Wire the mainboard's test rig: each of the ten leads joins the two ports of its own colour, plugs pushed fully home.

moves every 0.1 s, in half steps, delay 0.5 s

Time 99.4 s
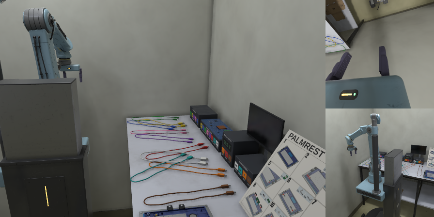C516 R361567610500600500401500485072e368488534

hold
B500500498
B500500493
B499500486
B498500479
B498500473
B498500467
B497500460
B497499454
B496499448
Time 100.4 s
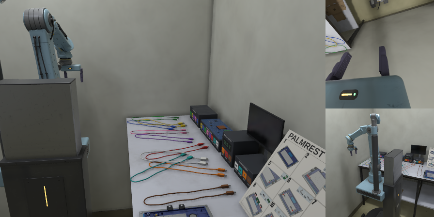C516 R363567610500600500401500488072e368488534

B496500443
B495499438
B495498434
B495498429
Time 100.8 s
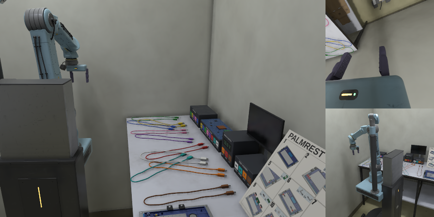C516 R373567610500600500400500499072e370488534

B494498426
B494498424
B494497422
B494496418
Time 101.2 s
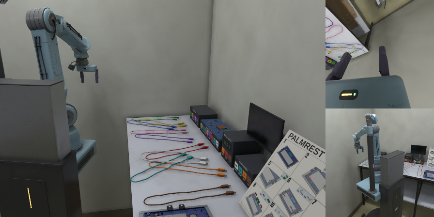C516 R390567608500600500401500517072e373488533

B494496418
B494496419
B495495419
B495495416
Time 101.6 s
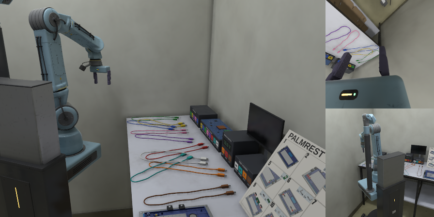C516 R410567600500600500408500539072e377488531

B495495418
B496494419
B496494421
B497495425
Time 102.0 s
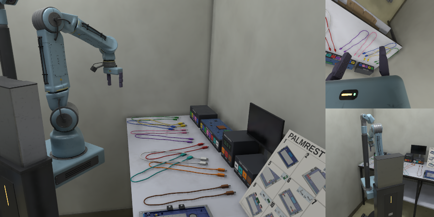C516 R431567586500600500421500561072e382488528

B498495429
B498495432
B498495435
B498496441
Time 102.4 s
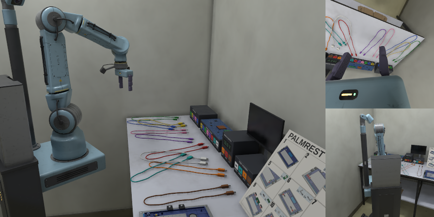C516 R449567568499600500439500579072e386488524

B499496446
B500496451
B499497457
B499498463
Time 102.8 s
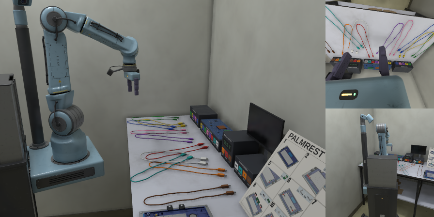C516 R460567549500600500457500590072e390488520

B500498469
B500498475
B500499482
B500499489
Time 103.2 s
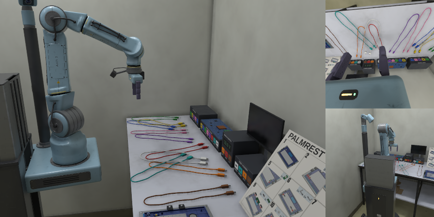C516 R466567534500600500472500596072e392488516

hold
hold
hold
hold
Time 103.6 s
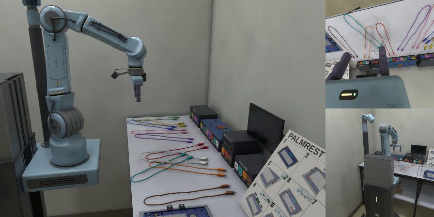C516 R469567525500600500481500598072e393488515

hold
R517510493500500500460
R537524485501502498460
R557536476499506496460
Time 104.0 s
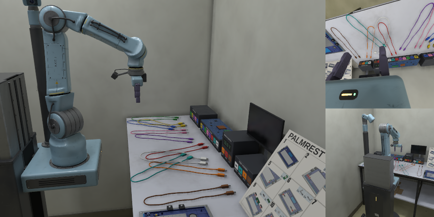C516 R469567524500600500482500598072e393488515

R568544471499510491460
R578550466500512489471
R582550465500512489500
R584552466500512489500
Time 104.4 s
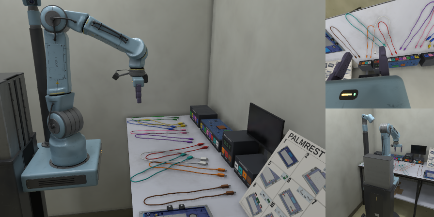C516 R473570522500600500483500598059e398488512

R584552466500510489500
R584552466500510489500
R585552464500512489500
R582552465500512489500
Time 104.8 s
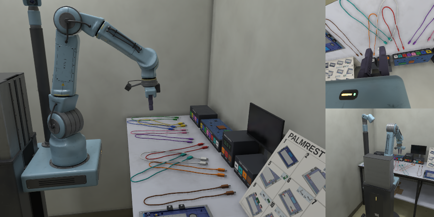C516 R489580515507600500491501600016e415490502

R583552464500512489500
R585550464500512489500
R585552464498512489500
R582550465498512489500
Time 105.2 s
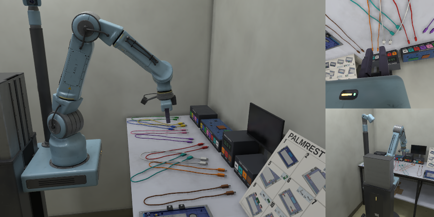C516 R508592508514599499499501600016e434496494

R582550465500512489500e567552484
R585554464500512489500e565556483
R580556465500510489500
R576554470498510489500
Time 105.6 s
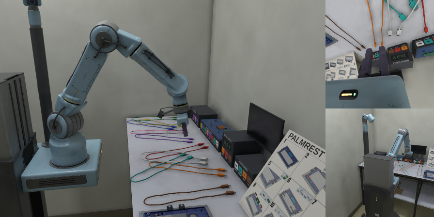C516 R526603500521598497508501600016e450505490

R567550473499510491500
R550542478498508493500
R535530485500506494500
R517514493
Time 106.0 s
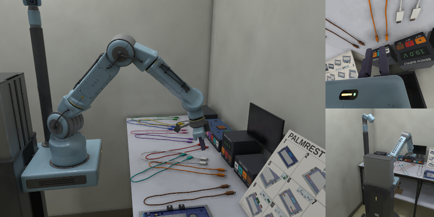C516 R544615493528596495517500599016e465518487

hold
hold
hold
R503520503
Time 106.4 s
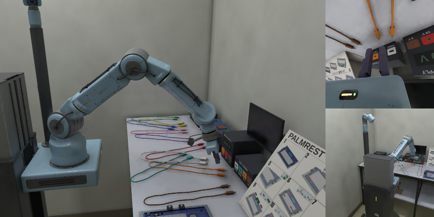C516 R556625488533594493522500597016e474528486

R505542504500502500500
R505548504
R503542503
R502538501
R500536500
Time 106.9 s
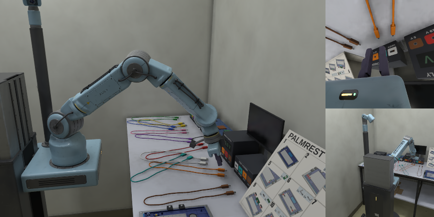C516 R556626488533594493523499597016e475529486

R500520500
hold
R500502500
R500502500500500500484
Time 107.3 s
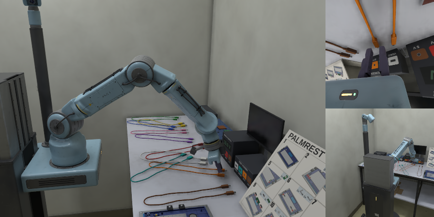C516 R557636488533594492524499597016e479535488

hold
hold
hold
hold
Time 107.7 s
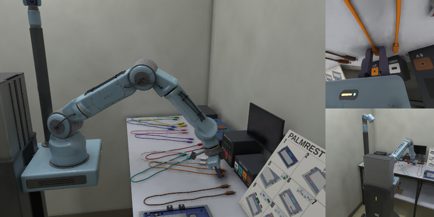C516 R557639488533594492524499597016e480536488

hold
hold
hold
R501484498500494500500
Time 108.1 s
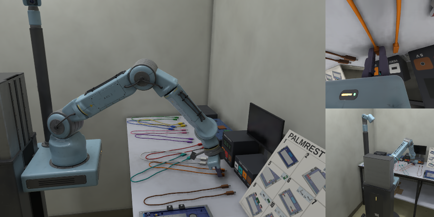C516 R557639488533594492524499597010e480536488

R502468494500488500500
R505460485500482500500
R513464475500474500500
R519472464500470500500
R525484460500468500500
R529494459500468500500
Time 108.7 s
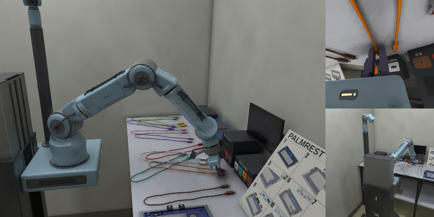C516 R557636488533594494519500598010e479534486

R531502460500472500500
R528508468501484498500
R524510479501494498500
R514506490
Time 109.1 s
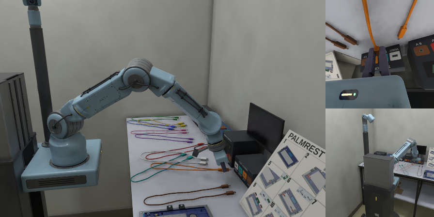C516 R561630481534594501498500600010e476536474

R506502496500500500500
R500500500
hold
hold
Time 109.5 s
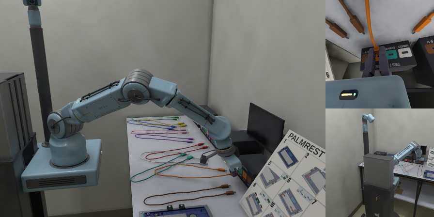C516 R567631474534594506484499599010e478545467

R504498499
R509498499
R510500501
R510502501
R516500503
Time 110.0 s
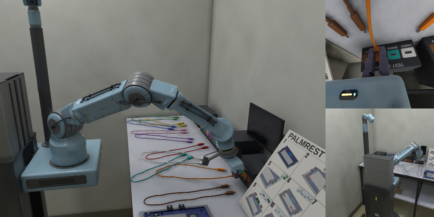C516 R568631473534594506484499599010e478546466

R520500503
R521500505501500498500
R524500504499500496500
R524500504500498494500
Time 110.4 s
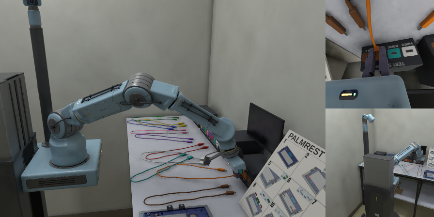C516 R570631473534594506484499599010e480547467

hold
hold
R510500501499500496500
R504500501501500498500e496500492
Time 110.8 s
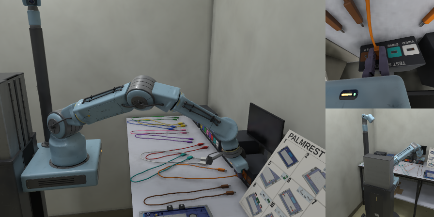C516 R572631474533594506485499599010e481550468

R500500500
R497500501
hold
hold
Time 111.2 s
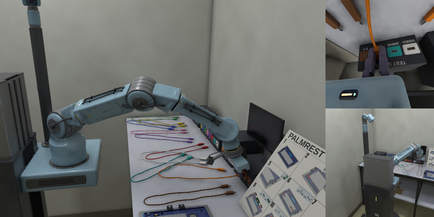C516 R573631474533594506484499599010e481550468

R497500501500500500510
R497500501500500500505
hold
hold
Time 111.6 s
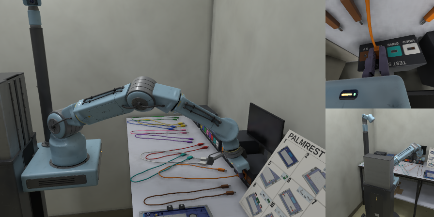C516 R573631474534594506484499599010e481550467

hold
R499496502
R501490504500500500510
R496476505
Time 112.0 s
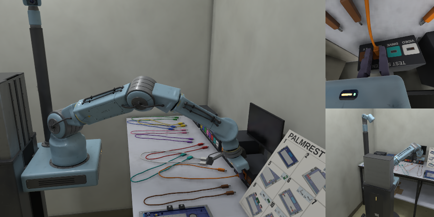C516 R572631474534594506484499599015e481549467

R486468510500504500500
R470472532500510500500
R455486556499514502500
R444494574499518502500
R440500579500520500500
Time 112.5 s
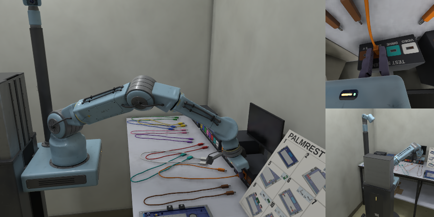C516 R572629474534594506484499599022e480548467

R436502584500520500500
R439502582500520500500
R441500577500520500500
R444500574500518500500e480464574
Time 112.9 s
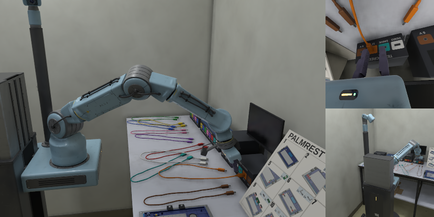C516 R565625483534594503492499600025e476535475

R456500559499514502500
R468502542499510502500
R484502522500506500500
hold
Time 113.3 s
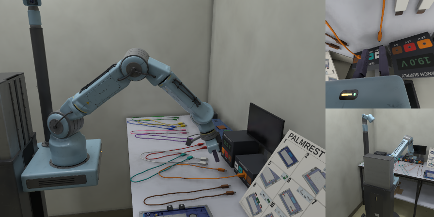C516 R551625501534594498508499600025e472523493

hold
hold
hold
R499522502
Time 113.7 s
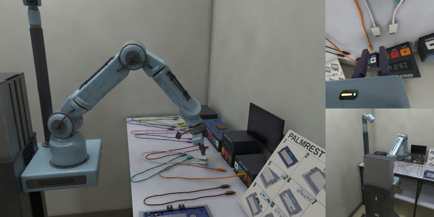C516 R542625513534594494517500598025e469519503

R501544504
R501550503
R500544500
R498540499
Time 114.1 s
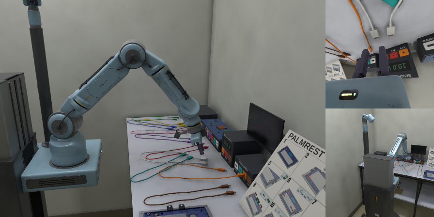C516 R542625513534594494518499598025e469519503

R499536502
R500520500500498500500
R500506500
hold
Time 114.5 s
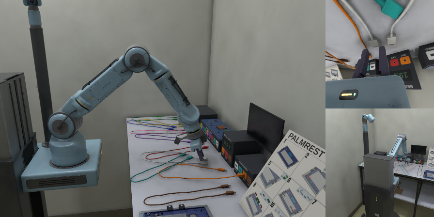C516 R542635513534594494518499598025e474524506

R500504500499500502490
R500504500499500502475
hold
hold
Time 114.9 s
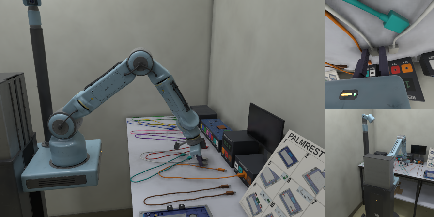C516 R542639514534594495517499599025e476527508

hold
hold
R500480500
R503458497
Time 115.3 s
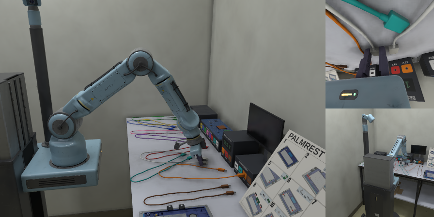C516 R542639514533594494517500599019e476527507

R518452479501490498500
R537464460502478501500
R557474442502470501500
R568482433500466500500
R569494435500470500500
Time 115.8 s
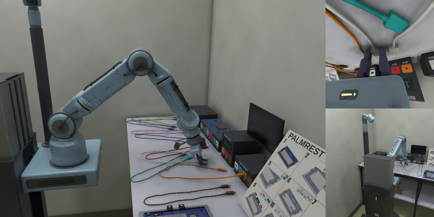C516 R542636514533594494517500599019e474524506

R565506442501474498500
R551514459501484498500
R536514477
R520508492
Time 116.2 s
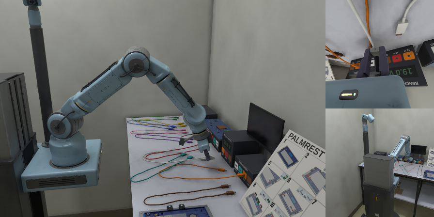C516 R551629504533594501500499600019e475529486

hold
hold
hold
R502502501
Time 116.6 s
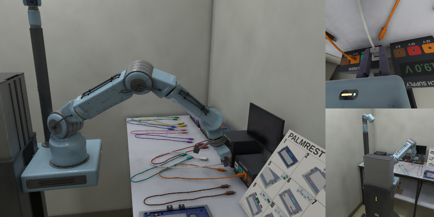C516 R564630493533594507484499599019e479540476

R506500500
R510500501
R512500502
R514502503
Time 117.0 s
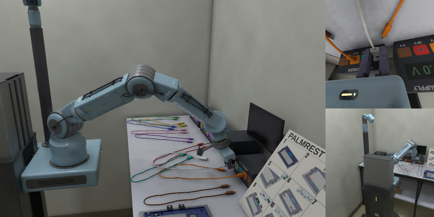C516 R565631492534594506484499599019e480541476

R518500502
R522502504499500497500
R524502504499500496500
R518500502
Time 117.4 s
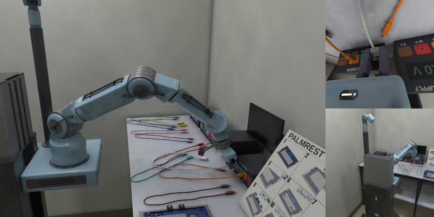C516 R567631492533594506484499599019e481542476

hold
hold
R510500501
R504500501
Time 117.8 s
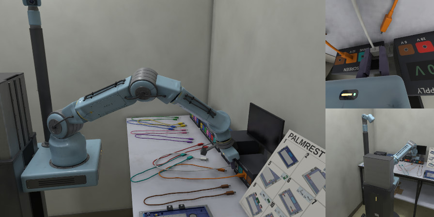C516 R569631493533594506485499599019e482544478

R500500500501500498500
R498500499
hold
hold
R498500499500498500510
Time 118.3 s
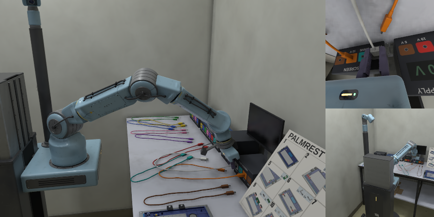C516 R569631493533594506485499599019e482543478

R498500499500498500505
hold
hold
hold
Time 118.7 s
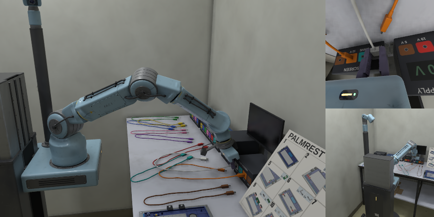C516 R569631493534594506485499599019e482543477

hold
R500498500
R501494503
R499484504500502500500
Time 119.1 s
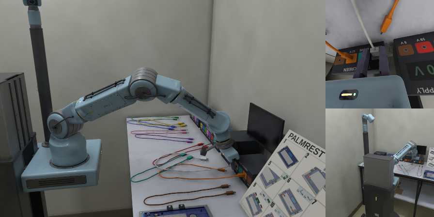C516 R569631493534594506484499599024e482543477

R491470507500504500500e487478500
R477468522500508500500
R461478545500516500500
R446492568500522500500
R438498578500526500500
R437502582500528500500
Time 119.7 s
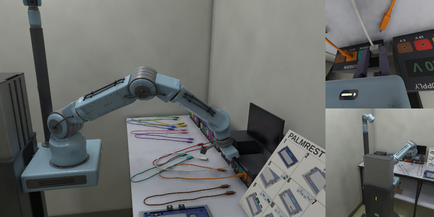C516 R568628494534594506486499599024e480541477

R440502581499528502500
R446502570499524502500
R458502553500518500500
R474502531500512500500
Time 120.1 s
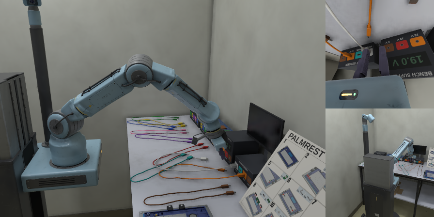C516 R557625507534594501501499600024e476529490

R489500513
hold
hold
hold
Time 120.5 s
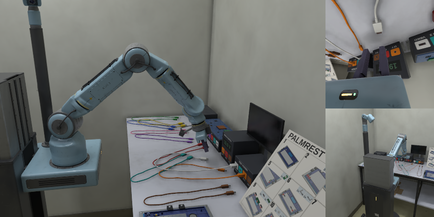C516 R546625522534594494519499598024e471522507

R499522502500498500500
R499544502500496500500
R499550502
R499542502
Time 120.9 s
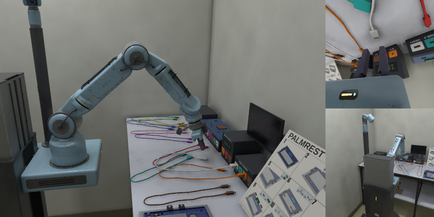C516 R544625523533594493521499598024e471521510

R499538502
R500534500
R500520500
hold
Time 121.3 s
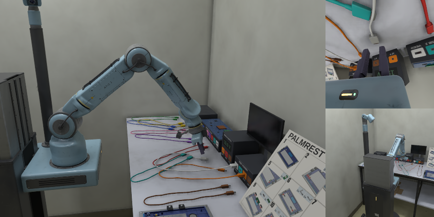C516 R544633524533594494519499598024e474525511

hold
R502504501502500501490
R502504501502500501490
R502504501500500500476
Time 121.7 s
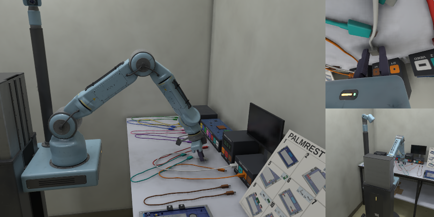C516 R544639524533594494519499598024e477528514

hold
hold
hold
R501482503500496500500
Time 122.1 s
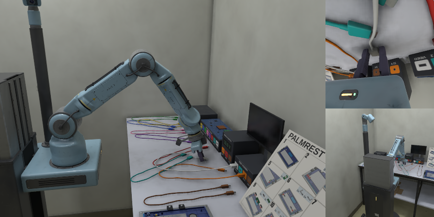C516 R544639523533594494520499598020e477528513

R504462508500492500500e486480474
R510454520500486500500
R518460538500476500500
R524472557500470500500
R530484564500470500500
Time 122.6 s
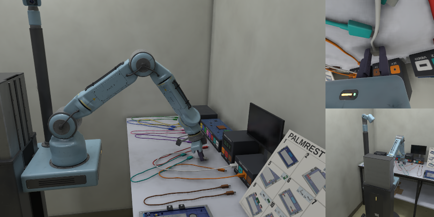C516 R544639524533594494519499598019e476528513

R536498566500470500500
R536506559501474498500
R528512546501486498500
R522514533
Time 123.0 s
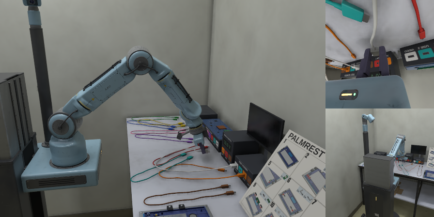C516 R547630530534594499505500600019e475526509

R511508517
R503502503
hold
hold
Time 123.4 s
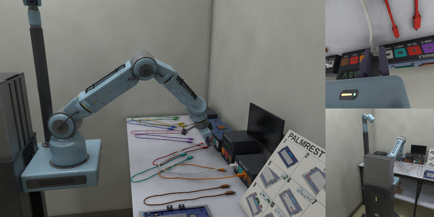C516 R554630544534594506485499599019e480533511

R502500501
R504498499
R508500501
R510500501
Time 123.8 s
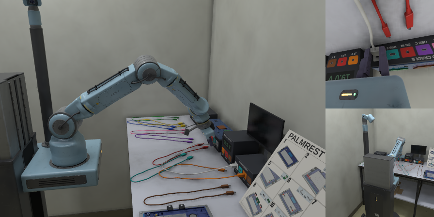C516 R556631547534594506484499599019e481535512

R516500503
R520500503
R525500502
R527500503502498494500
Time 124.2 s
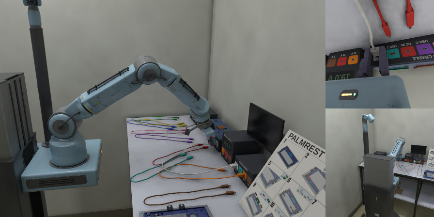C516 R557631547534594506485499599019e482536512

R527502503
hold
hold
R513500500501498496500
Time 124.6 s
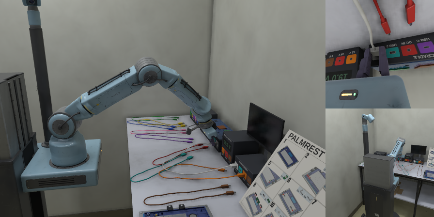C516 R559631547532595505485499599019e483538512

R504500499
R501500498499500497500
R499500497
R498500499500500500500
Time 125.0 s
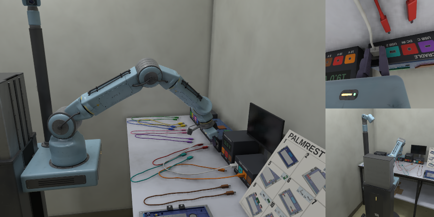C516 R560631547533594506485499599019e483538512

hold
hold
R498500499500500500510
R498500499500500500505
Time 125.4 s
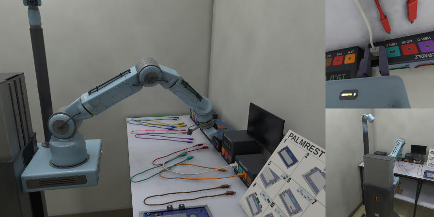C516 R560631547534594506484499599019e483537512

hold
hold
hold
R500496500
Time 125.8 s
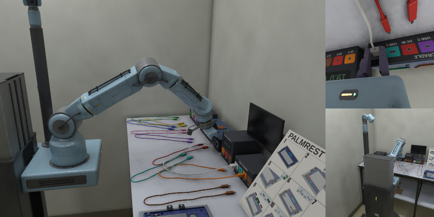C516 R560631547534594507484499599021e483537512

R499490502
R497476503
R492468506500496500492
R477472517500488500500
R463482533500482500500
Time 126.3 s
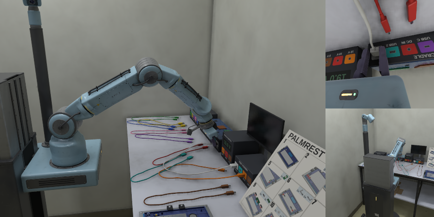C516 R560631547534594507484499599024e483537512

R453492549500476500500
R452500553500474500500
R457504544499478502500e494492504
R467504533499484502500
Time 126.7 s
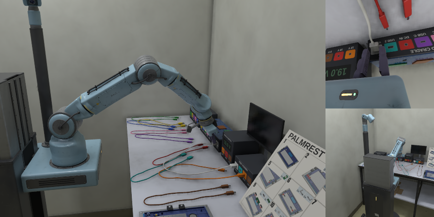C516 R558626548534594507482499598017e480533511

R483502517500490500500
hold
hold
hold
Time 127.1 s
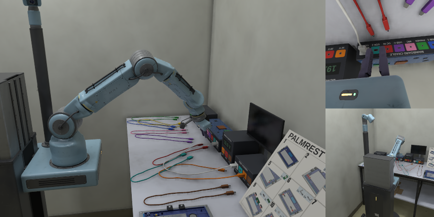C516 R548625559532594513464499593016e477529513

R500522500500498500500
R500544500500494500500
R502550501500494500500
R500542500
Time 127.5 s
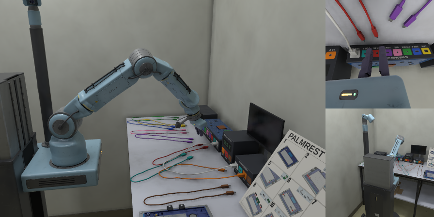C516 R545625562531594515459499591016e477529513

R499538502
R500536500
R500520500
hold
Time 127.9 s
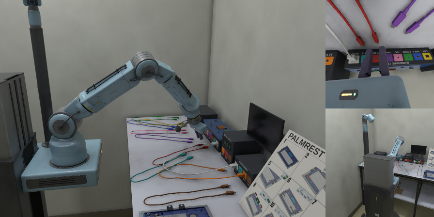C516 R545632562530594516456499590016e480533514

R500500500500500500492
R500500500500500500484
hold
hold
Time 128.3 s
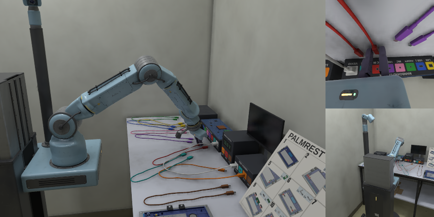C516 R545639562530594516456499590016e482536516

hold
hold
R500486500500506500500
R501472503500512500500
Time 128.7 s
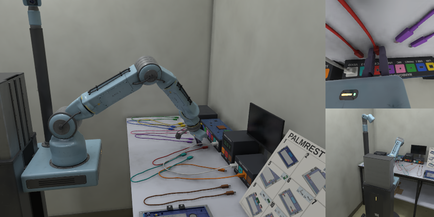C516 R545639562530594516456499590010e482536516

R505464504500520500500
R513468507500526500500
R521474505500528500500
R528484506500528500500
R531496502500520500500
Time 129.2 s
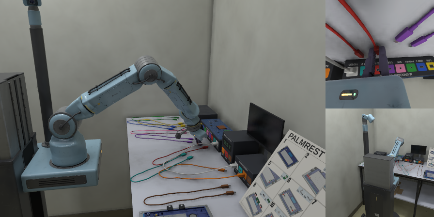C516 R545637562531594515459499591010e481534517

R527504503500510500500
R517504500
hold
hold
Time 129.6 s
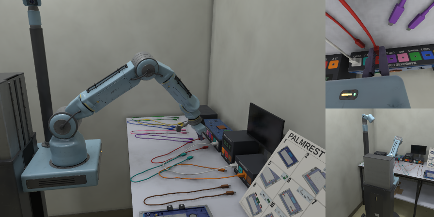C516 R548631563533594509477499597010e479533522

hold
R503500503
R505500504
R508502503
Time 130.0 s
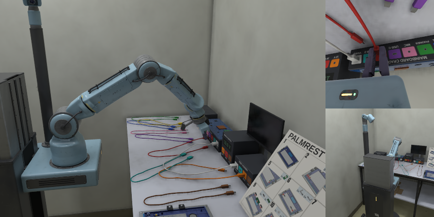C516 R553631564533594506484499599010e480536524

R510502501
R516500502
R522500504
R520500503501500498500
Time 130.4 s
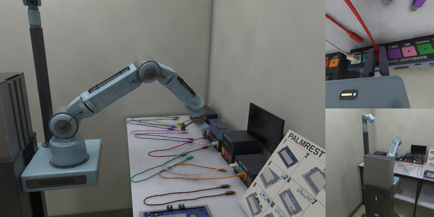C516 R554631564533594506484499599010e481536524

R520500503501500496500
R516500503
hold
hold
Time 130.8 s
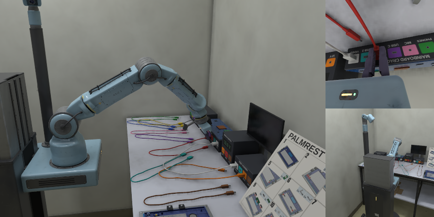C516 R556631564533594506484499599010e482539524

R508500501
R504500501501500498500
R502500501500500500500
R498500499
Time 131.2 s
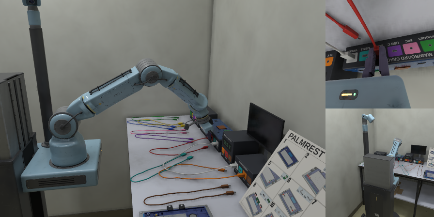C516 R558631565533594506485499599010e483540524

hold
hold
R498500499500500500510
R498500499500500500505
hold
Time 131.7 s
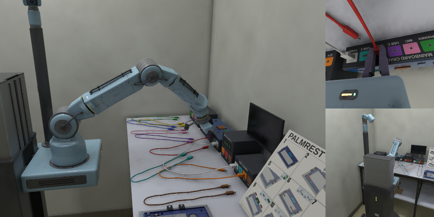C516 R558631565533594506484499599010e482539524

R500500500
hold
R499496502
R499490502500500500506
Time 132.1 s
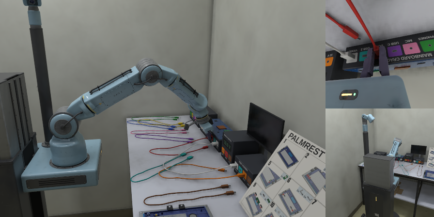C516 R557631565533594507484499599016e482539524

R496476499500498500500e494486487
R487466489500494500500e490474475
R470472464500484500500
R454484444500476500500
R444494425500470500500
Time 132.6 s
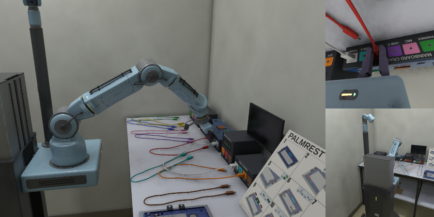C516 R557631565533594506484499599015e482539524

R439500421500466500500
R436502418500466500500
R438502419499466502500
R439502419499468502500
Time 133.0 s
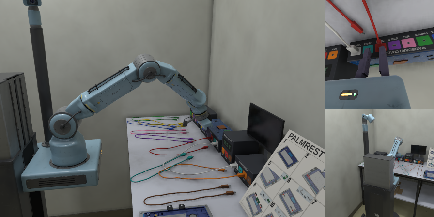C516 R553625560533594509476499597021e478531515

R443504422502470501500
R452504438502474501500
R467502456500482500500
R482500479500490500500
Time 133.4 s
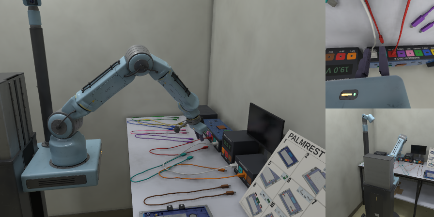C516 R539625542530594517453499588021e472523496

R494500494
hold
hold
R501522496500498500500
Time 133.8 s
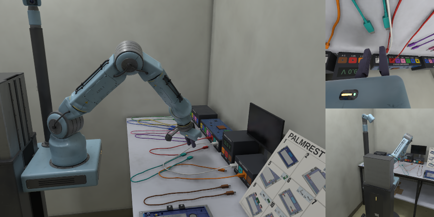C516 R528625527526594523435499576021e466521480

R501546496499494502500
R501552498499494502500
R501546498
R500538500
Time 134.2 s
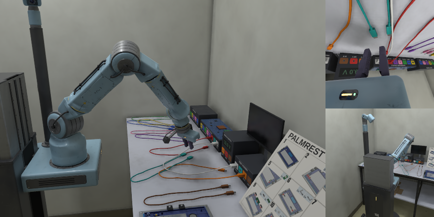C516 R526625525525594524433499574021e465521479

R500530500
R498518499
hold
hold
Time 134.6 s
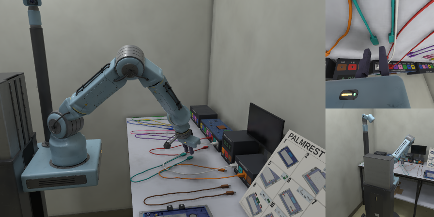C516 R527634525524594525431499572021e471526480

R500504500500500500479
hold
hold
hold
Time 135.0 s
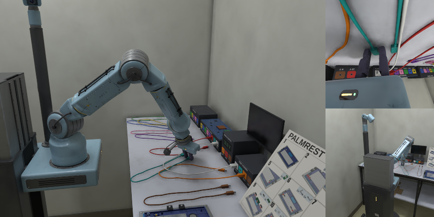C516 R526639525524594524431499572021e473528481

hold
hold
R500480500e490494486
R502456501500502500500e478482479
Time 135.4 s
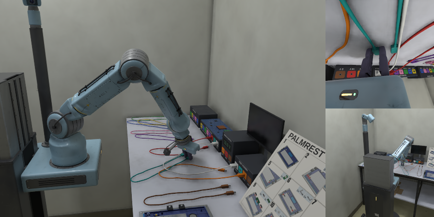C516 R526639525525594524431500572015e473528482

R503430497500508500500
R506422494500516500500
R521440478500520500500
R538464458500522500500
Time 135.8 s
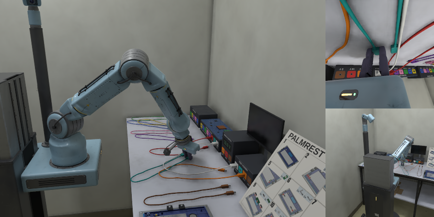C516 R526638525524594524431499572015e472527480

R556486437500526500500
R566496426500530500500
R570500423500530500500
R570502423500530500500
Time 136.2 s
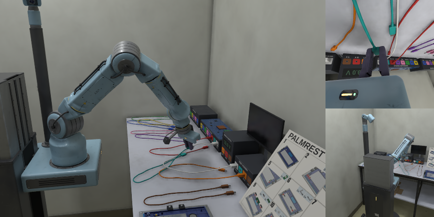C516 R529623522527594521439500579015e464520478

R570500423500530500500
R570500423500530500500
R569502425500528500500
R565506430498524499500e528546487
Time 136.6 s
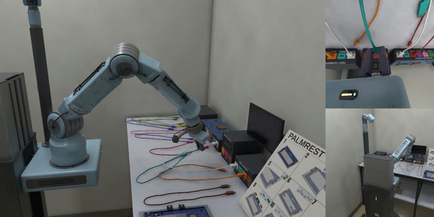C516 R542621507530594516457499590015e467524474

R554524449499516497500
R539542469
R521544488500500500500
R509532499
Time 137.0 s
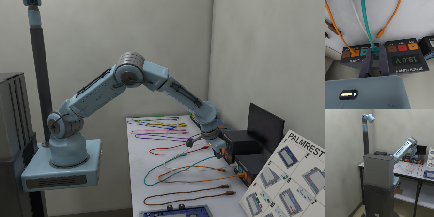C516 R558621490533594509478498597015e472532471

R504518501
hold
hold
hold
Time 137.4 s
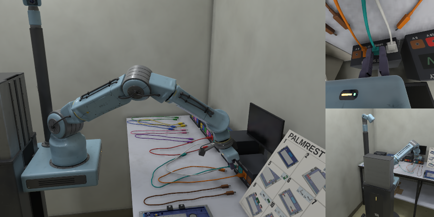C516 R567628482534594506485499599015e478542469

hold
R502500501
R506500502
R509500503
R512500502
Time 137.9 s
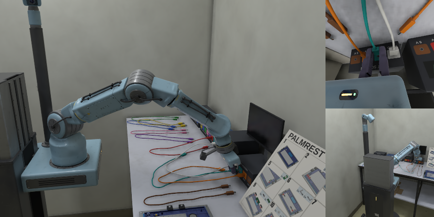C516 R567631483534594506484499599015e479544469

R516500502
R520500503
R522500504499500496500
R524502504
R520500505
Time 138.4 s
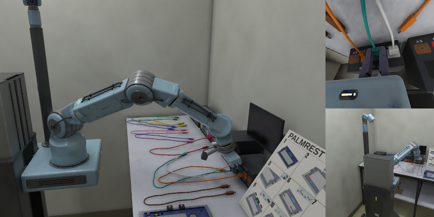C516 R569631483534594506484499599015e480545470

hold
hold
R510500501
R504500501501498498500
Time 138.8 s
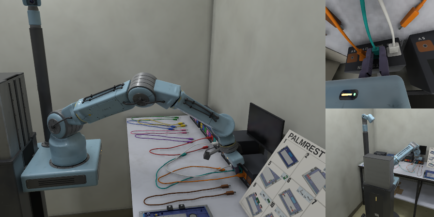C516 R571631483533594506485499599015e481547471

R500500500
R497500501
hold
hold
R497500501500500500510
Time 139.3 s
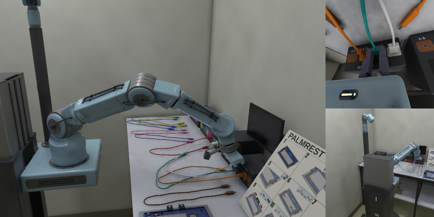C516 R571631483534594506485499599015e481547471

R497500501500500500505
hold
hold
hold
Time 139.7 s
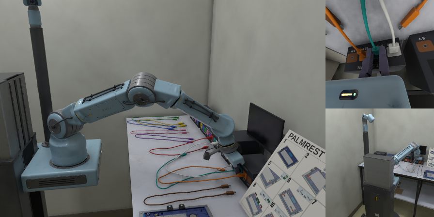C516 R571631483534594506484499599015e481547471

R501496503
R501490503
R496478505500504500500
R489468507500512500496
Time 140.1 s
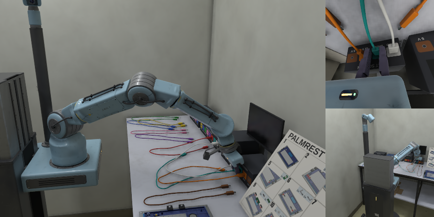C516 R571631483534594506484499599020e481546471

R484472516500522500500
R481486525499530502500
R478496532499534502500
R478500532500534500500
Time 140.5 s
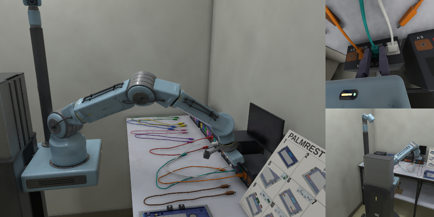C516 R570628484534594506486499599020e480545471

R478500532500534500500
R478502532500534500500
R478500532500534500500
R482500528500530500500e498486542
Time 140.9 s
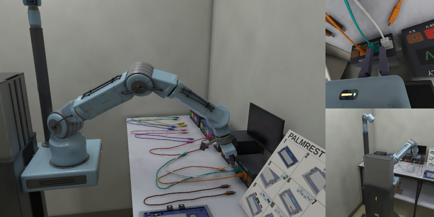C516 R566625489534594499506499600016e478537480

R490500518500518500500e498494523
R496502505
hold
hold
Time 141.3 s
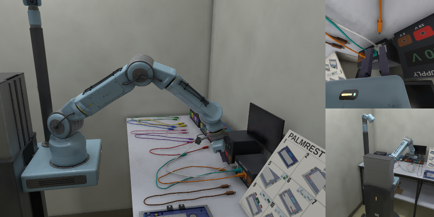C516 R561625496532594490532499595016e478531492

hold
hold
R504522501499510502500
R506542502499518502500
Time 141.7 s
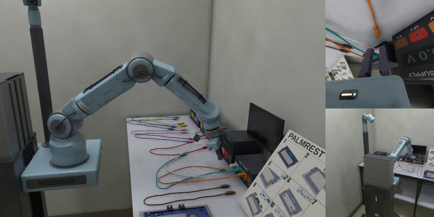C516 R560625498531594488540499592016e477530495

R505550504500514500500
R502544501
R500540500
R500534500
R500520500
R500508500
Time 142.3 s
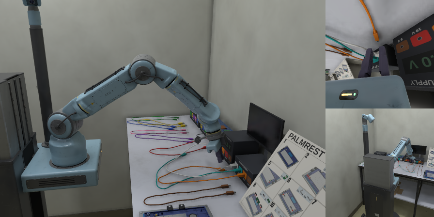C516 R561631499529594485547499588016e481535498

hold
R500500500500500500484
hold
hold
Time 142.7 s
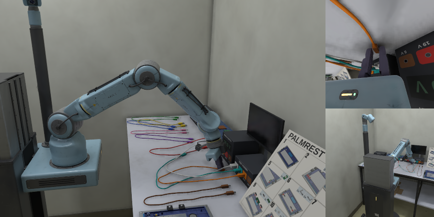C516 R561639499530594485548499588016e484539499

hold
hold
hold
R498480499
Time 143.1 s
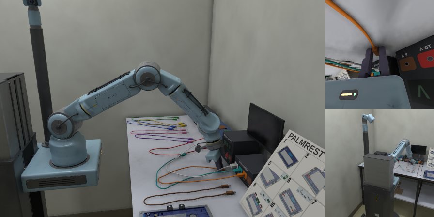C516 R561639499530594485548499588012e484539499

R496460499500498500500
R492446497500486500500
R491444497500474500500
R491446507500470500500
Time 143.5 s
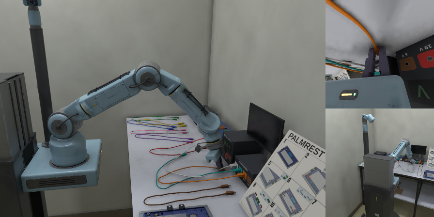C516 R561639499530594485548499588010e484539499

R493458525500470500500
R496478541500470500500
R497490550500468500500
R498500554500468500500e502502494
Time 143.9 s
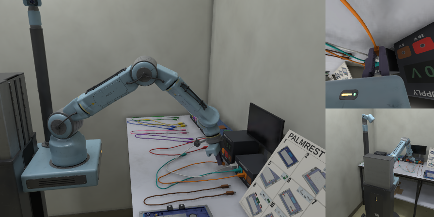C516 R559629498531594488539499592010e479532495

R498502554500470500500
R498506554502468501500
R500510553502470501500
R506522549500476500500
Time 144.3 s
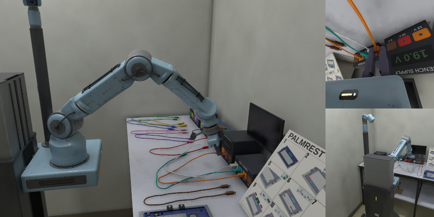C516 R558623506534594495516499599010e476528493

R507534545500484500500
R507534534501492498500
R505526521
R502512511500500500500
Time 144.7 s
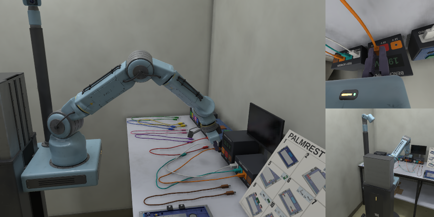C516 R558624518533594504492499600010e477530493

hold
R500500500
hold
hold
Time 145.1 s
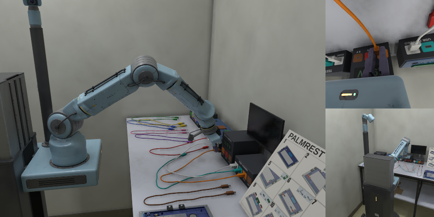C516 R559631526534594507484499599010e481535496

R503500499
R506500500
R508500501
R510500501
R516500503
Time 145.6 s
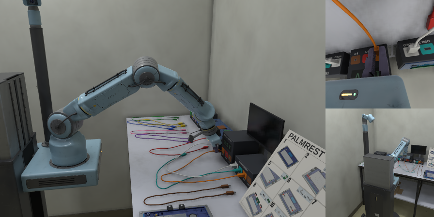C516 R559631526533594506484499599010e481535497

R520500503
R522500504499500496500
R525500502
hold
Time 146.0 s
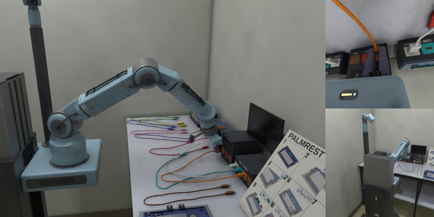C516 R561631526533594506484499599010e482537497

R516500502
hold
hold
R510500501
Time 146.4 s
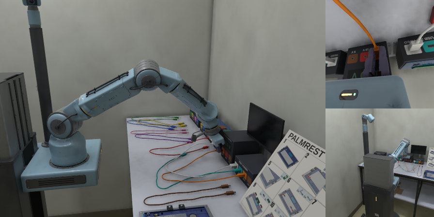C516 R563631527533594506485499599010e484539498

R504500499501500498500
R500500500500500500500
R498500499
hold
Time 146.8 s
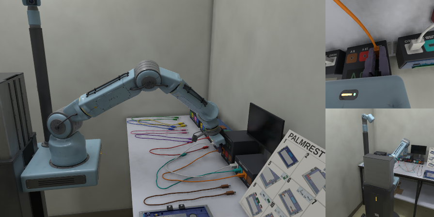C516 R564631527533594506485499599010e484539497

hold
R498500499500500500510
R498500499500500500505
hold
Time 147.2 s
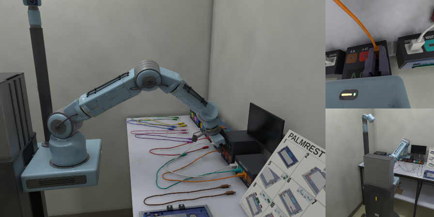C516 R564631527534594507484499599010e483538497

hold
R500498500
R502494501
R500482500
R496468494
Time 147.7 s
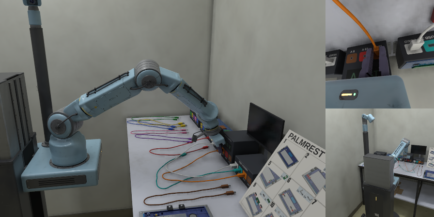C516 R563631527534594507484499599015e483538497

R490466475
R490476445500498500500
R488490419e483492439
R489498405500496500500e481496428
R487502398e479498427
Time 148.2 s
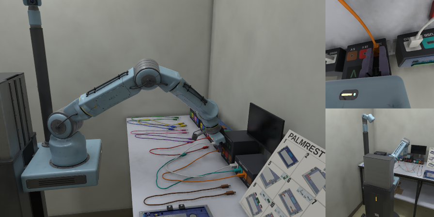C516 R563627527534594507485499599015e482536497

R487502398500498500500e479502429
R487504400499496502500
R488502396
R489502399500498500500
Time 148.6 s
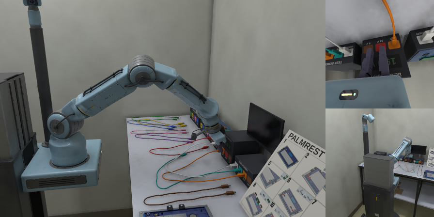C516 R561624511534594507483499598015e478533485

R487502404
R488502419500498500500
R492502440
R497502461500498500500
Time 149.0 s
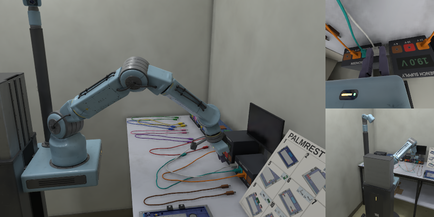C516 R558625488533594507480499598015e473534470

R500500483
hold
hold
R500524494500502500500
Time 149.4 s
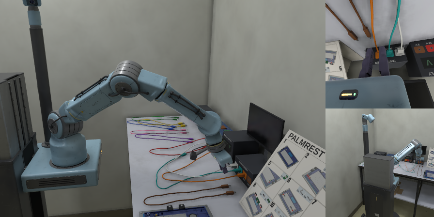C516 R556625470533594508479499598015e468536459

R503546486500504500500
R504552489500504500500
R501542498
R499524508
R500508513
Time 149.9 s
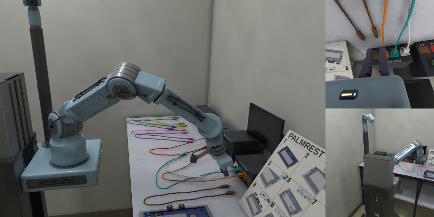C516 R556625468533594508479499598015e468538457

R499512510
R499524504
R498520499
hold
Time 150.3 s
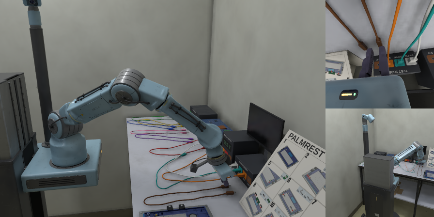C516 R556636466533594507481499598015e471543457

hold
R500500500500500500485
hold
hold
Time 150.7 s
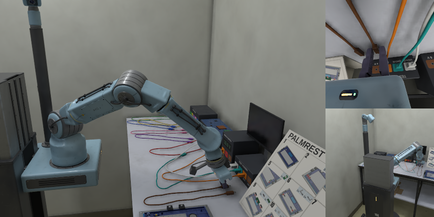C516 R556639468533594507481499598015e472544458

hold
hold
hold
R498480499
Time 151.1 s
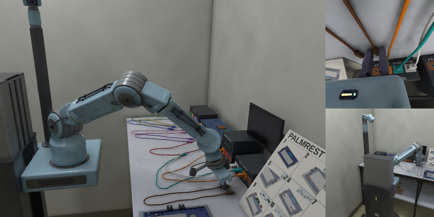C516 R556639468534594507481499598011e472544458

R496454499e481476493
R494432498
R494426504
R501442534500502500500
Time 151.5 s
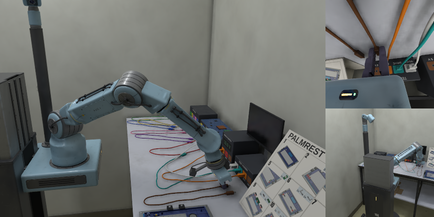C516 R556639468534594507481499598010e472544458

R509470565
R515492590500502500500
R517498602500504500500
R516502605
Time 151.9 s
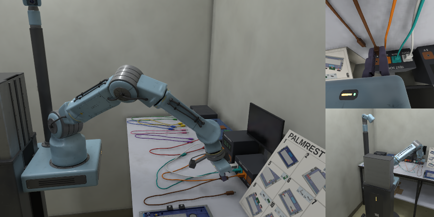C516 R555626468534594507481499598010e468536458

R518508600500502500500
R517522583
R518538564e532528537
R516538540
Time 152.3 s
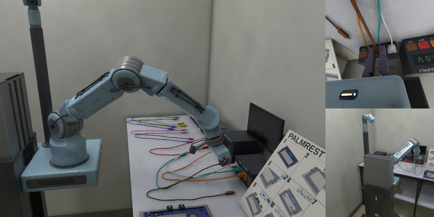C516 R557622486534594507483499599010e471532470

R511528523
R504514512
hold
hold
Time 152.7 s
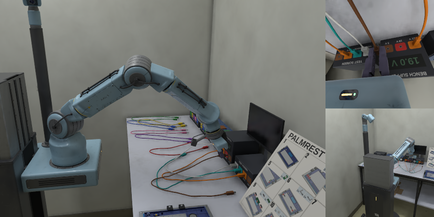C516 R561627504534594506484499599010e478535482

hold
R504500499
R506500500
R508502501
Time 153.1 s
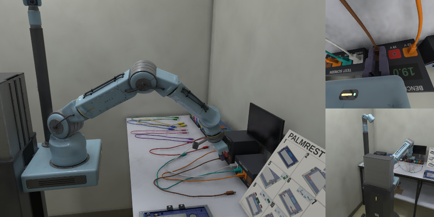C516 R562631508534594506484499599010e480538484

R512500502
R516500502
R520500503
R524500504501500498500
R524500504499500496500
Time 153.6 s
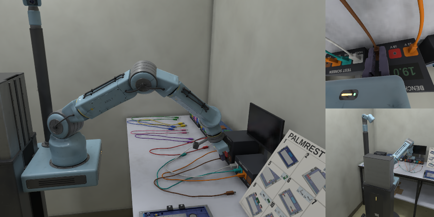C516 R563631508534594506484499599010e481539484

R520500503500500494500
R516500502
hold
hold
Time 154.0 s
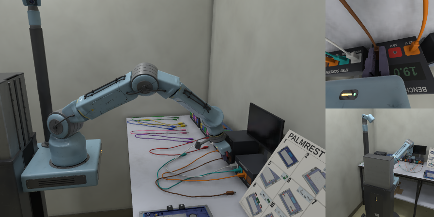C516 R566631508533594506484499599010e483541485

R510500501
R504500499501500498500
R501500498
R498500499
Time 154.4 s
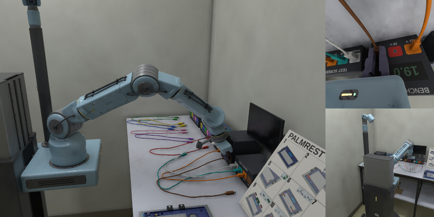C516 R567631508533594506485499599010e483541485

hold
hold
R498500499498500499510
R498500499500500500505
hold
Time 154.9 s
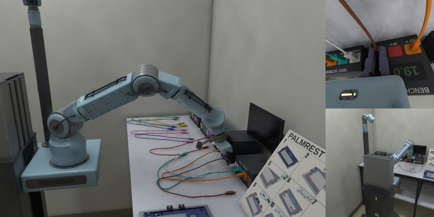C516 R567631508534594507484498599010e482541485

hold
R500498500
R500494500
R498482499
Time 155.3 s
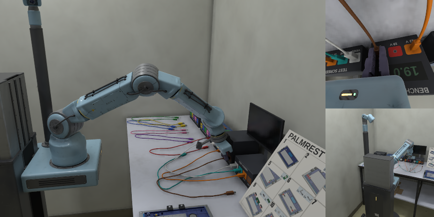C516 R566631508534594507484499599015e482541485

R496466494
R491466471
R488480438499498502500
R486492412
R485498399500498500500
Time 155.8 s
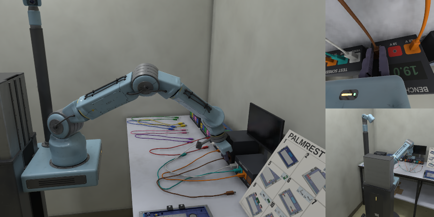C516 R566630508534594507484498599015e482540484

R484502395500496500500
R483504392e473512427
R483502392500498500500e472514429
R485502397e473516438
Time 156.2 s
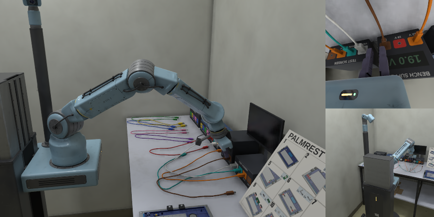C516 R564624499533594507484499599015e477536477

R488504413500498500500
R491502435
R493500459500498500500
R498500482
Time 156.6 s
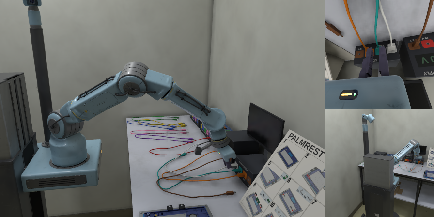C516 R561625476533594507482499598015e471538461

R499500496
hold
hold
R501522503
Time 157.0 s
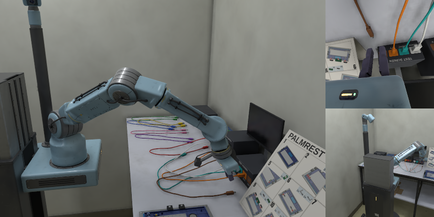C516 R558625458533594508480499598015e468541453

R501542504500502500500
R501550504
R499544502
R500540500
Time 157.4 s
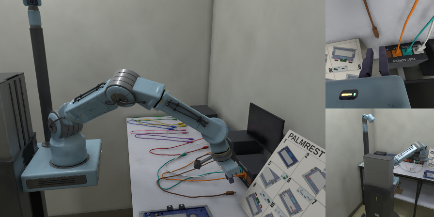C516 R558625457533594508480499598015e467541453

R500536500
R500522500
hold
hold
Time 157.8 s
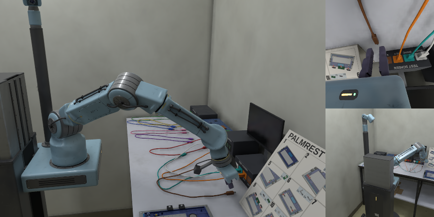C516 R558633458533594508481499598015e470546452

R500502500500500500485
hold
hold
hold
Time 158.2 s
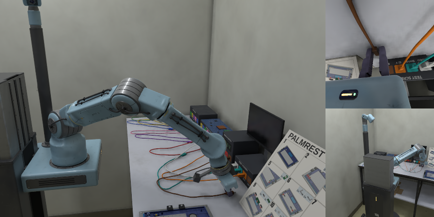C516 R558639458533594508481499598015e471549452

hold
hold
hold
hold
R503480503
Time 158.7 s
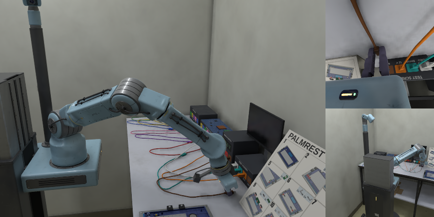C516 R558639457533594508481499598010e471548452

R510458508500502500500
R529452519500504500500
R549468528500506500500
R554488528
R540500518
R522502510
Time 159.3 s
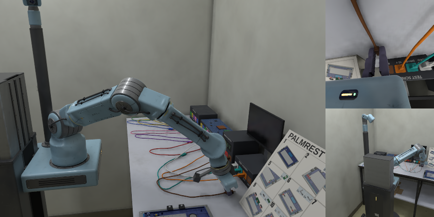C516 R559636458533594508481499598010e471546453

hold
hold
R501500498
hold
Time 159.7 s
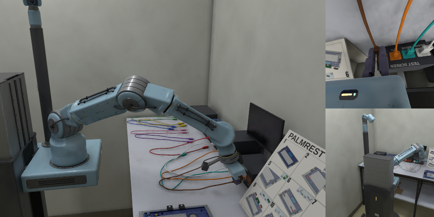C516 R568631463533594507484499599010e477550460

hold
R504498501
R508500501
R511500500
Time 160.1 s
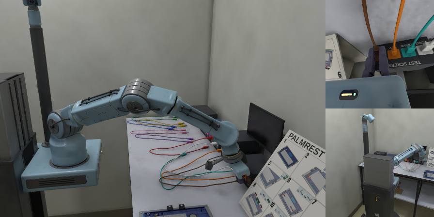C516 R570631464534594507484499599010e478551461

R510500501500502500500
R516500503
R520502505
R525500502499498497500
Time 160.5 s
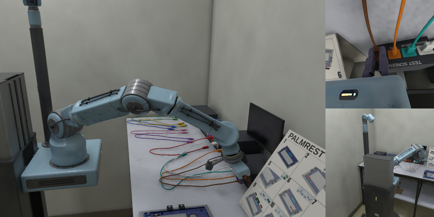C516 R571631464534594507484499599010e478551461

R525500502499498496500
R522500504500500494500
R518500502
hold
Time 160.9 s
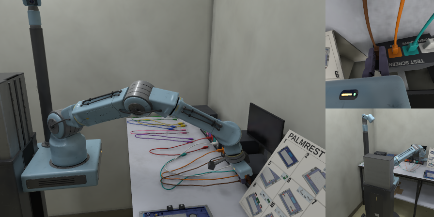C516 R573631464533594506485499599010e480554463

hold
R510500501499500496500e501506492
R504500499499500497500e496500492
R500500500
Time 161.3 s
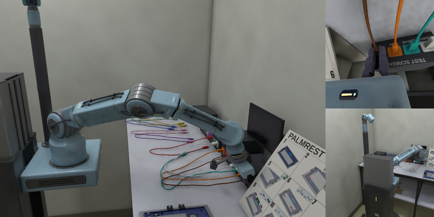C516 R574631465533594507485498599010e481555463

R498500499
hold
hold
R498500499500500500510
R498500499500500500505
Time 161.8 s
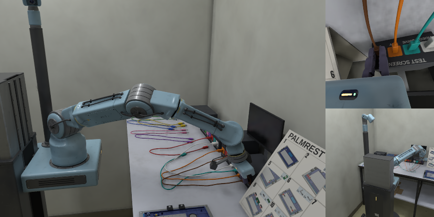C516 R574631465533594506485499599010e480555462

hold
hold
R500498500
R499494502
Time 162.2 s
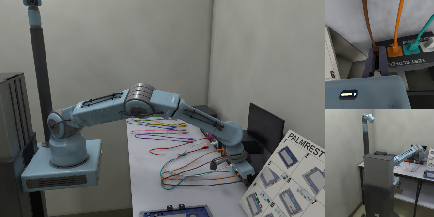C516 R574631465534594506484499599010e480554462

R499482504
R495468507
R489466524500500500506
R482478551
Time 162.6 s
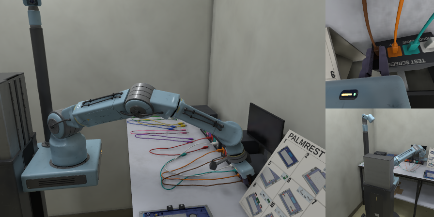C516 R574631465534594506484499599015e480554462

R479490577
R476498591
R476500598
R474502597
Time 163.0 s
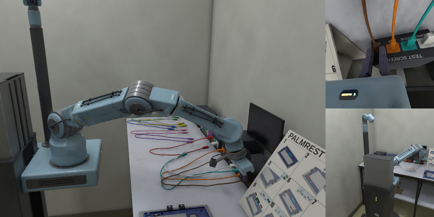C516 R573626466534594506484499599015e479549463

R474502597e500472547
R476500598500498500500
R475500599
R475500599
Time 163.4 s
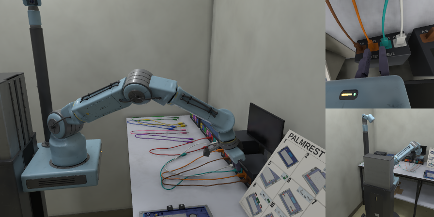C516 R568624483534594506485499599021e478540472

R474502597
R476502598
R476500598
R476500598
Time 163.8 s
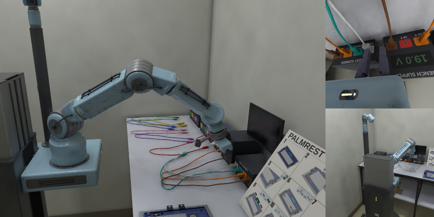C516 R563624505534594506484499599021e478534484

R475500595
R476502591e498498552
R482500576500498500500e500502542
R487500555
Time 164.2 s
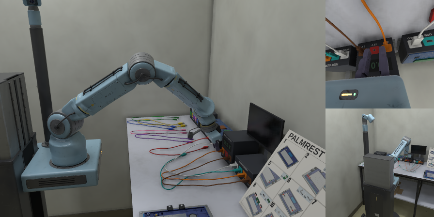C516 R557625527534594506484499599021e478530499

R492500535
R495500515
hold
R500500500
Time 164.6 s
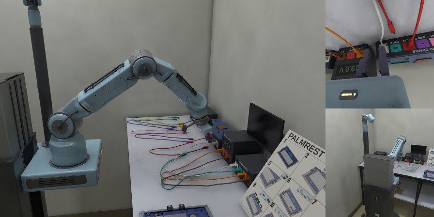C516 R552625547534594506483499599021e478529511

hold
R501512503
R502536511500496500500
R504550514500494500500
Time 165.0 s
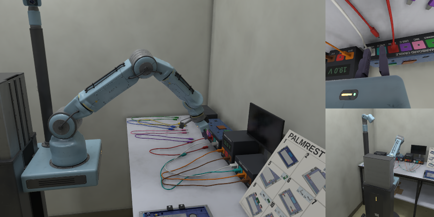C516 R550625553534594506483499599021e477529514

R502548505
R499532496
R501516492
R501510492
R502520494
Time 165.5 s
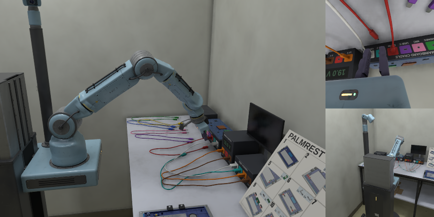C516 R550630555533594507481499598021e480533516

R500522500
R500512500
hold
R500500500500500500479
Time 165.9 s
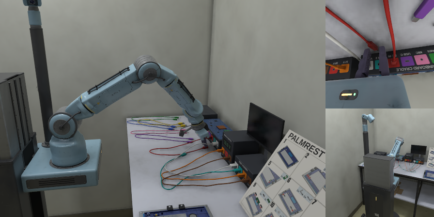C516 R551636554533594507480499598021e481536516

hold
hold
hold
hold
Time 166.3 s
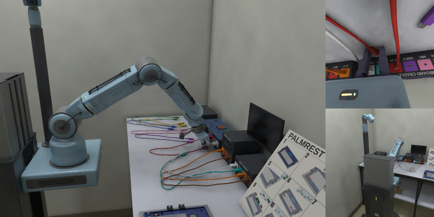C516 R551639554533594507480499598021e482537517

hold
hold
hold
R500480500
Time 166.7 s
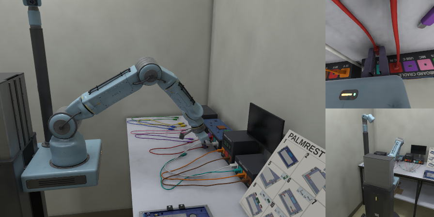C516 R551639554533594507481499598010e482537517

R500454500
R501428498
R501416496
R504428482
R509450463502502501500
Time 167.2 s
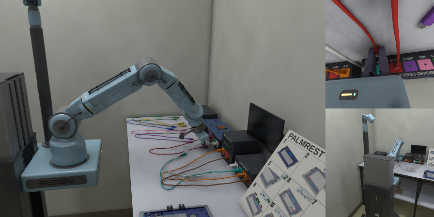C516 R551638554533594507480499598010e482536517

R517476434502504501500
R522492408e503502437
R526500397500502500500e504508429
R523502398500502500500e502510435
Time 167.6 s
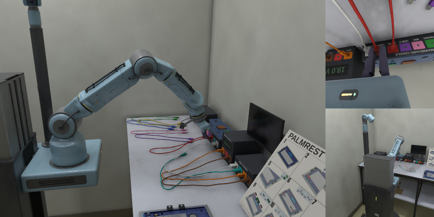C516 R551621552534594507480499598010e477528513

R521508410500504500500e503512444
R520518424
R517538453
R514554477
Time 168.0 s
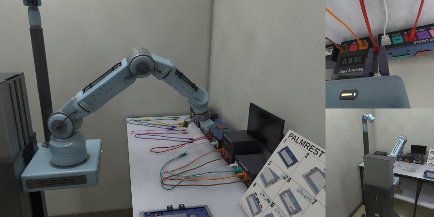C516 R556618534533594507483499598010e476527500

R511550493498500499500
R506536500
R502518501
hold
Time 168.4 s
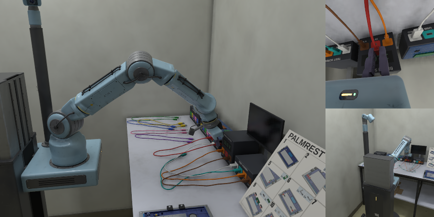C516 R560623518533594507484498599010e478532490

hold
hold
hold
R506498502
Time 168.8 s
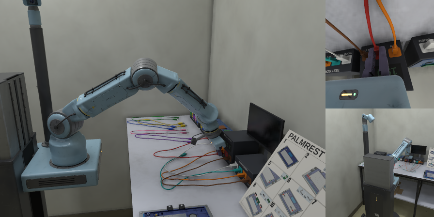C516 R562631517534594506484499599010e481537491

R512500502
R512500502
R510500501
R516500503
R524500504501500498500
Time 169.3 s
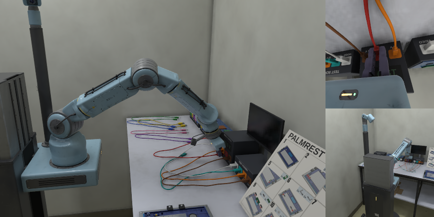C516 R562631517534594506484499599010e481537491

R526500505501500496500
R528500504500498494500
R524500504
hold
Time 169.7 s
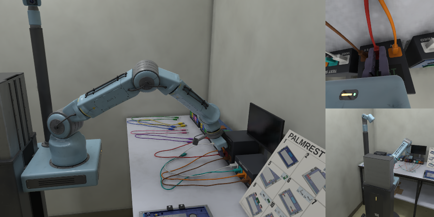C516 R564631518533594506485499599010e483539491

hold
R514498503
R504498501497500501500
R500498500
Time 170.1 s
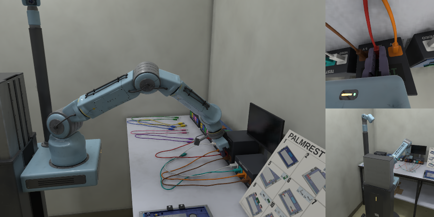C516 R565631518534594507484499599010e483540491

R496498501
hold
hold
R511500504500500500500
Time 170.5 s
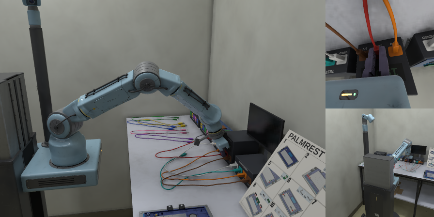C516 R565631518535594507484498599010e483539491

R526500505501500498500
R528500506
hold
hold
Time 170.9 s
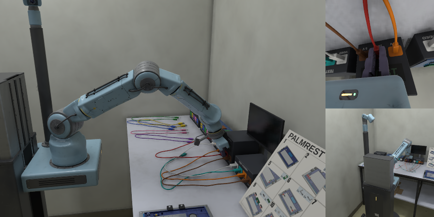C516 R565631518535594506484499599010e483539491

R526500505501500490500
R526500505504500482500
hold
R524500504502498488500
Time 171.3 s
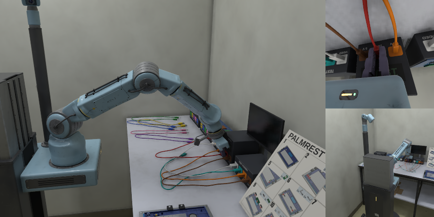C516 R565631518535594507484499599010e483540492

hold
hold
R521500505499500502500
R521500505499500510500
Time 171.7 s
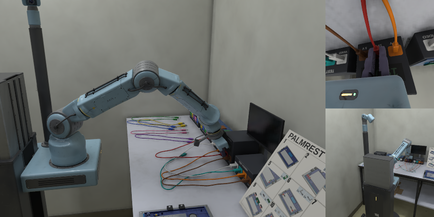C516 R566631518539592507485498599010e483539492

R521498505497498514500
R521498505496500518500
R521496505495502520500
hold
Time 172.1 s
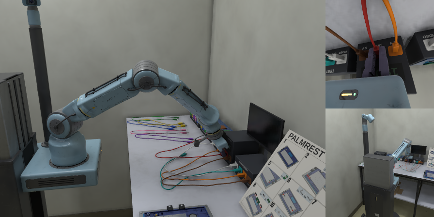C516 R566631518538592507485499599010e483539492

R526498505497500514500
hold
hold
R516498503498500506500
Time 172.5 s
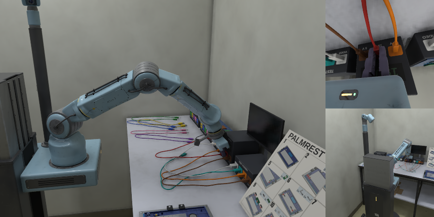C516 R565631518534594507484498599010e483540491

R506500502498500499500e501502498
R499500502e497498497
R497500501
hold
hold
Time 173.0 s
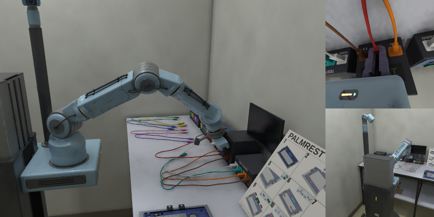C516 R565631518534594507484498599010e483540491

R496500501499500502510
R496500501499500502505
hold
R501500498500500500500
R502498501
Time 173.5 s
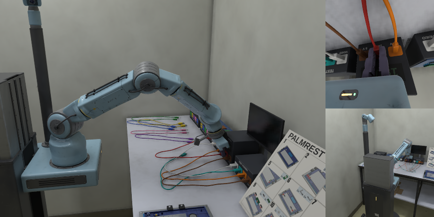C516 R565631518534594506484499599010e483540491

R501494503
R499482502
R496466501
R482464498
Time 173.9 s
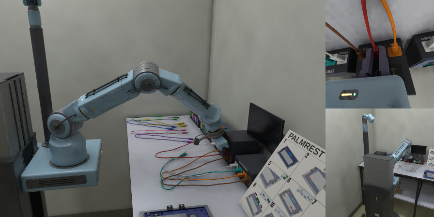C516 R565631518534594506484499599015e483539491

R462482493
R460494492
hold
hold
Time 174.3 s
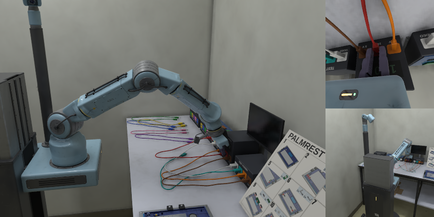C516 R565627518534594506484499599015e482537491

R500502500
hold
R500508500
R502522501
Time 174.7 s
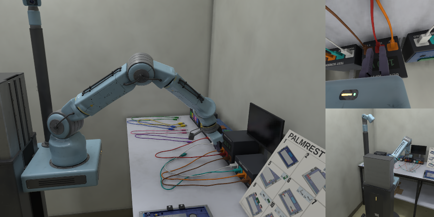C516 R558624517534594506484499599015e477531490

R502530501
R500530500
R499522497500500500485
R502510494
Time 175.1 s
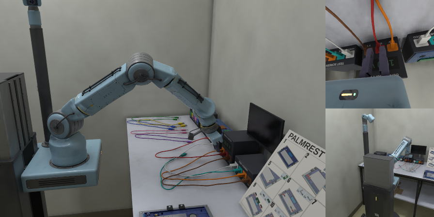C516 R558625517534594506484499599015e478531490

R503502492
hold
hold
hold
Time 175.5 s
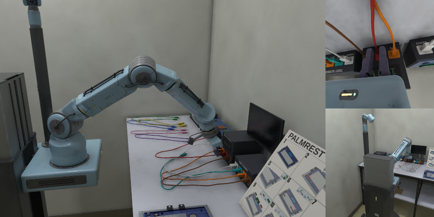C516 R558631517534594506484499599015e480534490

hold
hold
hold
R510500501
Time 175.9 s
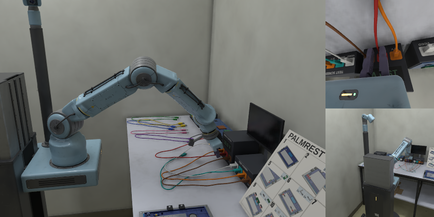C516 R559631516534594506484499599004e480535490

R520500503
R524498504501500498500
R523498506
R520498505
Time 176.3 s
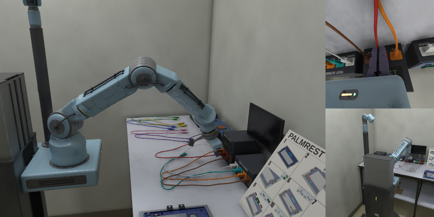C516 R559631516534594506484499599002e480535490

hold
hold
R522496504501498492500
R526496505
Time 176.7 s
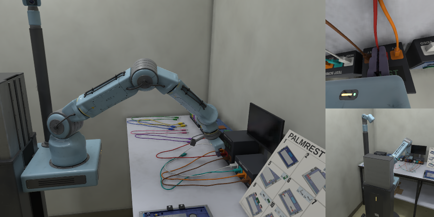C516 R561631516532594506485499599002e481537490

hold
hold
R516496503500500494500
R508496503501500496500
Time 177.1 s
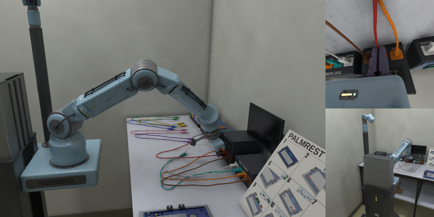C516 R561631516532594506485499599003e481537490

R504498501
R504498501
hold
hold
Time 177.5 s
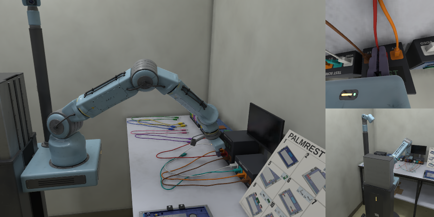C516 R561631516532594506485499599003e481537490

R506498502499498497511
hold
hold
hold
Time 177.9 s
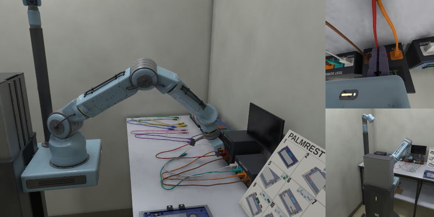C516 R560631516533594506485499599002e481536490

hold
R499496502
R496490505
R492476506500498500500
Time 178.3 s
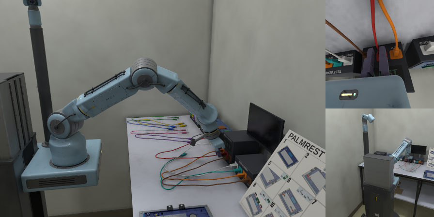C516 R561631516533594506484499599014e481536490

R485468505500494500509
R467472510500486500500
R450484516500476500500
R440492521500470500500
R437500522500470500500e475478474
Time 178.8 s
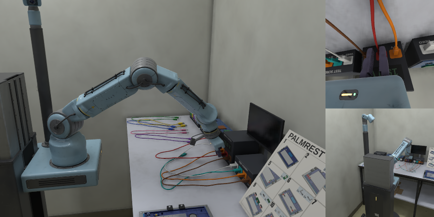C516 R560630517533594506484499599014e480534490

R434502525502470501500e477480475
R434502523502470501500e478480479
R436502524500470500500
R434502523500468500500
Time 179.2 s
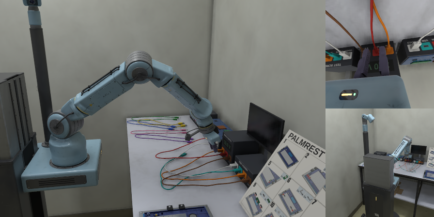C516 R552624520533594511471500596023e474527487

R434502523499468502500
R436502524499470502500
R444502520500474500500
R454500516502480501500
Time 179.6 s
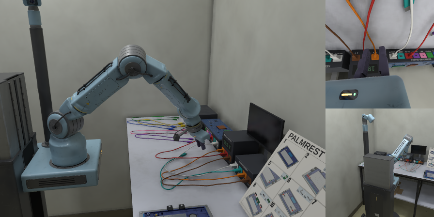C516 R537625525530594518449499586023e469523483

R475502510502488501500
R493502502500496500500
hold
R500500500
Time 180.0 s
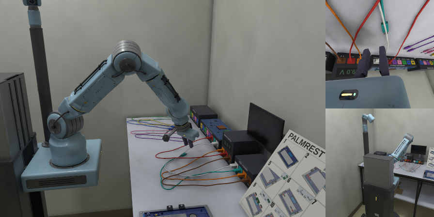C516 R523625530525594524431500572023e465519481

R501500504
R491498520
R483494536
R481494542
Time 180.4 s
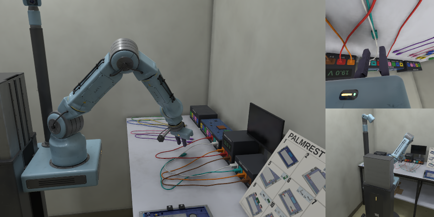C516 R518625532523594526425500567023e464519480

R482496538
R488498523
hold
R500500500
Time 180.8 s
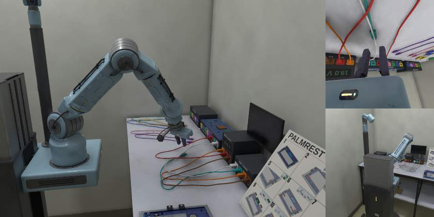C516 R517625535523594526425499567023e464517484

hold
hold
hold
R521512507500512500490
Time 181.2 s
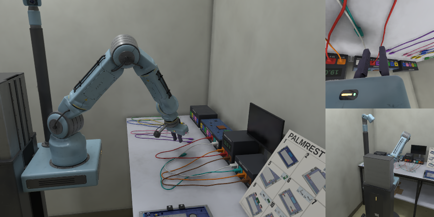C516 R514624541523594526425500567023e463515489

R542524513500524500500
R541536515500520500500
R531542509500514500500
R518546504500508500500
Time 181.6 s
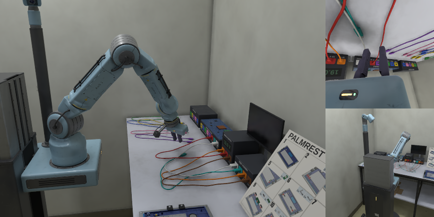C516 R514624541523594526425499567023e463515489

R508544501
R505528493
R508514488498500499511
R512506485
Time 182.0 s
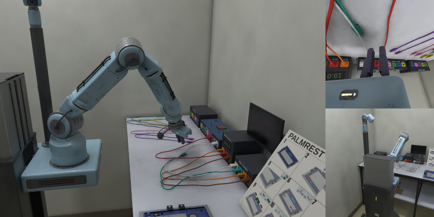C516 R521630543526594523435499576013e470520498

R514502484500500500500
R512500483
R508500488
hold
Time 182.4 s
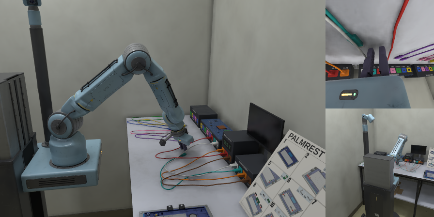C516 R523638543526594522437499578013e473524501

R503500499
hold
hold
R490500492
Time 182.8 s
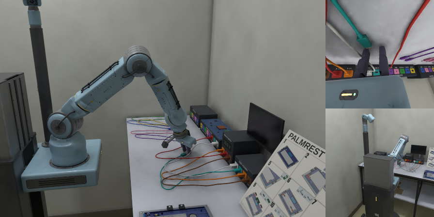C516 R526638540526594522437499578024e474525497

R482500485
R478500479
R478502477
R479500480
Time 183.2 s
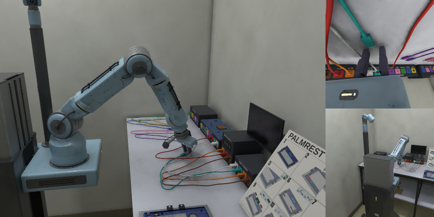C516 R526638539526594522437499578024e474526497

R483502483
R491504490
hold
hold
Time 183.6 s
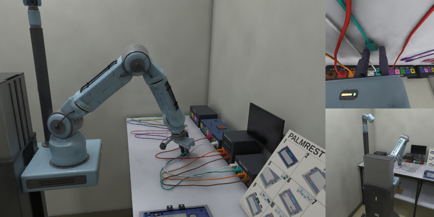C516 R522639535526594522437499578024e472523496

R500502500500500500476
hold
hold
hold
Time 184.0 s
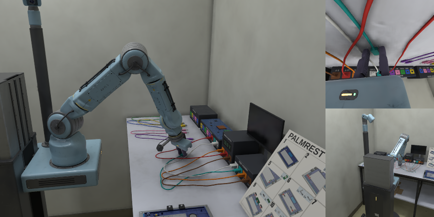C516 R520639533526594522437499578024e471522496

hold
hold
hold
hold
R498480499
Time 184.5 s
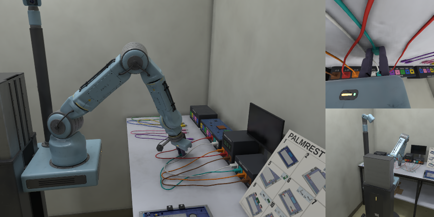C516 R520639533526594522437500577015e471522496

R496458501e478482467
R494440500500504500500
R499436504500510500500
R519448517500518500500
R542472530500524500500
R562490541500528500500
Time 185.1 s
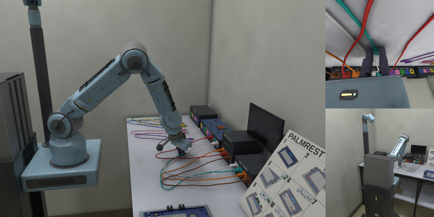C516 R519636533526594522437500578015e469520493

R569498546500530500500
R573500547500532500500
R573500547500532500500
R571500546500530500500
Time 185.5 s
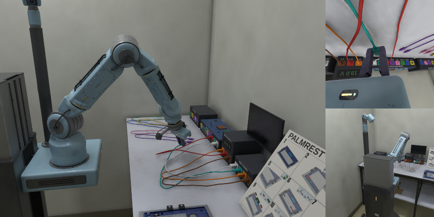C516 R522624535528594519445500583015e464515494

R571504544501528498500
R562514535501520498500e533546537
R550526526500510500500e534548525
R531530513500504500500e526538516
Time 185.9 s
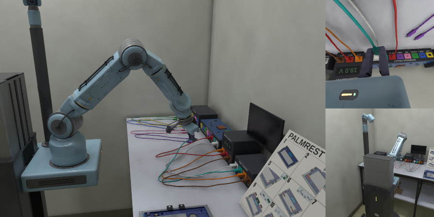C516 R537624545531594512466499594015e471522507

R514528507e514524509
R504516501e507512505
Re502504501
hold
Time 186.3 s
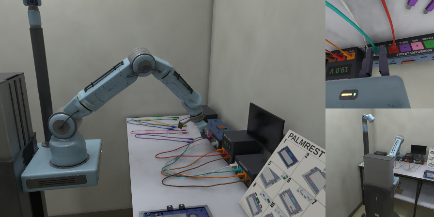C516 R551626554533594507483499599015e479532516

hold
R504500501
R506500502
R508500503
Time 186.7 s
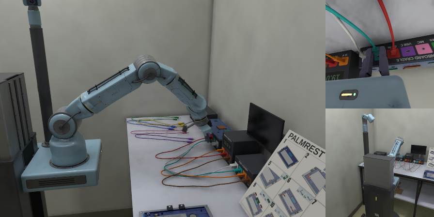C516 R554631555533594507484499599015e481535517

R510500501
R516500502
R520500503
R520500503499500497500
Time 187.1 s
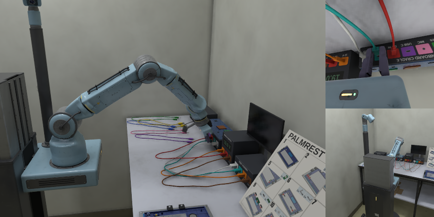C516 R555631555533594507484499599015e481536517

R522500504499500496500
hold
hold
R510500501
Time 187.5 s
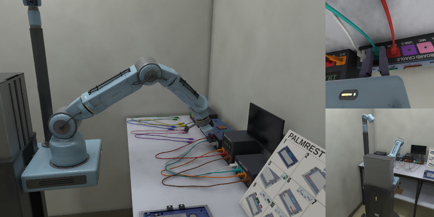C516 R557631556533594506484499599015e483538517

R504500499
R500500500501500498500
R498500499
hold
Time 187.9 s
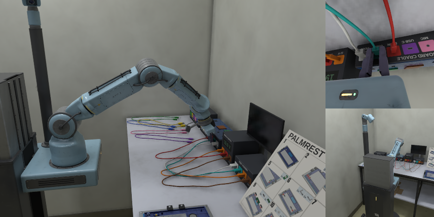C516 R558631556533594506485499599015e483539518

hold
R498498499499500502510
R498498499499500502505
hold
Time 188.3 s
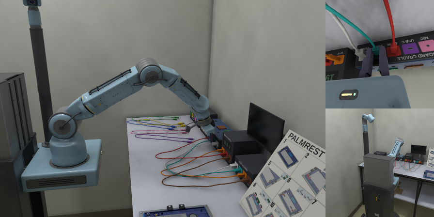C516 R558631556534594506484499599015e483538518

hold
R500498500
R501494503
R497484501
R491472497
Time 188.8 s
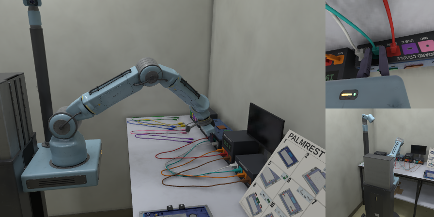C516 R558631556533594506484499599020e483538518

R476470485500502500495
R457478472500506500500
R439488462500512500500
R427494453500514500500
R431498454500514500500
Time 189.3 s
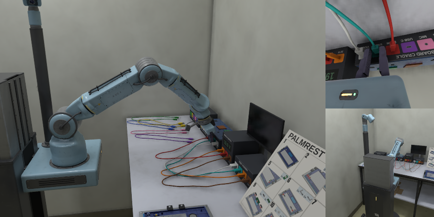C516 R558628556533594506484499599020e481536517

R447500464500510500500e469464491
R466502477500506500500
hold
R498500499
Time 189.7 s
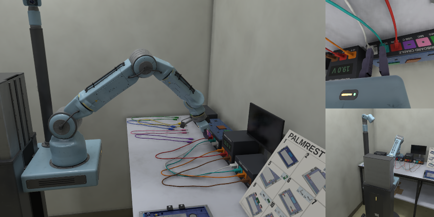C516 R547624549534594504491499600015e473524515

hold
hold
B500503500
B500512500
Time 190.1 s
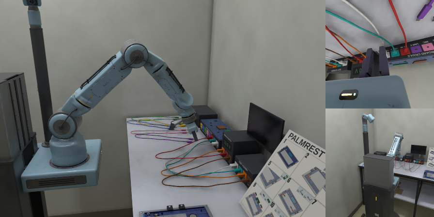C516 R537624542534594502497499600015e468519514

B501524500
B501537500
B500548500
B501554500
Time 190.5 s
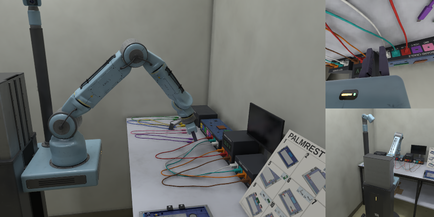C516 R537624543534594502497499600015e468519515

B501558500
B500560500
B501559500
B501554500
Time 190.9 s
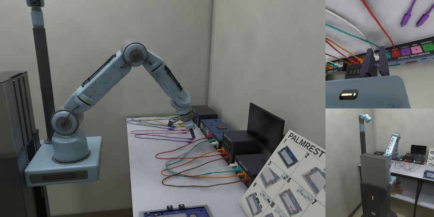C516 R535624558534594502497499600015e466519529

B501547500
B501538500
B500526500
B500514500
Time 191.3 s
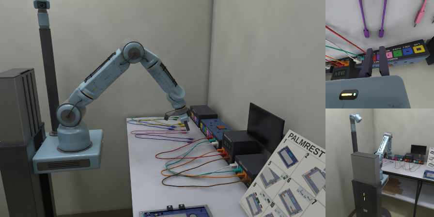C516 R530624584534594502497499600015e462519555

hold
hold
hold
hold
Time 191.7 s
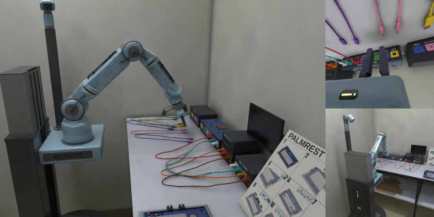C516 R528624601534594502497499600015e459519572

hold
R499524504
R499548508500498500500
R499556508
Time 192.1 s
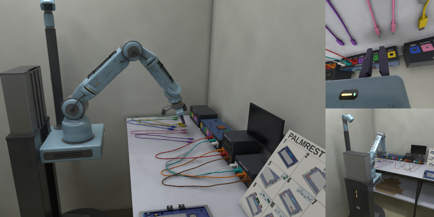C516 R528624601534594502497499600015e459519573

R499548504
R499540502
R500534500
R500520500
hold
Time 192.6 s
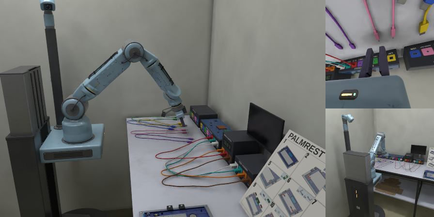C516 R528631603534594502496499600015e462523577

hold
R500500500500500500493
R500500500500500500493
R500500500500500500485
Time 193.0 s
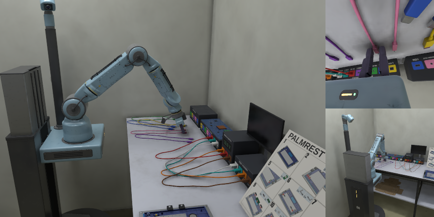C516 R527639603534594502496499600015e465527580

hold
hold
hold
hold
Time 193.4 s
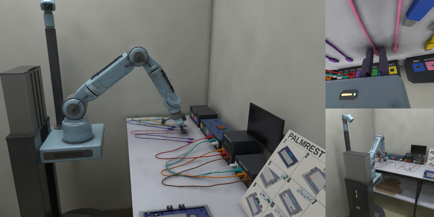C516 R527639603534594502496499600010e465527580

hold
R503480499500498500500
R506460496
R516454478500496500500
R532460463500492500500
R552470444502490501500
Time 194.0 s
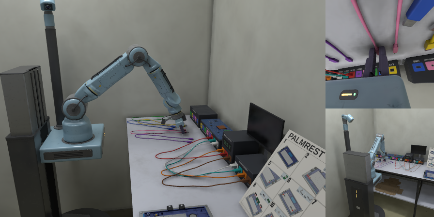C516 R527639603534594502496499600009e465527580

R563480431500488500500
R564496432500490500500
R558508444500492500500
R545514463
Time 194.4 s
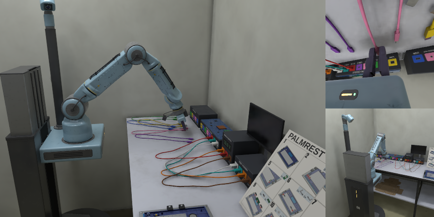C516 R531630599534594503493499600009e463523571

R531514477
R516508491
hold
hold
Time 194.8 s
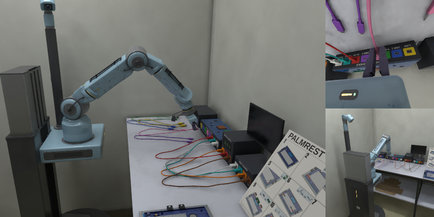C516 R545629585533594506485499599009e469530556

hold
R504502501
R506502502
R508502503
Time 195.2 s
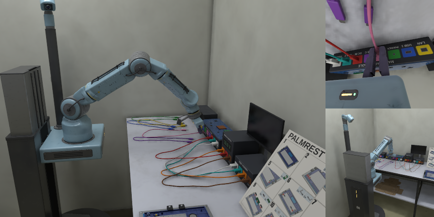C516 R549631582534594506485499599009e471534554

R510500501
R514500503
R514500503
R518500504
R522500504
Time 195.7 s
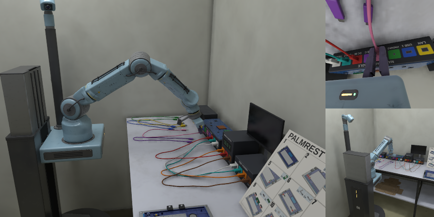C516 R550631582534594506485499599009e471535554

R522500504501498496500
R526500505e506514494
hold
R518500504500500494500
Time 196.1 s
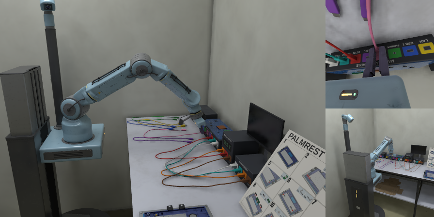C516 R552631582533594506485499599009e473537554

hold
hold
R510500501501498496500
R504500501501498498500
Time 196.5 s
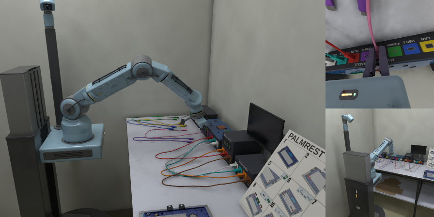C516 R554631582533594506485499599009e474539554

R499500502
R497500501
hold
hold
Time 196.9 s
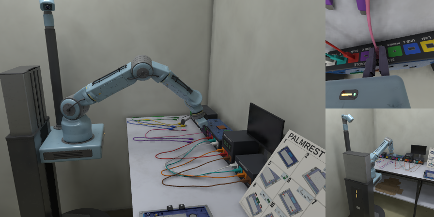C516 R554631582533594506485499599009e474539554

R497500501500500500510
R497500501500500500505
hold
hold
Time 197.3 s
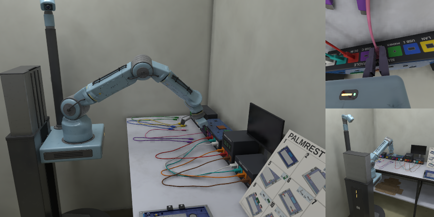C516 R554631582534594506485499599009e473538554

R500498500
R501494503
R499484504
R490470505500502500500
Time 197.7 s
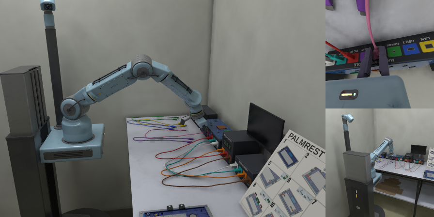C516 R554631583534594506485499599015e473538554

R474468514500508500507
R457478531500516500500
R440490549500522500500
R427496557500524500500
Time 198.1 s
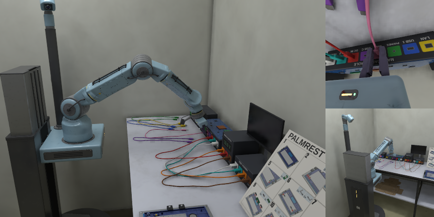C516 R554630583534594506485499599014e473537554

R421500561500526500500
R420502563499528502500
R422502564499528502500e461470575
R422502564500528500500e459474573
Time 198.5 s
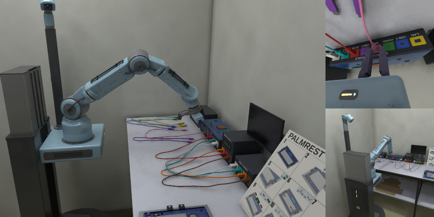C516 R547625588534594503493499600021e467528562

R424500560500526500500
R426500559500526500500
R438502548500522500500
R455502537499516502500
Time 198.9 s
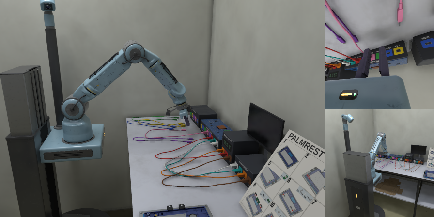C516 R529625601534594496513499599021e458519579

R470500524499510502500
R488500511
hold
hold
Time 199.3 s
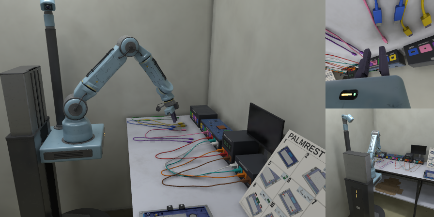C516 R513625614533594489532499595021e449515594

hold
R505524498502504501500
R510546497502506501500
R510552497500504500500
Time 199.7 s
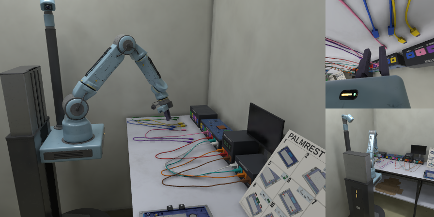C516 R508625619531594487538500592021e447514597

R504546499
R500530500
R500518500
R500510500
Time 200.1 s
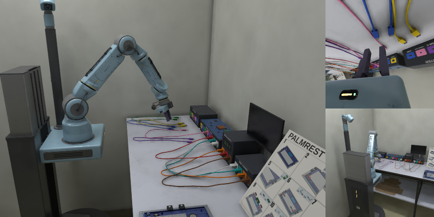C516 R508629618531594487540499592021e450517599

R500508500
hold
hold
R499500502500500500479
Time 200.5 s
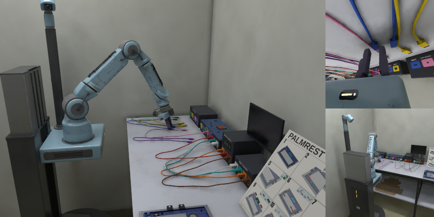C516 R509637618531594487541499591021e453522603

hold
hold
hold
hold
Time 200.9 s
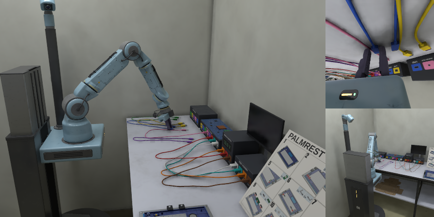C516 R509638618531594487541499591021e453523603

hold
R501478498
R503456497500498500500
R519456490500488500500
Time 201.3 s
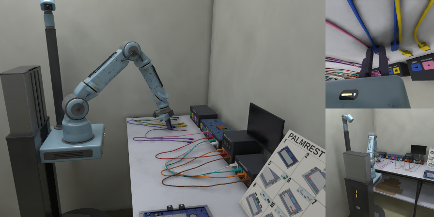C516 R509638618531594487541499591015e453523603

R536470481500478500500
R552482472500470500500
R560486468500466500500
R563492467500466500500
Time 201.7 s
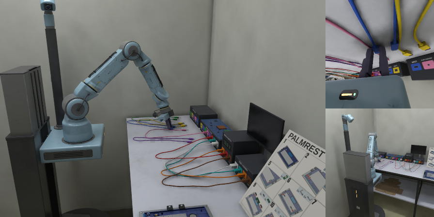C516 R509635618531594487541499591015e451520601

R565492466500466500500
R564492468500466500500
R566494468500468500500
R568502471501472498500
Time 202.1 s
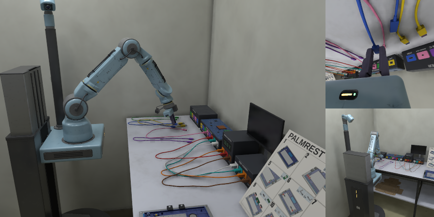C516 R518629613533594493523500597015e456519589

R566510475501478498500
R553514481500488500500e532542463
R538512488
R518508496
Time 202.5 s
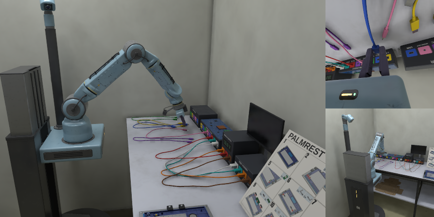C516 R533627606533594501498500600015e464525574

hold
hold
hold
R504500501
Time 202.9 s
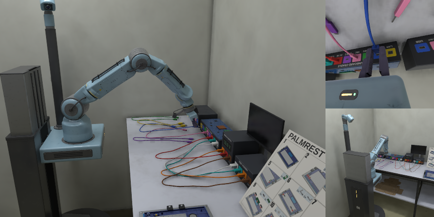C516 R546629601533594506484499599015e471534565

R508500501
R508500501
R510500501
R512500502
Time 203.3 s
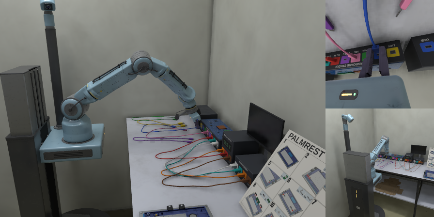C516 R547630601533594506484499599015e472534566

R511500504
R508500503
hold
hold
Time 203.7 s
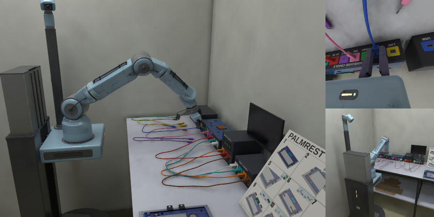C516 R549629601533594506484499599015e473536566

R510500501
R514500503
R520502505501498496500
R522502504502498494500
R522502504
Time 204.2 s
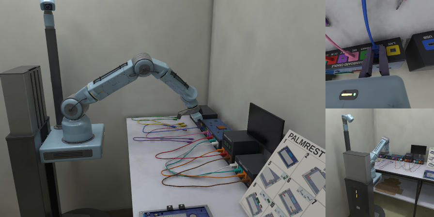C516 R550629601533594506485499599015e473537566

hold
hold
hold
R509500503
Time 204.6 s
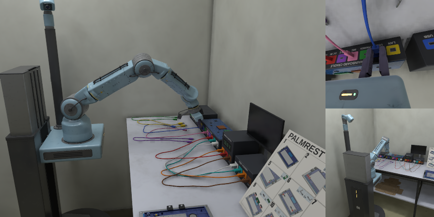C516 R551630601533594506485499599015e474538566

R504500501
R500500500501500498500
R497500501
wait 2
R497500501500500500510
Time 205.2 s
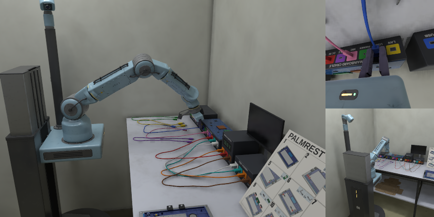C516 R551630601533594506485499599015e474537566

R497500501500500500505
hold
hold
R500498500
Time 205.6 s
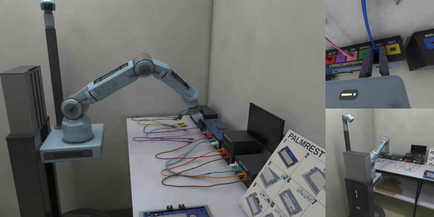C516 R551630601534594506485499599015e474537566

R501494503
R498484506
R491474507500498500500
R477474522500496500500
R462486546499494502500
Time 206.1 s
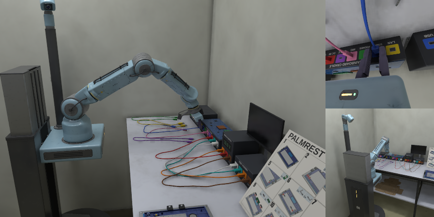C516 R551630602534594506485499599020e473537566

R453496568500492500500
R447500577500490500500
R443500582500490500500
R443502582500490500500e485488543
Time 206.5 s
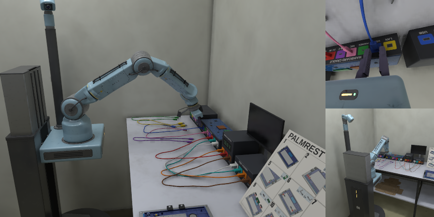C516 R549625604534594507483499599020e471533567

R443504582500490500500
R451502574500490500500
R456502565500492500500
R466502549500494500500
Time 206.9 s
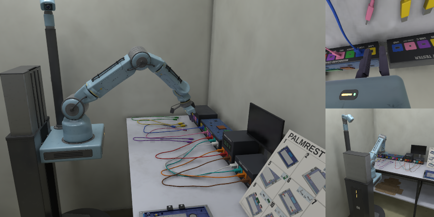C516 R537624620533594509477499597020e467529577

R479500531
R491500514
hold
hold
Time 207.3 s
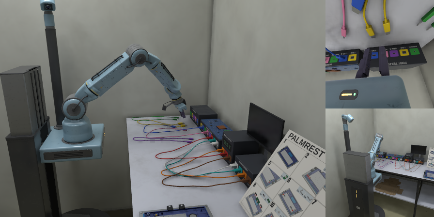C516 R526625637533594511470499595020e463526586

hold
hold
hold
R501500498
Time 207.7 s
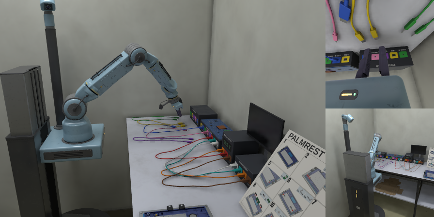C516 R523625641532594511468499595020e462526589

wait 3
R500520500500498500500
R500542500
R500548500
R498544499
R500540500
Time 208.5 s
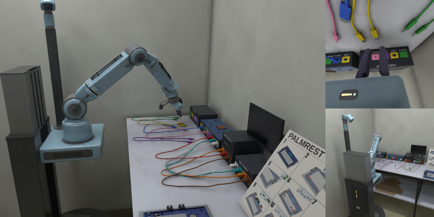C516 R523625640532594511468499595020e462526589

R500536500
R500520500
R500506500
R500502500500500500490
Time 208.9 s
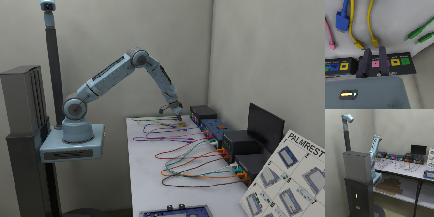C516 R523634640532594512468499595020e465531592

R500502500500500500490
R500502500500500500483
hold
hold
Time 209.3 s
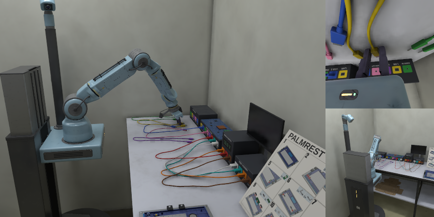C516 R523639640532594512468499595020e466533594

hold
R503480503500502500500
R507460511500506500500
R517454529500512500500
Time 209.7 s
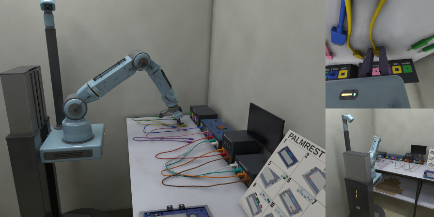C516 R523639640532594512468499595014e466533594

R533462552500516500500
R545480565500518500500
R547494565500518500500
R540504550501512498500
R529508532
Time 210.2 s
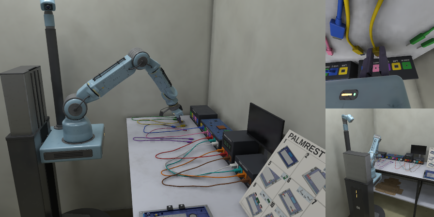C516 R524634642533594511471499596014e465531594

R516506514
hold
hold
hold
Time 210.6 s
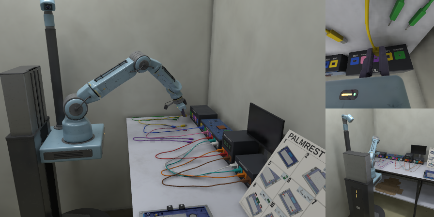C516 R534630656533594506484499599014e467541604

hold
R504500501
R508502503
R508502503
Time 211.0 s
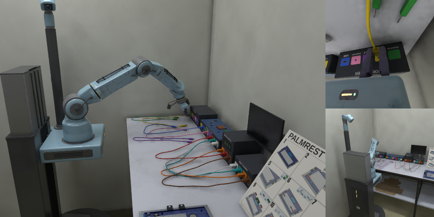C516 R536631658534594506484499599014e468544605

R510500501
R512500502
R514500503
R516500503
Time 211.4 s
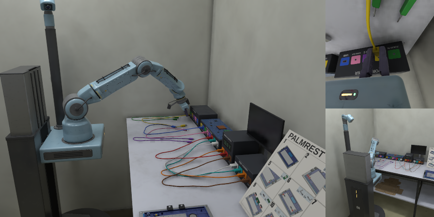C516 R537631659534594506484499599014e468544605

R520500503e512518496
R520500503
R522500504501498496500
R518502502
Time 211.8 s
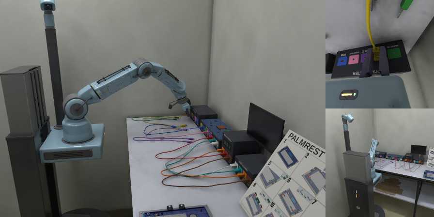C516 R539631659534594506485499599014e469546606

hold
hold
hold
R510500501
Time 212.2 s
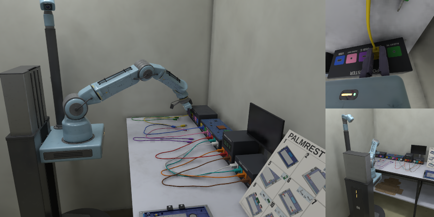C516 R541631659533594506485499599014e471549605

R504500501
R500500500501500498500
R498500499
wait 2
R498500499500500500510
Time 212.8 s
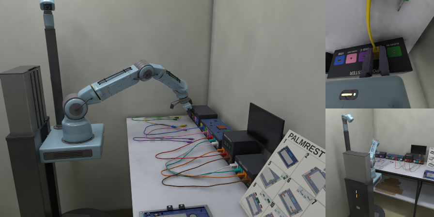C516 R541631659534594506484499599014e471548605

R498500499500500500505
hold
hold
hold
hold
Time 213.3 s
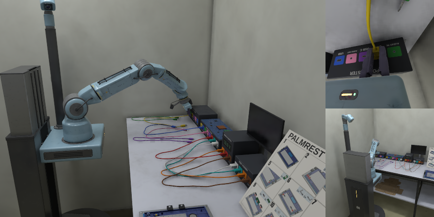C516 R541631659534594506484499599014e470548605

R500498500
R501494503
R499484502
R494472498
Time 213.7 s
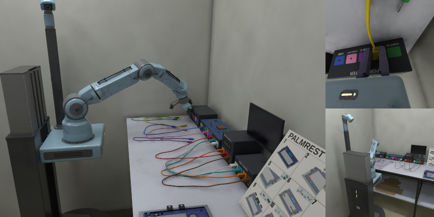C516 R541631659534594506484499599019e470548605

R487468483500496500500
R480476461499492502500
R470486441499490502500
R463496425500488500500
R461502418500488500500
R463504419499488502500
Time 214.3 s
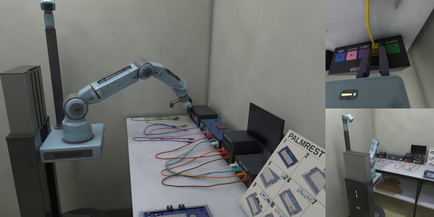C516 R540627659534594507484499599019e469544603

R469504432499490502500
R476502447500492500500
R484502467
hold
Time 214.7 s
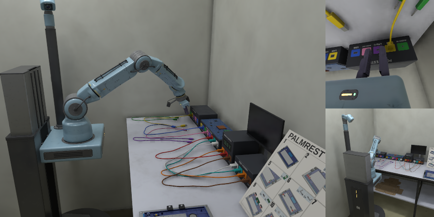C516 R533624645534594509476499597019e466531591

hold
hold
R500500500
R500504500
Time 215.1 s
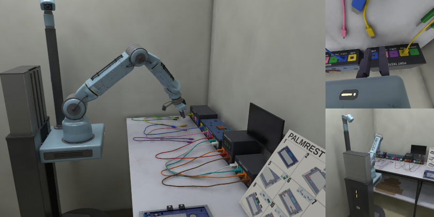C516 R527625631533594511469499595019e463525583

R500522500e511514498
R500540500e516524503
R503546499e515524512
R499540502e514520515
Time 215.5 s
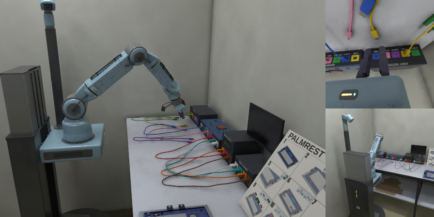C516 R527625631533594511469499595019e463525583

R500540500e512520515
R500536500e510520514
R500522500e506512508
Re501502503
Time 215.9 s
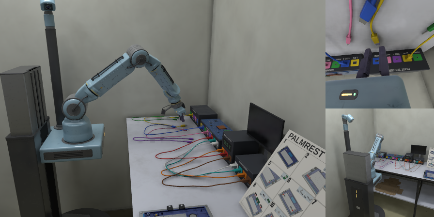C516 R527632630532594511469499595019e466529584

hold
R500502500500500500491
R500502500500500500481
hold
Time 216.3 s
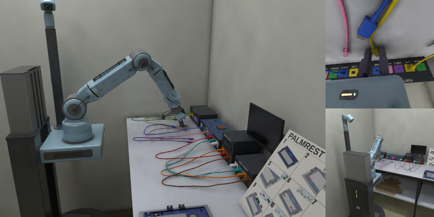C516 R527639631533594511469499595019e468533587

hold
hold
hold
hold
hold
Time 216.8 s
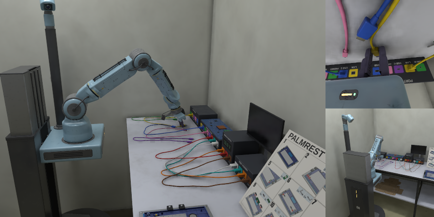C516 R527639631533594511469499595014e468533587

R500482500
R501460498
R503440491500502500500
R508440477500504500500
R517454451500506500500
R528470427500508500500
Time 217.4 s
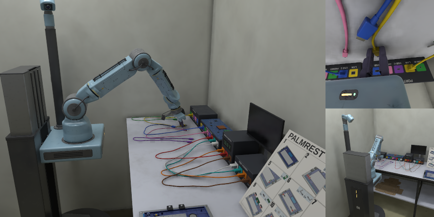C516 R527639631533594511469499595014e468532586

R533480412502510501500
R535482406500510500500
R533484408500510500500
R532488420500510500500
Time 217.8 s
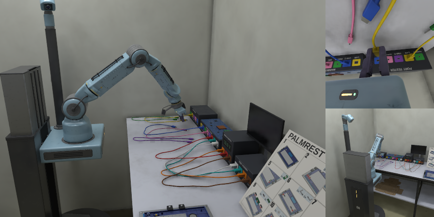C516 R528627627533594511471499596014e464526579

R531498466500508500500
R527514520500506500500
R522532550
R519538549
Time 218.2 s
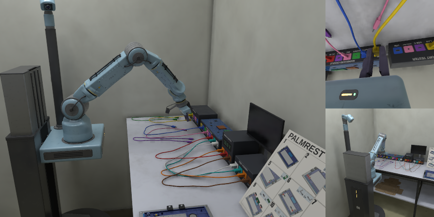C516 R535622608534594508478499598014e464524567

R515536531
R511530512500502500500
R506516502
R502506501
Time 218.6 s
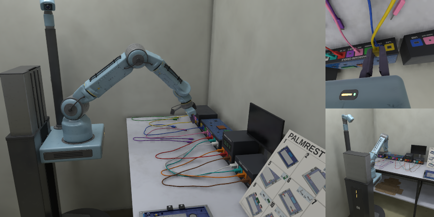C516 R542624604534594507484499599014e468529568

hold
hold
hold
R504500501
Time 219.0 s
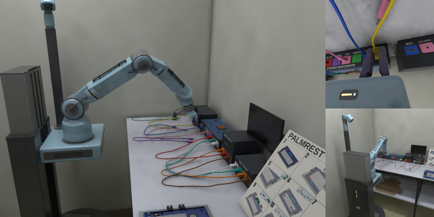C516 R545631609534594506485499599014e471534573

R508500503
R510500501
R510500501
R512500502
R514500503
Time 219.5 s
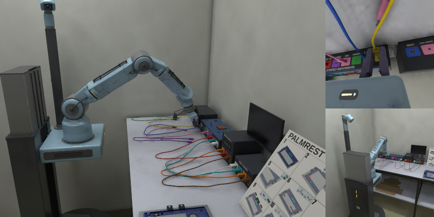C516 R545631610534594506485499599014e472534573

R516500503e506512494
R520500503501498496500
R522500504
R526500505500498494500
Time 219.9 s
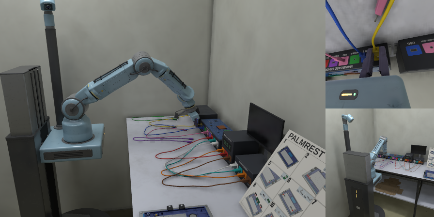C516 R547631610533594506485499599014e473536573

R524500504
R518500502
hold
hold
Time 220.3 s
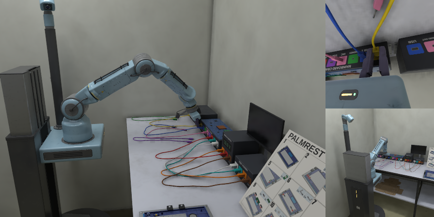C516 R549631610533594506485499599014e474538572

R510500501501498496500
R504500501
R500500500501500498500
R498498499
R498498499500500500500
hold
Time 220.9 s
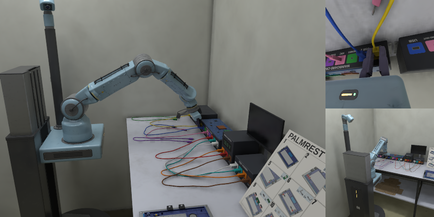C516 R550631610534594506485499599014e474539572

hold
R497498501500500500510
R497498501500500500505
R498500499
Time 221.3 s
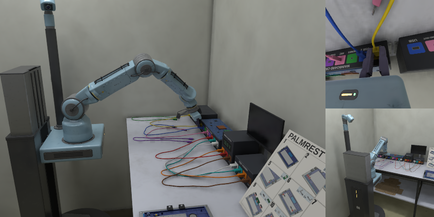C516 R550631610534594506485499599014e474538572

hold
hold
hold
R500498500
R501494503
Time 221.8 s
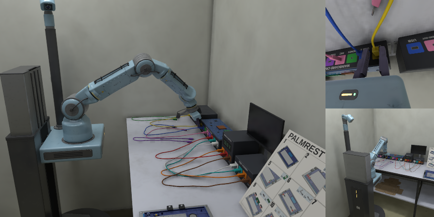C516 R549631611534594506485499599019e474538572

R499484504
R490470503500502500500
R474468508500510500503
R455478520500520500500
R441490530500528500500
R434498532500532500500
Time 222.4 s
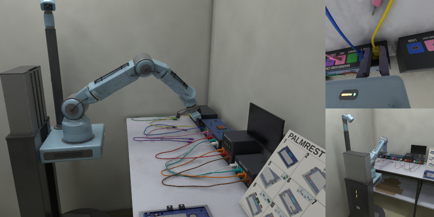C516 R549630611534594506485499599019e473537572

R431500533500532500500
R430502535499530502500
R430502535499530502500e463478551
R430502535500532500500e464480547
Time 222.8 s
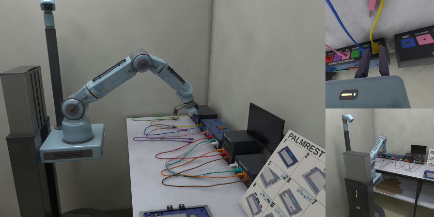C516 R542625614535594503495499600022e467529579

R436502530500530500500e466484543
R449502524499522502500e472488537
R467502516499514502500e481494523
R485500507
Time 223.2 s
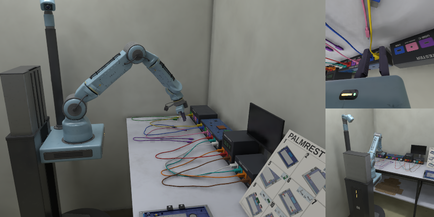C516 R527625621534594495519499598022e458522591

R497500501500502500500
hold
hold
R518506498500512500491
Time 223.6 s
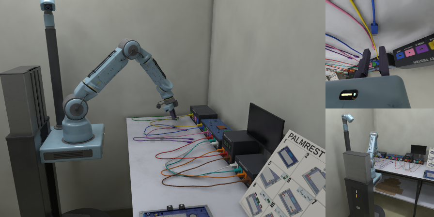C516 R514625627532594488538499593022e452519599

R537512498500524500500
R545516499500528500500
R541516498500528500500
R533526497500518500500
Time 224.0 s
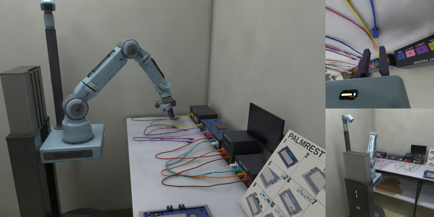C516 R513625628531594487539499592022e451519599

R527538497
R514542496
R503538499
R495526496
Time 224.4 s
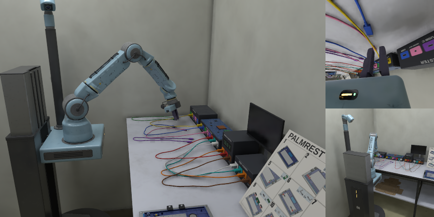C516 R522628627528594481557500582013e457526602

R493512491500500500511
R490504486
R488502485
R490500486
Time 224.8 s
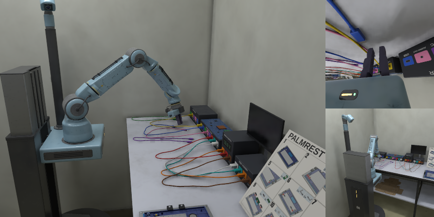C516 R525637627527594480559500581013e461533604

R493500491
R498500495
hold
hold
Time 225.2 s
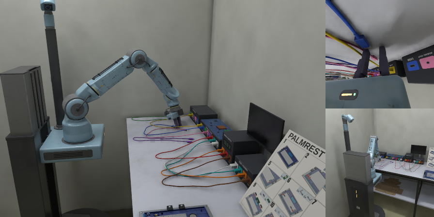C516 R523639624527594480559500581024e461532604

hold
R489500507
R478500514
R475500517
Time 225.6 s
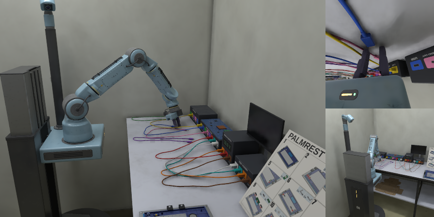C516 R522639623527594480559500581024e460531604

R474502519
R475502517
R478500514
R489500507
R497504501
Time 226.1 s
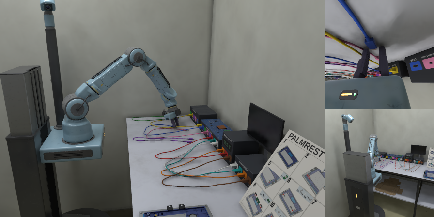C516 R519639625527594480559500581024e458530606

hold
hold
R500500500502500501476
hold
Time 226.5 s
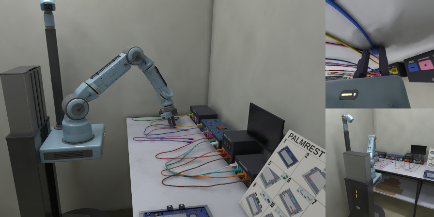C516 R514639628527594480559500581024e456529608

hold
hold
hold
hold
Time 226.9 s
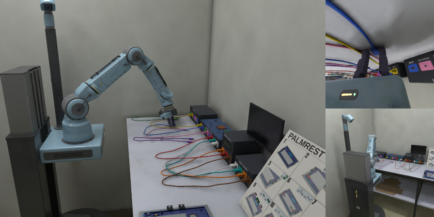C516 R514639628527594481559499581024e456529608

hold
hold
R498482499
R496462501500498500500
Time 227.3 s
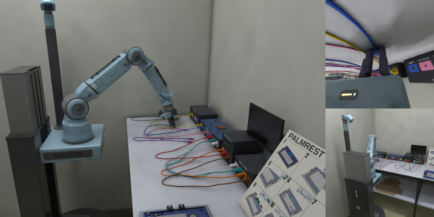C516 R514639628527594481559499581015e456529608

R500458500500488500500
R511468500498480499500
R521482501500474500500
R530490504500470500500e519500471
R533496503500468500500
R533500503500468500500
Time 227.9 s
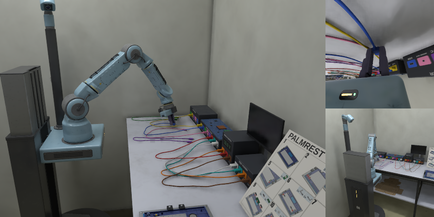C516 R514633628528594482556499583015e454525605

R533498503500468500500
R533498503500468500500
R533498503501468498500
R533498503501468498500
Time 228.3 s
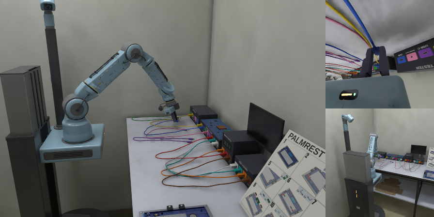C516 R520630628531594488537500593015e457525600

R535498502500470500500
R537502503500470500500
R539502503502474501500
R541502504500478500500
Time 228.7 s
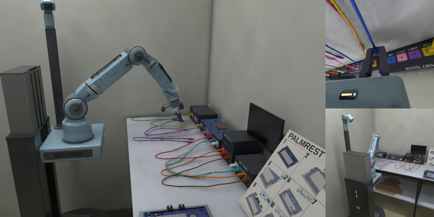C516 R527630629534594496512499599015e462527594

R538504505500488500500
R530506506
R518504504
R506502502
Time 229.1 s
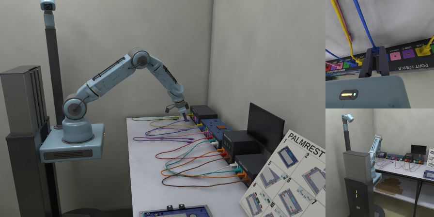C516 R535630630533594504490499599015e467532587

hold
hold
hold
hold
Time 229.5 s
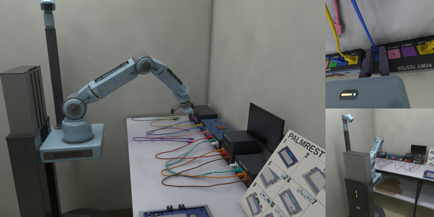C516 R542631631533594506485499599015e471537586

hold
R504498501
R508498501
R508500501
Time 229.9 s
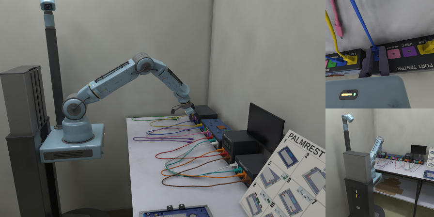C516 R542631631533594506485499599015e471537586

R510500501
R516500503
R520502503
R520500503501498496500
R522502504
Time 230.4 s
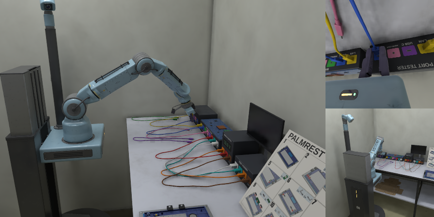C516 R543631631533594506485499599015e472538586

R516500502
hold
hold
R510500501
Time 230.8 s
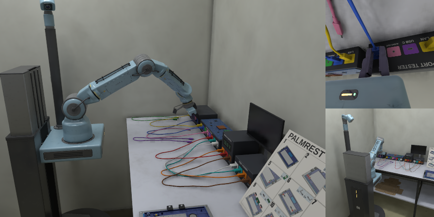C516 R546631631533594506485499599015e473541586

R504500501499500497500
R502500501
R498500499
hold
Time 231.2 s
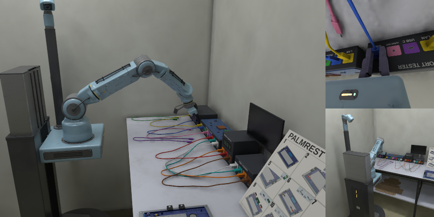C516 R546631631533594506485499599015e473541586

hold
R498500499500500500510
R498500499499500502505
hold
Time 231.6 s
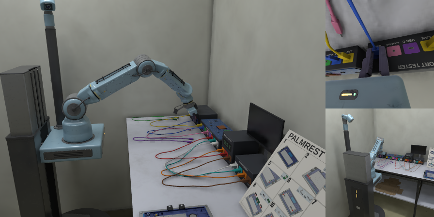C516 R546631631534594506485499599015e473540587

R500500500500500500500
hold
hold
hold
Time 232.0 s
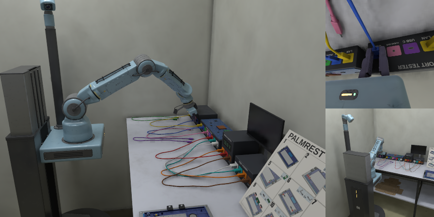C516 R546631631533594506484499599023e473540587

hold
hold
R502496501
R501490503
R496478499500504500500
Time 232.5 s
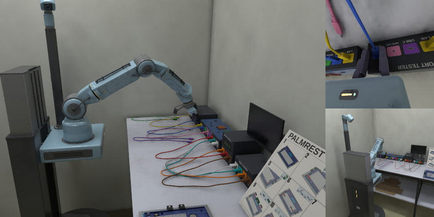C516 R546631631533594506484499599021e473540587

R490470492500510500495
R484474479500520500500
R480486472500528500500e482472496
R480494465500532500500e484476498
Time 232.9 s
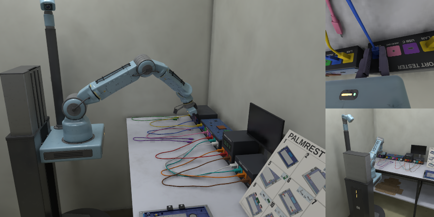C516 R546630632533594506484499599020e473540587

R479498463500534500500
R478502465500532500500
R479502463500532500500
R480502465500532500500
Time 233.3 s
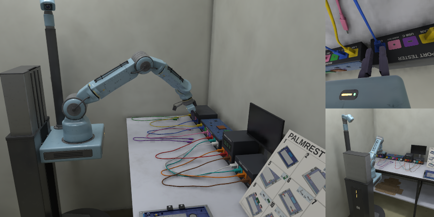C516 R543625629534594502495499600015e469534587

R481502470500528500500
R488502481500518500500
hold
R500500500
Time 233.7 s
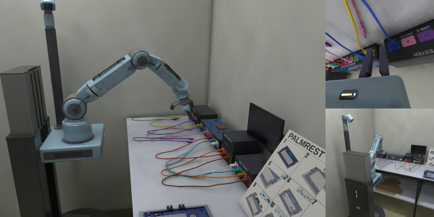C516 R539625621533594494520499598015e465529588

hold
R499500496
R497498480
R495496460
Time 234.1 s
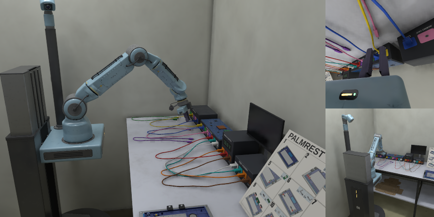C516 R536625615532594488537499593015e463527589

R494496451
R494498458
R495498477
R499498491
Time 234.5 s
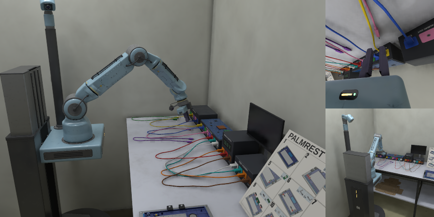C516 R535625613532594488537499593015e463527588

hold
hold
R506506530499500502485
R514514558499498502500
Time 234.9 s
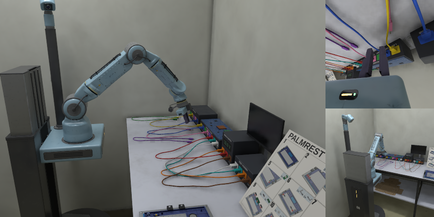C516 R534624605532594488537499593015e462524583

R513530560500498500500
R508542543
R506546525
R503542510500500500508
R499524497e510512497
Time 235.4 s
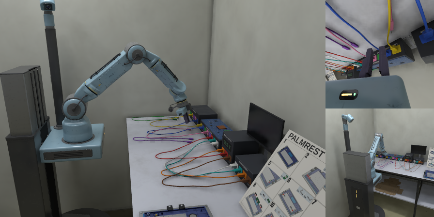C516 R535625609531594488537499593011e464527587

R496510494500498500515
R496500492
R498500493
R499512496
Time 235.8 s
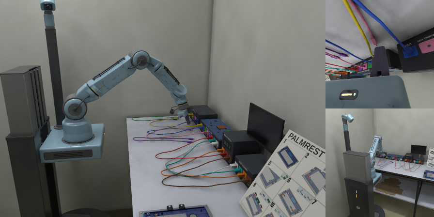C516 R537634617531594488536499593000e467534592

R501522498
R500518500
hold
hold
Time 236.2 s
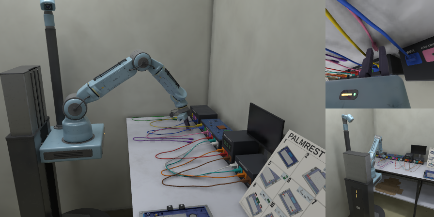C516 R536636616532594489535499594015e468534591

R500500500500500500485
hold
hold
hold
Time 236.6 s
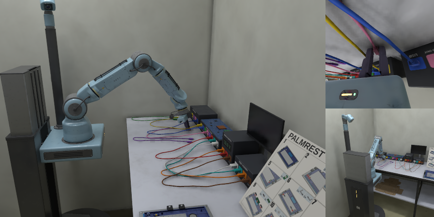C516 R536639616532594489536499593015e469536592

hold
hold
R501494503
R501486504
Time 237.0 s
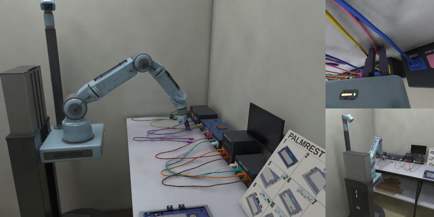C516 R536639616532594489536499593009e469535592

R501468503
R502452501
R500438500500496500500
R498436506500488500500
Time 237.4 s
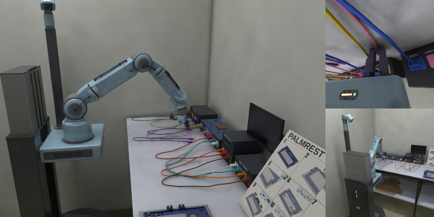C516 R536639616532594489535499593009e468535592

R500456525500478500500
R502482543500470500500
R503498552500466500500
R502500554500466500500
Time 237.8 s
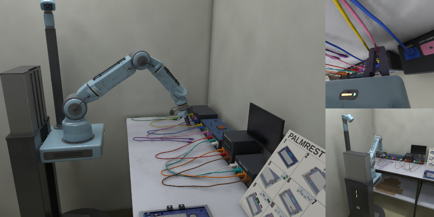C516 R537629616532594489534499594009e465530590

R502500554500466500500
R502502554500466500500
R507514547501472498500
R510530538501480498500
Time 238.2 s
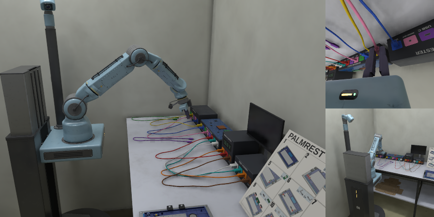C516 R537623624533594496514499599009e464528588

R510534525500488500500
R509534512
R506520502
Re505506493
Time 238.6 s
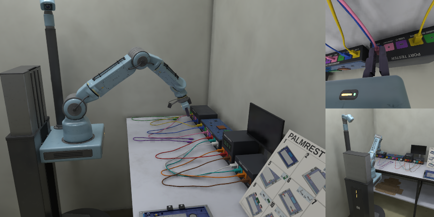C516 R537624636534594504489499599009e467532590

hold
hold
hold
R504502501
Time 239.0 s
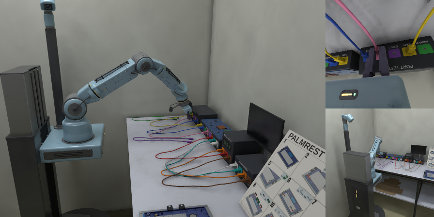C516 R539631639533594506484499599009e470538592

R508502503
R509502503
R510500501
R512500502
R515498501
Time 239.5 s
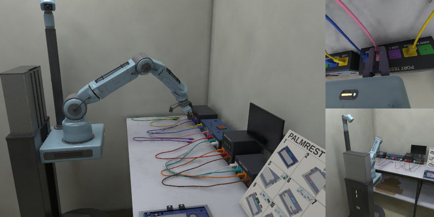C516 R539631639534594506484499599009e471539591

R518500502
R522500504501500498500
R522500504501500496500
R524500504
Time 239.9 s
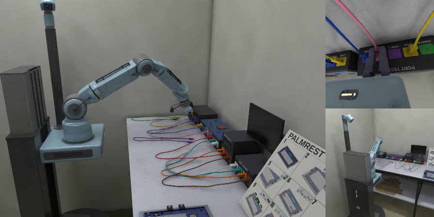C516 R542631640533594506484499599009e472541592

R522500504
hold
hold
R510500501
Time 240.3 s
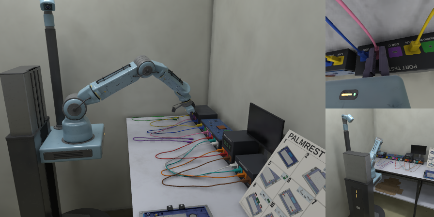C516 R544631640533594506485499599009e473543592

R504500501501498496500
R502500501501498498500
R498500499
hold
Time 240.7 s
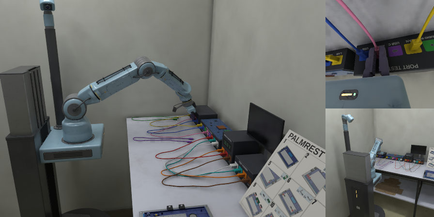C516 R545631640533594506485499599009e473544592

hold
R498500499500500500510
R498500499500500500505
hold
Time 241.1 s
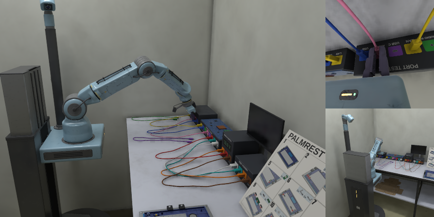C516 R545631640534594506484499599009e473543592

hold
hold
R501496503
R501490504
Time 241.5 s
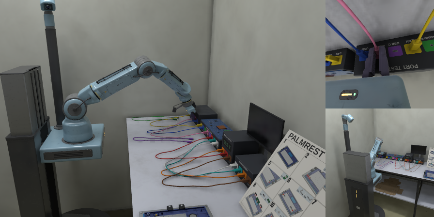C516 R544631640534594507484499599015e473543592

R496478505500502500500
R487468506500504500504
R470474519500510500500
R451484536500518500500
R435494551500524500500
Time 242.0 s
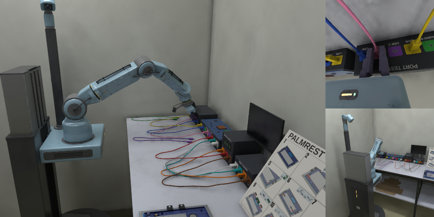C516 R545630640534594507484499599014e472542592

R429500558500528500500
R429504558499528502500
R436502554499524502500
R449502543500518500500
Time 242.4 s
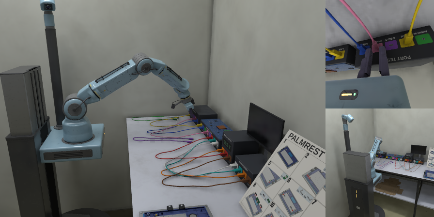C516 R540625643534594505490499599018e468536596

R463502532500514500500e482498526
R480500514500508500500
R494500504
hold
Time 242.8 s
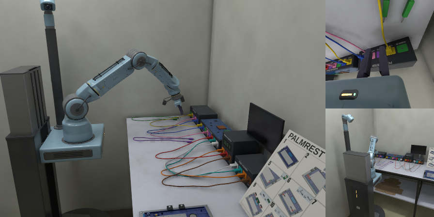C516 R525625656534594497510499599018e459533609

hold
R497526503500496500482
R495550507500494500500
R496554505
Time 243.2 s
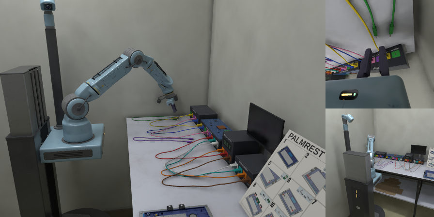C516 R518625661534594494519499598018e456532613

R499540502500498500500
R498524499500498500508
R501508498500500500517
hold
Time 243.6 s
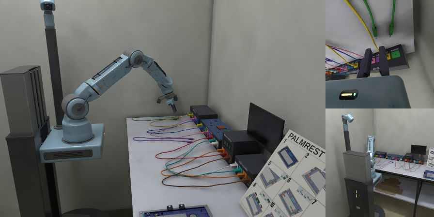C516 R517629662534594495517499599013e457535614

R501498498
hold
R500502500
R500512500
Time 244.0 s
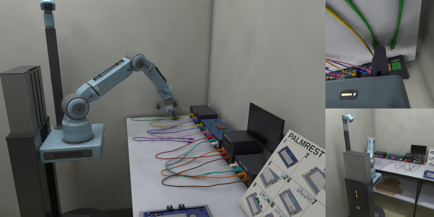C516 R517637662533594495516499599002e458538616

R500522500
R500516500
R500506500
R500502500500500500483
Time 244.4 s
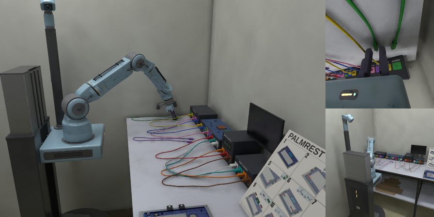C516 R517637662534594495516499599017e458538616

hold
hold
hold
hold
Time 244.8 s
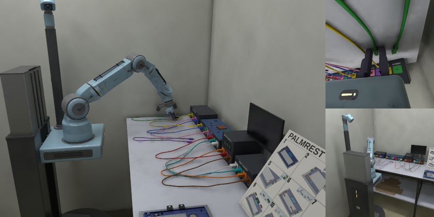C516 R517639662534594495516499599017e459539617

hold
hold
hold
R501496504
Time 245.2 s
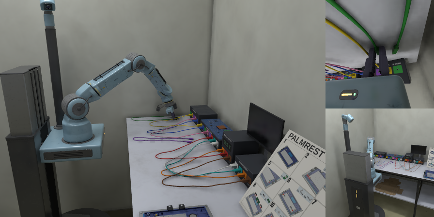C516 R517639662534594495516499599009e459539617

R501488509
R501470504
R500452500
R501434496500498500500
R503424492500496500500
R509438474500494500500e496462458
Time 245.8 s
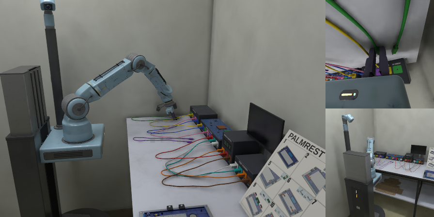C516 R517639662533594495516499599009e458539617

R521462448500492500500
R532484422500490500500
R535494406500488500500
R540500400500486500500
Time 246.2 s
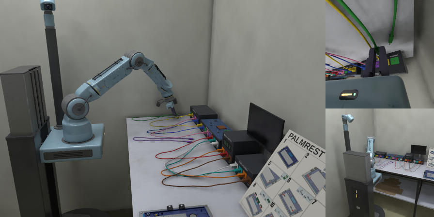C516 R517627662534594496515499599009e455532613

R540502398500488500500
R540500398500488500500
R539498401500488500500
R539500401500488500500e520502420
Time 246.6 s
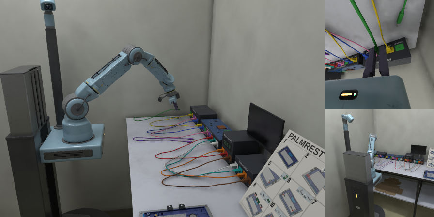C516 R522620649534594498508499600009e458526600

R539500401500488500500
R540500400500488500500
R538500403500488500500
R536506411500490500500
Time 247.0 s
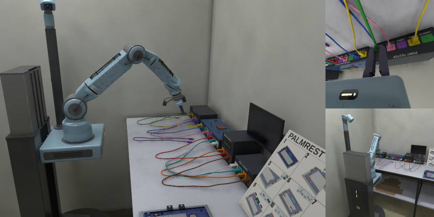C516 R531620627534594502498499600009e462524584

R532516427500494500500
R526534452
R519550477
R513546494
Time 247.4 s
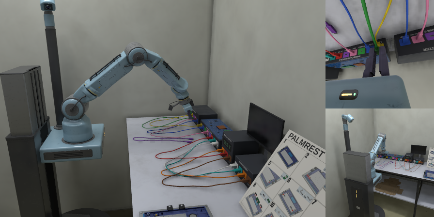C516 R540619605534594505489499599009e465525566

R507532498
R502514501
hold
hold
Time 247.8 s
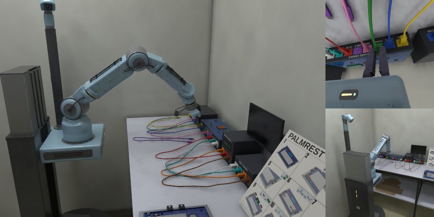C516 R547625591534594507485499599009e470531559

hold
R502500501
R506500500
R510500501
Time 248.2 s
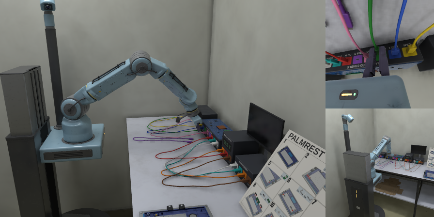C516 R548631591534594506485499599009e471534560

R510500501
R512500502500498500500
R514502503
R518500502
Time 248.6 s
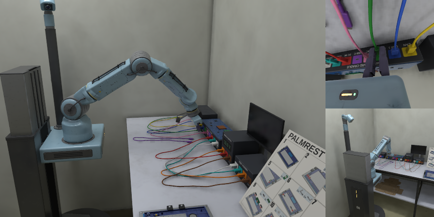C516 R549631591534594506485499599009e472535560

R520500505
R522500504501500498500
R522500504499500496500
R518500502
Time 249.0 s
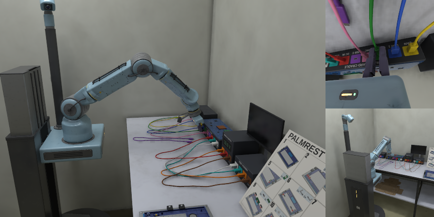C516 R551631591534594507484499599009e473537559

hold
hold
R510500501501500496500e501504492
R504500501e499500491
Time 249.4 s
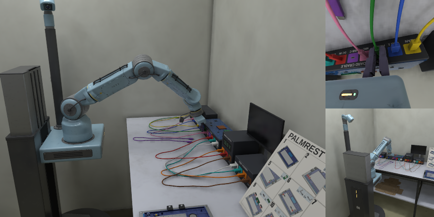C516 R553631592533594506485499599009e474539560

R500498500501500498500e499496497
R498498499
hold
hold
R498498499500500500510
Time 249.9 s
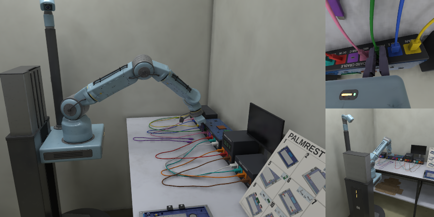C516 R553631592534594506485499599009e474539559

R498498499500500500505
hold
hold
R500498500
R501496503
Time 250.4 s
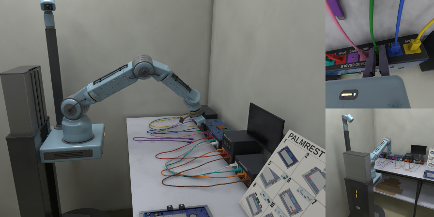C516 R553631592534594506484499599009e474538559

R497486501
R492472497500502500500
R482470485500510500504
R470478470500518500500
R458490457500524500500
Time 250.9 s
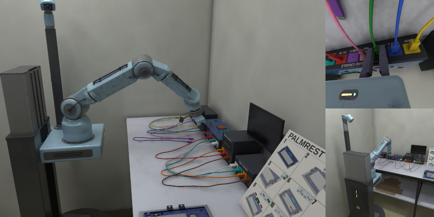C516 R553630592534594506484499599014e474538559

R450496448500530500500
R449502446499530502500
R449502446499530502500
R455502452500526500500
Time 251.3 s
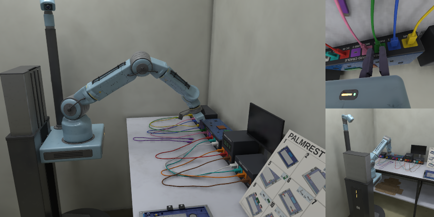C516 R550625590534594505490499599018e470532559

R463502461500522500500
R475502474500516500500
R489500490
hold
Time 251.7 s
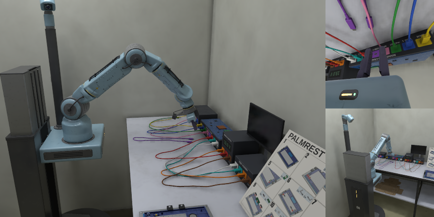C516 R539625578534594497511499599018e463523559

R500500500
hold
R500514500
R502536501
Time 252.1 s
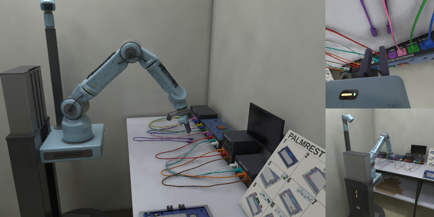C516 R532625571533594492526499597018e460519561

R502548501499498502500
R500550500
R500542500
R500536500
R500522500
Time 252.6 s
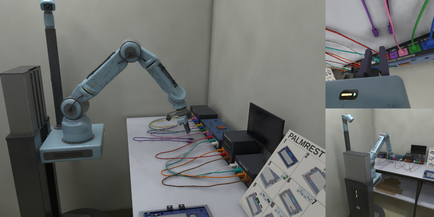C516 R532627571533594492526499597018e461521562

R500510500
hold
hold
R499500502500500500482
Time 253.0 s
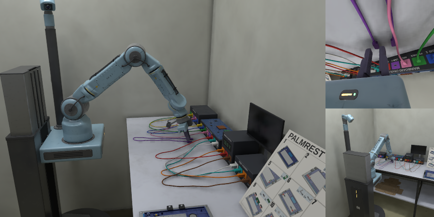C516 R533637571533594492525499597018e466526564

hold
hold
hold
hold
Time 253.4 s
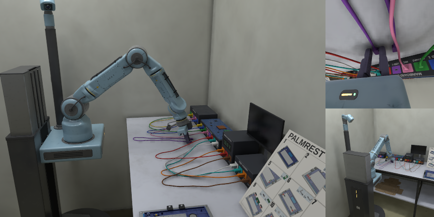C516 R533639571533594492525500597018e467527565

hold
hold
hold
R503482499500494500500
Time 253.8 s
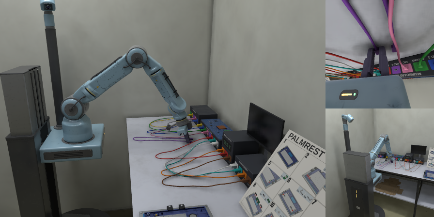C516 R532639571533594492525500597012e467527565

R507466498500488500500e485484463
R520464498500482500500
R533472503502474501500
R543480505502468501500
R549488505501468498500
R553494506501468498500
R551494505500470500500
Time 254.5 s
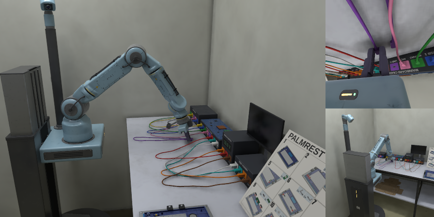C516 R534635571533594494519500598012e465525559

R543498505500482500500
R533504508
R520504505
hold
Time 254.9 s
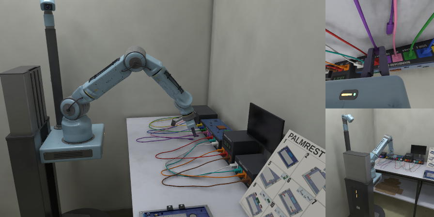C516 R544631572534594503495499600012e468531548

hold
hold
R502500501
R506500502
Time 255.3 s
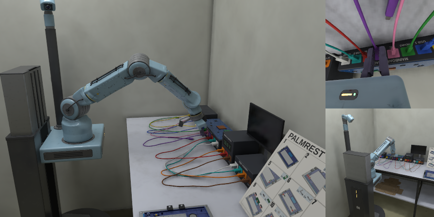C516 R552630574533594506484499599012e472538546

R510502501
R510502501
R512500502
R516500503501500498500
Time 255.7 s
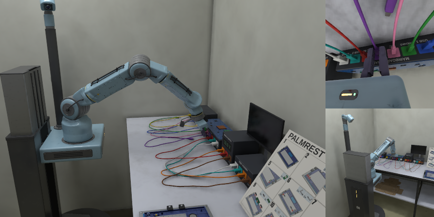C516 R553630573534594506484499599012e472538546

R520500505
R522500504501500496500
hold
hold
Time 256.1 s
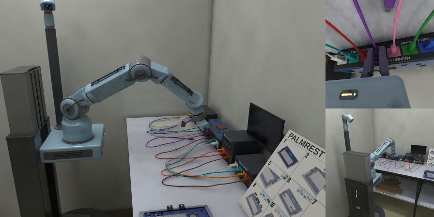C516 R555631574533594506484499599012e473539547

R512500502
R504500501499498496500
R502500501499498497500
R499500502500500500500
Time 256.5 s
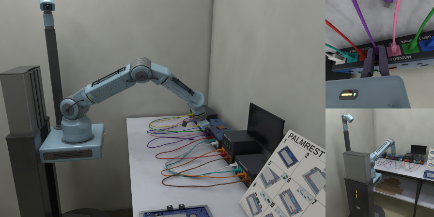C516 R556631574533594506485498599012e474541547

R497498501
hold
hold
R497500501500500500510
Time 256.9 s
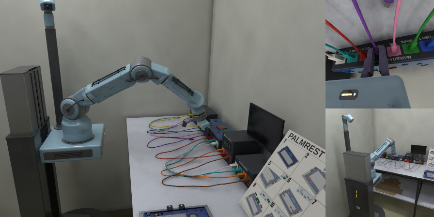C516 R556631574534594506484499599012e473540547

R497500501500500500505
hold
hold
hold
hold
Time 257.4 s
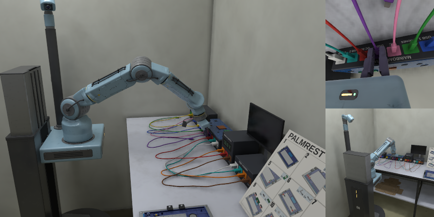C516 R556631574534594506485499599012e473540547

R502496501
R501494503
R497484503500502500500
R490472503500504500500
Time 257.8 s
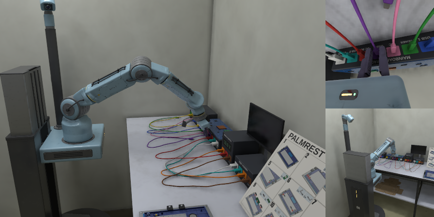C516 R555631574534594506485499599017e473540547

R475470506500512500500
R456482512500522500500e476456521
R443492518500528500500
R438500520500530500500
R440502521500530500500
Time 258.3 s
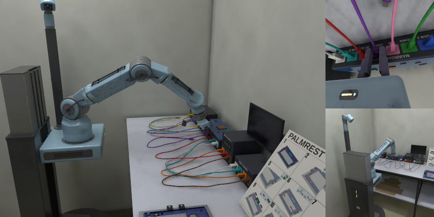C516 R555628574534594506486499599017e472537548

R447502519499526502500
R464502513499518502500
R485502505500508500500
hold
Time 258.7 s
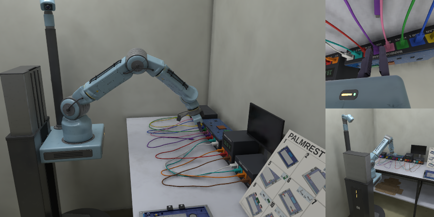C516 R545625577534594500503499600017e466527555

hold
hold
R498508482499504502483
R496518464499506502500
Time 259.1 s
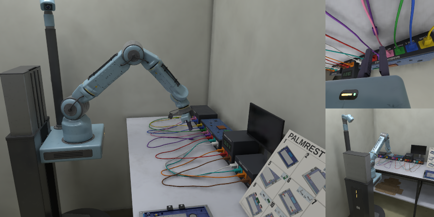C516 R535625581534594494519499598017e462522563

R496536469500506500500
R497546484501506498500
R499544496500504500500
R500534500500502500508
R504516512
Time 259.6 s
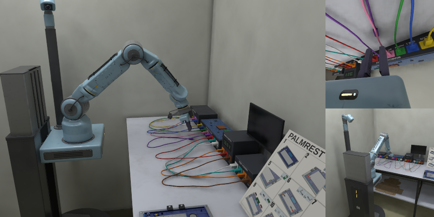C516 R535626578533594493521500598011e462522562

R504504525500500500517
R507500528
R506502525
R503510516
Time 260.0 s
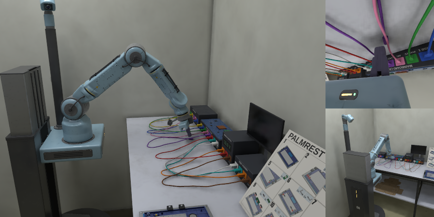C516 R534635575533594492525499597000e466526564

R501518504
R502514501
hold
R500500500500500500483
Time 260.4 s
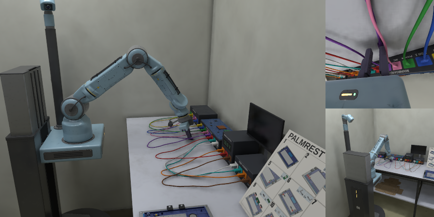C516 R536637580533594492525499597017e467528568

hold
hold
hold
hold
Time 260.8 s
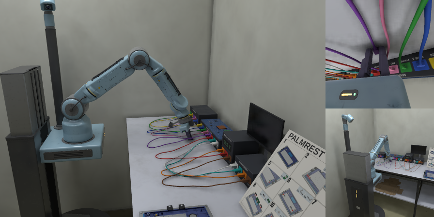C516 R536639581533594492525499597017e468529569

hold
hold
hold
R497494490
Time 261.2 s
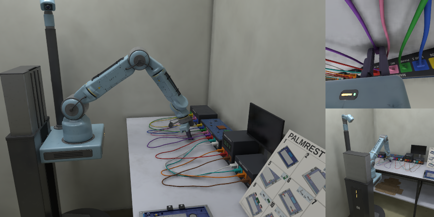C516 R536639581533594492525499597012e468529569

R496486482
R496468486
R499452496
R500432500500496500500
R500422506500494500500e468464470
R501440534500490500500
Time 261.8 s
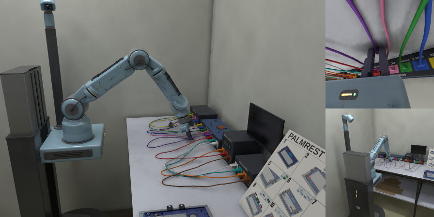C516 R535638580533594492525499597012e467528567

R505470565500486500500
R507488594500484500500
R504496603500484500500
R505502612500482500500
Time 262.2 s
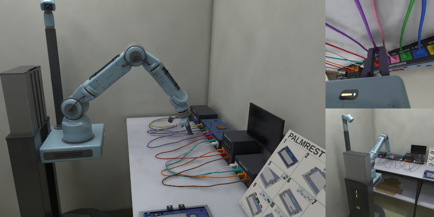C516 R535626579533594493523499597012e461521562

R506502610500482500500
R506500610501480498500
R504500610501480498500
R504500608500482500500e516532546
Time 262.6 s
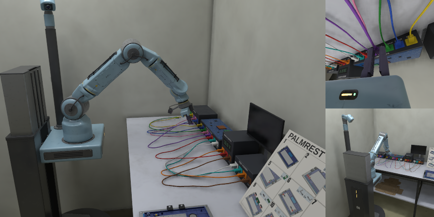C516 R536619594534594497513499599012e462521569

R506502608500484500500
R506504602501486498500
R504510597501488498500
R508530567500492500500
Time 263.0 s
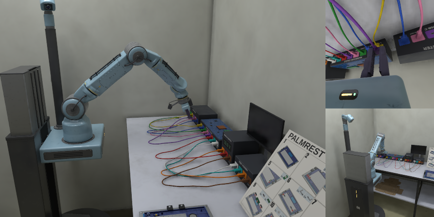C516 R537620619534594501498499600012e464526581

R511550536
R510548514
R507534505
R504516499
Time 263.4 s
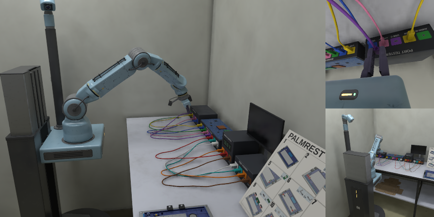C516 R538620642534594505486499599012e467535593

R501506498
hold
hold
R504498499
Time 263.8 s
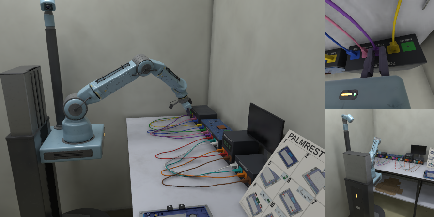C516 R540629650534594506484499599012e471543598

R506498500
R508500501
R510500501
R512500502
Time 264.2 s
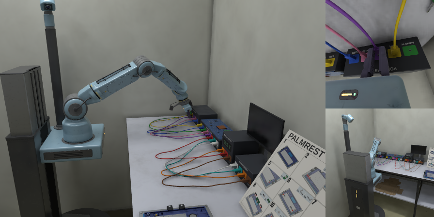C516 R540631649534594506484499599012e471543598

R516500502
R520500503501500496500
R522500504
R518500502
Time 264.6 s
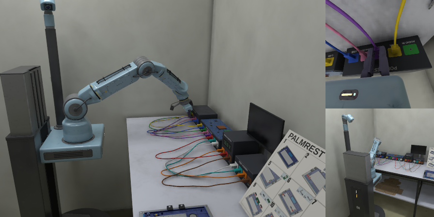C516 R542631649534594506484499599012e471544598

hold
hold
R510500501
R504500499501500496500
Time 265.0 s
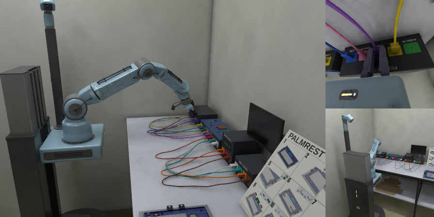C516 R543631650533594506485499599012e472546598

R500500500501500498500
R498500499
hold
hold
R498500499500500500510
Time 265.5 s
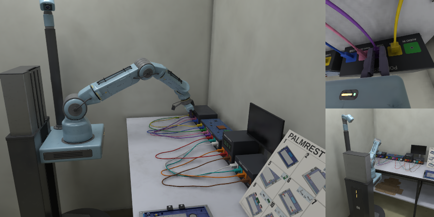C516 R543631650533594506485499599012e472546598

R498500499500500500505
hold
hold
R500498500
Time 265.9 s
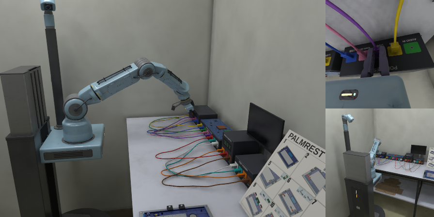C516 R543631650534594506485499599012e472545598

R502494501
R497482503
R487468508500498500504
R468468525500494500500
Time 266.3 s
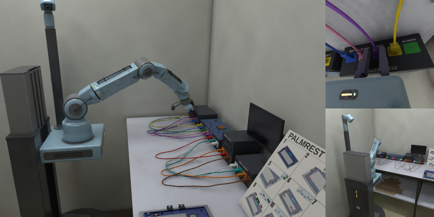C516 R543631650534594507484499599022e472545598

R447482547500490500500e480476514
R431496565499488502500
R424502571499488502500
R429502568500488500500
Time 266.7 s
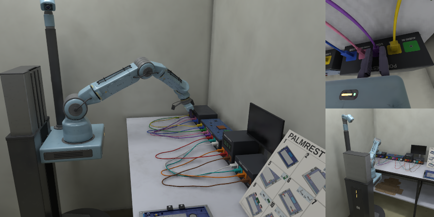C516 R543628650534594507484499599017e470543598

R445504555500490500500
R465502532500494500500
hold
R497500503
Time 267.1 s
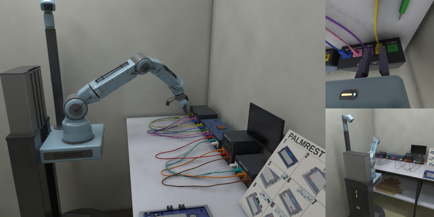C516 R530625661533594509477499597021e465538604

hold
hold
hold
R500522500
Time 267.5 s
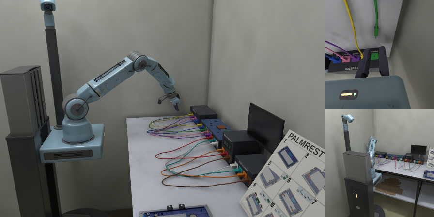C516 R519625671533594511471499596021e461536608

R499544502
R499550502
R500544500
R500540500
R500534500
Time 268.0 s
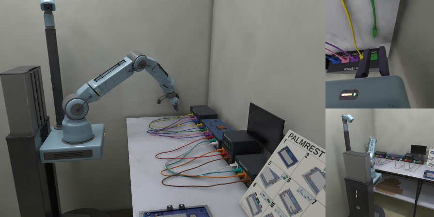C516 R520626671533594511471499596021e462537609

R500520500
hold
R500502500
R500502500500500500479
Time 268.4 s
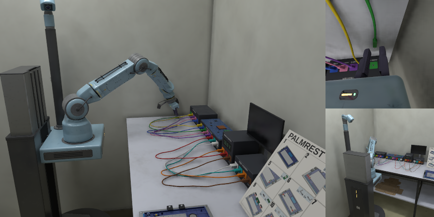C516 R519636672533594511471499596021e464542612

hold
hold
hold
hold
hold
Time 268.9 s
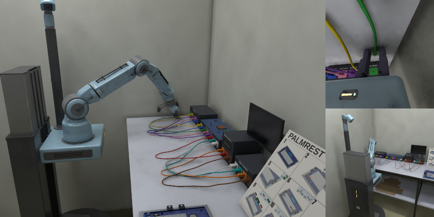C516 R519639672533594511471499596021e464544612

hold
hold
R502484501500502500500
R504468499500504500500
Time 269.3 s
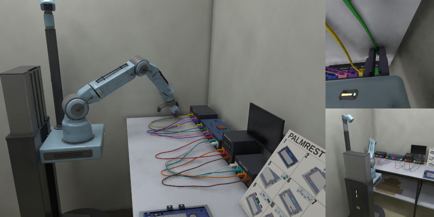C516 R519639671533594511471499596009e464544612

R519456494500508500500
R536462487500514500500e510500484
R553476483500516500500
R557490482500514500500
R549502488500510500500
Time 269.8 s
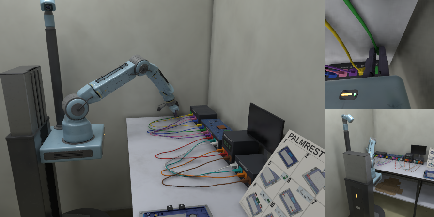C516 R520636672533594510472499596009e463542612

R534506493
R518504498
hold
hold
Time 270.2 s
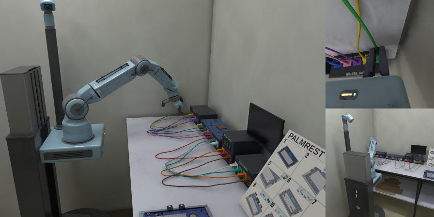C516 R530630668534594507483499599009e466544610

hold
hold
R502500501
R506500500
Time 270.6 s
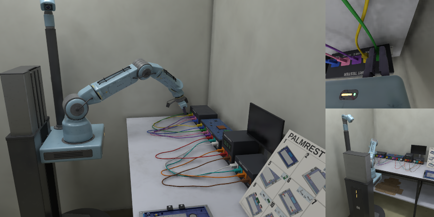C516 R535631667534594506485499599009e468548610

R510500501
R512500502
R512500502
R514500503
R518500502
R522500504
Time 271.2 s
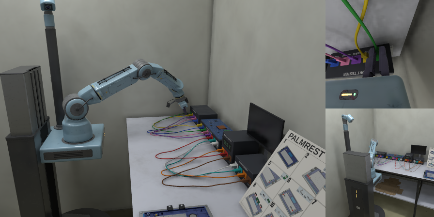C516 R536631667534594506485499599009e468549610

R524500504501498496500
R528500506502498494500
R524502504
R520500503
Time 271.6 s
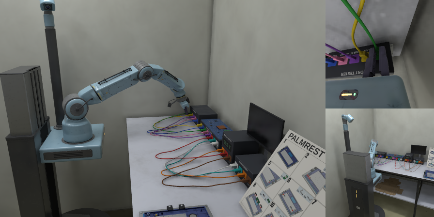C516 R538631668533594506485499599009e469552610

hold
hold
R512500502
R504500499501498496500
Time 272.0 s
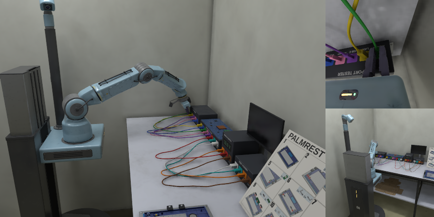C516 R540631668533594506485499599009e470554611

R502500501
R500500500
hold
hold
R498500499500500500510
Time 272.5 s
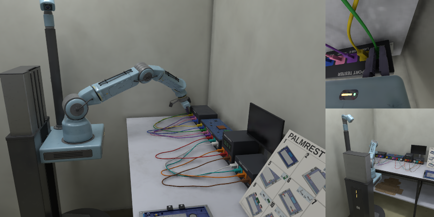C516 R540631668533594506485499599009e470553611

R498500499500500500505
hold
hold
R500498500
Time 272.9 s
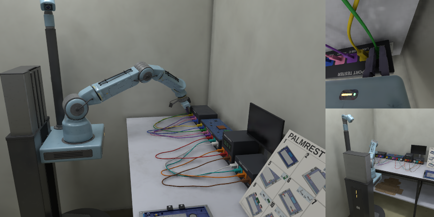C516 R540631668534594506484499599009e470552611

R501496503
R501490503
R494476500
R485458495500500500536
R472444482
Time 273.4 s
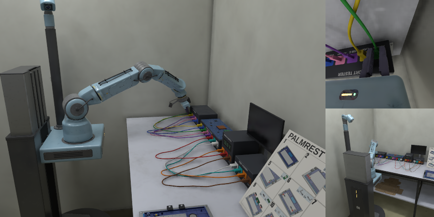C516 R539631668534594506484499599014e469552610

R463440468
R453442447
R446450432
R444454429e463418438
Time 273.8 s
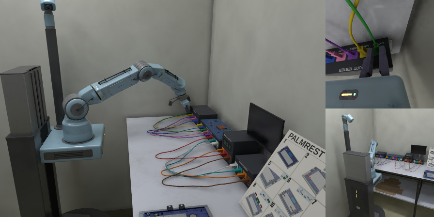C516 R538626668534594507484499599014e468548610

R447458435
R459466447
R471476462
R486490480
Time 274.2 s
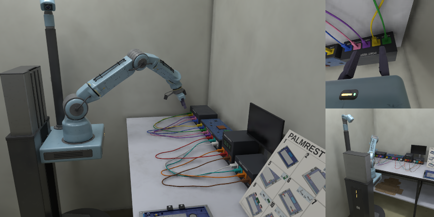C516 R528613657534594507484499599050e461529600

hold
hold
hold
hold
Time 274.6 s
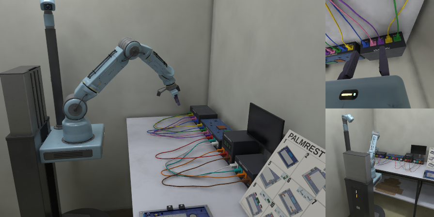C516 R519605645534594506484499599050e453517590

hold
hold
hold
hold
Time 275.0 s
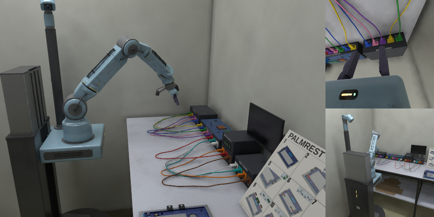C516 R518605645534594506484499599050e453516590

hold
hold
hold
hold
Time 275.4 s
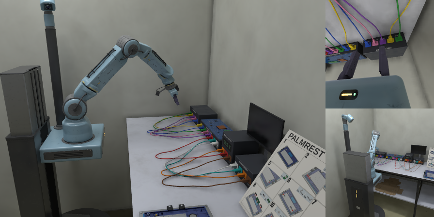C516 R518605645534594506484499599050e453516590

hold
hold
hold
hold
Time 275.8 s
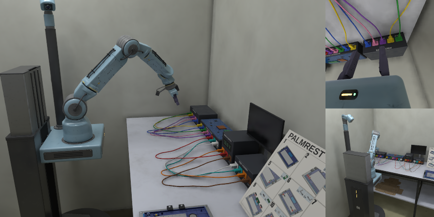C516 R518605645534594506484499599050e453516590

done
